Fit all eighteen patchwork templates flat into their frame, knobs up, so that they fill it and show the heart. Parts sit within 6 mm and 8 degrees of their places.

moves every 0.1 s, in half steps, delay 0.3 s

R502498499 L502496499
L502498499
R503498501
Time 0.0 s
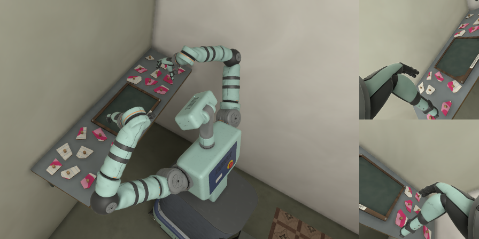C556 R519730471500600500424500565081t513490603i518589604m503590605e601708488 L476716377500600500576500436081t513510603i518411604m503410605e474718307

R503498501e499496503 Le501496497
Re501490502
R503498498 L504498500
Re501488502 Le504490491
Re503482501 Le506484487
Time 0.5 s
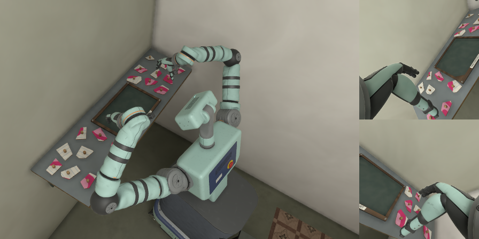C556 R519730471500600500424500565081t513490603i518589604m503590605e601708488 L476716377500600500576500436081t513510603i518411604m503410605e474718307

Re504478500 Le508478483
Re503480501 Le508480483
Re503478501 Le510476482
R501500502e503476501 Le512472481
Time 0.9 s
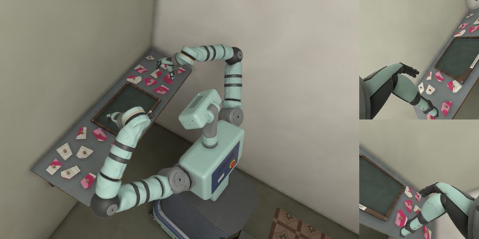C556 R519730471500600500424500565081t513490603i518589604m503590605e603704488 L476716377500600500576500436081t513510603i518411604m503410605e475715304

Re503474498 Le512470481
R502500499e503472498 Le513468480
Re502472499 Le513466480
Re502470499 Le513462480
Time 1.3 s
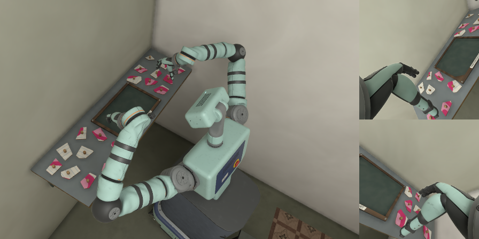C556 R519730471500600500424500565081t513490603i518589604m503590605e604699487 L476716377500600500576500436081t513510603i518411604m503410605e477709299

Re501470497 Le514460482
Re501472497 Le511462484
Re501472497 Le510462486
Re501472497 Le510462486
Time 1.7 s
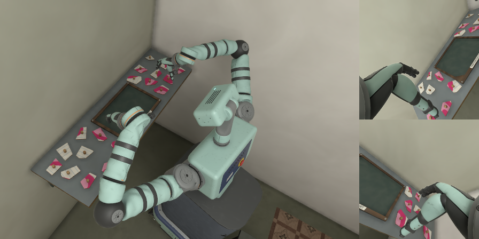C556 R519730471500600500424500565081t513490603i518589604m503590605e605692487 L476716377500600500576500436081t513510603i518411604m503410605e481701294

Re499474498 Le508464490
Re498474497 Le506464491
Re498474497 Le506464491
Re498476497 Le506466494
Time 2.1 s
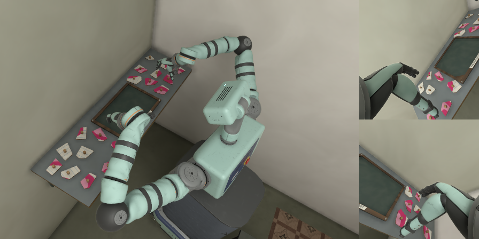C556 R519731471500600500424500565081t513490603i518589604m503590605e606685486 L476716377500600500576500436081t513510603i518411604m503410605e484693291

Re497480499 Le502468496
Re496478498 Le502468496
Re496476498 Le502468496
R504496500e496480498 Le500470500
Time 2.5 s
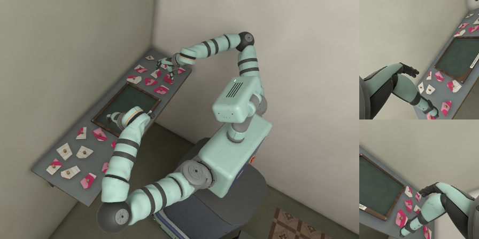C556 R519731471500600500424500565081t513490603i518589604m503590605e606679485 L476717377500600500576500436081t513510603i518411604m503410605e485685288

Re496480498 L503496498e500468500
Re494478499 Le500468500
Re493478497 Le498466501
Re493480497 Le498468504
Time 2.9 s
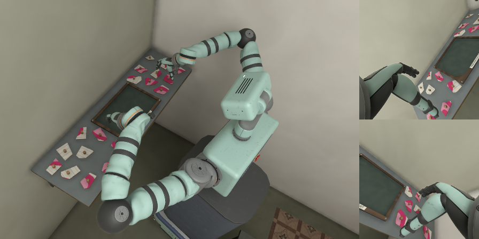C556 R519731471500600500424500565081t513490603i518589604m503590605e605674484 L476717377500600500576500436081t513510603i518411604m503410605e486677288

R502496499e494484499 Le498474504
Re494488499 Le498482504
Re496490498 Le498486504
Re497490499 L503494501e498486504
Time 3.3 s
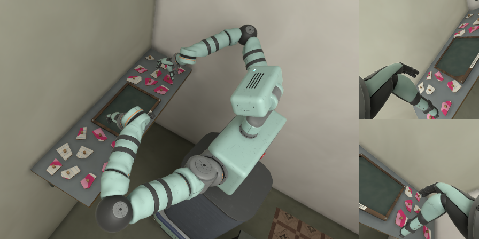C556 R519730471500600500424500565081t513490603i518589604m503590605e604668484 L476716377500600500576500436081t513510603i518411604m503410605e486670287

Le498488504
hold
Re497496499 L503496498e498494501
R502494499
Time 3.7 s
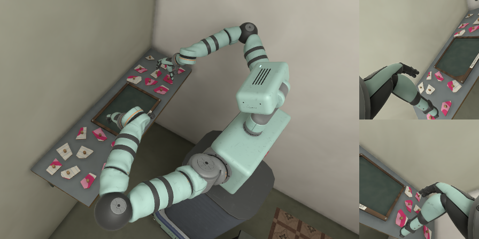C556 R519731471500600500424500565081t513490603i518589604m503590605e604666484 L476716377500600500576500435081t513510603i518411604m503410605e486666288

hold
hold
hold
hold
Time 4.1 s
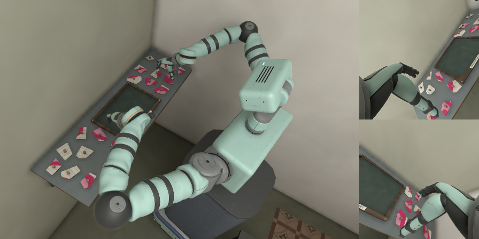C556 R519730471500600500424500564081t513490603i518589604m503590605e603664483 L476716377500600500576500436081t513510603i518411604m503410605e486664288

hold
Le493522500
Le488542503
Le486552504
Le487554506
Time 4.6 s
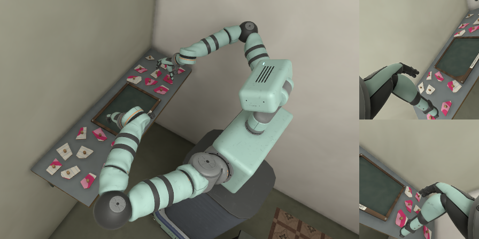C556 R519730471500600500424500565081t513490603i518589604m503590605e603665483 L476716377500600500576500436081t513510603i518411604m503410605e486665288

Le486560508
Re497500499 L503496501e484570512
Le487578520
Le488592526
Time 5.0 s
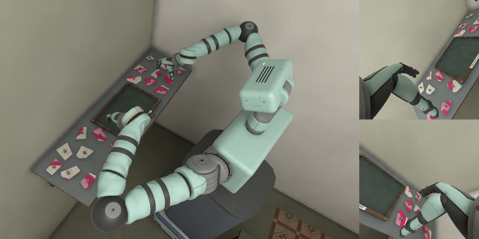C556 R519730471500600500424500565081t513490603i518589604m503590605e603665483 L476716377500600500576500436081t513510603i518411604m503410605e483675288

Le492598536
Le496598543
Le501594551
Le508586554
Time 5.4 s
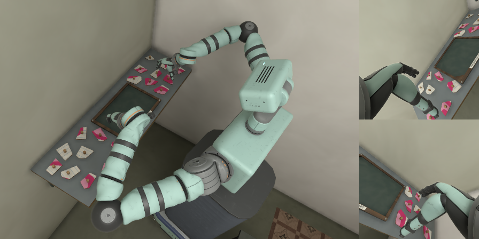C556 R519730471500600500424500565081t513490603i518589604m503590605e603665483 L476716377501600500576500436081t513510603i518411604m503410605e480692291

Le505554539
L504496500
hold
hold
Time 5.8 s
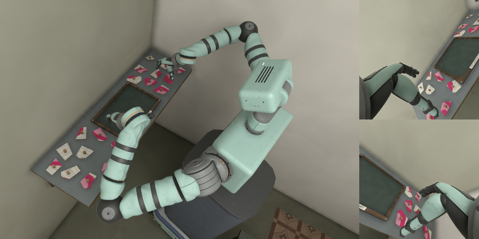C556 R519730471500600500424500565081t513490603i518589604m503590605e603664483 L476716377501600501576500436081t513510603i518411604m503410605e481713301

hold
hold
R503502493494502501500
R503510479482504502500
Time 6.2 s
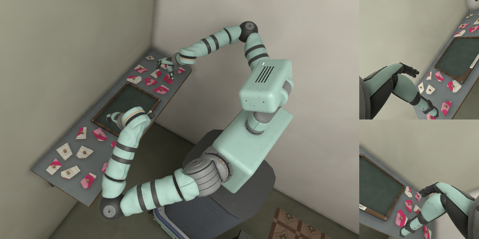C556 R519730471500600500424500565081t513490603i518589604m503590605e603665483 L476716377500600500577500436081t513510603i518411604m503410605e481715303

R503518460469508503500e501520506
R505526443455512504500e501522506
R506528426442518505500e503534508
R505524410429526504500e505544511
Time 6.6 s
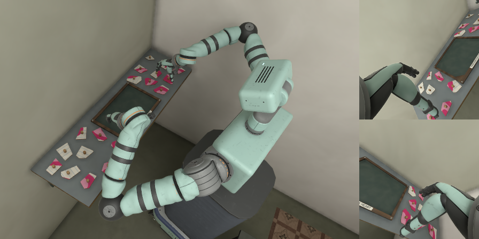C556 R519732467499600490425506566081t513490603i518589604m503590605e603666484 L476716377500600500576500436081t513510603i518411604m503410605e481715303

R504512401417532502500e509552511
R503498395403540499500e514556510
R499478400391550495500e521564511
R493458410380558490500e524572509
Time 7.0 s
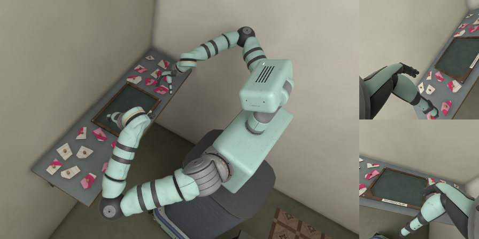C556 R519738448491584447436536568081t513490603i518589604m503590605e604673486 L476716377500600500576500436081t513510603i518411604m503410605e481715303

R484440430370562484500e526578505
R476422458361566478500e531582500
R472410494355570475500e537588496
R471410532349570474500e540594489
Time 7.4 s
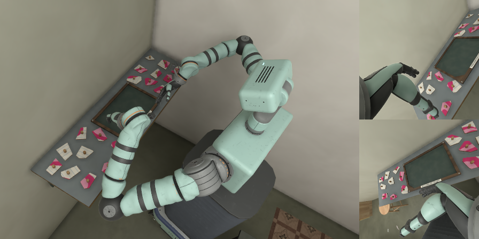C556 R517730426463520409462586534081t513490603i518589604m503590605e608686488 L476716377500600500576500436081t513510603i518411604m503410605e481715303

R473424574345570474500e541598482
R482448610343572475500
R501484638343574475500
R526524651347572473500
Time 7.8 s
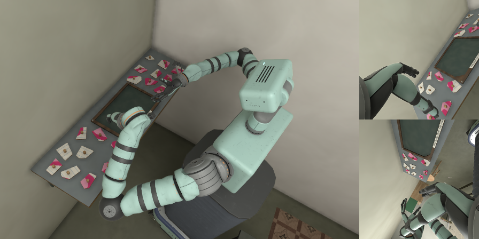C556 R508709429421452463476581447081t513490603i518589604m503590605e615703487 L476716377500600500576500436081t513510603i518411604m503410605e481715303

R552564644351570473500e558590452
R574598623360570472500e559586444
R593618597372566472500e560574441
R607622566383562471500e560564441
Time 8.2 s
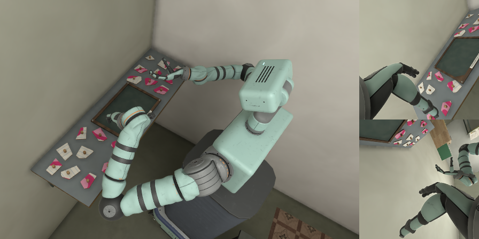C556 R510711463419486557443499418081t513490603i518589604m503590605e626722481 L476716377500600500576500436081t513510603i518411604m503410605e481715303

R615620537394558469500e556554442
R617608514405552472500e554542443
R614592495418546474500e552532447
R607574483432540474500e545526451
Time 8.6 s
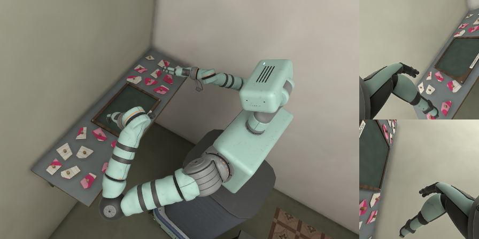C556 R532739482457564563410462478081t513490603i518589604m503590605e640738469 L476716377500600500576500436081t513510603i518411604m503410605e481715303

R592556478446534477500e537518458
R578542477455526481500e530512465
R563528480466520483500e524508474
R546518483476514489500e517506482
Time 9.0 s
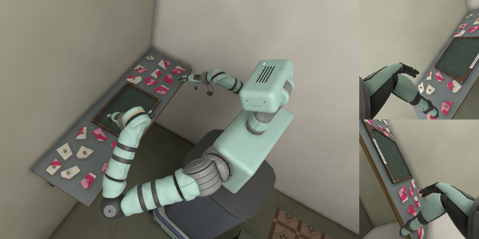C556 R557760479487596523405481527081t513490603i518589604m503590605e652745458 L476716377500600500576500436081t513510603i518411604m503410605e481715303

R527510490486508492500e510504489
R512502497
hold
hold
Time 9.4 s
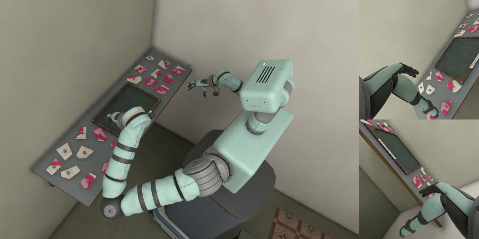C556 R569766475499600501409498541081t513490603i518589604m503590605e658747451 L476716377500600500576500436081t513510603i518411604m503410605e481715303

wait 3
R502496496
R502494496
hold
hold
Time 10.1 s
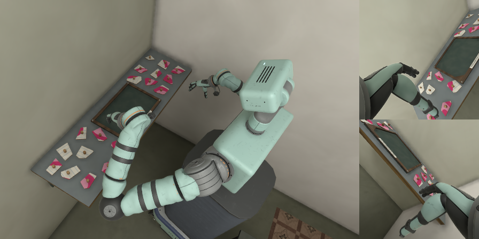C556 R570766475500600500409500542081t513490603i518589604m503590605e658748451 L476716377500600500576500436081t513510603i518411604m503410605e481715303

hold
B506498504
B518496513
B532493524
B544490532
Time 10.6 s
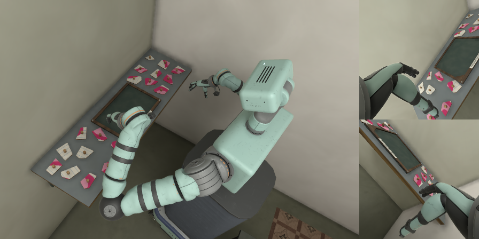C556 R570766474500600500409500542081t513490603i518589604m503590605e658747451 L476716377500600500576500436081t513510603i518411604m503410605e481715303

B552488537
B556488540
B553488539
B546490534
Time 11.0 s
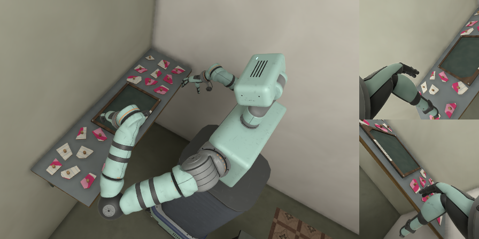C556 R555765482500600501407499536081t513490603i518589604m503590605e644747465 L469716378500600501581501441081t513510603i518411604m503410605e477715306

B536492526
B523495517
hold
R507494495
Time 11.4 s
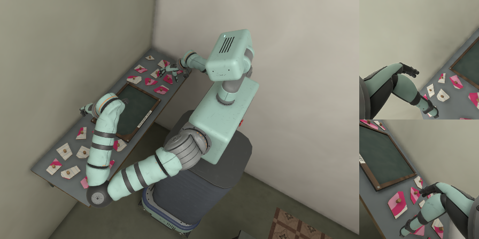C556 R525767497501600500403501525081t513490603i518589604m503590605e617747489 L450716385501600500587499451081t513510603i518411604m503410605e470715311

hold
hold
hold
hold
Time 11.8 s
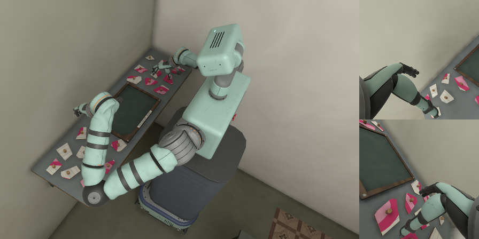C556 R518766499500600500402500522081t513490603i518589604m503590605e611747494 L447716384500600500588500453081t513510603i518411604m503410605e468714311

hold
hold
hold
E498503
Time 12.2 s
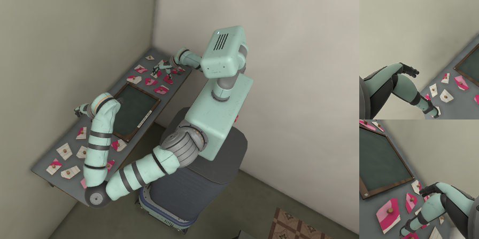C556 R518766499500600500402500522081t513490603i518589604m503590605e610747494 L447716384500600500588500453081t513510603i518411604m503410605e468715312

L502498499 E489521
E473551
E457580
E448596
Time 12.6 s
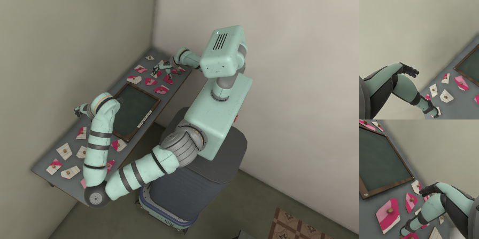C556 R519766499500600500402500522081t513490603i518589604m503590605e610747494 L447716384500600500588500453081t513510603i518411604m503410605e468715312

E451592
E465567
hold
hold
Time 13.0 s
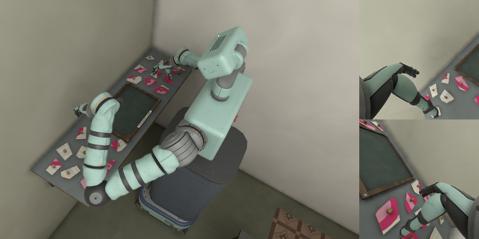C556 R518766499500600500402500522081t513490603i518589604m503590605e610747494 L447716384500600500588500453081t513510603i518411604m503410605e468715312

R500498500
hold
hold
hold
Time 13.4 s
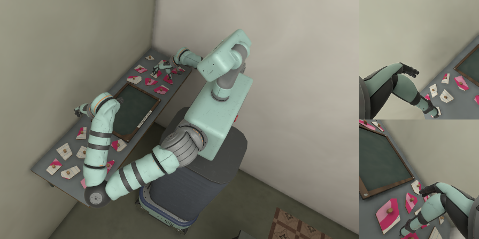C556 R518766499500600500402500522081t513490603i518589604m503590605e610747494 L447716384500600500588500453081t513510603i518411604m503410605e468715312

hold
hold
Li501500500
Lm501500500
Li502500500m502500500
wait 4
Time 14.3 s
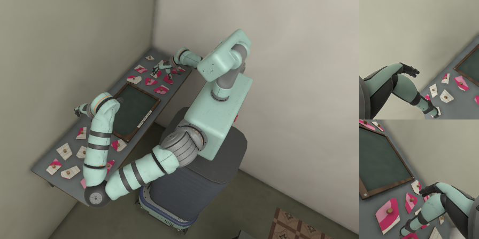C556 R518766499500600500402500522081t513490603i518589604m503590605e610747494 L447716384500600500588500453081t513510603i520411604m505410605e468715312

hold
hold
Ri501500500
Rm501500500
Ri502500500m502500500
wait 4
L502498499i500501500
L500504500500498500500t500494501i500509501m500506500
L496514505501496502500t500489501i500514501m500512500
L489532513501492502500t500488501i500514501m500512500
L482554520500488500500t500488500i500512500m500512500e512554531
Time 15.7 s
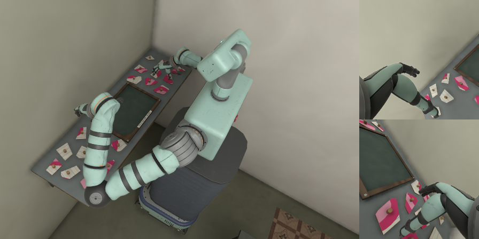C556 R518766499500600500402500522081t513490603i520589604m505590605e610747494 L447716384500600500588500453081t513510603i520412605m505411605e468715312

L475578530500482500500t500489500i500511500m500512500e524578547
L468594538500478500500t500488500i500511500m500512500e534586554
L465606540500476503500t500488500i500511500m500512500
L463612541500474503500t500489500i500505500m500510500
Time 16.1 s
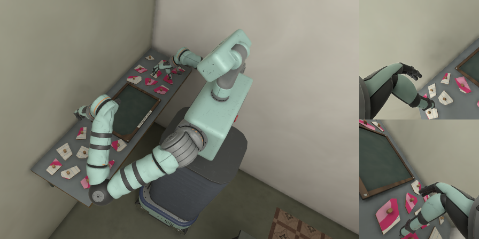C556 R518766499500600500402500522081t513490603i520589604m505590605e610747494 L444726388500600500592500460057t513496605i520429606m505425605e469723316

L463614541501474502500t500497500i500504500m500505500
L463614541501474502500t500497500m500504500
L463610541500474503500t500499500i500502500m500501500
L464600538500476503500t500495499i500504499m500503499e502510540
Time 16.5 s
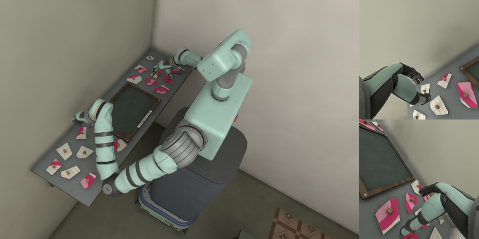C556 R518766499500600500402500522081t513490603i520589604m505590605e610747494 L435751397501600500598499478031t513483605i520440606m505439605e477739327

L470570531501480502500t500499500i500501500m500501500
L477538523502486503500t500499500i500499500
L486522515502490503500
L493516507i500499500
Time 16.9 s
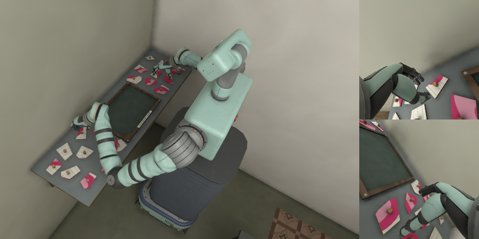C556 R518766499500600500402500522081t513490603i520589604m505590605e610747494 L427774406501600499600499497026t513480604i520443605m505442605e480744337

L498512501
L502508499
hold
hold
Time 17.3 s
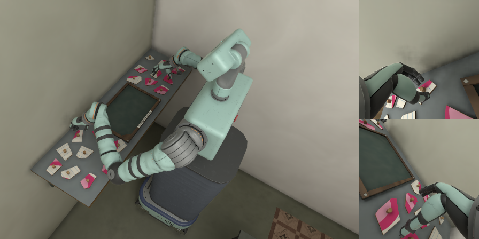C556 R518766499500600500402500522081t513490603i520589604m505590605e610747494 L424780409499600500600501503026t513481605i520441605m505442605e480745342

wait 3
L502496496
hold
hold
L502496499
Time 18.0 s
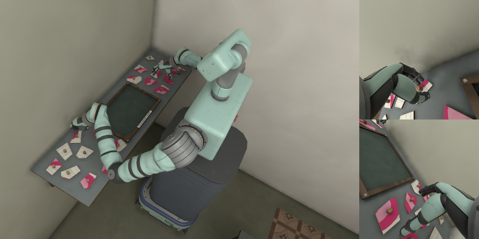C556 R518766499500600500402500522081t513490603i520589604m505590605e610747494 L424781409499600500600501503026t513481605i520441605m505442605e480745342

hold
L500494497500498500500
L495486493499488498500
L490480490500478497500
L483484483502460499500
L478492476500448500500
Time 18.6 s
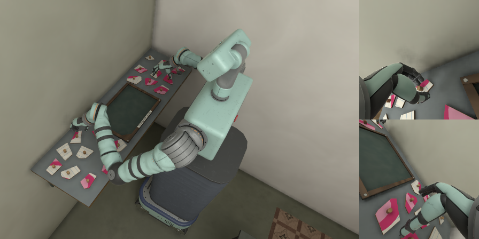C556 R518766499500600500402500522081t513490603i520589604m505590605e610747494 L424780409499600500600501504026t513481605i520441605m505442605e480745342

L482504478498456501500
L490512485498470501500e501498522
L494512492498484501500
L499508496
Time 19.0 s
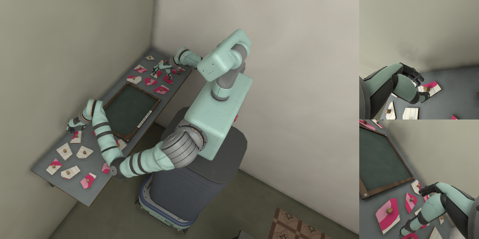C556 R518766499500600500402500522081t513490603i520589604m505590605e610747494 L420778405501600501595499531026t513481605i520441605m505442605e481746349

L500504497
hold
hold
hold
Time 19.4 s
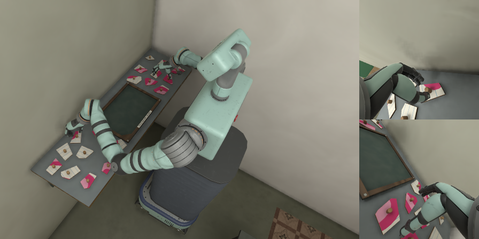C556 R518766499500600500402500522081t513490603i520589604m505590605e610747494 L419780403500600500590500544026t513481605i520441605m505442605e481746352

L502504496t500495500i500505500m500505500
L504510495501500502500
L502516496t500495500i500505500m500505500
L500518497t500495500i500506500m500505500
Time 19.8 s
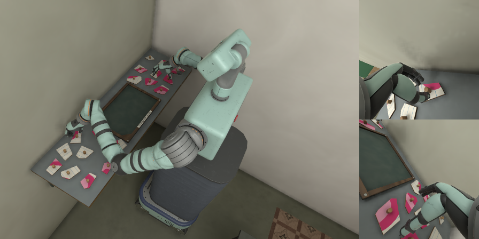C556 R518766499500600500402500522081t513490603i520589604m505590605e610747494 L419781403500600500590500544026t513480605i520442605m505442605e481746352

L500514497t500496500i500506500m500505500
L502510499t500496500i500506500m500505500
Lt500495500i500506500m500505500
Lt500495500i500506500m500506500
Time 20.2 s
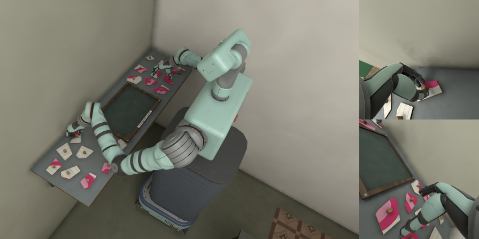C556 R518766499500600500402500522081t513490603i520589604m505590605e610747494 L419785403500600500590500544013t513474605i520448606m505448605e482746351

Lt500497499i500502499m500502499
Lt500494498i499503498m500502498
Rt500502501i500495501m500497500 Li499502498
R502500496500506500500t500508501i500489501m500492500 L502488499
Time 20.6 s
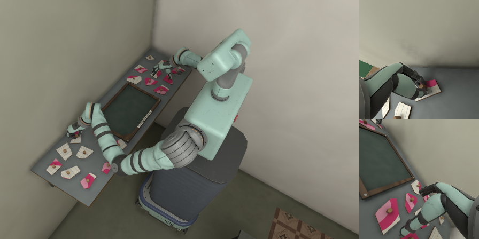C556 R518766499500600500402500522081t513490603i520589604m505590605e610747494 L419786403500600500590500544007t513472605i521453606m505453606e482747351

R503504493500514500500t500512501i500486501m500488500 L503474498
R503512488500530500500t500512501i500488500m500488500 L504464499500504500500
R504522482500546500500i500489500m500488500 L506460501500512500500
R505530479501560502500t500506499i500489500m500488500 L510468507500526500500
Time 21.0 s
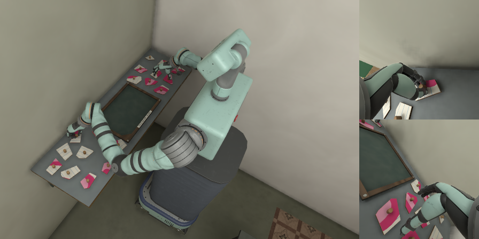C556 R518766499500600500403500525077t513493604i520581606m505585605e610748494 L419785403500600500590500544006t513471605i520453605m505452605e482747351

R505532477501568502500t500503498i500489500m500488500 L518478514500538500500e487492468
R505530477500564500500t500507499i500490500m500488500 L524488520500554500500e483486453
R503526480502554499500t500510500i500494500m500495500 L530494525502566499500e483482446
R502522486502536499500t500511500m500495500 L534496530502574499500
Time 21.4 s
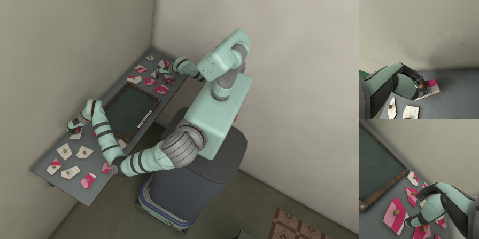C556 R519773495499600500420500560051t513505605i520567606m505570605e608755483 L421778405500600500595500531006t513471605i520453605m505452605e482747349

R504520492500520500500t500501500i500498500m500499500 L535498532500578500500
R503514498500508500500t500503499i500497499m500495499 L535498532500580500500
R503510500t500502500i500499500m500498500 L536498533502580499500
Rt500505500i500501500 L536496533500580497500
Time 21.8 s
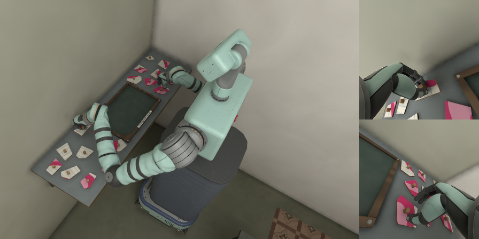C556 R520778492500600500445500584033t513515605i520559606m505561605e602762467 L427777411500600500598500480006t513471605i520453605m505452605e478743338

Rt500502500i500501500 L536496533502580499500
R500498500t500504499i500499499m500498499 L535498532502580499500
Rt500502500i500501500m501500500 L535496532502578499500
Rt500503500i500499500m500499500 L534496530502576499500
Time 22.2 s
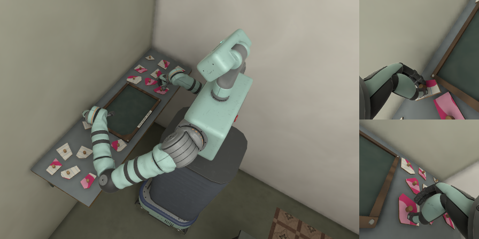C556 R520781492500600500447500585029t513517604i520558605m505558605e602762466 L435777418500600499569500427006t513471605i520453605m505452605e474737331

Rt500504500i500498500m500498500 L531496530502572499500
Rt499500500i500501500m500501500 L526498526502560499500
Ri500501500 L521500519502546499500t502495498
L515508511500530500500
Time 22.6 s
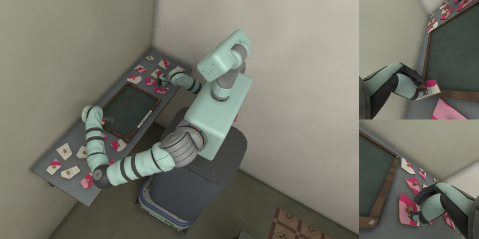C556 R520781492500600500447500585025t513520604i520558605m506558605e602762466 L442777425499600500517500401006t513471605i520453605m505452605e469730332

Rt500499500 L509516506500516500500
L504516502
L502510499
L502504499t500497499i499502499
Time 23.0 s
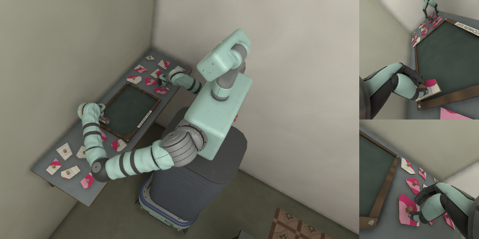C556 R520781492500600500447500585026t512520604i520558605m506559605e602762466 L446779429500600501486500401006t514471604i520453605m505452605e467729338

hold
hold
hold
R500504497t500504500i500496500m500495500 L504498499498504501500
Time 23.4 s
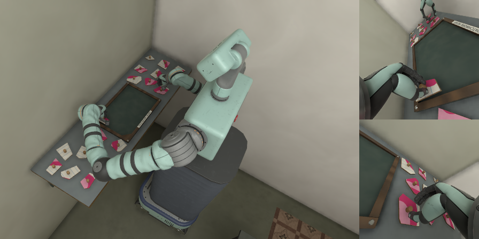C556 R520781492500600500447500585026t512520604i520558605m506559605e602762466 L446781429500600501485501401007t514471604i520453605m505452605e468730339

R502512496500502500500 L504502499498508501500
R502516496t500504500i500496500m500495500 L503504498
R500518497t500504500i500496500m500495500 L503504498
R502516499i500496500m500495500 L502504499
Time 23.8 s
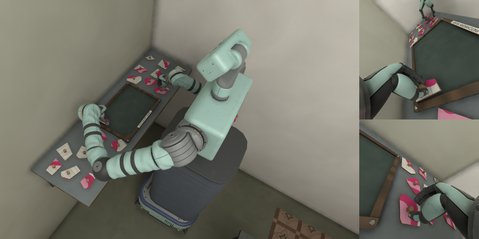C556 R520782491500600500447500585023t513521604i520557605m506557605e603762466 L446782429500600500483500401007t514472604i520453605m505452605e467730339

R502510499t500503500i500496500m500495500 L500502500
Rt500504500i500496500m500495500 L499500498
Ri500496500m500495500 L498498497
Rt500504500i500495500m500495500 L495498496
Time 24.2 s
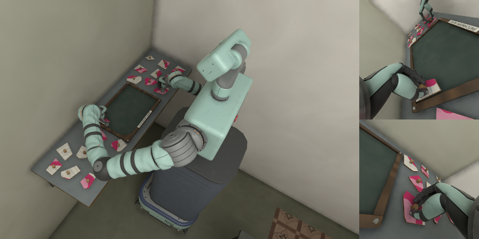C556 R520786491500600500447500585013t513526604i520552605m506550605e604762466 L447783429500600500482500402007t514472604i520453605m505452605e468731340

Rt500499500i500495500m500500499
Rt500501500i500499500m499498499 L499500498
Rt500506498i499499499m499496498 L500502497
Rm500496499 L500502497
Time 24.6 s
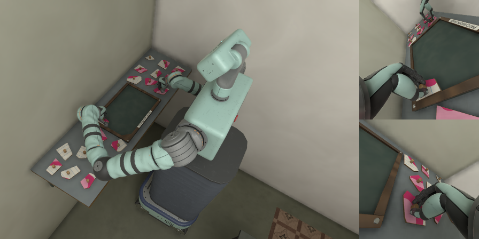C556 R519786491500600500448500585008t513527605i520548606m506547606e604762466 L446784429500600500482500402007t514472604i520452605m505452605e468731340

R502498499m500497499
Ri500498499 Lt499496499
Rt500505499
hold
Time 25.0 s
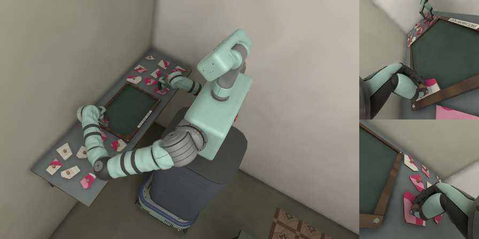C556 R520786491500600500448500585007t513527604i520548605m505546605e604762466 L445784429500600500482500402007t514471604i520452605m505452605e468731340

Lm500503498
R502496499 Lm500503499
R502488499 Lt500499500i500501500m500501500
R502476499t500506499 Lt500501500i500499500m500499500
R497464495500496500500 Lt500502500i500499500m500499500
R491460491500492500500 Lt500502500i500498500m500498500
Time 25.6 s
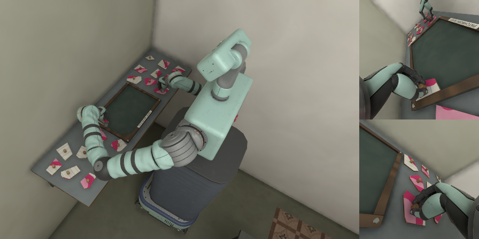C556 R520786491500600500448500585007t513527605i520547605m505546605e604762466 L445785429500600500482500402007t513471604i520452605m506451605e468731340

R481466484502486499500t500506498 L502492499t500503500i500498500m500498500
R469478473500478500500 L502486499t500506500i500493500m500493500
R457488464500468500500e474498529 L502478499t500506500i500491499m500491499
R450494457500460500500i499497499e469494539 L502470499i500493500m500494500
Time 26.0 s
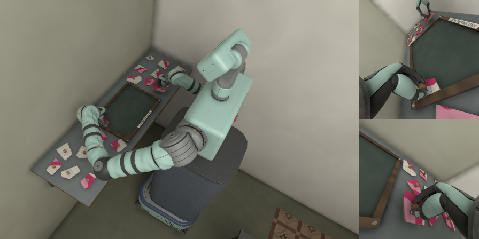C556 R518779490500600500444500583007t513528605i520547605m505546606e601763465 L445784428500600500482500402011t513473604i520450606m506449606e468731340

R442498453500456500500e462492537 L499470496t500503500
R440498450498454501500e457490536 L495474489500498500500
R437496447498452501500e452488537 L486482473500494500500
R437498447498452501500e448486534 L477490457502490499500
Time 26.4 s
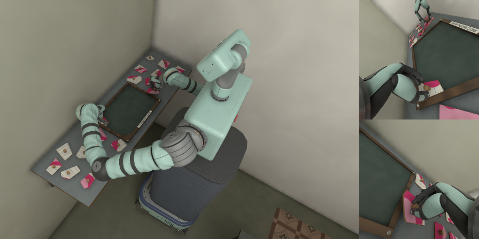C556 R508777482500600501424500565006t513528604i520547605m505546606e595763470 L445780428500600500482500402024t513479604i520442605m506442605e467730339

R437496447498454501500e444484532 L465494441502486499500
R437496447498454501500 L456498428500484500500
R437496449498452501500 L451498422500482500500
R437498449498452501500 L449498418500482500500
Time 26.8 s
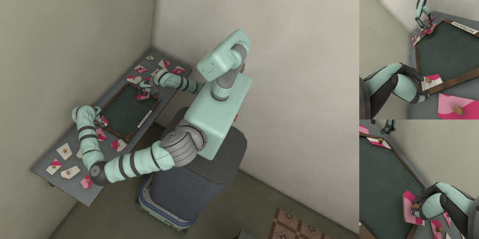C556 R493777470501600500406500535006t513528604i520547605m505546606e584760477 L441777421500600501487501401026t513480604i520441606m506441605e466727334

R437498449498452501500 L448496417498480501500
R437496449498452501500 L448496417498480501500
R438496448498452501500 L450498416500482500500
R438496448498454501500 L448498417500482500500
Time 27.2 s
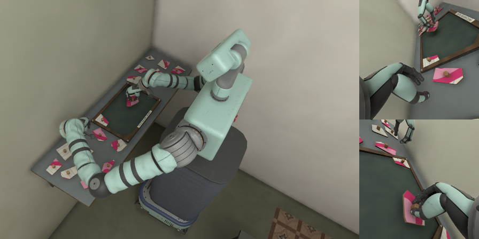C556 R479777459501600501400501500006t513528604i520547605m505546606e570756482 L429777404500600501501501400026t513480604i520441606m506441605e468725322

R441496451498456501500 L449496418498480501500
R444496456498458501500 L451496417498480501500
R453498462498464501500 L453496421500482500500
R465502471498472501500 L455496427500482500500
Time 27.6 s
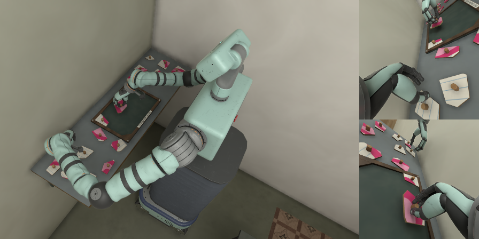C556 R465777448501600501406501465006t513528604i520547605m505546606e554749483 L417777385500600501516500401026t513480604i520441606m506441605e471722313

R479508481500482503500 L464498440498484501500
R491516491500492503500e487490495 L472500454498488501500
R499516498e492492503 L485506472
R501512502e495494506 L493512487498498501500
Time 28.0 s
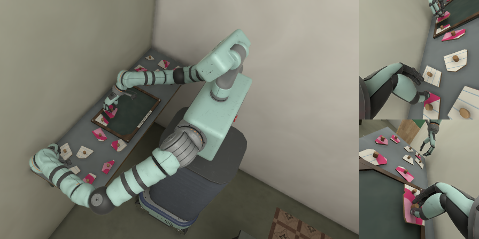C556 R455778440501600501418501443006t513528604i520547605m505546606e542742480 L406777368500600501530501405026t513480604i520441606m506441605e472720308

L499512496498498501500
L502508499
hold
R503498500500498500500 L503498500
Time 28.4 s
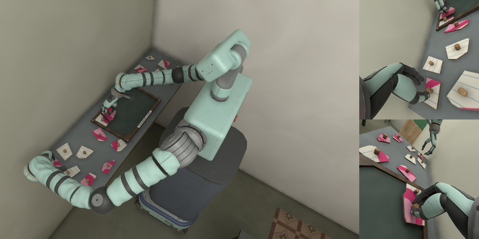C556 R454782439500600500419500441006t513528604i520547605m505546606e540741480 L403780362500600500534500406026t513480604i520441606m506441605e472720308

hold
hold
hold
Rt499506498
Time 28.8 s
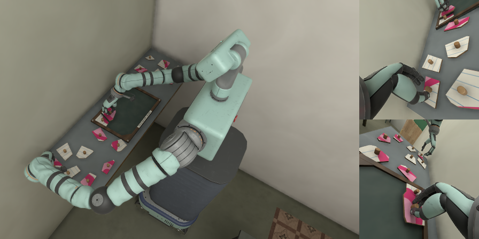C556 R454782439500600500420500440006t513528604i520547605m505546606e540741480 L402781362500600500534500406026t513480604i520441606m506441605e472721309

R504496502 L504496502
L505494504
hold
hold
hold
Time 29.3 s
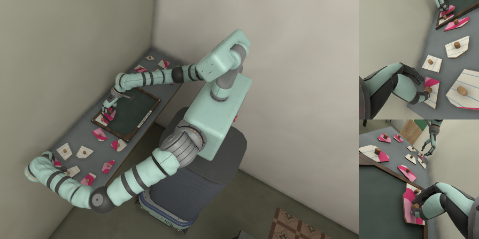C556 R454782439500600500420500440006t512528604i520547605m505546606e540741480 L403781362500600500534500406026t513480604i520441606m506441605e472721309

R502498499500502500500 L502504499t500496501i500506500m500506500
R502500499500504500500 L503510498
R502502499 L503514498i500506500m500506500
R503504500 L503516498t500495500i500506500m500506500
R503504500 L504514499t500494500i500506500m500506500
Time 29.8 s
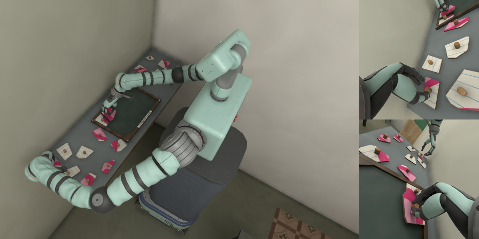C556 R454782439500600500419500441006t512528604i520547605m505546606e540741480 L403781362500600500534500406025t513479604i520442606m506442606e472721309

R503502500 L504510502t500494500i500506500m500506500
R500500500 Lt500494500i500507500m500506500
R497498500 Lt500498499i499505499m500501499
R497498500 Lt500493497i499503498m500502498
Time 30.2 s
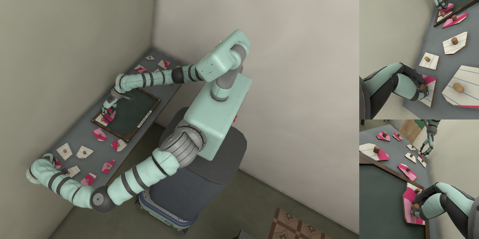C556 R454783439500600500419500442006t512528604i520547605m505546606e540741480 L403785362500600500534500406011t513474605i520450606m506450606e473723310

Lt500492497m499503498
R502500499 Li499501499m500502499
R503500500 Lt501495499i499502499
R504500502 Li499503499
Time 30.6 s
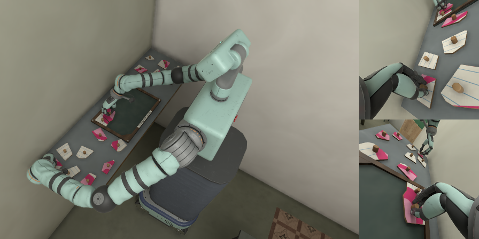C556 R453784439500600500419500442006t512528604i520547605m505546606e539741479 L403786362500600500534500406007t513472605i521454606m506453605e473724311

hold
R501500502
R501498502 L503496500
hold
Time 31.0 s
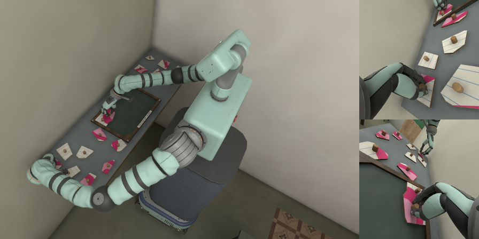C556 R453785439500600500419500442006t512528604i520547605m505546606e539741479 L403786362500600500534500406007t513471605i520452606m506453605e473724311

hold
Rt500505499i500498500 L503486500t500494498
Rt500502500i500499500m500499500 L503474500m499503499
Rt500499500i500501500m500501500 L505464504500498500500
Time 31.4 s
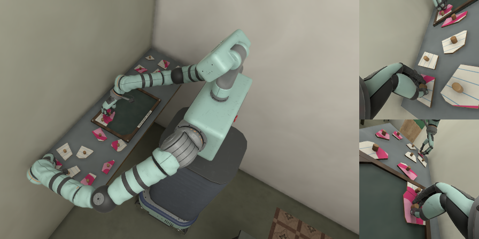C556 R453785439500600500419500442006t512528604i520547605m505546605e539741479 L403786362500600500534500406007t513471605i520452606m506453605e473724311

Rt500499500i500502500m500502500 L509460513502494499500
R503494500t500498500i500502500m500502500 L514464527500486500500
R503486500t500498500i500503500m500503500 L519476540500478500500
R503476500t500495500i500506500m500507500 L528486556500470500500i499504499
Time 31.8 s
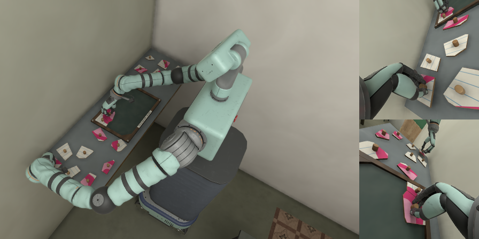C556 R453785439500600500419500442008t513527605i520547605m505546606e539741479 L403782362500600500535500406006t513471604i520452606m505453605e473722309

R504468502t500494500i500509500m500510500 L534492569500464500500
R506468508t500496500 L539496578500460500500
R507474517498498501500 L541496581502458499500
R515482538498496501500 L541496581503456500500e498538538
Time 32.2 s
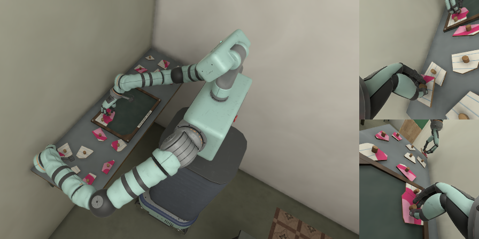C556 R453782439500600500419500442014t512524605i520551605m505550606e539740479 L407777370500600499550499413006t513471604i520452606m505453605e473718306

R524490561500494500500 L539496583501456502500
R533496584500490500500 L537496579500456500500
R540498604500490500500 L535496573500458500500
R543496615500488500500 L530498562501466502500
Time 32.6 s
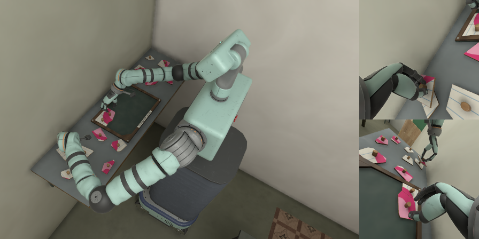C556 R454777443500600500420500441025t512520605i520558605m505558606e540739484 L415777388501600500574500433006t513471604i520452606m505453605e472722311

R544498621499488498500 L524502547501474502500
R544498621500488497500 L515514528500484500500
R546498619502488499500e534486537 L510524515500492500500
R544498613500488500500 L505522504
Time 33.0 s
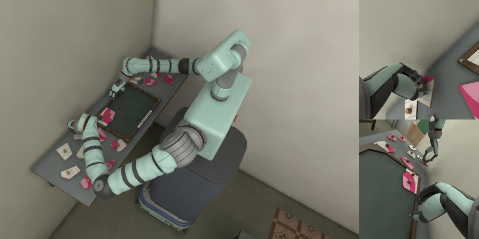C556 R462777465499600500425499434026t512520605i520558605m505558606e550737496 L422777404500600500591500458006t513471604i520452606m505453605e472732324

R540496607500488500500 L503516500
R532498590502492499500 L502508499
R526502570502494499500
R519508543
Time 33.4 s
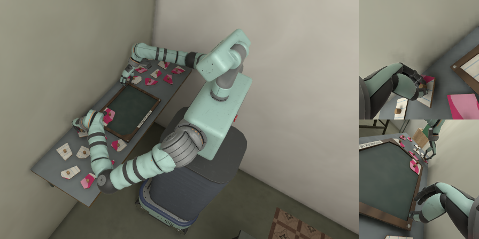C556 R472777492500600499431499427026t512520605i520558605m505558606e558734505 L424782408500600500594500466006t513471604i520452606m505453605e473736330

R511512522502498499500
R505512507
R503508500
R502504499
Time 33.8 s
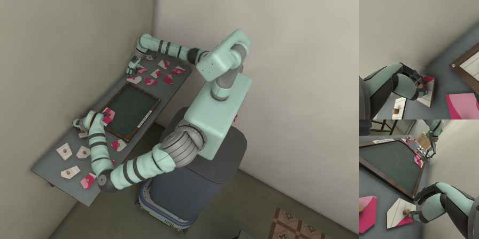C556 R477778508500600499435500424026t512520605i520558605m505558606e560731508 L424783409500600500594500466006t513471604i520452606m505453605e473736330

hold
hold
hold
hold
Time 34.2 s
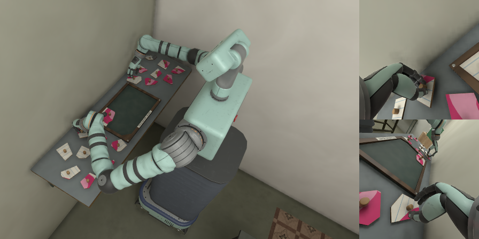C556 R478781509501600500435500424026t512520605i520558605m505558606e560731508 L424783408500600500594500465006t513471604i520452606m505453605e473736330

R500496497 L500498497
L499498496500498500500
hold
L502496499500500500500
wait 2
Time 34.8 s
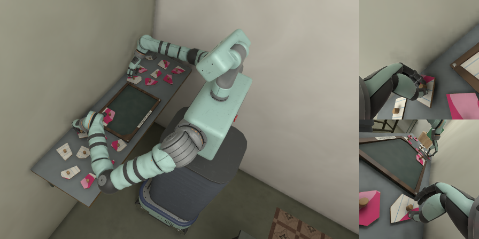C556 R478781509501600500435500424026t512520605i520558605m505558606e560731508 L424783408500600500594500466006t513471604i520452606m505453605e473736330

R502504496t500507500i500495500m500494500 L502500499500506500500
R504510495 L499502498500512500500
R505514497i500495500m500494500 L499502498
R503516498t500506500i500495500m500494500 L502504499
R502514499t500505500i500495500m500494500 L504504499
R502510499t500505500i500495500m500494500 L502504499
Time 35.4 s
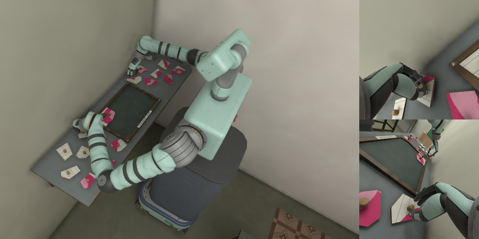C556 R478782509501600500435500424018t512524605i520555605m505554606e560732507 L424784408500600500592500462006t513471604i520452606m505453605e473736329

Ri500494500 L502502499
Rt501504498i499498499m500498498
Rt501507497i499498498m500498498
L502498499
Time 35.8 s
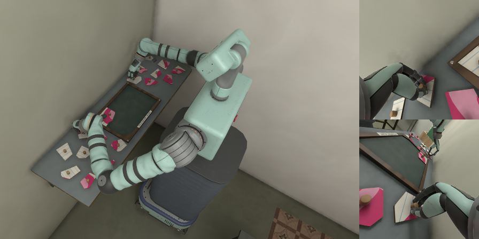C556 R478786509501600500435500424007t512529605i520550606m505548606e559733506 L424785408500600500592500461006t513471604i520452606m505453605e473736329

Rt501506498 L502500499
Ri499497499
L502500499
hold
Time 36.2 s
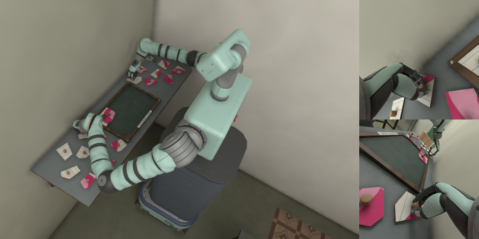C556 R478786509501600500435500424006t513530604i520550605m506547605e559733506 L424786408500600500592500461006t513471604i520452606m505453605e473736329

hold
hold
R502486499 L503498500t500497499i500502499m500502499
R502474496 Lt500501500i500501500m500501500
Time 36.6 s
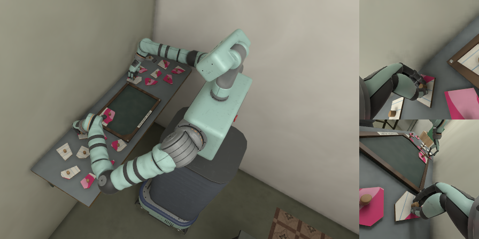C556 R478786509501600500435500424006t513531604i520551605m506547605e559733506 L424786408500600500592500461006t513471604i520452606m505453605e474736329

R501464492 Li500499500m500499500
R499460481 L503496498t500501500i500498500m500498500
R495466459 L503492498t500502500i500497500m500497500
R492476437498502501500 L500484497t500503500i500497500m500496500
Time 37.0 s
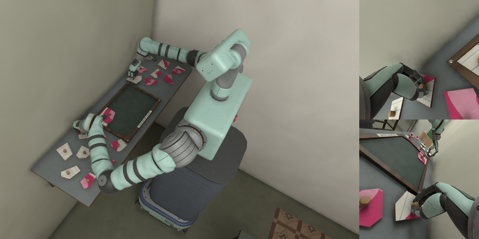C556 R478784508501600500435500424006t513531604i520551605m506547605e560732507 L424786408500600500592500461007t513472605i521452606m505453605e474736330

R487488413498504501500 L500472497t500508500i500491500m500490500
R484496396500506500500 L500464497t500506500
R483496384500506500500 L497464492500494500500t500504500
R482496378498506501500 L493468483500486500500
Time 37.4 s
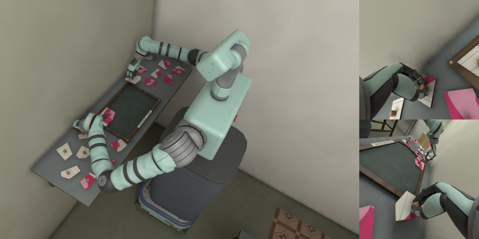C556 R477777500500600500435500424006t513531604i520551605m506547605e561732508 L424785408500600500592500461012t513474605i520450606m505450605e473736329

R481496374498506501500e473526458 L483478466500468500500
R482496375500506500500e466526453 L472490447500450500500
R482496375500506500500t500504499i499496499e461522449 L466496431500434500500e507508503
R480496376498506501500 L461498422498426501500e506510508
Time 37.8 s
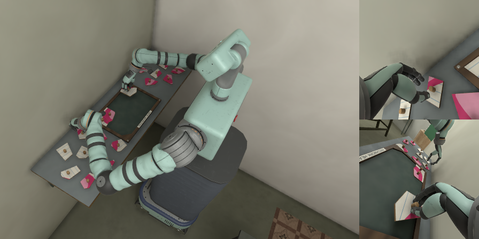C556 R473777475500600500431500427006t513531604i520551605m506547605e559737502 L423778406500600500594500466026t513480605i521442606m505442605e472734328

R482496382498506501500 L463498428498432501500e505510514
R485498390498506501500 L469502439498442501500
R488498408 L480508458498460501500
R492502430500504500500 L491514477498476501500
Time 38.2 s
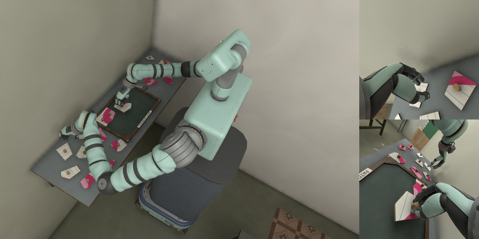C556 R468777447500600500428500431006t513530604i520551605m505547605e550742491 L415777392500600501599500512026t513480605i521442606m505441605e474736328

R496510456e484498477 L497512492
R499516478e489492498 L502508499
R501516492e495494503 L504502502500500500500
R503512498
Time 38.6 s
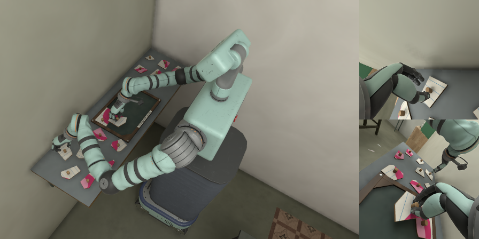C556 R464778426501600500425500434006t513530604i520550605m505547605e543744480 L410779382500600500590500543026t513480605i521442606m505441605e475738330

R503504500
hold
hold
hold
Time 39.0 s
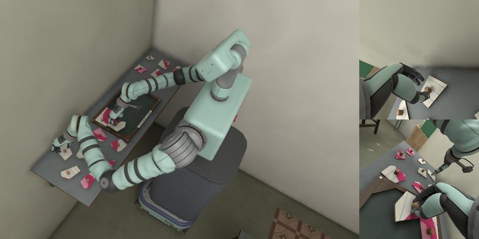C556 R464781423500600500425500434006t513530604i520550605m505547605e541743479 L410781382500600500590500544026t513480605i521442606m505441605e475738331

hold
R504498502
R505498504 L502496503
hold
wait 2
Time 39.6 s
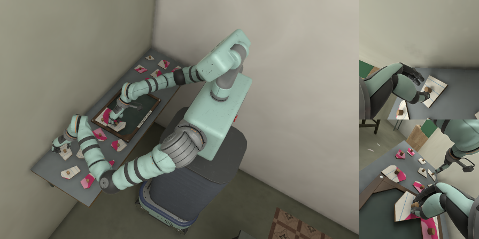C556 R464782423500600500425500434006t513530604i520550605m505547605e542743479 L410781382500600500590500544026t513480605i521442606m505441605e475738331

R501498502501496502500 L504504499t500494500i499507500m500505500
R501500504501494502500 L506510498
R502504503500496500500t499505499i500497499m500499500 L504514499t500494500i500507500m500506500
R504504502 L504516499t500495500i500507500m500506500
R503504500 L503514500t500495500i500507500m500506500
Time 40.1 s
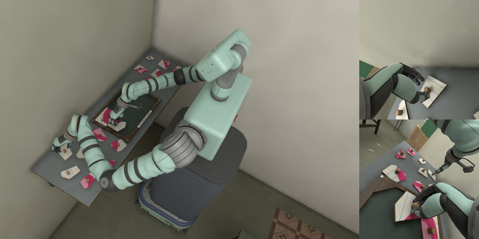C556 R464782424500600500426500433006t513530604i520550605m505547605e542743479 L410782382500600500590500544024t513479605i520443606m505442606e475738331

R501504502 L503508500t500495500i500507500m500506500
R498502501 L502502499t500495500i500507499m500506500
R497498500 Lt500496499i499503499m500502499
R496498498 Lt500494498i499503498m500502498
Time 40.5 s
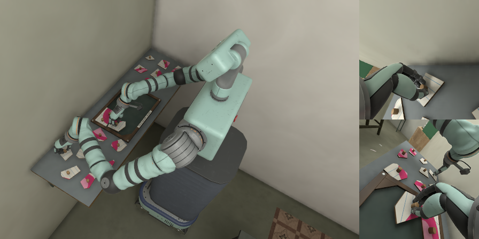C556 R464783424500600500427500432006t511530604i520550605m506548606e542743479 L410786382500600500590500544009t513472605i520452606m505450606e476739331

R496498501
R498500501
hold
R503500500t502505498
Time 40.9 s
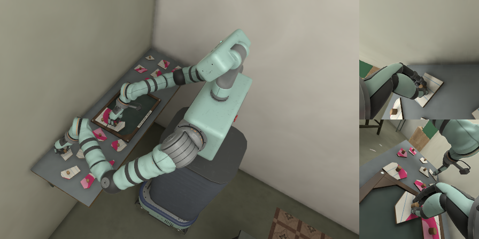C556 R463784424500600500427500432006t511530605i520550605m506548606e541743479 L410786382500600500590500544006t513472605i520455606m505451606e476739331

hold
hold
hold
Rt501503499 L503486500
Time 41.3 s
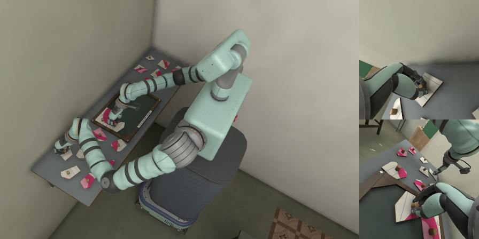C556 R463785424500600500427500432006t512531604i520550605m506548606e541743478 L410786382500600500590500544006t513471605i520455605m505451606e476739331

Rt500501500i500499500m500499500 L504474502
Rt500499500i500501500m500501500 L508464504500504500500
Rt500499500i500502500m500502500 L513458511500510500500
R503492500t500498500i500502500m500503500 L526464523500520500500e496492491
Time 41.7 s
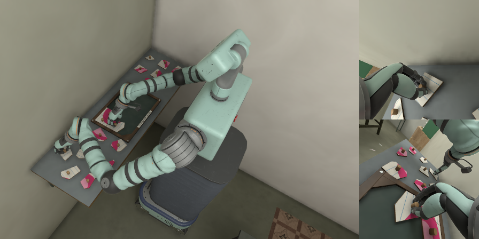C556 R463785424500600500427500432006t512530604i520550605m506548606e541743478 L410785382500600500590500544006t513471605i520455605m505451606e476739331

R503486500t500498500i500503500m500503500 L540476535500532500500e500494486
R503476500t500494500i500506500m500507500 L555488549500546500500e503496483
R504470502t501492500i500507500m500509500 L565494559500556500500e501498484
R505470507500498500500i500504500 L572496566500562500500e501496487
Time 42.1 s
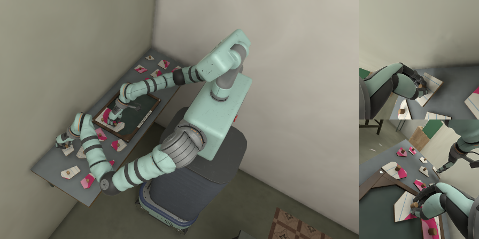C556 R463784424500600500427500432010t512529604i521553605m506550606e541743478 L414778386500600500594500533006t513471605i520455605m505451606e475738329

R508474514500496500500 L574496570500566500500e497494492
R518480532498494501500 L578496572500566500500e494492499
R526490550500490500500i499500500 L578498572502566499500
R536496570500486500500 L577496573500568497500
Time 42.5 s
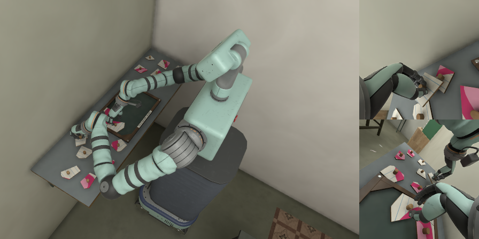C556 R463779425500600500428500431025t513521604i521559605m506558606e540741480 L428777399499600500599501490006t513471605i520455605m505451606e476738326

R542498586500482500500 L577496573500568497500
R546498595500480500500 L578498572502568499500
R548498598500480500500 L578496572502568499500
R548496598499478498500e552486549 L577496573502568499500
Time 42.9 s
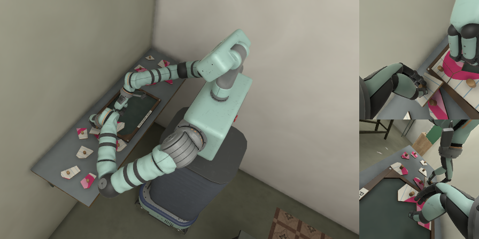C556 R469777437500600500434500425026t513520604i520559605m506559606e546740489 L445777415500600499582500442006t513471605i520455605m505451606e474736327

R551498599500478497500 L577498573502566499500t501495498i499502499m500503498
R549500600502480499500 L577498570502566499500
R549498600500480500500 L577496570500568500500
R549498600499478498500 L576496571500568500500
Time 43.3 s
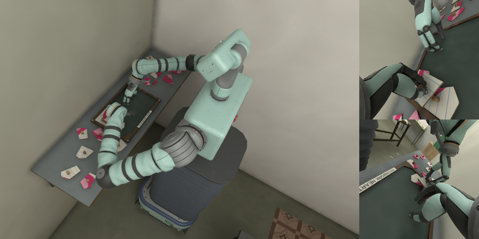C556 R479777459499600500447499415026t513520604i520559605m506559606e557737502 L462777430500600500543500410006t513471605i520455605m505451606e471735334

R548498598502478499500 L576496571502568499500
R547498597502478499500 L576496571502566499500
R548498598502480499500 L576496571502566499500
R550498597502480499500 L572496566499564498500
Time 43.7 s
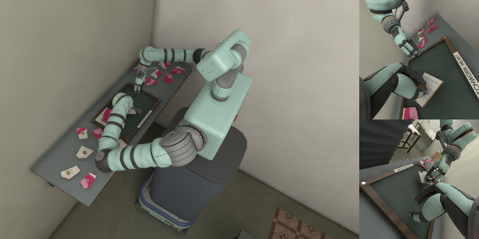C556 R490777481499600500462499408026t513520604i520559605m506559606e568732510 L478777446499600500493500400006t513471604i520454605m505451605e468731348

R549496596500478500500 L567496560500560500500
R545496591500480500500 L558496550502550499500
R543498585502482499500 L545500539502538499500
R536498570503484498500 L528510522503524500500
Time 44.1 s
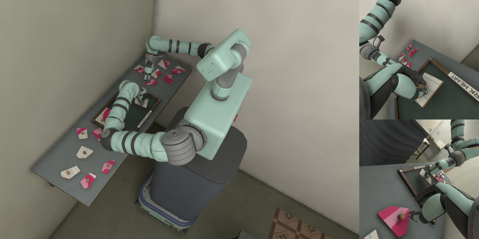C556 R501777504499600500477500403026t513520604i520559605m506559606e574726516 L495777462500600499446499416006t513471604i520454605m505451605e469727369

R526500553502488499500 L514516510501514502500
R516506533502492499500 L506516501
R510512515 L502512499
R505512504502498499500 L500506497
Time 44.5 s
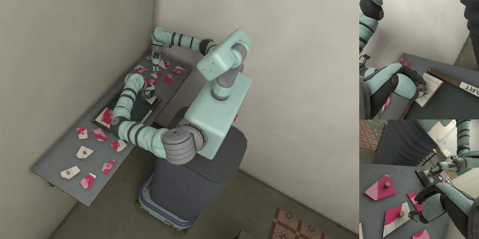C556 R509777522499600499490499400026t513520604i520559605m506559606e575721518 L503779470500600500426500433006t513471604i520454605m505451605e476727383

R502510499
hold
R500498497
hold
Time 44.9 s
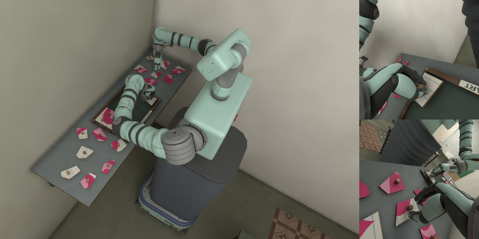C556 R511780526500600499493499400026t513520604i520559605m506559606e573722518 L503782470500600500425500434006t513471604i520454605m505451605e478728385

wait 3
R500496493 L501496494
L500496493
hold
R500496497
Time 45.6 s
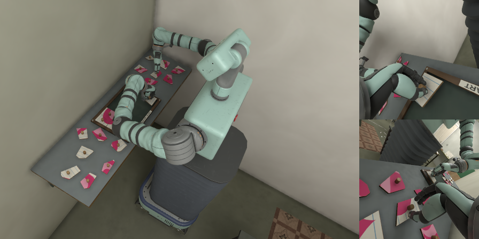C556 R511781525500600500493500400026t513520604i520559605m506559606e573722517 L503782470500600500425500434006t513471604i520454605m505451605e478728384

hold
Rt500502500i500498500m500497499
R502502496t500504500i500495500m500494499 L502500496500502500500
R502508496t500504500 L504502495500504500500
R502514496t500504500i500495500m500495500 L504502495
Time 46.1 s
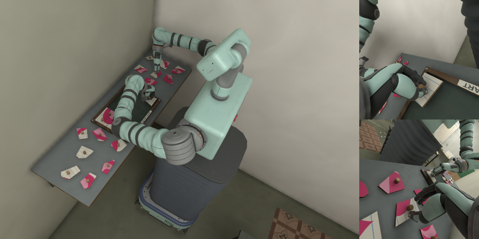C556 R511781525500600500493500400026t513520604i520559605m506559606e573722517 L503782469500600500425500434006t513471604i520454605m505451605e478728384

R502516496t500504500i500495500m500496500 L502504496500502500500
R502514496i500495500m500496500 L500504497
R503510498t500504500i500495500m500496500 L500504497
Rt500504500i500495500m500496500 L504502499
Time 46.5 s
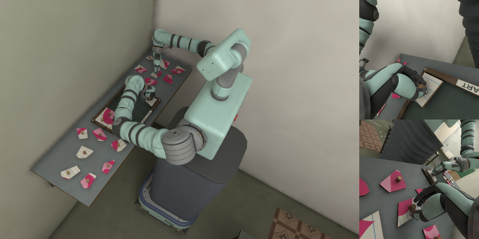C556 R511784525500600500493500400016t513525604i520553605m506553605e572723517 L504783469500600500424500435006t513471604i520454605m505451605e478728384

R500498497t500504500i500495500m500496500 L507498500
Rt500501500i500499500m500499500 L506496498
Rt500505498i499498498m500498498 L504498499
Rm500499499 L504500499
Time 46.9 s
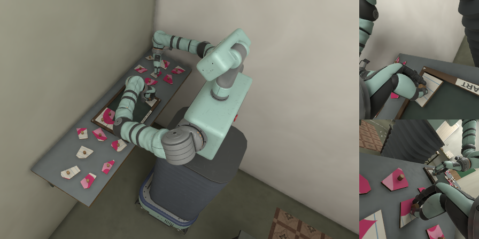C556 R511786525500600500493500400008t513528605i520548606m506549605e572725516 L504784469500600500424500435006t513471604i520454605m505451605e479729384

Rt500507498i499496499m500497499 L503500498
L500500497
Rm499496499 L500500497
hold
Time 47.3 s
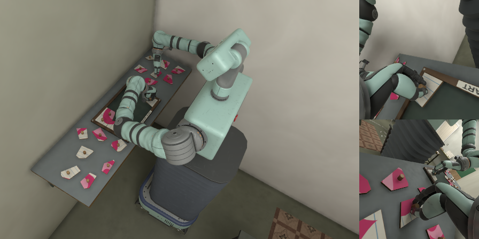C556 R511786525500600500493500400007t513529604i520548605m506548605e572725516 L505785470500600500424500435006t513471604i520454605m505451605e480729385

hold
R500486497 Li500501500m500502500
R500474497 Lt500498500m500501500
R499464496500502500500 Lt500501500i500499500m500499500
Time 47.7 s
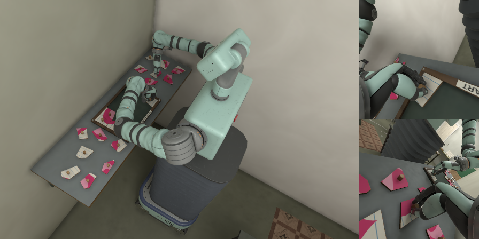C556 R511786525500600500493500400006t513529604i520547606m505548605e572725516 L505785470500600500424500435006t513471604i520454605m505451605e480730385

R497460492500506500500
R490466483500514500500 L500492497t500502500i500498500m500498500
R481476474500522500500 L500486497t500503500i500497500m500497500
R474486467500532500500 L500476497t500505500i500494500m500495500
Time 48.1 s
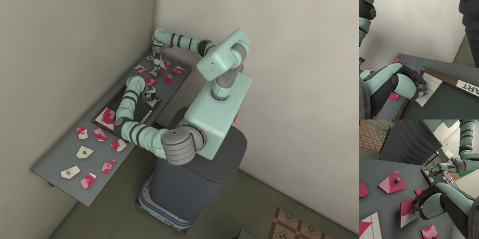C556 R511781525500600500492500400006t513529604i520547606m505548605e573723517 L505785470500600500424500435007t513472604i520453606m505450605e480730385

R469492460500538500500 L502468496t500507500i500489500m500493500
R467496457498542501500 L496468491500498500500i500491500
R466496456498544501500 L488474484500496500500
R463496452501544502500 L475482469502490499500
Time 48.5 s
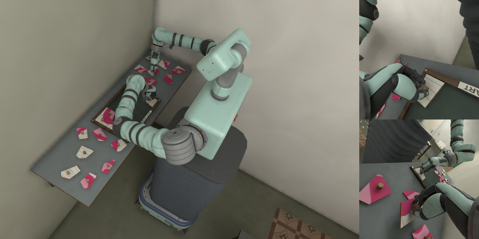C556 R506777519500600500472500404006t513529604i520547606m505548605e576722518 L505782470500600500424500435015t513476604i520449605m505446605e479728385

R463496452501546502500 L456490453502482499500
R462496454498546501500 L441494434500476500500
R462496454498544501500e499520488 L429498421500472500500
R463498452500544500500 L421498414500470500500
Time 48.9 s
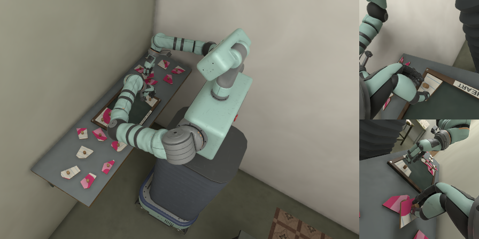C556 R498777509500600501442501419006t513529604i520547606m505548605e579725517 L500777465500600500428500431026t513480604i520442605m505442605e474727380

R465498454501544502500 L418498409499468498500
R465496454501544502500 L416498407499468498500
R465496454500544500500 L416498407498468501500
R466496456500544500500 L415498408498466501500
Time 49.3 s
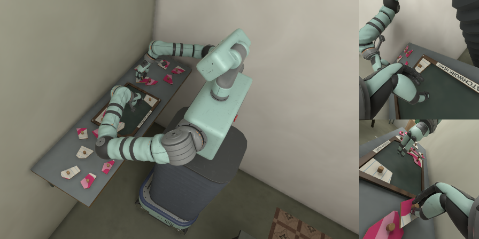C556 R489777500500600500418500443006t513529604i520547606m505548605e580728515 L484777448500600501445500417026t513480604i520442605m505442605e466727360

R466496460500542503500 L415498408500466500500
R473498465500534503500 L420498412500470500500
R480502472500526500500 L427498419500472500500
R488510484500516500500 L438500434500474500500
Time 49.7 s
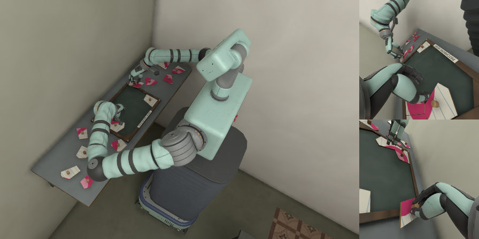C556 R481777490500600500404500474006t513529604i520547606m505548605e575732512 L465777427500600500468500405026t513480604i520442605m505442605e464724337

R494518492500508500500 L451502449498480501500
R500518497500504500500 L471508467498488501500
R503512500 L487514482500494500500
R503506500 L495512493
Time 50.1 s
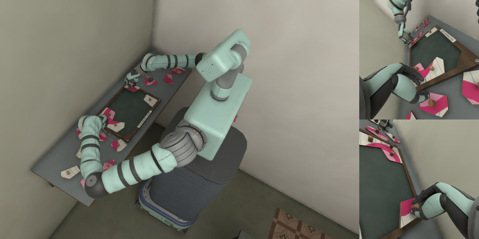C556 R477779485500600500400500490006t513529604i520547606m505548605e571736508 L449777411500600501489501401026t513480604i520442605m505442605e466720321

L500508500
L503504500
hold
hold
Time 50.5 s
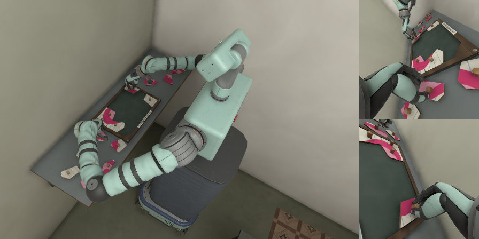C556 R477782485500600500400500492006t513529604i520547606m505548605e571738506 L446780407500600501493501400026t513480604i520442605m505442605e467720318

hold
hold
R503498500 L503496500
R502498503 L504496502
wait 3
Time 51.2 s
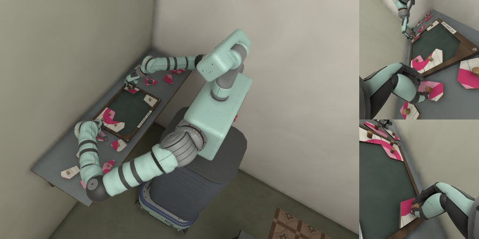C556 R477782485500600500400500492006t513529604i520547606m505548605e571738506 L446781407500600500493500400026t513480604i520442605m505442605e467721318

R500498497 L500504497t500495500i500506500m500505500
R500502497 L502512496
R500504497 L504516495t500495500i500506500m500505500
R502504499 L502518496t500496500i500506500m500505500
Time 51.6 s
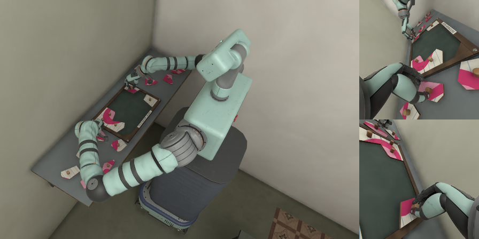C556 R477782485500600500400500492006t513529604i520547606m505548605e571738506 L446781407500600500493500400026t513480604i520442605m505442605e467721318

R502504499 L502514499t500496500i500506500m500505500
R503504500 L502508499t500496500i500506500m500505500
R501500502 Lt500496500i500506500m500505500
R501498504 Li500505500m500505500
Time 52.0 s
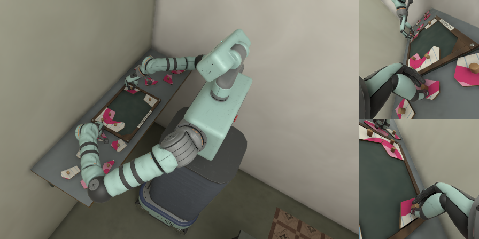C556 R476783485500600500400500492006t513529604i520547606m505548605e571739506 L446785407500600500493501400013t513474604i520449606m505448605e468723318

L503498500t500497499i499503499m500501499
R501498502 Lt500494498i498503498m500502498
R501500502 Li499502498
R500502500 L502498499t501495498i499501499m500501499
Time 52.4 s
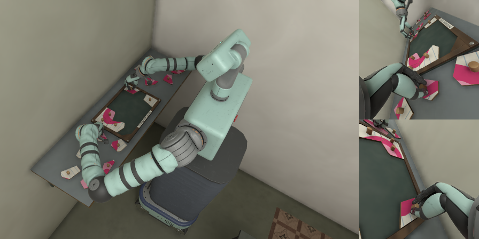C556 R476784486500600500400500492006t513529604i520547606m505548605e571739505 L446786407500600501493501400007t513472605i521454606m505452606e469723318

Lt501497499
hold
R503498500
hold
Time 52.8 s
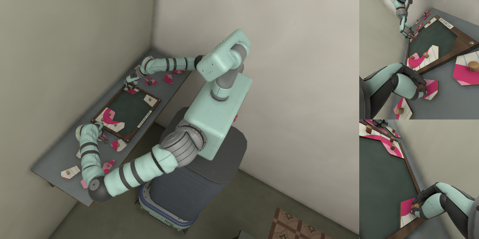C556 R476785486500600500400500492006t513529604i520547606m505548605e571739505 L446786407500600500493500400006t513471604i520454605m505452605e469724318

hold
Rt500504499m500498499 L502486499
Rt500501500i500499500m500499500 L503474500498498501500
Rt500499500i500501500m500501500 L509464509500494500500
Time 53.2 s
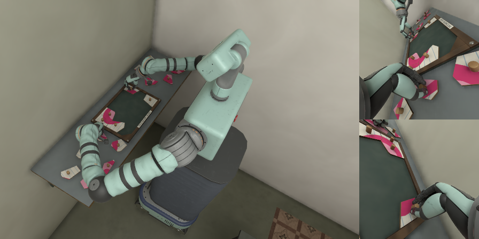C556 R476785486500600500400500492006t513529604i520547606m505548605e571739505 L446786407500600500493500400007t513472604i520453606m505452605e469724318

Rt500499500i500502500 L517460517500488500500
R502494499t500498500i500502500m500502500 L536468536500472500500e498506511
R502486499t500498500i500503500m500503500 L554478558500456500500e504530529
R503476500t500495500i500507500m500507500 L569488576500444500500e512556555
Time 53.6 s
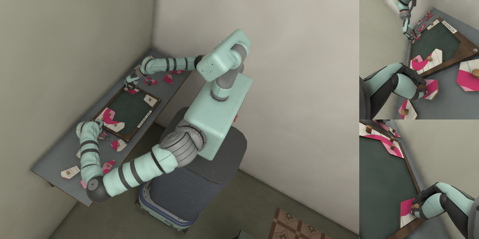C556 R476785486500600500400500492008t512527605i520548606m505548605e571739505 L447781408500600500496500400007t513472604i520453606m505452605e468721318

R503468500t500493500i500510500m500509500 L575494584500436500500t500496499e524574579
R505468507500502500500t500495500i500508500 L570496580500438500500i500503499m500502499
R508474514500508500500 L559500569501448502500t500495499
R512484531500520500500 L543510546501464502500
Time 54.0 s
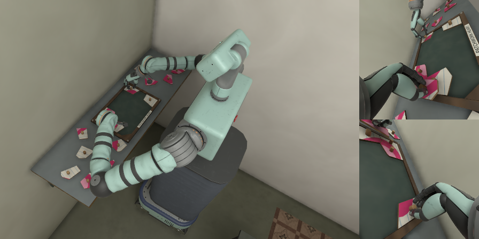C556 R476782486500600500400500492016t512524605i520553606m505553605e571738506 L459778422500600499531499405007t513472604i520453606m505452605e469727324

R516490550500532500500 L525518521500480500500
R523494570500544500500 L512518506
R527496586500554500500e529508499 L503514500
R531496596502560499500 L502506499
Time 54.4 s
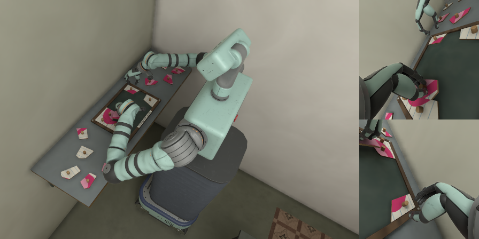C556 R478777492500600500400500503026t512520605i520559606m505559605e572736508 L470779435500600500561500421006t513471604i521454605m505452605e476741341

R533498602502562499500
R533498604503564500500
R533498604503564500500
R534498603502566499500 L500498497
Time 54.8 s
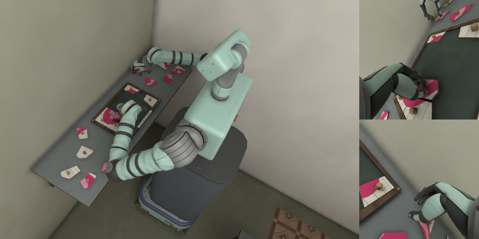C556 R484777511500600499410500543026t512520605i520559606m505559605e578737509 L471782435500600500562500422006t513471604i521454605m505451605e478743343

R533498602502564499500
R531496598502562499500
R531496591502558499500
R525498576503548500500
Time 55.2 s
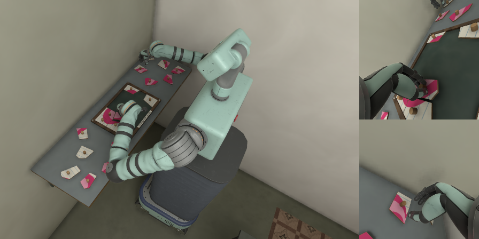C556 R491777535500600499441501581026t512520605i520559606m505559605e580737508 L471782435500600499562500422006t513471604i521454605m505451605e478743343

R520502559503538500500
R514506537502524499500
R507512517502512499500
R502512506
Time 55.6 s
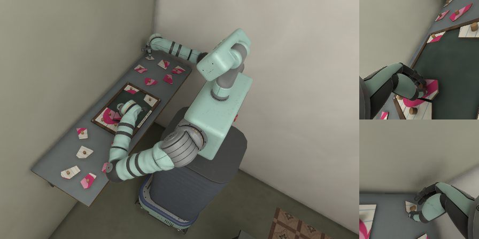C556 R497777554499600499477500597026t512520605i520559606m505559605e575736508 L471782435500600499562500422006t513471604i521454605m505451605e478743343

R500508500500502500500
R500502497
hold
hold
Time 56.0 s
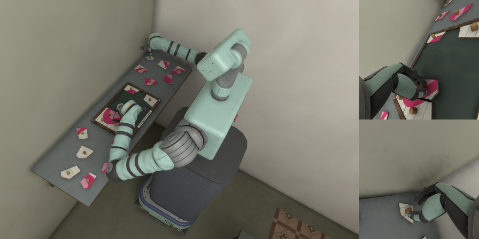C556 R498780558500600500486500599026t512520605i520559606m505559605e572736508 L471782435500600499562500422006t513471604i521454605m505451605e478743343

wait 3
L499498496
R502496496e501496504
hold
R500496497
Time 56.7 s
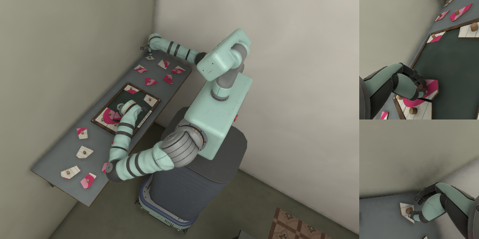C556 R498781558500600500486500599026t512520605i520559606m505559605e572736508 L471782435500600499562500422006t513471604i521454605m505451605e478743343

hold
Rt500504500i500495500m501497500
R501502494t500507500i500493500m501495500 L502498499503502500500
R503510493i500493500m500495500 L502500499503506500500
R504514495t500506500i500493500m500494500 L502502499500504500500
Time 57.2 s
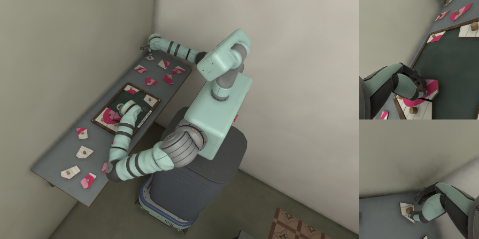C556 R498781558500600500486500599026t512520605i520559606m505559605e572736508 L471782435500600499562500422006t513471604i521454605m505451605e478743342

R504516495t500505500i500493500m500494500 L500504497
R502514496t500505500i500493499m500494500 L500504497
R500508497t500505500i500492499m500494500 L500504497
R500502497t501503499i500497499m500499499 L499502496
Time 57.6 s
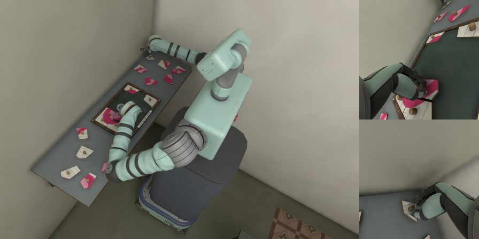C556 R498783557500600500486500599013t512527605i520552606m505553605e572737508 L471783435500600500560500420006t513471604i521454605m505451605e478743342

Rt501507497i499497498m500498498 L498500494
L497498495
Rt501508498i499495499m500495499 L498498497
L499500496
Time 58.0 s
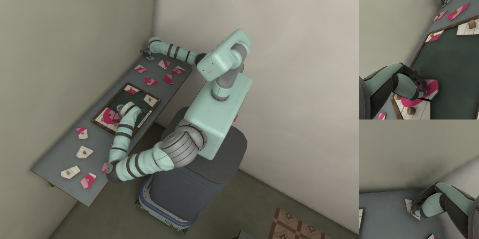C556 R499786557500600500486500599006t512529605i521546606m506549606e572737507 L470784435500600500560500420006t513471604i521454605m505451605e478743342

R502496499 L500500497
L502500499
hold
hold
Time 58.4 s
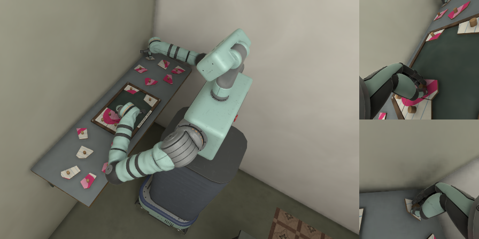C556 R499786557500600500486500599005t513530605i521546606m506549606e572737507 L470784434500600500560500420006t513471604i521454605m505451605e478743341

hold
R500486497 Lt500498500i499501500m500501500
R500474497 Lt501500500i500501500m500501500
R501464494503498500500 Lt500501500i500499500m500499500
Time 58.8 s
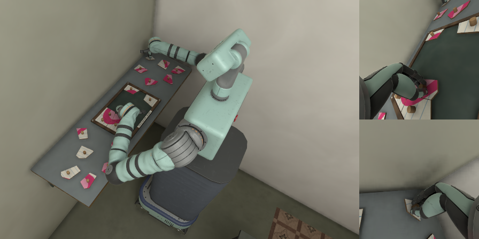C556 R499786557500600500486500599005t513529605i521545606m506549606e572737507 L470785434500600500560500420006t513471604i521454605m505451605e478743341

R498460487500494500500 Lt500502500i500498500m500498500
R495466472500486500500 L500494497t500502500i500497500m500497500
R489476457500478500500 L500488497t500503500i500497500m500497500
R484486440500470500500e516502501 L500476497t500507500i500489500m500492500
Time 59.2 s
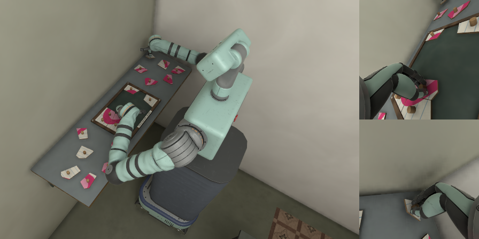C556 R498781556500600500485500599005t513529605i521545606m506549606e573737508 L470785434500600500560500420008t513473605i521453606m505451605e478743341

R480494428500464500500 L500468497t500506500
R479496422500460500500 L497470495500504500500
R476498419500456500500 L487474489500508500500i499497500
R477498416500456500500 L469482480500518500500
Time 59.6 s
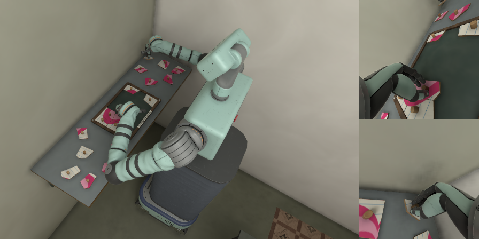C556 R495777546500600500466500594005t513529605i521545606m506549606e576737508 L470781434500600500560500420019t513477605i521446606m505445605e477742341

R477496416497456500500 L452492470500530500500
R476496419497458500500 L433496457500540500500
R478498425500460500500 L417496449500548500500
R483500438500466500500 L409498445499554498500
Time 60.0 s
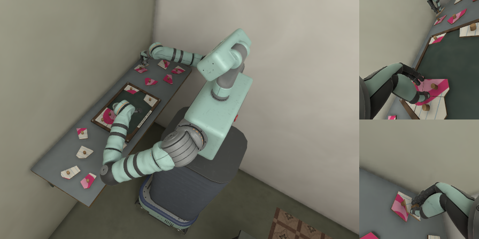C556 R490777528500600501438499578005t513529605i521545606m506549606e579739507 L465777432500600500551500414026t513480605i520441606m505442605e474738338

R488502452498474501500e494498502 L402498442500556500500
R492514469498484501500e496500501 L403496444501554502500
R497522485500492500500 L412494450500552500500
R500522493 L431496458500544500500
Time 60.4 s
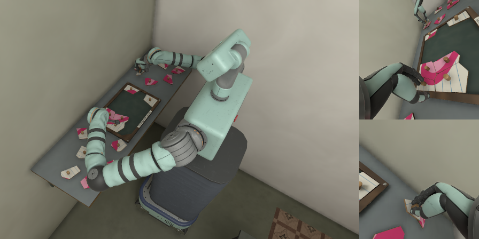C556 R485777513500600501418500558005t513529605i521545606m506549606e579740506 L446778420500600499516499401026t513480605i520441606m505442605e466724328

R502516496i499497499m499495498 L448500468501534502500
R503508500498500501500 L468508479500522500500
L485512489500512500500
L495512493
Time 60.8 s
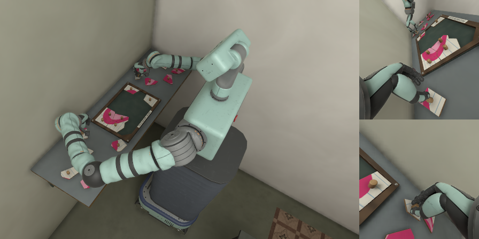C556 R484782510500600501415500553005t513529605i521545606m506549606e578741506 L427777410500600500481500402026t513480605i520441606m505442605e463719330

L502510499
hold
hold
L502496499500502500500
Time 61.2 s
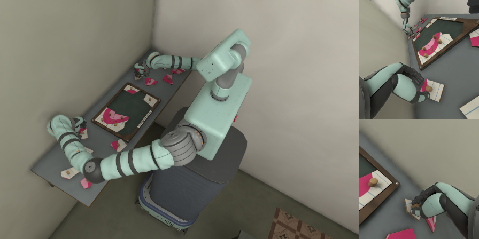C556 R484783510500600500415500553005t513529605i521545606m505549606e579741505 L424780408500600500473500404026t513480605i520441606m505442605e462720334

hold
hold
hold
hold
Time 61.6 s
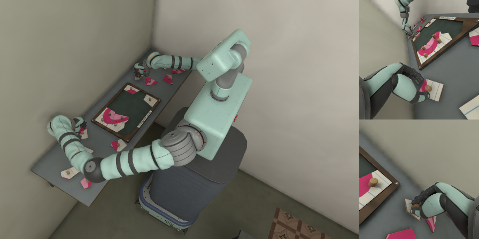C556 R484783510500600500415500553005t513529605i521545606m505549606e579741505 L424781408500600500472500404026t513480605i520441606m505442605e462720334

hold
L504498499
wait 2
L502496499
hold
R500496497e497514485
Re496540456
Re493556436
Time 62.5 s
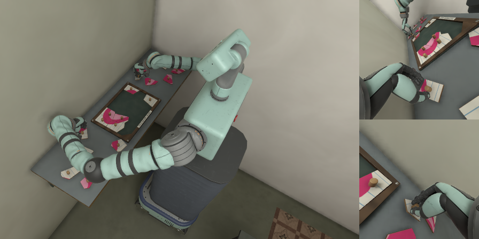C556 R484783510500600500415500553005t513529605i521545606m505549606e579741505 L424781408500600500472500404026t513480605i520441606m505442605e462721334

Re488556428
Re481550422
Re475542417
R503498500e476528431
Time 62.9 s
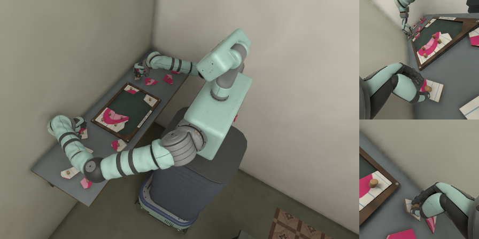C556 R484783510500600499415500553005t513529605i521545606m505549606e578748497 L424781408500600500472500404026t513480605i520441606m505442605e463720334

Re486512466
hold
hold
hold
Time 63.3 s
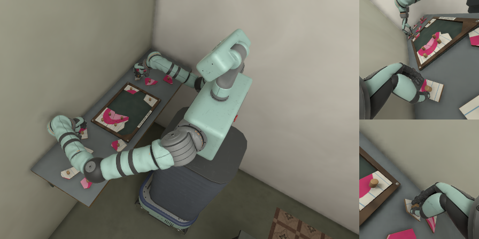C556 R484783510500600499415500553005t513529605i521545606m505549606e574757481 L424781408500600500472500404026t513480605i520441606m505442605e463720334

R502498499502498499500 L503504500t500498500i500503500m500501500
R500500497500496500500 L504510499t500494500i500507500m500505500
R500502497 L504516499t500494500
R502504499 L503518500t500495500i500507500m500505500
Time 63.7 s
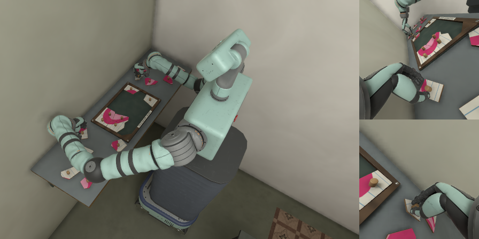C556 R484783510500600500415500553005t513529605i521545606m505549606e573758480 L424781408500600500472500404026t513480605i520441606m505442605e463720334

R502504499 L503514500t500495500i500507500m500505500
R502504499 L502508499t500495500i500507500m500505500
L502502499t500495500i500507499m500505500
Li500506499m500505500
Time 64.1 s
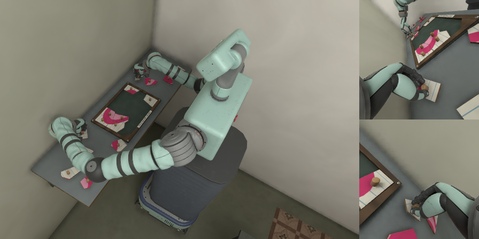C556 R484784509500600500414500551005t513529605i521545606m505549606e574758480 L424785408500600500472500404015t513475605i520448606m505446605e463722336

R502498499 Lt500496499i500503499m500501499
R502500499 Lt500493497i499503498m500502498
R502500499
R502500499 Lt501494498i499503499
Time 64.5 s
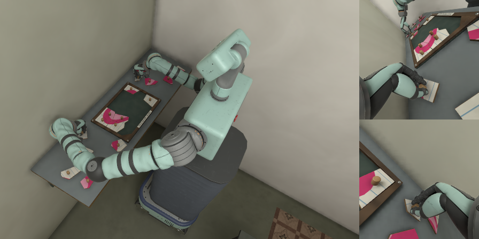C556 R484785509500600500414500551005t513529605i521545606m505549606e574758480 L424786408500600500472500404007t513472605i520454606m505451606e464723336

R503500500
R503500500
hold
hold
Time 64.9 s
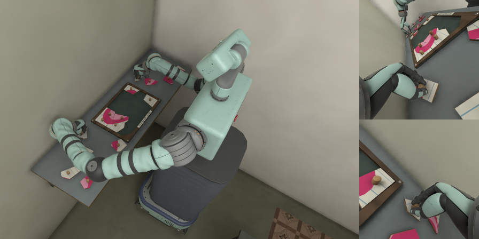C556 R484786509500600500414500551005t513529605i521545606m505549606e574758480 L424786408500600500472500404006t513470604i520454605m505450605e464723336

hold
hold
R503498500
hold
hold
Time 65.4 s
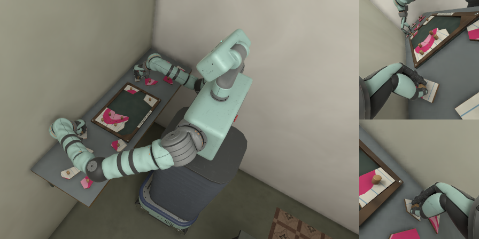C556 R484786509500600500414500551005t513529605i521545606m505549606e574758480 L424786408500600500472500404006t513471604i520454606m505450605e464723336

Rt500506498m500497498 L503486500
Rt500502500i500499500m500499500 L503474500
Rt500499500i500501500m500501500 L507464503500498500500
Rt500499500i500502500m500501500 L515460507500494500500
R503494500t500498500i500503500m500502500 L530466515500490500500
R503486500t500498500i500503500m500503500 L546476523500486500500
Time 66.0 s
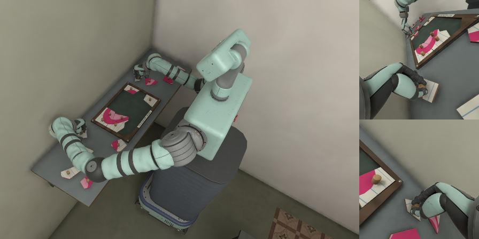C556 R484786510500600500414500551006t513529605i521545606m505549606e574758480 L424784408500600500472500404006t513471604i520454606m505450605e463722335

R502472499t500495500i500507500m500506500 L563488533500480500500
R503464500t500491499i500513499m500509499 L575494543500474500500
R505464504500502500500t500494499i499510499m500506499 L583496547500472500500
R510470510500506500500i499506499 L588496550502470499500
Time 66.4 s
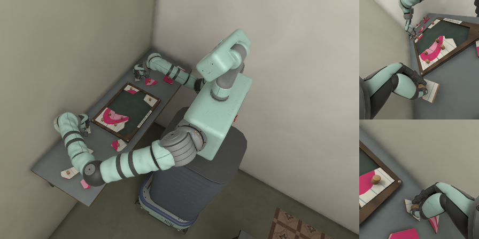C556 R484785510500600500414500551010t512527605i521548606m505551606e574758480 L430777412500600500479500402006t513471604i520454606m505450605e463719330

R522480521500510500500i499501500 L590498551502470499500
R534488534500516500500 L590498551500470500500e513540528
R549494548500524500500 L590498551500470500500
R560498560500528500500 L588498550502468499500
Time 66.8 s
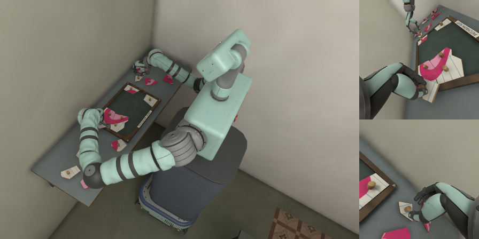C556 R485778511500600500415500553026t512520604i520559605m505559605e573757480 L448777422500600500501500400006t513471604i520454606m505450605e463720329

R565498567502532499500 L588496550502468499500
R568498567502534499500 L588496550500470500500
R569496569500534500500 L584496548500470500500
R569496569500534500500 L577498543502472499500
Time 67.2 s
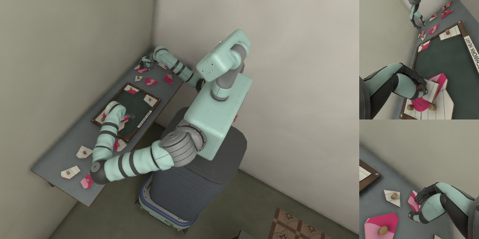C556 R495777521500600499425500566026t512520604i520559605m505559605e578758481 L467777433500600500524500403006t513471604i520454606m505450605e467729337

R567498566502534499500 L567500536500476500500
R560498560502532499500e519492513 L554504528500482500500
R550498550502526499500e515492514 L534510517500490500500
R540500538502520499500 L517516507501494502500
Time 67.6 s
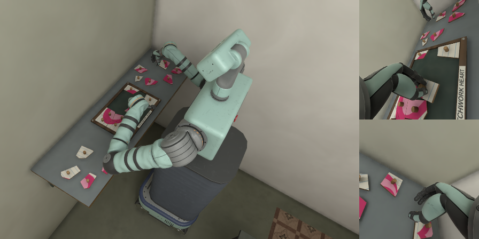C556 R510777537500600499445501584026t512520604i520559605m505559605e583758482 L486777444500600500545500411006t513471604i520454606m505450605e476741352

R525508521502512499500 L507518500
R513512511502506499500 L500514497
R505510504
R502508499
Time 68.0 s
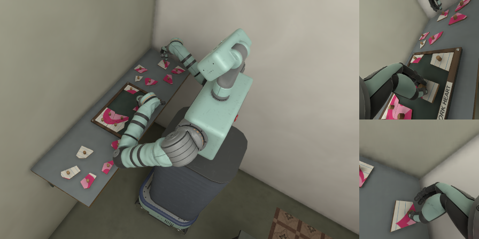C556 R522778549500600500463500593026t512520604i520559605m505559605e586757484 L494780449500600500553500415006t513471604i520454606m505450605e482746359

Lt502494499m500503499
hold
hold
hold
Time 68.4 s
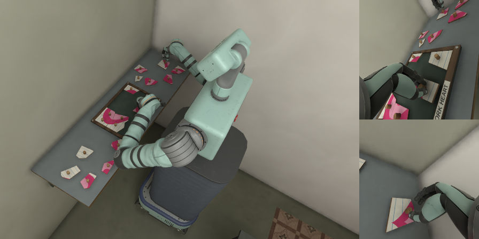C556 R523781551501600500466500594026t512520604i520559605m505559605e588757484 L494782449500600500554500416006t513471604i520454606m505450605e483746358

hold
hold
R499496496 L500498497
L499498496
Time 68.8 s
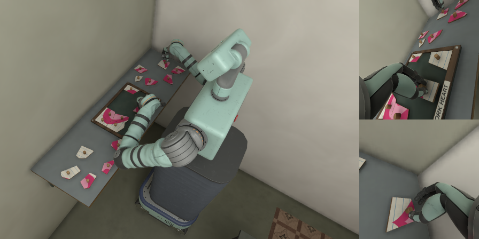C556 R523781550501600500466500594026t512520604i520559605m505559605e588757484 L494782449500600500553500416006t514470605i520454606m505450605e483746358

hold
hold
hold
R504502495t500505500i500495500m500495500 L504498499500498500500
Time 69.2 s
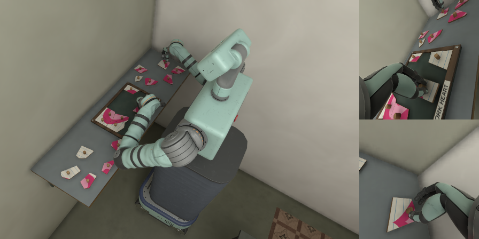C556 R523781550500600500466500594026t512520604i520559605m505559605e588757484 L494782449500600500553500416005t514470605i520454606m505450605e483746358

R504510492 L504502499500494500500
R503514493i500494500m500495500 L502504499
R504516495t500504500i500494500m500495500 L502504499
R502514496t500503500i500494500m500495500 L502504499
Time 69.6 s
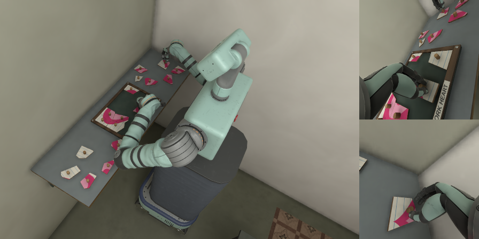C556 R523782550500600500466500594022t512522604i520557606m505557605e588757484 L494782449500600500555500416005t514470605i520454606m505450605e483746358

R500508497t500503500i500494500m500495500 L500504497
R500502497t500504500i500494500m500495500 L504500495t500495498
R500498497t500504500i500494500m500495500 L505498494
Rt500501500i500498499m500499500
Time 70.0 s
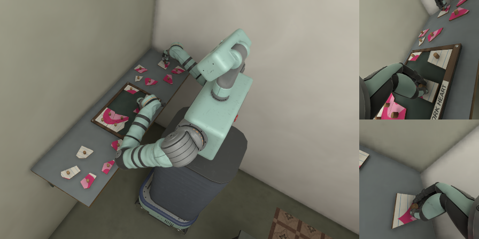C556 R524786549501600500466500594011t513526604i520550606m505550605e589758483 L494784449500600500556500417005t514470605i520454606m505450605e484747359

Rt501504498i499497498m500498498 L502500496
Rt501506498 L503502498
Rt501507498i499496499m500497499
L500500497
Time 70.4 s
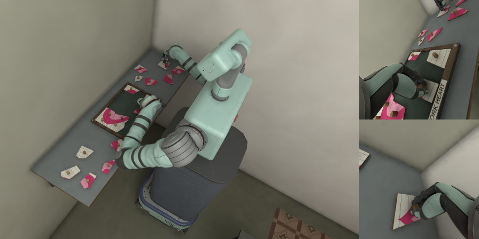C556 R524786549500600500466500594007t512527605i520546606m505548606e589758483 L495784449500600500556500417006t514470604i520454606m505450605e484747358

hold
hold
R500486497 Lt499496499i499502499m500502499
R500474497 Lt500499500i500501500m500501500
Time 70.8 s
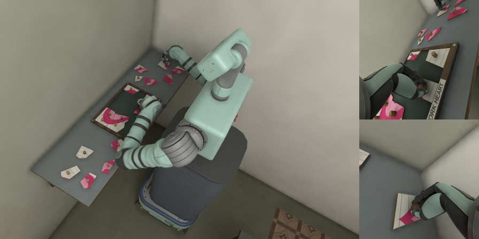C556 R524786549500600500466500594006t513528604i520546606m506548605e589758483 L495785449500600500556500417005t514471604i520455606m505451605e485748358

R498464494501498502500 Lt500501500i500499500m500499500
R497458485500494500500 Lt500501500i500499500m500498500
R492466469500488500500 L500492497t500502500i500498500m500498500
R483476453500482500500 L500486497t500502500i500497500m500497500
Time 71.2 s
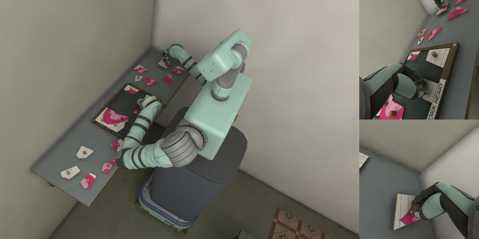C556 R524783549500600500465500594006t513528604i520546606m506547606e589758483 L495785449500600500556500417007t514471605i520454606m505450605e485748358

R479486436500474500500 L500476497t500505500i500492500m500495500
R474494423500468500500e520506483 L502470496t500507500i500489500m500493500
R473498414498462501500e520506483 L500470493500502500500
R472498409498460501500e516508481 L494474485500504500500t499504500m500497500
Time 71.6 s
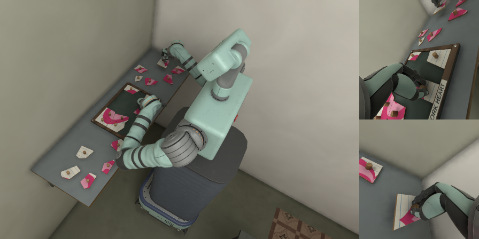C556 R521777541500600501455500589006t513528604i520546606m506547606e588759481 L495783449500600500556500417011t513473605i520452606m505447605e485748358

R471498408500460500500e510506483 L484482467500510500500
R468496407499460498500e507504485 L476490449500516500500
R468496407499460498500e503504488 L463496428500520500500
R468498407498462501500e502504489 L456498414499524498500
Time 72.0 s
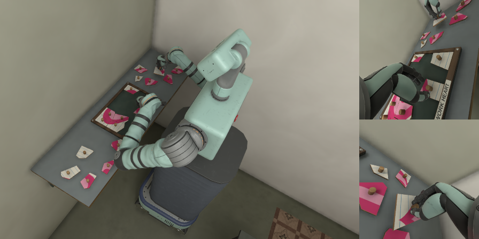C556 R515777523500600501432499573006t513528604i520546606m506547606e592760477 L494778446500600500553500415025t513480605i520442606m505441605e483747357

R471498408498462501500 L453498406499528498500
R471498408498460501500 L451498400500530500500
R470498411498460501500 L451498400500530500500
R470498411499460498500 L449498401500532500500
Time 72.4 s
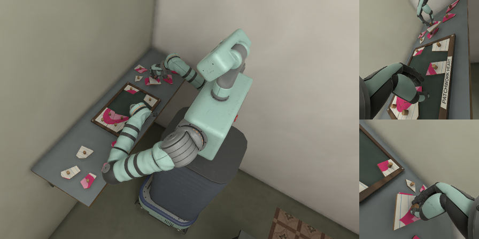C556 R507777503500600501413500550006t513528604i520546606m506547606e593761474 L485777430500600500538500408026t513480605i520442606m505441605e475740340

R469498409499460498500 L449498401499532498500
R469498409498460501500 L451498400499530498500
R470498411498460501500 L451498400499530498500
R472496412498460501500 L449498401500530500500
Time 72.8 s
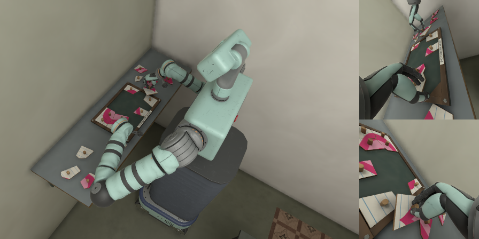C556 R501777483500600501402500521006t513528604i520546606m506547606e591762472 L474777408500600500515500401026t513480605i520442606m505441605e471724315

R472498412498462501500 L449498401498530501500
R472498412499462498500 L449498401498530501500
R471496415499462498500 L450498403499530498500
R473496421498464501500m500496498e454488515 L451498404500532500500
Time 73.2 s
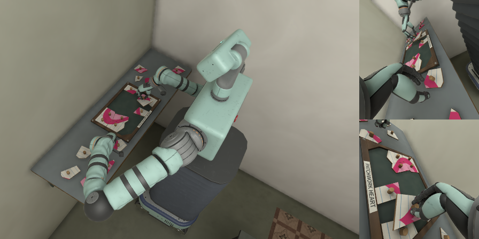C556 R494777463500600501400500491006t513528604i520546606m506547606e584762471 L463777386500600500492500400026t513480605i520442606m505441605e472704300

R480500434498470501500e462488520 L454496408500532500500
R487504450498478501500 L458496414500528500500
R492510469498486501500 L467498430500524500500
R497516485498492501500 L475500444498518501500
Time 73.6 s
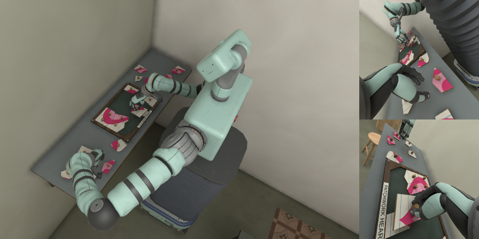C556 R487777444500600501407500464006t513528604i520546606m506547605e574761472 L451777364500600500470500405026t513480605i520442606m505441605e477696292

R499516496 L484508464498512501500
R503512500 L493514483
L499512496
L502508499
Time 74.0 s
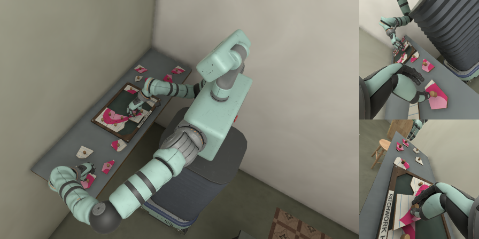C556 R485780438500600500411500455006t513528604i520546606m506547605e570760472 L443778349500600501455501411026t513480605i520442606m505441605e479696291

R501498502 L503504500
L504500502500502500500
hold
L501496502
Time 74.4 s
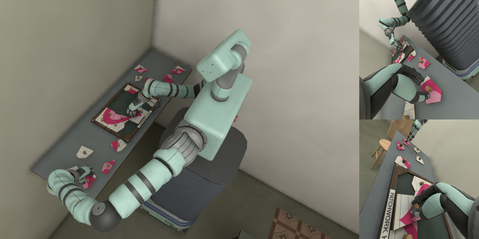C556 R485782438500600500411500455006t513528604i520546606m506547605e571760472 L442781347500600500454500411026t513480605i520442606m505441605e478699291

hold
hold
R504498502 L504496502
R505498504
L504496502
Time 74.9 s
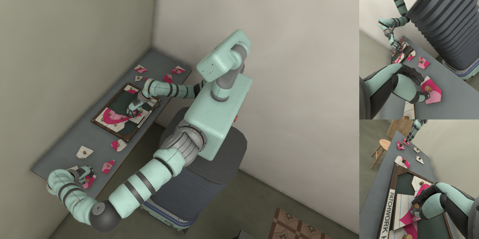C556 R485782438500600500411500455006t513528604i520546606m506547605e571760472 L442781348500600501453501412026t513480605i520442606m505441605e478699292

hold
hold
R500500497 L502502499t500496500i500504500m500502500
R499502496500502500500 L502510496t500494500i500507500m500505500
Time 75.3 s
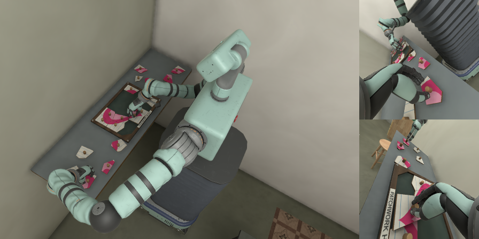C556 R485782438500600500411500455006t513528604i520546606m506547605e571760472 L443781348500600501453500412026t513480605i520442606m505441605e478699292

R500502497 L502516496t500494500m500505500
R502504499 L502516499t500494500i500507500m500505500
R503504500 L503512500t500495500i500507500m500505500
R503502500 L503508500t500495500i500507500m500505500
R504502502 Lt500495500i499508499m500505500
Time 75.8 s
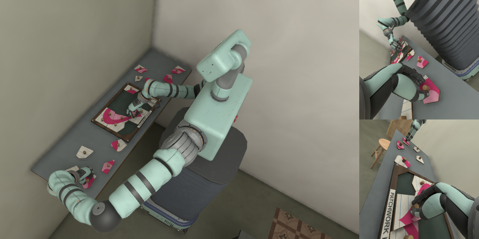C556 R485783438500600500410500456006t513528604i520546606m506547605e571760471 L442784347500600501453501412017t513475605i520447606m505445605e478701292

R506500501 Lt500499500i499503499
R506498501 L503498500t500495498i499504498m500502499
R504498502 Lt501493497
R503500500 Lt501492497
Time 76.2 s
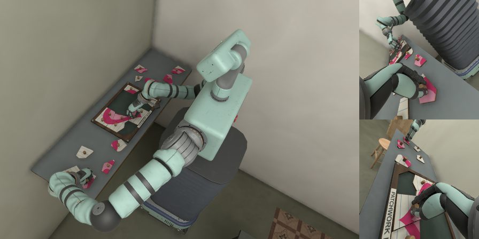C556 R485784438500600500410500456006t513528604i520546606m506547605e572760471 L442786347500600501453501412007t513471605i521454606m505450606e478703292

R503502500 Lm500502499
Lt500494498
R503500500
hold
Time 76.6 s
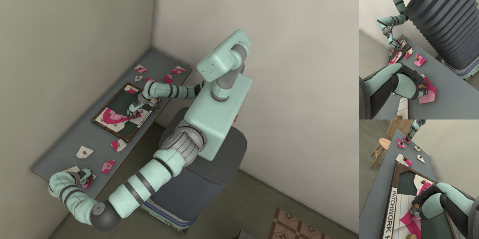C556 R485784438500600500410500456006t513528604i520546606m506547605e572760471 L442786347500600501453501412005t513471604i521455605m506450605e478703292

hold
Rt501505499i499497499m499497499 L503486500
Rt500502500i500499500m500499500 L504474502
Rt500499500i500501500m500501500 L503464508498498501500
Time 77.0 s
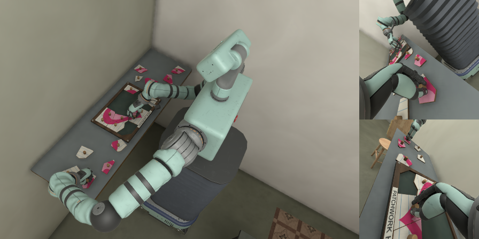C556 R485785438500600500410500456006t513528604i520546606m506547605e572761471 L443786347500600501453501412005t513471604i521455605m506450605e478703292

Rt500499500i500502500m500502500 L506460518500494500500
R504494502t500498500i500502500m500502500 L510466535500488500500
R504486502t500498500i500503500m500503500 L515476556500482500500
R501476502t500495500i500507500m500507500 L520486579500474500500e488496511
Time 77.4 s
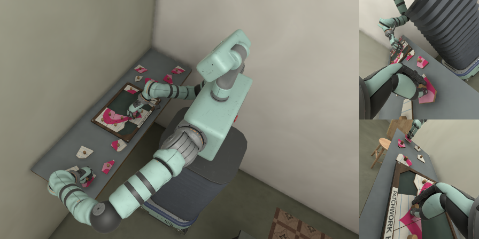C556 R485785438500600500410500456007t513527605i520546606m506548606e572761471 L443782348500600500453500412005t512470604i521455605m506450605e478700291

R501470502t500493500i500512500m500509500 L524494596500468500500e477502523
R505470507500498500500t500495500i500509500 L527496606500466500500
R509472513500492500500t500498500 L529496612502464499500t501494499m499504498
R517482527500484500500 L530496614503462500500
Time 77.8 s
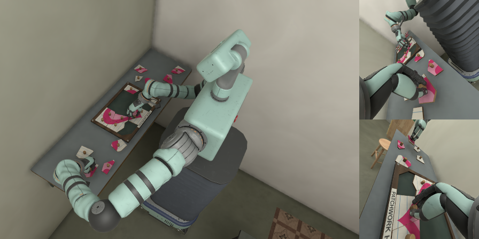C556 R485782438500600500410500456014t512524605i520550606m506551605e572760472 L445777360500600500466500406005t512470604i521455605m506450605e477697292

R526492543500474500500 L530496614501462502500
R536496560500464500500e523480560 L530496614500462500500
R544496575500454500500e529472568 L530496614500462500500
R549498583500450500500e530466572 L530496614501462502500e486578574
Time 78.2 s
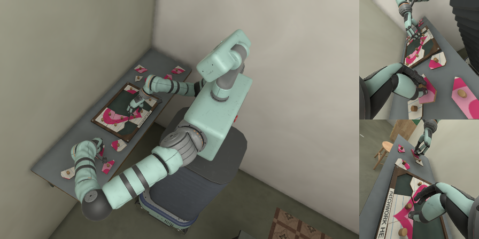C556 R487777441500600500413500450026t512520605i520558606m506559606e571759476 L451777384500600500493500400005t512470605i521455605m505450605e470699301

R550498587499448498500e527460569 L527496613501460502500
R550498587499446498500e521458561 L526498612501460502500
R549498586500446500500e517458554 L526496612501462502500
R549498586502446499500e512458551 L526498612500462503500
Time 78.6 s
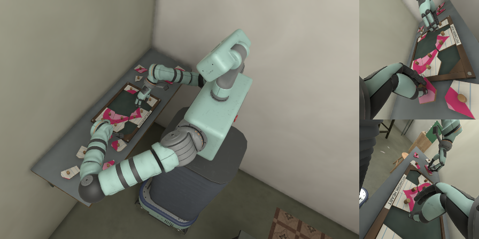C556 R496777456499600500434500425026t512520605i520558606m506559606e578753490 L457777409501600500521499402005t513470605i521455605m505450605e464711316

R550498587502448499500e508458546 L527498611500460503500
R550498587500448497500e506456543 L527498611500460500500
R549498586500446497500e501456539 L529498609500462500500
R550498584502446499500e497456534 L526498605500464503500
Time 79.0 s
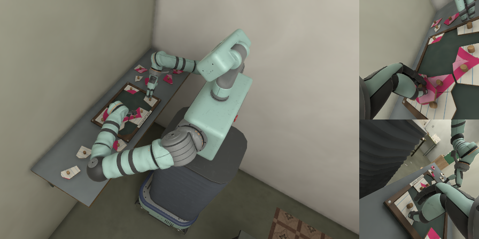C556 R507777475499600500469500405026t512520605i520559606m506559606e583744503 L463777434501600500548500412005t513470605i521455605m505450605e464725340

R550498584502446499500e498458531 L523498597500466503500
R548498581502448499500 L520500579500472500500
R544498575502452499500 L517504559500478500500
R537498562502460499500 L511512536500484500500
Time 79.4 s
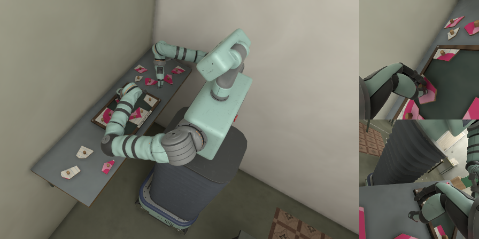C556 R517777495499600500509500400026t512520605i520559606m506559606e584735511 L468777459500600500571500430005t513470605i521455605m505450605e472731368

R529500548502468499500 L504520517500492500500
R518506529502478499500 L502518503
R511514512502490499500e494494502 L500512497
R505514504502496499500 L499506496
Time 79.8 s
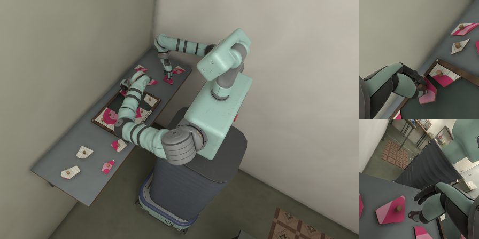C556 R527777512499600499544500410026t512520605i520559606m506559606e584727516 L472778474500600500582500443005t513470605i521455605m505450605e481731386

R503508500
R500504497
hold
R500496497
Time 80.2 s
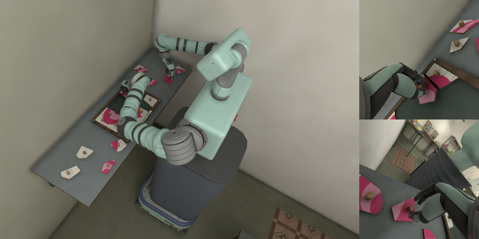C556 R529780516500600499553500415026t512520605i520559606m506559606e583725517 L472782475500600500583500444005t513470605i521455605m505450605e483731387

hold
hold
hold
R499496496 L501498494
hold
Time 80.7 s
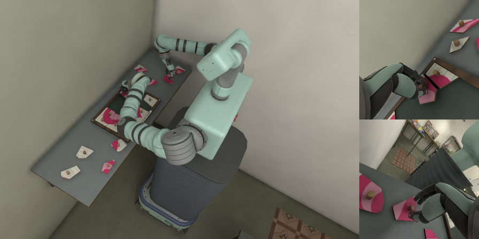C556 R529781516500600500553500415026t512520605i520559606m506559606e583726517 L472782475500600500583500444005t513470605i521455605m505450605e483731387

R501496494
L499496496
hold
hold
R502504496t500507500i500493500m500494500 L504498499
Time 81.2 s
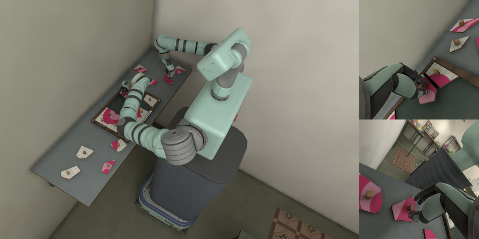C556 R529781516500600500553500415026t512520605i520559606m506559606e583726517 L472782475500600500583500444005t513470605i521455605m505450605e483731386

R502510496 L506500501500502500500
R502514496i500492500m500494500 L503502500
R502516496t500505499i500492499m500494499 L502504499
R502514496t500505500i500492500m500494500 L502504499
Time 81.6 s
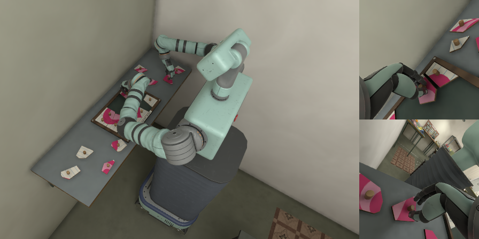C556 R529782516500600500553500415021t512523605i520556606m506556606e583726516 L472782475500600500583500444005t513470605i521455605m505450605e483731386

R500508497i499493500m500494500 L502502499t499494498i499502500
Rt500499500m500499500 L500500500
R502498499t501504498i499497498m500498498 L500500503
Rt501506498i499497498 L500498503
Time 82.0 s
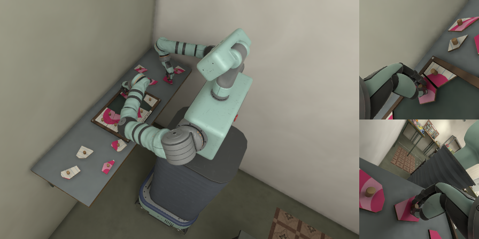C556 R530786516500600500553500415008t512528605i521547606m506549606e583729515 L472784475500600500582500443005t513470605i521455605m505450605e484731387

R500498497t501506498i500499498 L500498500t500496499m501503499
Rt501504499 L500500500
Ri500500499m500499500 L500500497
Rt501504499 L500500497i500501499m500502499
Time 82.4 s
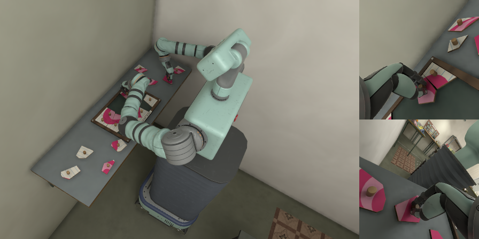C556 R530786516500600500553500415006t512527604i520544606m506548605e582729515 L472784476500600500582500443005t512470605i520455606m505450605e484731388

hold
L500498497
hold
hold
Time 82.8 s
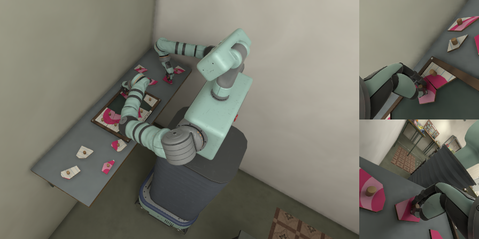C556 R530786516500600500553500415007t513528604i521546606m506549605e582729515 L472785476501600500582500443006t512471605i520455606m506450605e484731388

R500486497 Lt500497499m500501500
R500474497 Lt500499500i500500501m500500501
R499464496500502500500i499498499 Lt500501500i500499500m500499500
R495460489500506500500 Lt500502500i500498500m500498500
R486466480500514500500 L500492497t500503500i500497499m500497499
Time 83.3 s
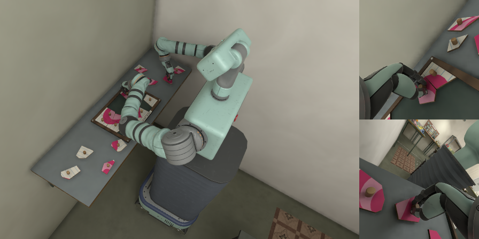C556 R530785516500600500553500415007t513528604i521546606m506549605e583728515 L472785476501600500582500443006t512471605i520455605m505450605e484731388

R476476470500522500500m499498499 L500486497t500503500i500496500m500497500
R467486460500530500500 L500476497t500507500i500489500m500492500
R461494452500536500500e490526485 L502468496i500489500
R459498446500540500500t500504499 L497468490501502502500t501505500m500496500
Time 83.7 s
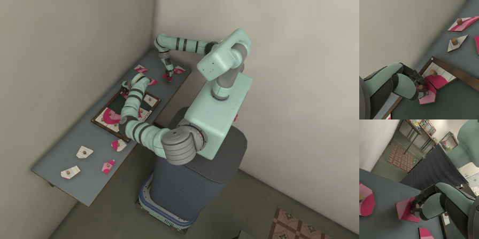C556 R527778513500600500546500411007t513528604i520546605m506549605e583724517 L472784476500600500582500443011t512474605i520453605m506448605e484731388

R455498444500542500500 L493474480501504502500
R454496442498544501500 L486482460500508500500e469498463
R454496442500544503500t500505499 L476490439500512500500e459502439
R454496442501542502500 L465496417500516500500e453504413
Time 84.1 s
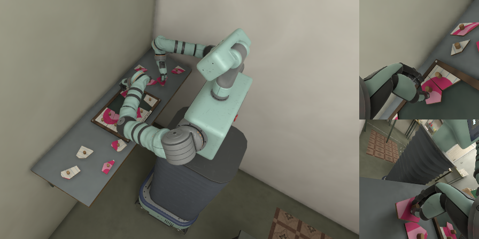C556 R518777502501600500519500402006t512528604i520546605m505549605e582728515 L472778475500600500582500442026t512480605i521442605m506441605e482730387

R454496442500542500500 L457496398499520498500
R454498442498544501500 L452498384499522498500
R454498442500544503500 L451498380500522500500
R455496444501544502500 L451498380500522500500e469468374
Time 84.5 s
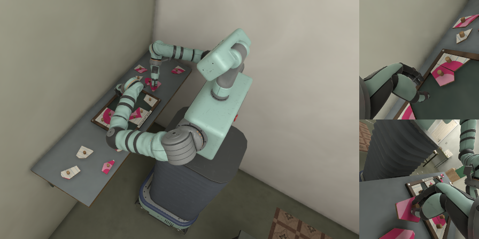C556 R507777490501600500486501401006t512529604i520546605m505549605e580734511 L465777460500600501575501434027t513480605i521441605m506441605e474731373

R455496444500544500500 L448498380499524498500
R454498442498542501500e478530466 L448498380499524498500
R454498442501542502500e476532463 L448498380499524498500
R455496444501544502500e473528463 L448498380500524500500
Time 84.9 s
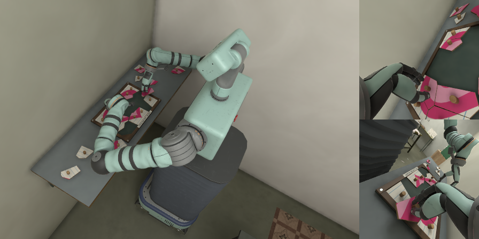C556 R497777478501600500454500411006t512529604i520546605m505549605e577740506 L454777434500600501563501422027t513480605i521441605m506441605e465728345

R455496444501544502500e471526459 L448498380500522500500
R456498445501542502500e469524456 L449496381499522498500
R456498445501542502500e465522451 L451496383499524498500
R457498447501542502500e464522447 L449498384498524501500
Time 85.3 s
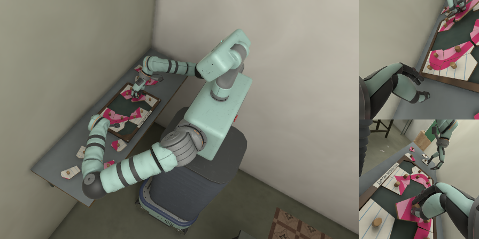C556 R486777465501600500427500431006t512529604i520546605m505549605e572746498 L443777408500600500547500412027t513480605i521441605m506441605e465716319

R461498452501538502500e464520447 L449498384498522501500
R466500460500532500500 L453496389500522500500
R475504469500526500500 L457496395500522500500
R486510480501516502500 L466498414500520500500
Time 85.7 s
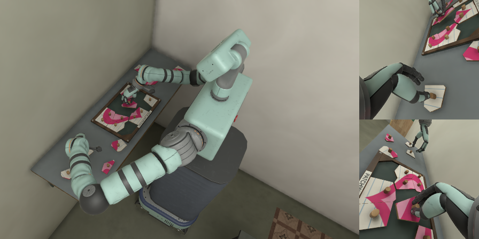C556 R476777453500600500409500458006t512529604i520546605m505549605e564751488 L431777381500600500532500405027t513480605i521441605m506441605e468701304

R495516489501508502500 L475500434500516500500
R500518497 L485506459
R501514502 L493514480498504501500
L500512493
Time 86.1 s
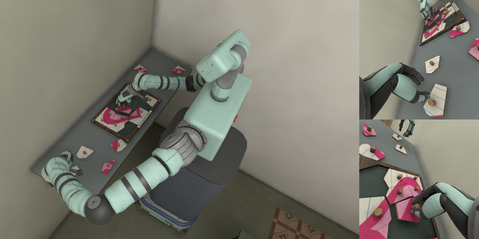C556 R470779447500600500404500473006t512529604i520546605m505549605e559753479 L421777360500600501517500401027t513480605i521441605m506441605e474701297

L502508499
L503504500
hold
hold
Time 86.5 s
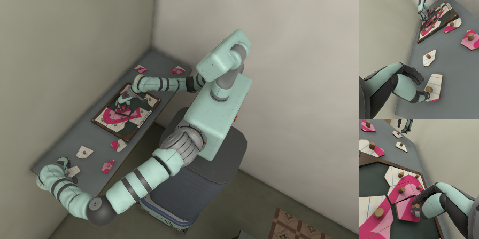C556 R470782447500600500403500474006t512529604i520546605m505549605e559754478 L419780355500600500514500401027t513480605i521441605m506441605e475703296

hold
hold
R504498502
R505498504 L503494505
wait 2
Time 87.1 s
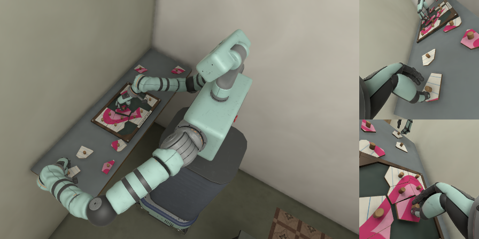C556 R470782447500600500403500474006t512529604i520546605m505549605e560754478 L420781355500600500514500401027t513480605i521441605m506441605e475704297

hold
R503500500500494500500 L504504499t500493500i499505500m500505500
R502502499500490500500 L503512498
R500504500500492500500 L503514498t500493500i500505500m500505500
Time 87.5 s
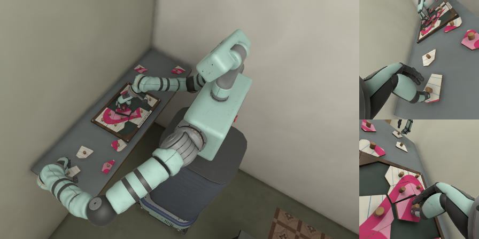C556 R470782447500600500404500474006t512529604i520546605m505549605e560754478 L420781356500600500514500401027t513480605i521441605m506441605e474704297

R501504502 L503516498t500494500i500505500m500505500
R503504500 L503514500t500494500i500505500m500505500
R504504499 L503508500t500494500i500505500m500505500
R505502497 L503502500t500494500i500506500m500505500
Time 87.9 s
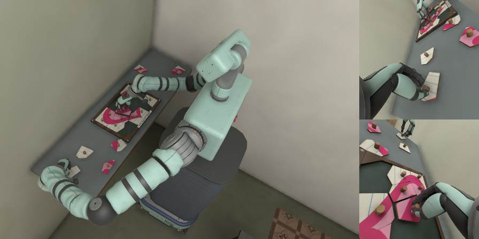C556 R470783447500600500405500469006t512529604i520546605m505549605e559754479 L420784355500600500514500401015t513473605i520446605m506446605e475706297

R505500494 Lt500496498i500501499m500501499
R505498494 L503498500t500493497i499502498m500502498
R505498497
R503500498 Li499503499
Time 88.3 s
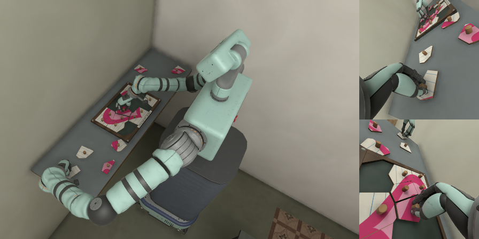C556 R471784446500600500405500469006t512529604i520546605m505549605e560754479 L420786355500600500514500401007t513470606i520451606m506451606e475708298

Lt501494498
R503500500
hold
hold
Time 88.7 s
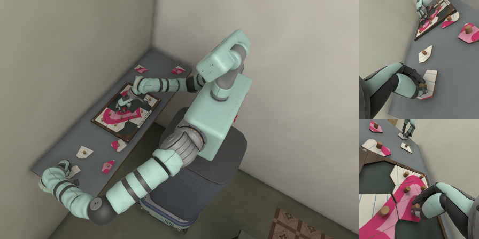C556 R471785446500600500405500469006t512529604i520546605m505549605e560754478 L420786355500600500514500401006t513469604i520450605m506450605e475708298

Rt500503499i500499500 L503486500
Rt500501500m500499500 L504474502
R504498502t500499500i500501500m500501500 L507464507500502500500
Rt500499500m500502500 L513460515500506500500
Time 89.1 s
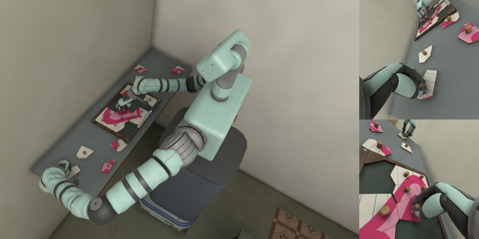C556 R471785446500600500405500469006t512529604i520546605m505549605e560754478 L420786355500600500514500401006t513469604i520450605m506450605e475708298

R503494500t500498500i500502500m500502500 L526466533500512500500
R503486500t500497500i500503500m500503500 L538476554500518500500
R503476500t500494500i500507500m500505500 L552486573500524500500
R502470503t501493500i500511500m500507500 L566492588500530500500
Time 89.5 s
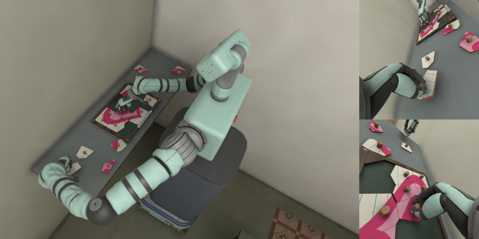C556 R471785446500600500405500469009t512528604i520547606m505551605e560754479 L422779358500600500511500401006t513469604i520450605m506450605e475703296

R503470508 L573496598502532499500e475514537
R504472517i500505500 L576496603502534499500e471518548
R507480534500498500500 L576496603500536500500e469522557
R511490553500496500500 L577498605500536500500
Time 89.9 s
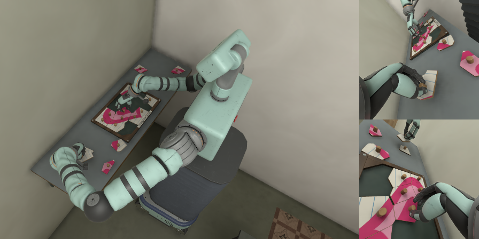C556 R471780446500600500405500469022t512522604i520555606m505557605e559754479 L434777375500600500491500400006t513469604i520450605m506450605e472703299

R515496576 L578496606500534500500
R518498590500496500500 L577496605500534500500
R521496601500496500500 L577496605502536499500
R521496605500496500500e530480545 L577496605502536499500
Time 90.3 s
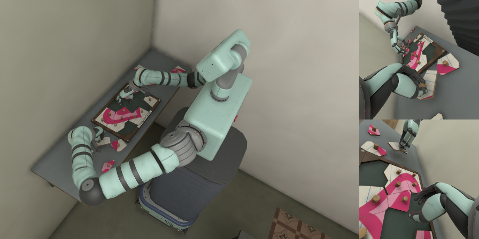C556 R472777455500600500406500467026t513520604i520558606m505559605e561752484 L450777398500600500464500407006t513469604i520450605m506450605e465708311

R520498606500494500500e528480539 L576496603500534500500
R518498605 L576496603500534500500
R521496605500496500500 L576496603500536500500
R521498605500494500500 L575496601500534500500
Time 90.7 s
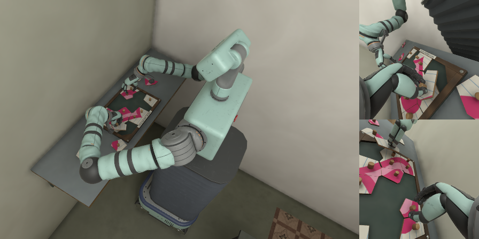C556 R476777478500600500407500464026t513520604i520558606m505559605e568747495 L467777421500600500440500420006t513469604i520450605m506450605e460714331

R518498605 L573496598503532500500
R519496602501496502500 L568496592503532500500
R518496598501496502500e493478517 L558498574503526500500
R516496592502496499500e485478513 L545500556501520502500
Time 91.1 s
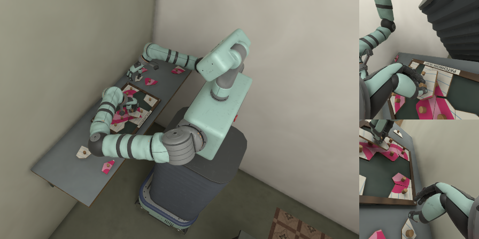C556 R480777502500600499408500460026t513520604i520558606m505559605e572741503 L484777444500600499421500438006t513469604i520450605m506450605e461718358

R514496574502496499500 L529508533500512500500
R511500556 L513516515502506499500
R506506535 L505516504
R504512517502498499500 L502512499
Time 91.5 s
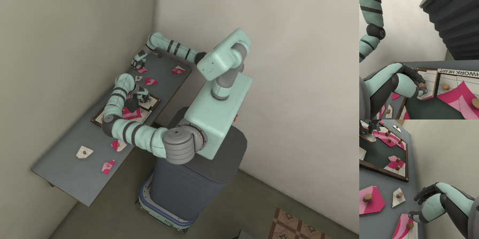C556 R484777524500600499410499457026t513520604i520558606m505559605e572736508 L495778460500600499411500455006t513469604i520450605m506450605e470719380

R503512505 L500504497501500502500
R503508500
R502504499
hold
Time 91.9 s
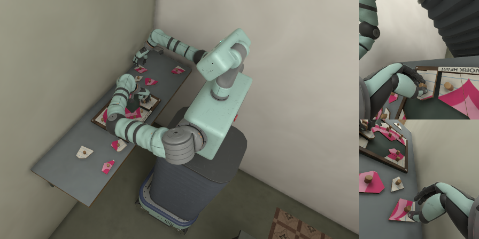C556 R485780531500600499410500456026t513520604i520558606m505559605e569734509 L496782462500600500410500456006t513469604i520450605m506450605e473721383

hold
hold
hold
hold
R500494493 L501498494
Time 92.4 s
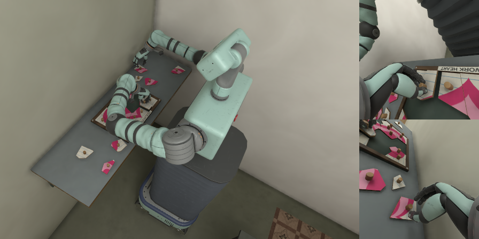C556 R485781531500600500410500456026t513520604i520558606m505559605e568734509 L496782462500600500410500456006t513469604i520450605m506450605e473721383

L500498493
hold
hold
R504502495t500502500i500497500m500498500 L500498497500502500500
R504510495t500505500i500494500m500495500 L498502497
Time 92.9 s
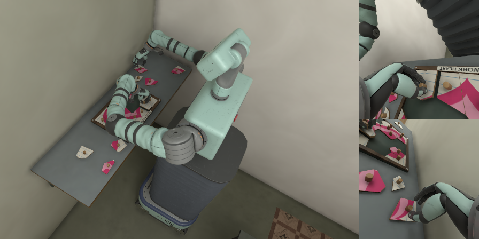C556 R485781531500600500410500456026t513520604i520558606m505559605e569734509 L496782461500600500410500456006t513469604i520450605m506450605e473722383

R504514495i500494500 L498504497500502500500
R504516495t500505500i500493500m501495500 L500504497
R502514496t500504500i500493500m501495500 L500502497
R500508497t500504500i499493500m500495500 L500502497
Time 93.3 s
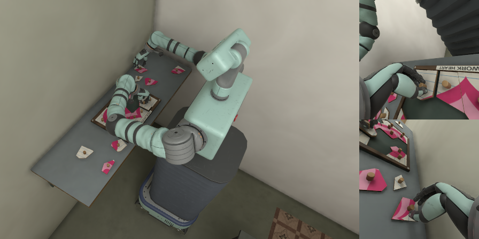C556 R486783530500600500410500456020t513523604i521555606m505556605e569735508 L495783461500600500410500457006t513469604i520450605m506450605e473722383

R502502499t500504500i499493500m500494500 L505500497
Rt500504500i500494499m500494500 L507498495
Rt500501500i500497499m500498500 L504498495
Rt500505498i499496498m500498498 L505500497
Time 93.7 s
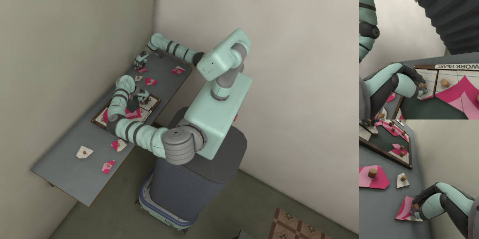C556 R486786530500600500410500456009t513527604i520547606m505550606e568736507 L495784461500600500410500457006t513469604i520450605m506450605e474723383

Rt501507498 L503500498
L500500497t500495499i499504499
L500500497
Rt501505498m499497499
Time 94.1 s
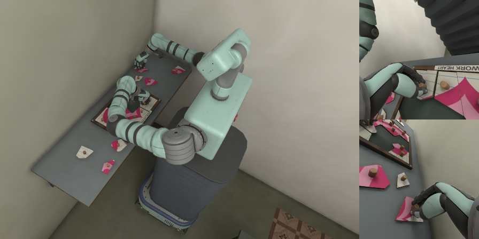C556 R486786530500600500410500456006t513528605i520544606m506548606e568736507 L496784461500600500410500457006t513469604i520450605m506450605e474723383

hold
hold
R500486497 L500498497t500497499i500502500m500501500
R499474496 Lt500501500i500501500m500501500
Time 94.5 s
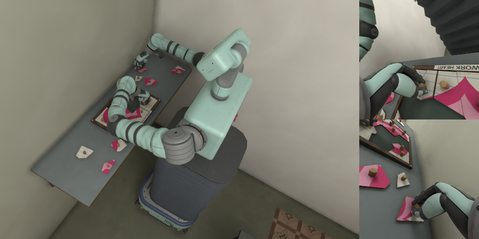C556 R486786530500600500410500456006t513528604i520545606m505549605e568736507 L496785461500600500410500457007t513469605i520450605m506450605e474723383

R500464493 Li500499500m500499500
R498460487 Lt500502500i500498500m500498500
R493466473 L502494496t500502500i500497500m500497500
R488474459 L502486496t500503500i500497500m500496500e494488502
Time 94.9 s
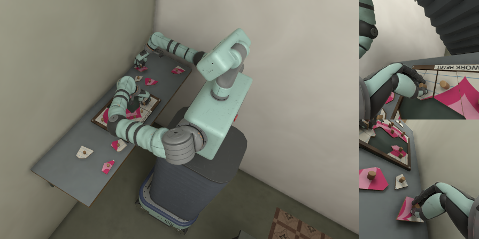C556 R486783530500600500410500456006t513528604i520544605m505548605e569735508 L496785461500600500410500457008t513470605i520450606m506450605e474723383

R482486444500498500500 L500476497t500509500i500492500m500492500
R477494433 L499470496i500494500m500494500
R475496427498498501500 L497468492500496500500
R474496423498496501500 L490472485500488500500
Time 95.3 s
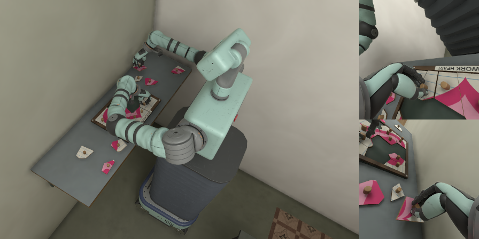C556 R484777524500600500410500456006t513528604i520544605m505548605e570735509 L496783461500600500410500457014t512473605i520447606m506446605e473722383

R474496423 L477482467500474500500
R473496421500498500500 L462492446500458500500
R473496421500496500500 L445496426502442499500
R474496423e473518473 L433496413502430499500
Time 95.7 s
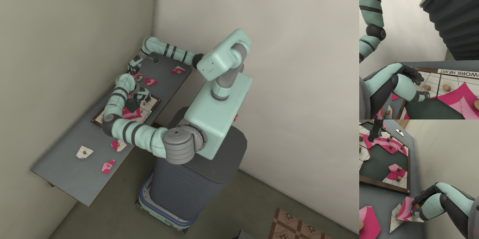C556 R478777508500600500411500454006t513528604i520544605m505548605e568737506 L494777459500600500413500451026t512480605i520441606m506441605e470719380

R474496423501498502500 L426498403500422500500
R476496421501498502500 L423498400499418498500
R475496424500496500500 L423498400499418498500
R475496424 L423498403500418500500
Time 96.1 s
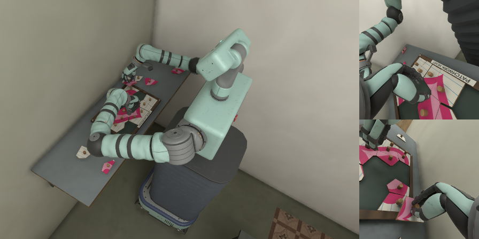C556 R472777491500600500412500452006t513528604i520544605m505548605e564741501 L481777442499600500445500416027t512480605i520441606m506441605e461717357

R475498424498498501500 L422498401500416500500
R474496425498498501500 L420498402500416500500
R476496429500498500500 L420498402498416501500
R480498434500496500500 L420498402498416501500
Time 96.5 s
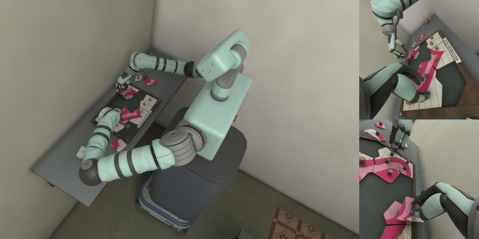C556 R465777474500600500413500450006t513528604i520544605m505548605e557743495 L463777420500600500505500400027t512480605i520441606m506441605e460713329

R482500444 L425500406498418501500
R487502458 L430500412498424501500
R493508473 L440500427498436501500
R498516487 L455502444498450501500
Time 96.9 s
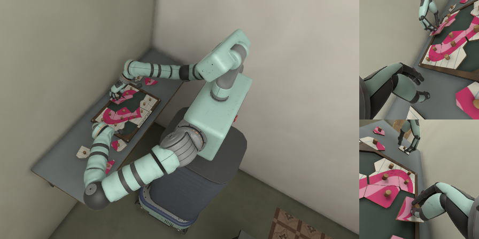C556 R460777458500600500414500448006t513528604i520544605m505548605e550744488 L446777398501600501564500423027t512480605i520441606m506441605e468714310

R502518496 L472508464498468501500
R503512500 L484514482498482501500
R503504500 L495514493
L502510499
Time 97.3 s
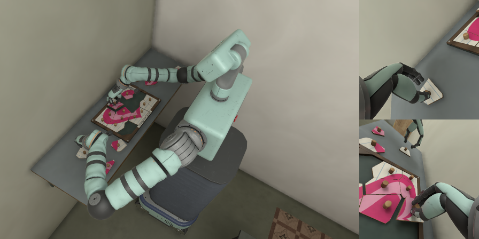C556 R458780453500600500414500448006t513528604i520544605m505548605e547744484 L434777384500600501589500455027t512480605i520441606m506441605e473714303

hold
hold
Rt500505499
hold
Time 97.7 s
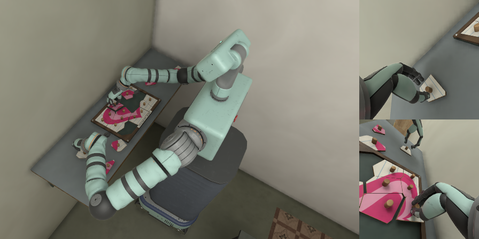C556 R458782453500600500414500448006t513528604i520544605m505548605e547745483 L432781381500600500593500462027t512480605i520441606m506441605e474716303

hold
hold
R502498503 L502496503
R503498505 L503496505
hold
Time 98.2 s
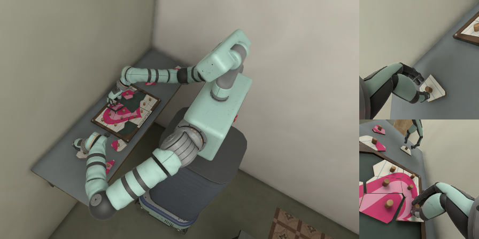C556 R458782453500600500414500448006t512528604i520544605m505549605e547745483 L432781381500600500593500462027t512480605i520441606m506441605e474716303

hold
hold
R503498498 L504504499t500493499i500506499m500505500
R505500497500502500500 L506510498
R505502497 L505516497i500506500m500505500
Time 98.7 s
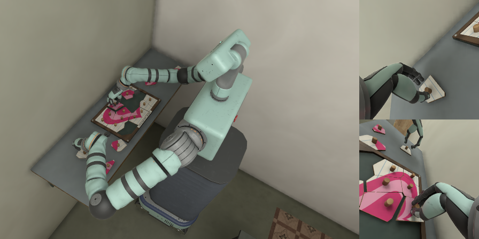C556 R458782453500600500414500448006t512528604i520544605m505549605e548745484 L432781382500600500593500462027t512480605i520441606m506441605e473716304

R504504499 L503518498t500496500i500504500m500505500
R503506500 L503514500t500497500i500504500m500505500
R503504500 L503508500t500497500i500505500m500505500
R502502499 L503502500t500496500i500504500m500505500
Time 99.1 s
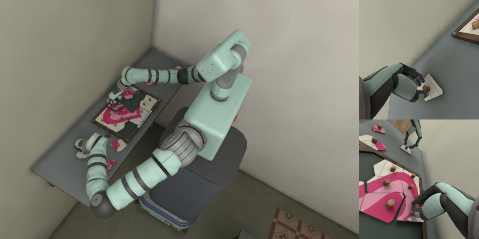C556 R458782453500600500414500449006t512528604i520544605m505549605e548745483 L433784382500600500593500462016t512474604i520447605m506446605e474718304

R500500497e499504491 Lt500496500i500505500m500505500
Re499504491 Lt500498499i499501499m500501499
R502498499 Lt501495498i499502499m499501498
R502498499 Li499501499
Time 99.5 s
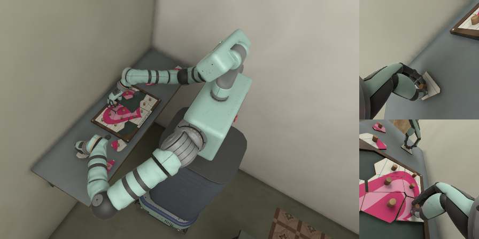C556 R458784452500600500414500449006t512528604i520544605m505549605e548746483 L433786381500600500593500462008t513472604i520451605m506451605e475719304

R502500499 Lt501493498i499503499m500503499
Li499504499
R503500500
hold
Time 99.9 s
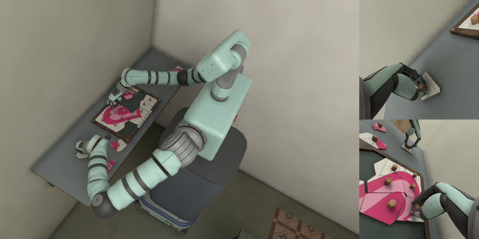C556 R458784452500600500414500449006t512528604i520544605m505549605e548746481 L433786381500600500593500462007t513471604i520451605m505451605e475719304

hold
Rt500504499i500498500 L503486500
Rt500501500i500499500m500499500 L504474502
Rt500499500i500501500m500501500 L505464504500502500500
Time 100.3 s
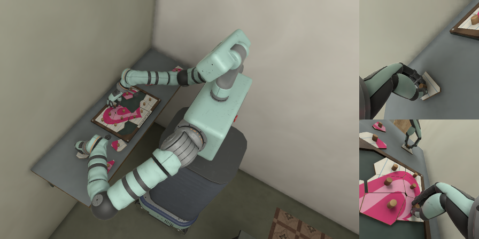C556 R458785452500600500414500449006t512528604i520544605m505549605e548746481 L433786381500600500593500462006t513471604i520451605m506452605e475719304

R503496500t500499500i500502500m500502500 L510460507500506500500
R503492500t500498500i500503500m500502500 L518466514500516500500
R503486500t500497500i500503500m500503500 L529476523500528500500
R503476500t500494500i500507500m500505500 L539486531500538500500
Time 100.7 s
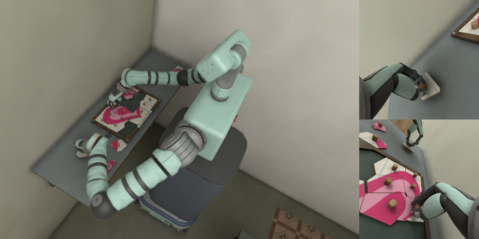C556 R458785452500600500414500449007t512527604i520544606m505549606e548746481 L433782382500600500592500462006t513471604i520451605m506452605e474717303

R504470502t500493500i500512500m500508500 L547494538500546500500
R506470505500502500500t501496500 L552496542500550500500t500495499i500504499
R511474512500504500500 L554496545500552500500
R521482526500510500500 L554498545500554500500e481488521
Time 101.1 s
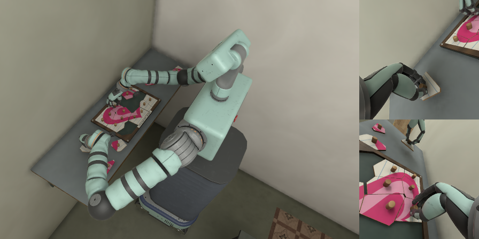C556 R458782452500600500414500449014t512524604i520548606m505552605e548746482 L439777386500600500583500444006t513471604i520451605m506452605e473714303

R534490540500516500500 L555496546502554499500
R546496558500520500500 L555496546500554497500
R556498568500524500500 L554496545499554498500
R562498573500528500500 L557496545500554500500
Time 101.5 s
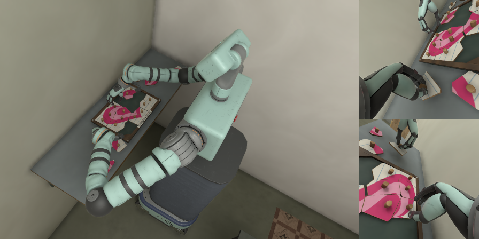C556 R460777455500600500412500453026t513520604i520558606m505559605e550746485 L450777396499600500555500416006t512471604i521452605m506452605e470712306

R563498578500528500500 L557498545500554500500
R564498579500528500500e571506520 L554498545500554500500
R564498579500530500500e572506515 L553496543502554499500
R564498579500530500500 L552496542500552497500
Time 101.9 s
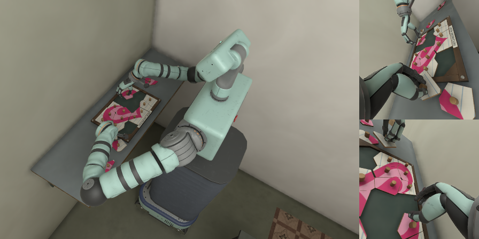C556 R472777469500600500405500470026t513520604i520559606m505559605e563748492 L462777406499600500516500401006t512471604i521452605m506452605e465710313

R565498577502530499500 L548498540500548500500
R562498573502528499500 L542498534500540500500
R556498568500526500500 L533502526500532500500
R546498558500522500500 L522510514500520500500
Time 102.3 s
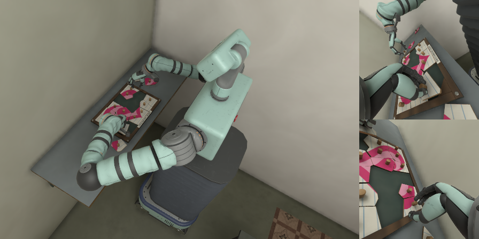C556 R486777487499600500400499492026t513520604i520559606m505559605e580749496 L473777416500600500475500403006t512471604i521452605m506452605e460709325

R537502545502516499500 L512516506500510500500
R524508527502512499500e520502493 L506516501
R514512512e509508489 L502514499
R505514504500502500500
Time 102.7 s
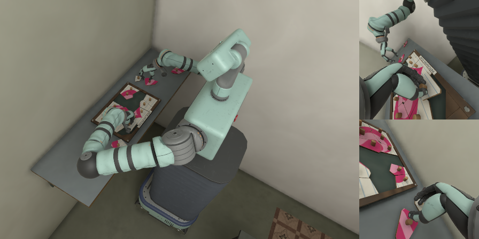C556 R498777502499600500401499512026t513520604i520559606m505559605e593747499 L480779422500600500453500412006t512471604i521452605m506452605e458710334

R502510499
hold
R502498499
hold
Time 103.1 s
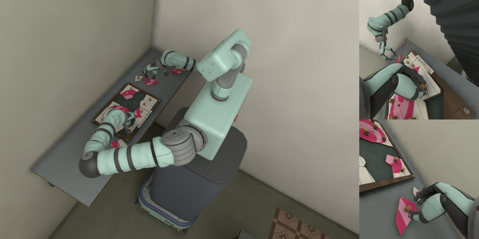C556 R501780507500600500402500517026t513520604i520559606m505559605e597748498 L481782422500600500451500413006t512471604i521452605m506452605e459712336

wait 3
R500498497 L500498497
R499498496 L499498496
hold
R500496497
hold
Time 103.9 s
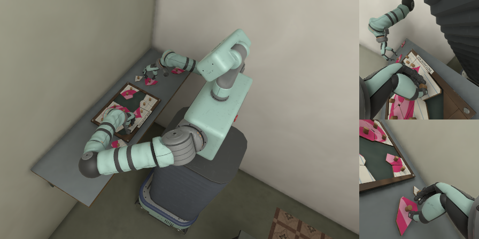C556 R501781507500600500402500517026t513520604i520559606m505559605e597748497 L481782422500600500451500413006t512471604i521452605m506452605e459712335

hold
R503504498t500505500i500493500m501495500 L502500499t501494499
R505510497 L503502500500498500500
R505516497t500505500i500493500m500494500 L503502500
R504518495t500504500i499493499m500494499 L502504499
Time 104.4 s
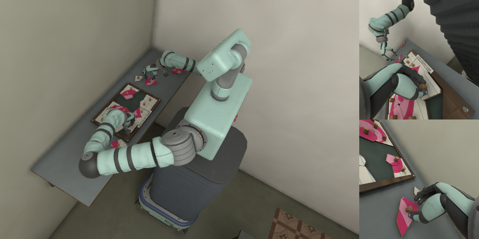C556 R501781506500600500402500517026t513520604i520559606m505559605e596748497 L481782422500600500451500413006t512471604i521452605m506452605e459712335

R502514496t500504500i499493499m500494499 L503504498
R502510499t500504500i500494500m500495500 L503504498
Rt500504500i500495500m500496500
Rt500501500i500499500m499500500
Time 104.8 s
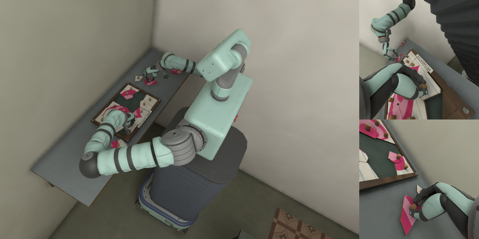C556 R502785506500600500402500517014t513526604i520551606m505552605e597749496 L481783422500600500452500412006t513471605i521452605m506452605e459713335

Rt500505499i499498499m500499499 L504498499
Rt500505498 L504500499
Rt500507498i499496499m500496499 L502502499
L502502499
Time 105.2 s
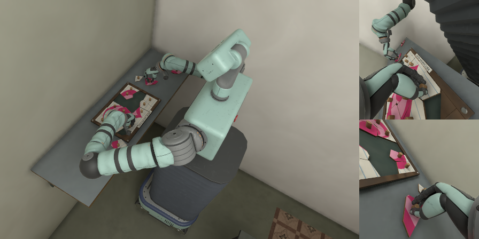C556 R502786506500600500402500517007t513528605i520546606m505549606e597750495 L481784422500600500452500412006t513471605i521452605m506452605e459714335

hold
L502498499
hold
hold
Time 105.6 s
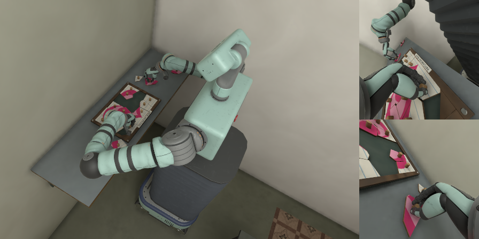C556 R502786506500600500402500517006t513529604i520545606m505549605e597750495 L481785422500600500452500412006t513471605i521452605m506452605e460714336

R502486499 Lt501497499i499502499m500501500
R500474497 Lt500499500i500500501m500501500
R499464491500498500500 Lt500501500i500499500m500499500
R496460483500494500500 Lt500502500i500498500m500498500
R488466467500488500500 L502494499t500502500i500498500m500497500
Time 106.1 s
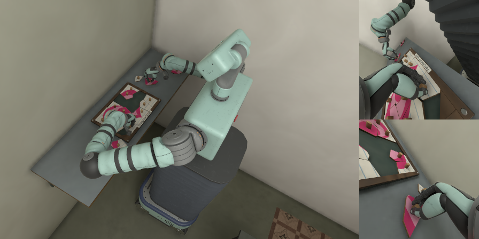C556 R502785506500600500402500517006t513528604i520545606m505548605e597750495 L481785422500600500452500412006t513471605i521452605m506452605e460714336

R480478445500480500500 L502488499t500503500i500497500m500497500
R470488423500472500500 L500478497t500507500i500492500m500492500
R463492406500466500500 L500470497i500492500m500492500
R460496396499462498500e444514484 L499468491500498500500
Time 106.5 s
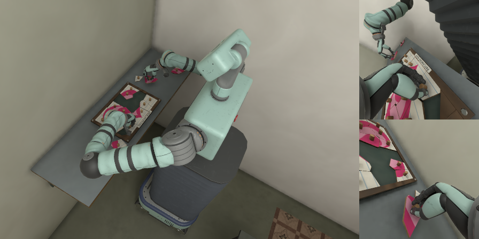C556 R500778502500600500401500512006t513528604i520545606m505548606e595748498 L481784422500600500452500412011t512473605i521450606m506450605e459714336

R459498394499462498500 L494472482500496500500
R460496396498462501500 L486482463500492500500
R463496404498464501500 L478492442500486500500
R471498418500470500500 L473496428500484500500
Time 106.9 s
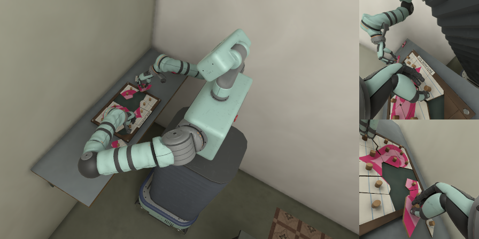C556 R492777483500600501401500488006t513528604i520545606m505548606e586750496 L481779422500600500452500412025t512479605i521442606m506442605e458711334

R478500435500476500500 L470498421500482500500
R485510459498486501500 L471498425500482500500
R492518479498492501500 L475500437500484500500
R500516493 L484508460500490500500
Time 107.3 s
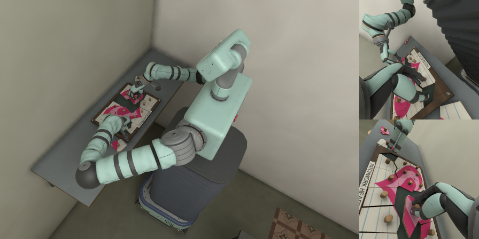C556 R484777462501600501408501462006t513528604i520545606m505548606e572751492 L476777410500600500461500408026t512480605i521441606m506441605e460706322

R503512500e503508488 L492516479500496500500
L499514491
R501500502 L502510499
hold
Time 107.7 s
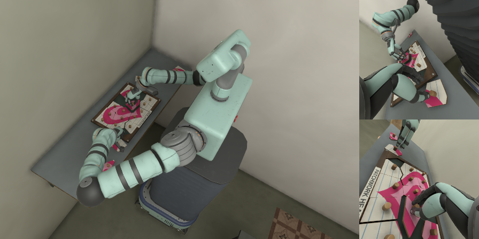C556 R482781455500600500411501455006t513528604i520545606m505548606e569752489 L470778396500600501471501404026t512480605i521441606m506441605e465702309

L503498500
hold
hold
hold
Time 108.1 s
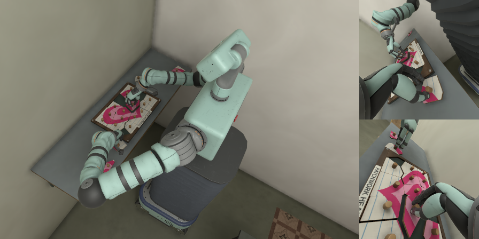C556 R481782456500600500411500455006t513528604i520545606m505548606e570752488 L470781395500600501472501404026t512480605i521441606m506441605e466704309

hold
R503498500 L503498500500498500500
R504498502 L504498502
hold
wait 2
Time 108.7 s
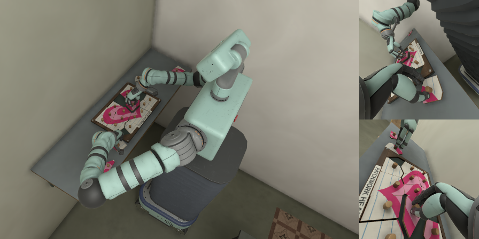C556 R481782456500600500411500455006t513528604i520545606m505548606e570752488 L470781395500600500473500404026t512480605i521441606m506441605e466704309

R500498497 L502502499t500493500i499508500m500506500
R501500494500498500500 L502510496
R502504496t501505499m500496498 L502516496t500493499i500508499
R502504499 L503518498t500493499i500508499m500506499
R503504500 L503514498i500507500m500506500
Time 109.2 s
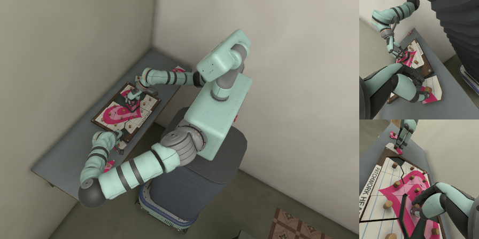C556 R481782455500600500411500455006t513528604i520545606m505548606e570753488 L470782395500600501473501404020t512477605i520445606m506444606e466704309

R503504500 L503510500i500506500
R505502497 Lt501500500i499502499m499500500
R505500494 Lt501495498i499503498m499501498
R503498493 Lt501494498
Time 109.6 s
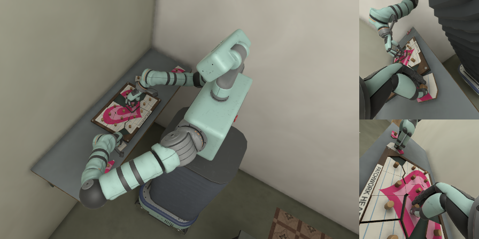C556 R481784455500600500411500454006t513528605i520545606m505548605e570753488 L470786395500600501473501404007t512471605i521453606m506450606e466706309

R503498493 Lt501493498m500502499
Li499503499m500503500
R503500500
R503502500 Li499504499
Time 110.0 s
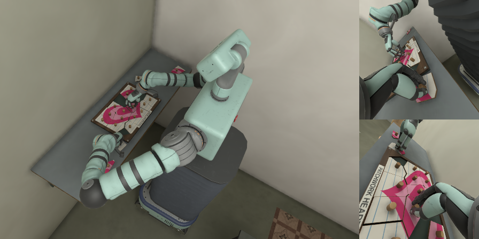C556 R482784454500600500411500454006t513528605i520545606m505548605e570753487 L470786395500600500473500404006t512471604i520453605m505450604e466707310

hold
hold
Rt500505499i500498499m500497499 L502486499
Rt500502500i500499500m500499500 L503474500
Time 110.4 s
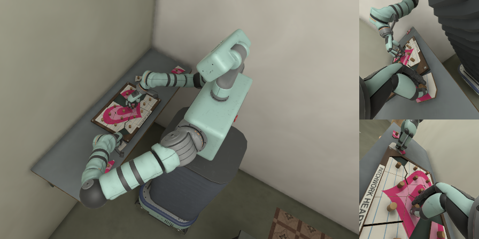C556 R482785454500600500411500454006t513528605i520545606m505548605e570753487 L470786395500600501473501404006t512471604i520453606m505451605e466707310

Rt500499500i500501500m500501500 L503466505
Rt500499500i500502500m500501500 L505460511
R503494500t500498500i500502500m500502500 L509466526500498500500
R503486500t500497500i500503500m500503500 L512476541500496500500
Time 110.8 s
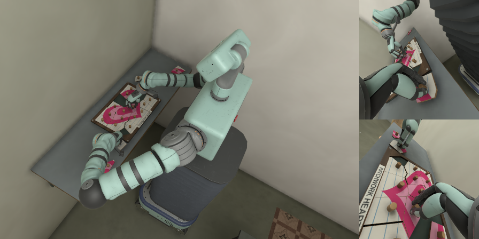C556 R482785454500600500411500454007t513527605i520545606m506548605e570753487 L470783395500600501473501404006t512471604i520454606m505451605e466705309

R503476500t500495500i500507500m500506500 L515488556500494500500t500495499
R501470502t500493500i500512500m500508500 L519494568500494500500
R505470507500502500500t500496500 L521496574500492500500
R513474515500506500500 L520496576500492500500
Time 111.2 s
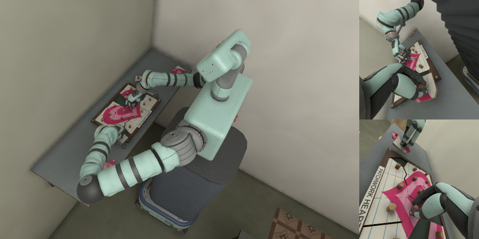C556 R482783453500600500411500454012t513525605i520547606m506551605e570753487 L471777402500600500475500403006t512471604i520454606m505451605e464704312

R528482532500514500500 L521496578500492500500
R542490551500524500500 L523496580501492502500
R554494572500532500500e571504513 L523496580501492502500
R564498587500538500500 L521498578501492502500
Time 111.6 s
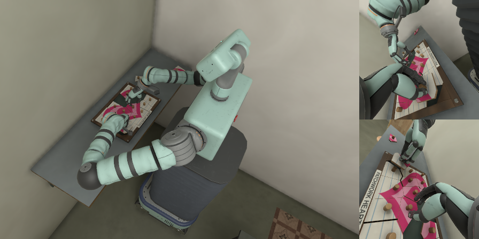C556 R484778456500600500410500457026t513520605i520558606m506558605e570752489 L475777418501600500480500402006t512471605i520454606m505451605e461710325

R574498597500544500500 L521498578501492502500
R577498600500546500500 L519496578500492500500
R576498603500546500500e590488502 L519496578500490500500
R576500603502546499500e583486495 L520496576501492502500
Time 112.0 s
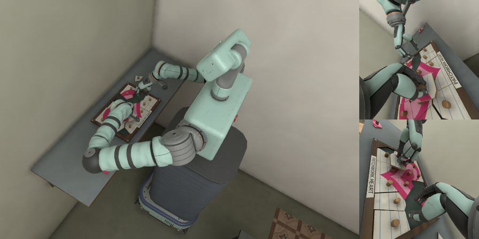C556 R496777473500600500402500482026t513520605i520559606m506558605e585752493 L480777436500600500486500401006t512471605i520454606m505451605e460717341

R576500603502546499500e577482494 L520498576503492500500
R577498600502546499500 L519496575503492500500
R578498602502548499500 L520496572501492502500
R576498603502548499500 L516498567501492502500
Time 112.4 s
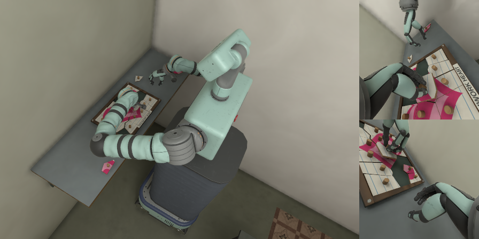C556 R513777496500600499402500517026t513520605i520559606m506558605e606749494 L484777454500600499493499400006t512471605i520454606m505451605e462720359

R573498598502544499500 L512500555501494502500
R567498590502542499500e532492487 L510502542501496502500
R556498575503536500500e520498486 L506510525
R545502559502528499500 L504516512502498499500
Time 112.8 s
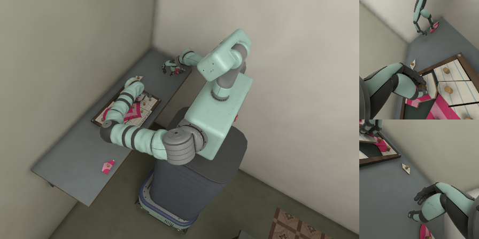C556 R530777519500600499414500551026t513520605i520559606m506558605e620744492 L488777470500600499499499400006t512471605i520454606m505451605e468722375

R530510535502518499500 L502516503
R517514517502510499500 L500512497
R506512505 L500506497501500502500
R500508500 L500500497
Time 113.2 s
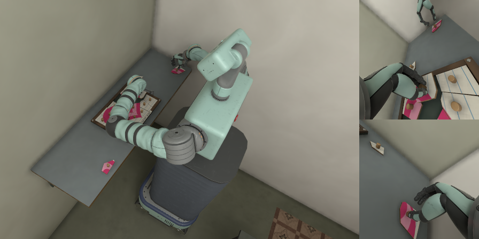C556 R541778535500600499428500570026t513520605i520559606m506558605e626742491 L489780476501600500501500400006t512471605i520454606m505451605e473723381

R499504498
hold
hold
hold
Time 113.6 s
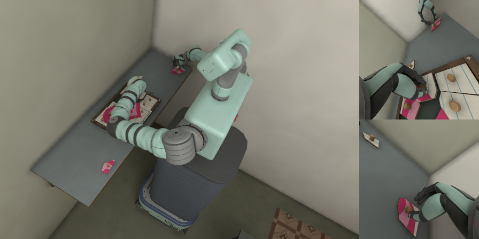C556 R542781536500600500430500572026t513520605i520559606m506558605e626743489 L489782476500600500501500400006t512471605i520454606m505451605e474724382

hold
hold
R501496494 L499496496
hold
R499496496
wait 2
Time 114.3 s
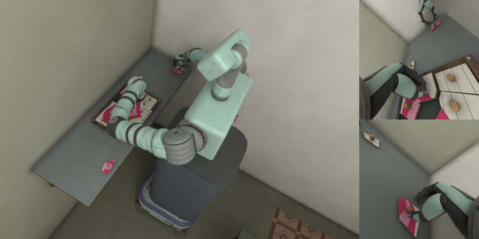C556 R542781536500600500430500572026t513520605i520559606m506558605e626743489 L489782476500600500501500400006t512471605i520454606m505451605e473724381

R502502496t500506500i500496500m500497500 L502498496500502500500
R504510492t500508500i500494500m500495500 L503500498
R504514492t500508500i500494500m500495500 L503502498t499494498i499502499m500503498
R502516496t500507500i500494500m500494500 L502504496
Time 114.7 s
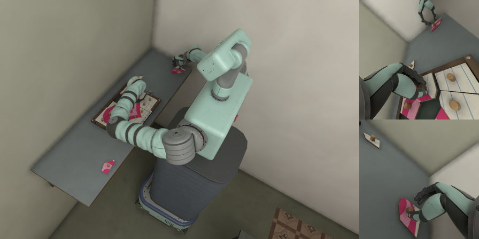C556 R542781536500600500430500572026t513520605i520559606m506558605e626743489 L489782476500600500501500400006t512471605i520454606m505451605e473724381

R500514497t500507500i500494500m500494500 L500504497
R500508497t500507500i500493500m500494500 L500504497t500496499m500502499
R500502497t500503499i500493499m500499499
Rt500506498i499497499m500498499 L502498499t501496499
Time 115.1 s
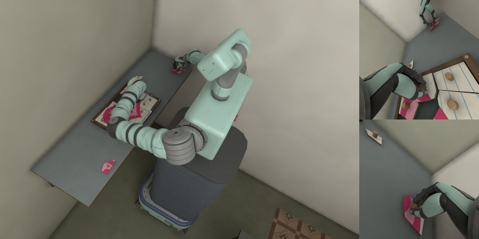C556 R543785535500600500430500572010t513529605i520552606m506552606e626744487 L489783475500600500500500400006t511471604i520454605m505451605e474724381

Rt501508496i499498498m500497498 L502498499i500502500
R502498499t501507498i499499499
L500500497
L500500497
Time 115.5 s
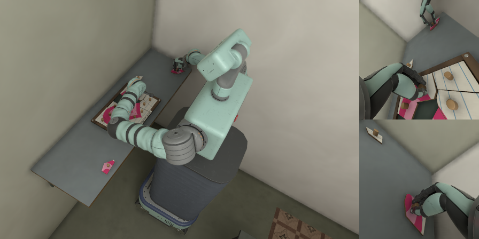C556 R543786535500600500430500572006t513531605i521548606m506550605e626745487 L489784475500600500500500400006t511471604i520454605m505450605e474725381

Rt500506498m499498499 L502500499
hold
L500498497
hold
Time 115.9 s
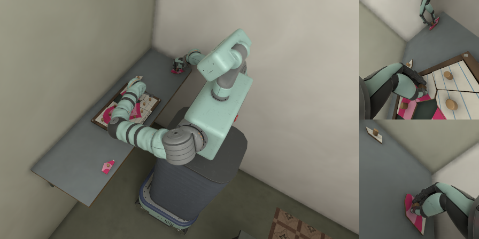C556 R543786535500600500430500572006t513531605i521549606m506550605e626745487 L489785475500600500500500400006t511471604i520454606m505450605e474725381

hold
R500486497 Lt500498500i500501500m500501500
R499474496 Lt499500500i500501500m500501500
R498464494500498500500 Lt500501500i500499500m500499500
R493460490500494500500 Lt500502500i500498500m500498500
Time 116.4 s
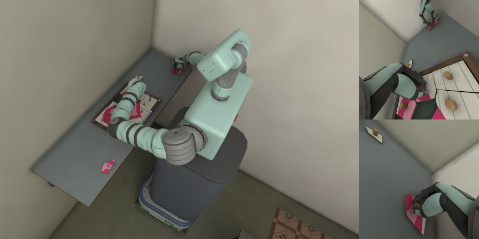C556 R543786535500600500430500572006t513531605i521549606m505551605e626745487 L489785475500600500500500400006t511471604i520454606m505450605e474725382

R482466478500488500500 L500492497t500502500i500497500m500497500
R470476468500480500500 L500486497t500503500i500496500m500497500
R458486459500472500500 L500476497t501508500i500488500m500492500
R448492448500466500500t501505499i499497499 L502470496t501506500i500490499m500494500
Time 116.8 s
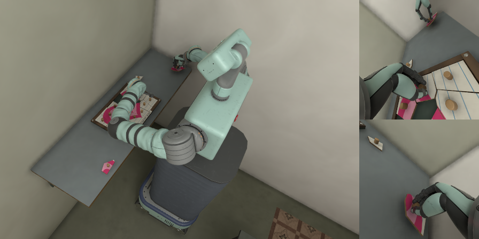C556 R541779534500600500428500569006t513532605i521549606m505551605e626743489 L489785475500600500500500400010t511473605i520452606m505449605e474725381

R445496444501464502500 L501470492
R443498440498462501500e464508516 L497474482t501502500
R441496439498460501500t501506498i499496499 L492482464
R439496438500460500500m500497499 L488490445500498500500
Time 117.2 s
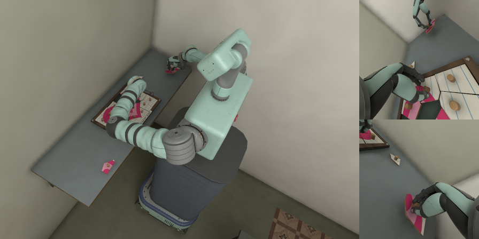C556 R531777524500600500414500552006t513531605i520549606m505551605e623742493 L489780475500600500500500400024t512479605i520443606m505442605e473724381

R439496438500460500500 L483494424
R441496439498460501500 L476496409500496500500
R441496439498460501500e442508512 L474498398e471492408
R440496440500460500500 L475498393499496498500
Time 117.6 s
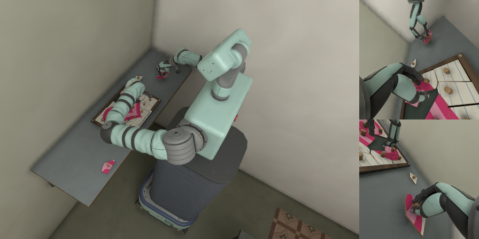C556 R518777511500600501403500524006t513531605i520549606m505550605e614743497 L487777466500600500501500400026t512480605i520441605m505442605e469723374

R440496440500460500500 L475498393499496498500
R441496439498462501500 L475500393499496498500
R441496439498460501500 L474498391
R440496440500460500500e424504497 L474498391498496501500
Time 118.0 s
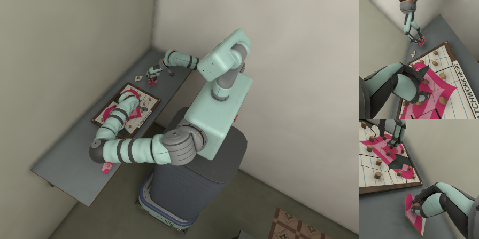C556 R504777498501600500400501493006t513531605i520549606m505550605e601745501 L481777444500600501504501400026t513480605i520441605m505442605e462722353

R440496440500462500500e423504491 L475498393
R443496440498462501500e421498490 L475498393499496498500
R443494440498460501500e422494487 L473500394499496498500
R442496443501460502500 L473500394500496500500
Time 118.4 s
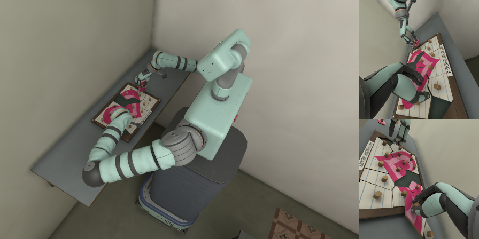C556 R490777485501600500407501463006t513531605i520549606m505550605e585745502 L475777420499600501507501400026t513480605i520441605m505442605e462718329

R443496445501462502500 L475498393500496500500
R447496447498466501500 L476498394497496500500
R459498456498472501500 L475498400497496500500
R468502466500478500500 L478498407500496500500
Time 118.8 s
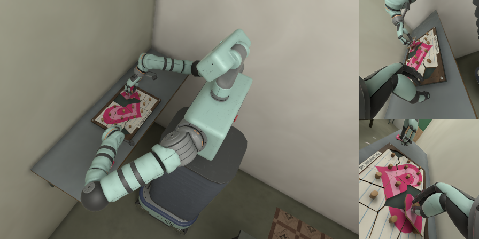C556 R477777472500600501423501437006t513531605i520549606m505550605e567744499 L469777397500600501510501401026t513480605i520441605m505442605e467707308

R480510480500486500500 L483500421
R492516489500492503500 L487502440
R498516497t500505498 L492506464497498500500
R501512502500500500500 L497512482
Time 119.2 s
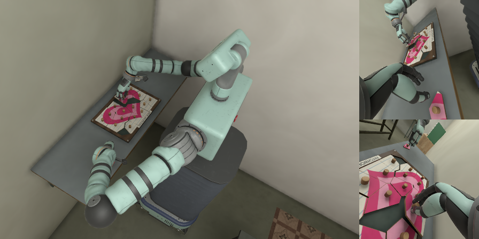C556 R468778463501600500437501422006t513531605i520549606m505550605e552741494 L464777375500600501513501401026t513480605i520441605m505442605e475693294

R504506502 L501514492
Rt500505499i499497499 L503510498500500500500
L503504500
hold
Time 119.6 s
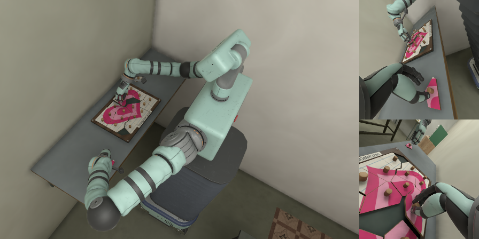C556 R467782462500600500439500421006t513531605i520549606m505550605e551741492 L462780368500600500514500401026t513480605i520441605m505442605e478688291

hold
hold
hold
hold
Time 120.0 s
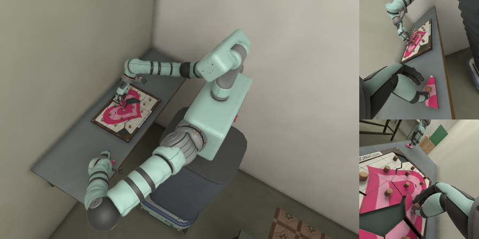C556 R467782462500600500439500421006t512531605i520549606m505550605e551742492 L462781367500600500514500401026t513480605i520441605m505442605e478689291

R502498503 L503496505
R503498505
hold
R503496500 L504498502
hold
Lt500496500i500502500m500502500
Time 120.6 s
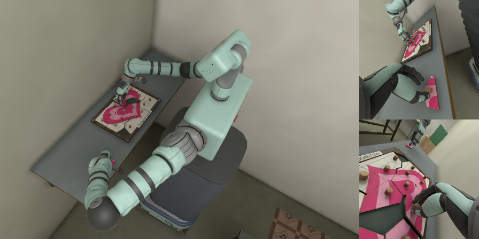C556 R467782462500600500439500421006t512531605i520549606m505550605e551742492 L462781368500600500514500401026t513480605i520441605m505442605e478690291

R504498499500494500500 L503502498t500493500i500505500m500505500
R506500501500488500500 L504510495
R506502501 L504516495t500494500i500505500m500505500
R503504500500496500500 L503518498t500495500i500505500m500505500
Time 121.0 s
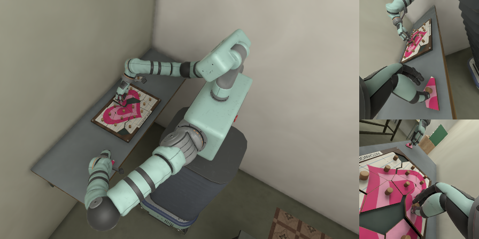C556 R467782462500600500439500421006t512531605i520549606m505550605e551742492 L462781368500600500514500401026t513480605i520441605m505442605e478690291

R503504500 L504514499t500495500i500505500m500505500
R503504500 L503508500t500495500i500505500m500505500
L503504500t500494500i500505500
Lt500497498i499501499m500501499
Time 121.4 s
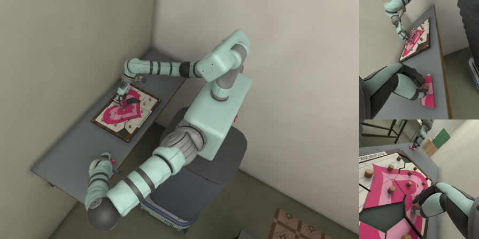C556 R467783462500600500443500418006t512531605i520549606m505550605e550741492 L462785367500600500514500401012t513472605i520447605m505448605e477692291

R501498502 Lt501493497i499502499m500502498
R501500502 Lt501494497
R501500502
R503502500
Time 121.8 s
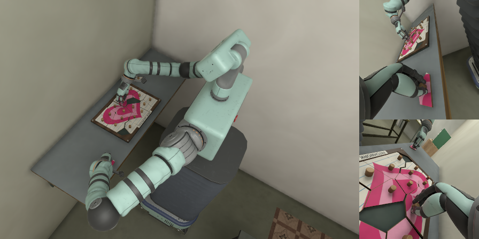C556 R467784462500600500444500417006t512531605i520549606m505550605e550741491 L462786367500600500514500401006t513470605i521451606m505451606e477693292

hold
hold
hold
Rt500503499i500498499m500499500 L503486500
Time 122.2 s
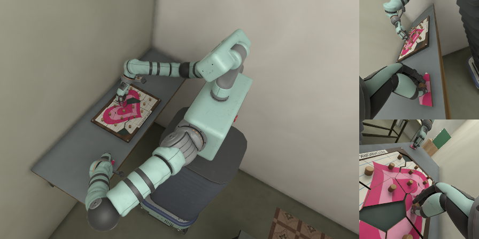C556 R467785462500600500444500417006t512531605i520549606m505550605e550742491 L462787367500600500514500401006t513469604i520450605m505451605e477693292

Rt500501500i500499500m500499500 L502474503
R504498502t500499500i500501500m500501500 L504464509500502500500
Rt500498500i500502500m500502500 L507460517500504500500
R503492500t500498500i500503500m500503500 L511466539500510500500
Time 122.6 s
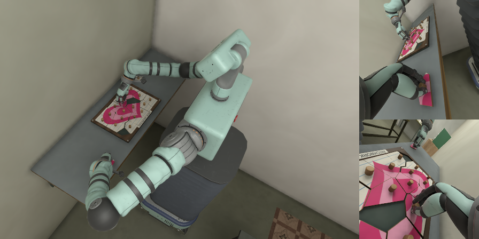C556 R467785462500600500444500417006t512531605i520549606m505550605e550742491 L462786367500600500514500401006t513469604i520450605m505451605e477693291

R501486502t500497500i500503500m500503500 L514476564500516500500
R501478502t500492500i500507500m500508500 L518486588500522500500
R501470502t500491500i500507500 L522494607500526500500
R503470505m500504500 L525496617500528500500e444544590
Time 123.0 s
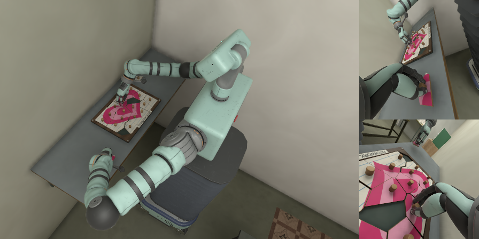C556 R467784462500600500444500417010t512529605i520551606m505552605e550742491 L463778371500600500510500400006t513469604i521450605m505451605e476689292

R508474511500502500500t500497500 L526496622501530502500
R514482527500506500500 L527496623501532502500
R517490542498508501500e520504515 L530496624501532502500
R524494557498510501500 L530496624500532500500
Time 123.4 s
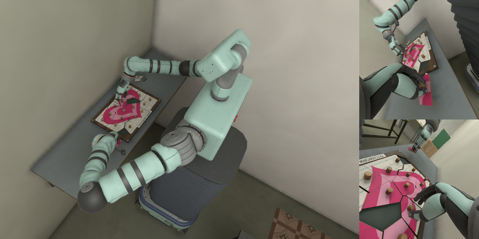C556 R467779463500600500444500417025t512521605i520558606m505559605e550740493 L467777394501600500491500400006t513469604i521450605m505451605e466698307

R528498571500512500500 L527496623500530500500t500496499i499504499m500502500
R529496578500514500500 L524496623503530500500
R531498581500516500500 L526496622503530500500
R531498581502516499500 L525496617501530502500
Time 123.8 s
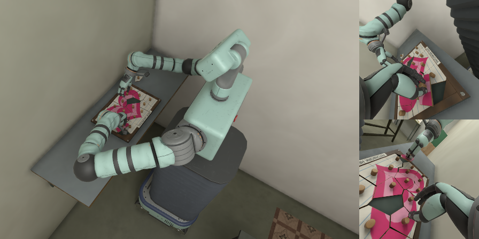C556 R471777472500600500439500421026t512520605i520559606m505559605e555740497 L473777421500600499466499406006t513469604i521450605m505451605e457705333

R533496580502516499500 L524496609501528502500
R530496577501514502500 L520498589503522500500
R528498571501512502500 L514502568503516500500
R522498558500512500500 L507512541501510502500
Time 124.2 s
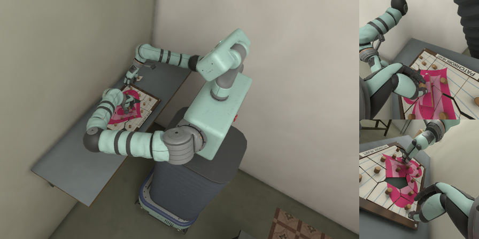C556 R477777490500600500430500429026t512520605i520559606m505559605e564738504 L478777449500600499445500417006t513470604i520450605m505451605e459710362

R517500544502510499500 L504518519501506502500
R511506526502506499500 L499518506
R507512513 L499512498
R502512503 L499506496
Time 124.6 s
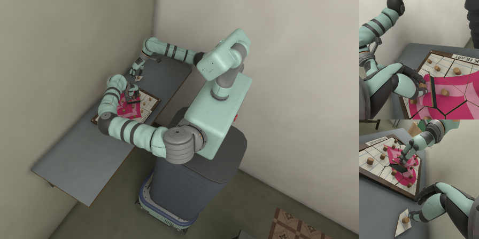C556 R483777506499600500423499436026t512520605i520559606m505559605e570736508 L482779465500600499434500425006t513470604i520450605m505451605e467715380

R502508499
R502504496
Re495506493
R500496497
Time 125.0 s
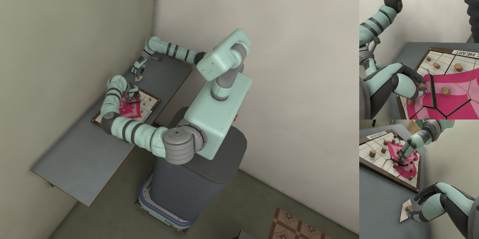C556 R484780511500600500421500438026t512520605i520559606m505559605e571736508 L481782466500600500433500426006t513470604i520450605m505451605e469717381

hold
hold
hold
R499496496 L501496494
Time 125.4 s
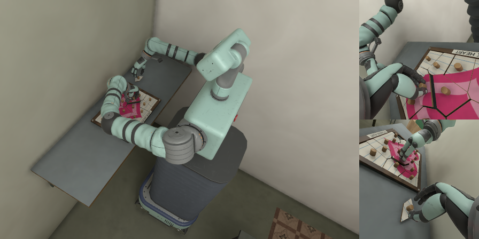C556 R485781511500600500421500438026t512520605i520559606m505559605e571737507 L481782466500600500433500426006t513470604i520450605m505451605e469717381

R500496493 L500496493
hold
hold
hold
R502502499t501508500i500494500m501495500 L503498498500506500500
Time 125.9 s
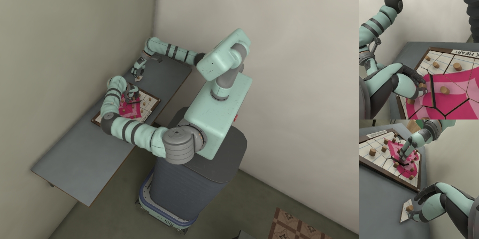C556 R484781510500600500421500438026t512520605i520559606m505559605e571737507 L481782466500600500433500426006t513470604i520450605m505451605e469717381

R503510498i500493500 L503500498500510500500
R503516498t500508499i500493499m500495500 L503502498
R503518498t500507499i500493499m500494500 L500504497500502500500
R500512497t500506500i500494500m500495500 L499504496
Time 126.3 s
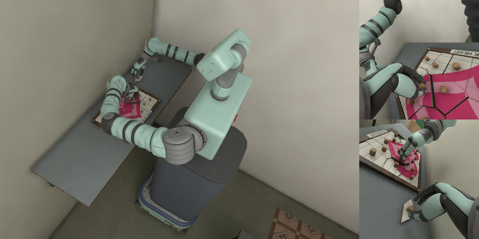C556 R484782510500600500421500438021t513523605i520556606m505557605e571737507 L481782466500600500431500428006t513470604i520450605m505451605e469717381

R500508497i500495500m500494500 L500504497
Rt500501499i499499499m500499499
Rt500506498i499498499m500498499 L500498497
Rt501506497i499499499m500498498
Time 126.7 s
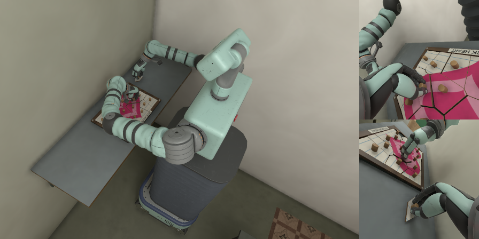C556 R485786510500600500421500438008t513530605i521549606m506551606e571739506 L481784466500600500430500429006t513470604i520450605m505451605e470718382

Rt501507498i499497500m500496499 L500498497
Ri499497499 L500500497
L502500496
Rt500506498 L502500496
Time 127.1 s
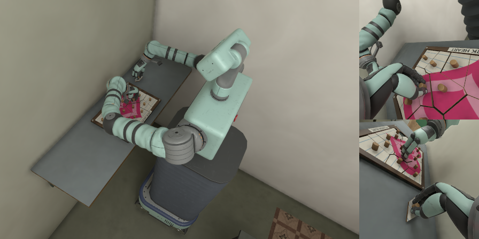C556 R485786510500600500421500438006t513530604i520548605m506550605e571739505 L481784466500600500430500429006t513470604i520450605m505451605e471719382

hold
hold
L500498497t500496499i499502499
L500500497t500499500i500501500m500501500
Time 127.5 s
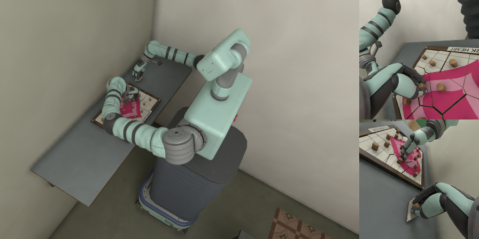C556 R485786510500600500421500438006t513530605i520548605m506550606e571739505 L481785466500600500430500429006t513470604i520451605m505451605e471719382

L500498497t500501500i500499500m500499500
R500496497 L500496497t500501500i500499500m500498500
R500486497 L500488497t500502500i500498500m500497500
R500474497 L500476497t500503500i500497500m500497500
R501464492500502500500 L502456496t500506500i500494500m500495500e483472497
R500458480500504500500 L501440494t500508500i500493500m500493500e478462494
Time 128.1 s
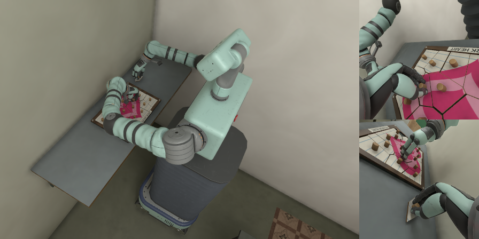C556 R485786510500600500421500438006t513530604i520548605m506550606e571739505 L481785466500600500430500429009t513471605i520449605m505450605e471719382

R497466458500510500500 L500442490500498500500e479466488
R495478437500516500500 L500450483500496500500e479472481
R491486415500520500500 L494468465500492500500e475480461
R489494395500524500500 L488484445502488499500e471486442
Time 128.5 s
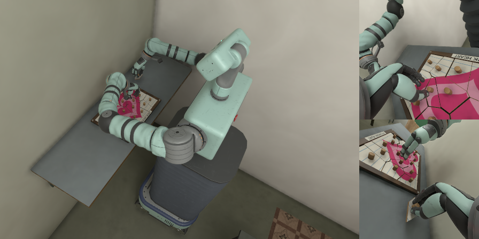C556 R484779507500600500420500440006t513530604i520548605m506550606e572737507 L481775465500600500430500429022t513478605i520443605m505444605e467713381

R487496382498528501500e495538459 L481492422502482499500
R487496379498530501500e487544450 L480496406499478498500
R488496376500532500500e478544442 L478498397499476498500
R489498378500530500500e471542432 L476500394500474500500
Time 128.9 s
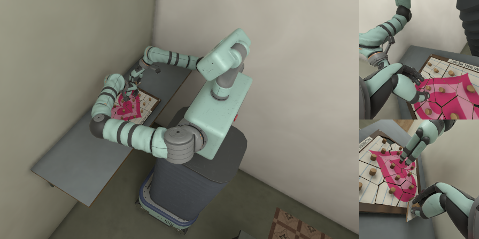C556 R482777488500600501411501455006t513530604i520548605m506550606e574741504 L479769456500600501436500423026t512480605i520441606m505442605e461708371

R489496378498530501500e467540420 L476498391500472500500
R489496378498530501500 L478498393499474498500
R489496378500530500500e459528411 L478498393497474500500
R488496381500530500500e448508434 L476498394497474500500
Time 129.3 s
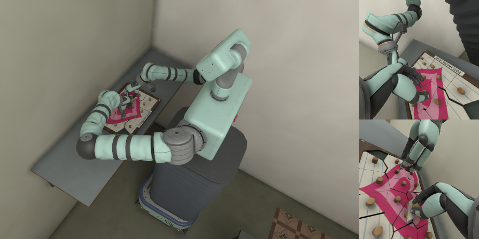C556 R479777461500600500403500477006t513530604i520548605m506550606e570751491 L474770434499600501452501412026t512480605i520441606m505441605e456704348

R489496385500530500500e439490455 L478498400499474498500
R490500394500528500500e444490446 L481498408500476500500
R492500413498524501500e462498434 L484498423500480500500
R496502432498518501500e479502436 L489498439497486500500
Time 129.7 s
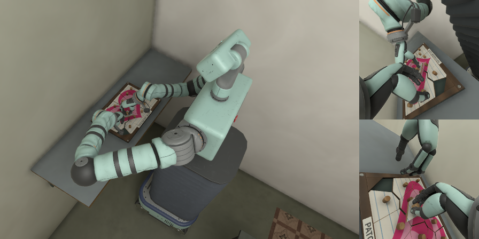C556 R476777433500600500400500500006t513530604i520548605m506550606e560756473 L468769410500600500471500404026t512480605i520441606m505441605e458698324

R499510457498510501500e490500458 L493498463497490500500
R502518479500506500500e496500481 L497498482
R503518493 L501498494
R503512500
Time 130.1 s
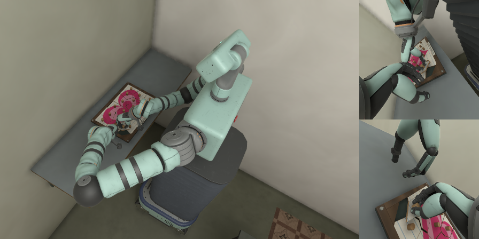C556 R474778415500600500401500516006t513530604i520548605m506550606e551755460 L464770394500600500485500401026t512480605i520441606m505441605e465693308

R501504502
hold
L503496500
hold
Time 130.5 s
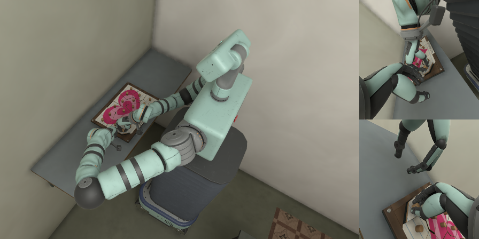C556 R474782413500600500402500518006t513530604i520548605m506550606e551755458 L464770392500600500486500401026t512480605i520441606m505441605e466692306

hold
R504498502
L502498503
L505498507
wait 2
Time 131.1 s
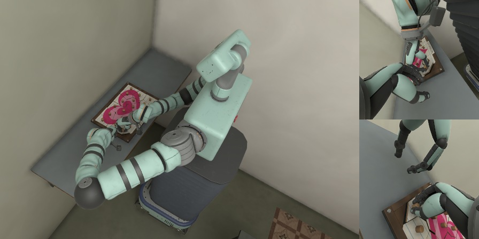C556 R474782413500600500402500518006t513530604i520548605m506550606e551755458 L464770392500600500486500401026t512480605i520441606m505441605e466692306

L503496500
R502498499
R502500496500502500500
R502504499
R503504500
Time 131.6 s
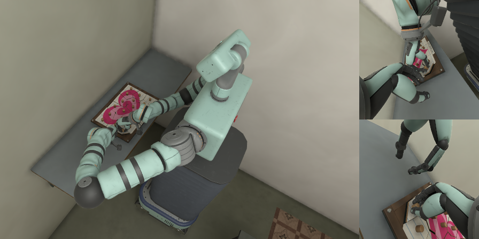C556 R474782413500600500402500518006t513530604i520548605m506550606e551756458 L464770393500600500486500401026t512480605i520441606m505441605e465692306

R503504500
R503504500
R504502502
hold
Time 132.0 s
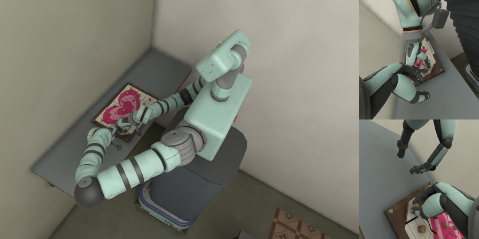C556 R474783413500600500402500519006t513530604i520548605m506550606e551756457 L464770393500600500486500401026t512480605i520441606m505441605e465692306

R503502500
R503504500
hold
R503506500
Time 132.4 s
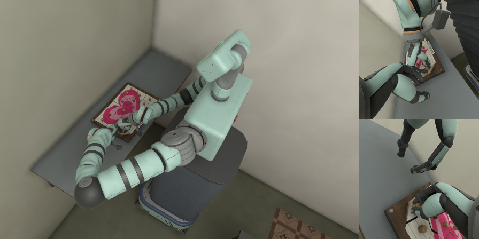C556 R474783413500600500402500519006t513530604i520548605m506550606e551756457 L464770393500600500486500401026t512480605i520441606m505441605e465692306

R503508500
hold
hold
R501504502
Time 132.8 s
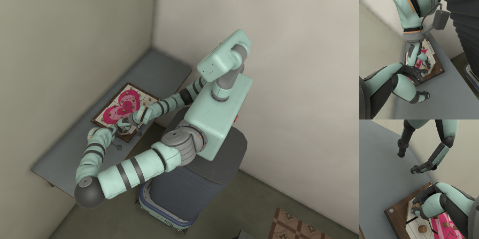C556 R474783413500600500402500519006t512530604i520548605m506550606e551756457 L464770393500600500486500401026t512480605i520441606m505441605e465692306

R504498502
R504492502i500499500m499496498
R503488500
R503488500
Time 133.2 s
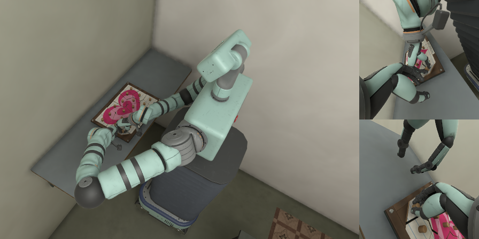C556 R474783413500600500402500519006t512530604i520548605m506550606e551756457 L464770393500600500486500401026t512480605i520441606m505441605e465692306

hold
R503494500t500505499m500497499
Rt500504499
hold
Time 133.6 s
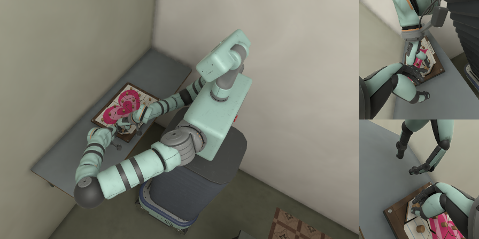C556 R474782413500600500402500519006t513530604i520548605m505550605e551756457 L464770393500600500486500401026t512480605i520441606m505441605e465692306

hold
hold
hold
R505498504
hold
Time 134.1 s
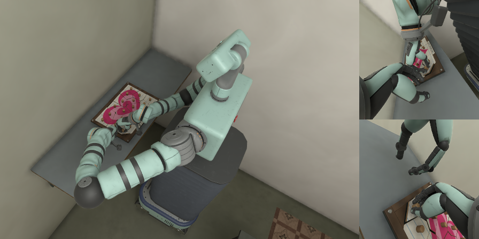C556 R474782413500600500402500519006t513530604i520548605m505550606e551756457 L464770393500600500486500401026t512480605i520441606m505441605e465692306

hold
hold
R501500502500498500500
R502502503498496501500
R502504503
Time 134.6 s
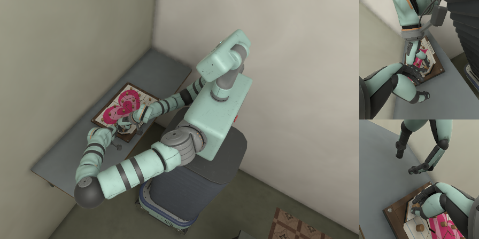C556 R474782413500600500402500519006t513530604i520548605m505550606e552756457 L464770393500600500486500401026t512480605i520441606m505441605e465692306

R502504503500498500500
R503504500
R503504500
R503502500
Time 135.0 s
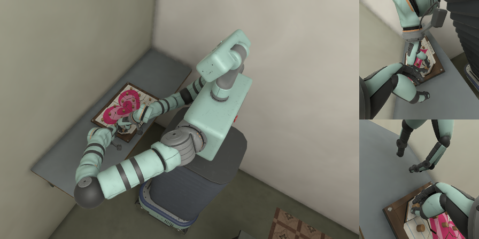C556 R474783414500600500401500517006t513530604i520548605m505550606e552756458 L464770393500600500486500401026t512480605i520441606m505441605e465692306

hold
hold
R502498499
R502500499
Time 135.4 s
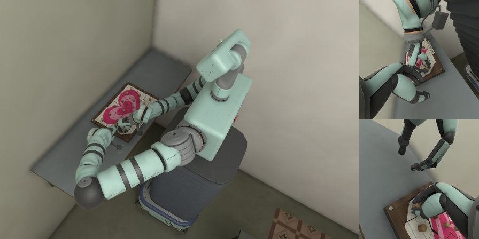C556 R474784414500600500401500517006t513530604i520548605m505550606e552756459 L464770393500600500486500401026t512480605i520441606m505441605e465692306

R503502500
hold
hold
R501500502
hold
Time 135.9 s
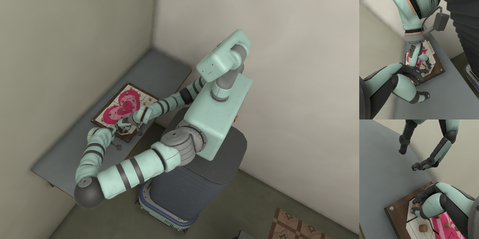C556 R474785413500600500401500517006t513530604i520548605m505550606e552756459 L464770393500600500486500401026t512480605i520441606m505441605e465692306

R503498500
Rt499505499
Rt500504499m500498499
Rt500501500i500499500m500499500
R503500500t500499500i500501500m500501500
Rt500498500i500502500m500501500
R504496502t500498500i500503500m500502500
R503480500t500497500i500503500m500503500
R501456502t500494500i500506500m500506500e491494494
R501420502t500489500i500511500m500510500e474484501
R504394502t500490500i500511500m500509500e452470512
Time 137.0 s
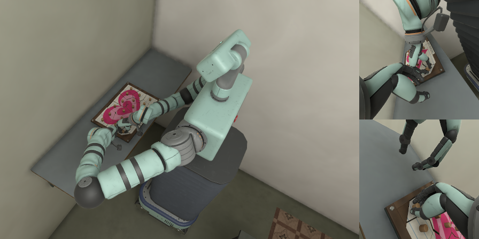C556 R474785414500600500401500517010t512528605i520550605m505551606e552756459 L464770393500600500486500401026t512480605i520441606m505441605e465692306

R506394505e448466517
R509408513500502500500i500503500e459472512
R519440530500506500500e480480527
R531470547502508499500e499486550
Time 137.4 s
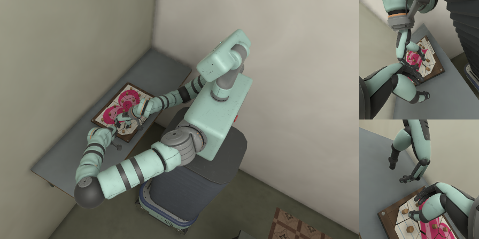C556 R474769414500600500401500517028t512519605i520559606m505560606e547752459 L464770393500600500486500401026t512480605i520441606m505441605e465692306

R541488564502508499500e512486575
R548496581500510500500e524486591
R554498589500514500500e542496583
R556498593502514499500e559506566
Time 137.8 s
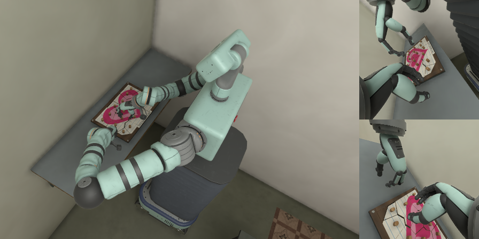C556 R478756420500600500402500520033t512517605i520563605m505563606e542748466 L464770393500600500486500401026t512480605i520441606m505441605e465692306

R557500594502514499500e571506558
R557500594499514498500e576502559
R558500591499514498500e579494559
R557500594502514499500
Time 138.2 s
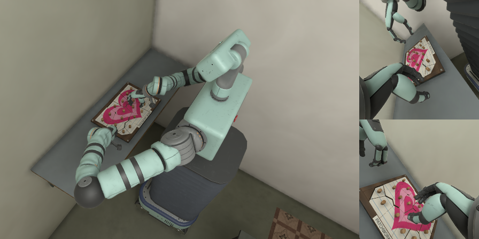C556 R489755438499600500404499528034t512516605i520563605m505563606e551747484 L464770393500600500486500401026t512480605i520441606m505441605e465692306

R555500591502514499500e589490545
R552500583502514499500e586488534
R544498572502512499500e574482531
R534498554502508499500
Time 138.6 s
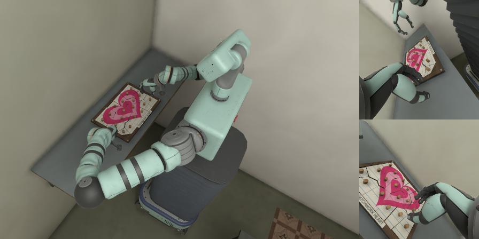C556 R501755459499600500408500538034t512516605i520563605m505563606e569746497 L464770393500600500486500401026t512480605i520441606m505441605e465692306

R522500534
R513498518500504500500
R506498508
hold
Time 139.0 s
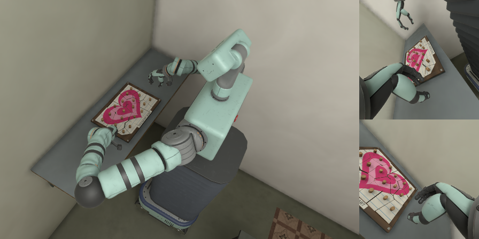C556 R510756474500600500411500546034t512516605i520563605m505563606e586742504 L464770393500600500486500401026t512480605i520441606m505441605e465692306

hold
hold
hold
hold
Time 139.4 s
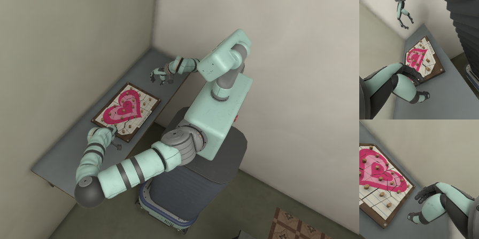C556 R512756477500600500412500547034t512516605i520563605m505563606e589741505 L464770393500600500486500401026t512480605i520441606m505441605e465692306

hold
hold
hold
hold
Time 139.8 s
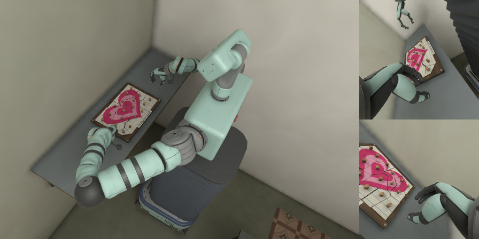C556 R512756477500600500412500547034t512516605i520563605m505563606e589741505 L464770393500600500486500401026t512480605i520441606m505441605e465692306

hold
hold
hold
hold
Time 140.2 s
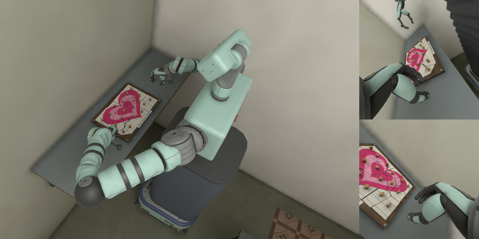C556 R512756477500600500412500547034t512516605i520563605m505563606e589741505 L464770393500600500486500401026t512480605i520441606m505441605e465692306

done
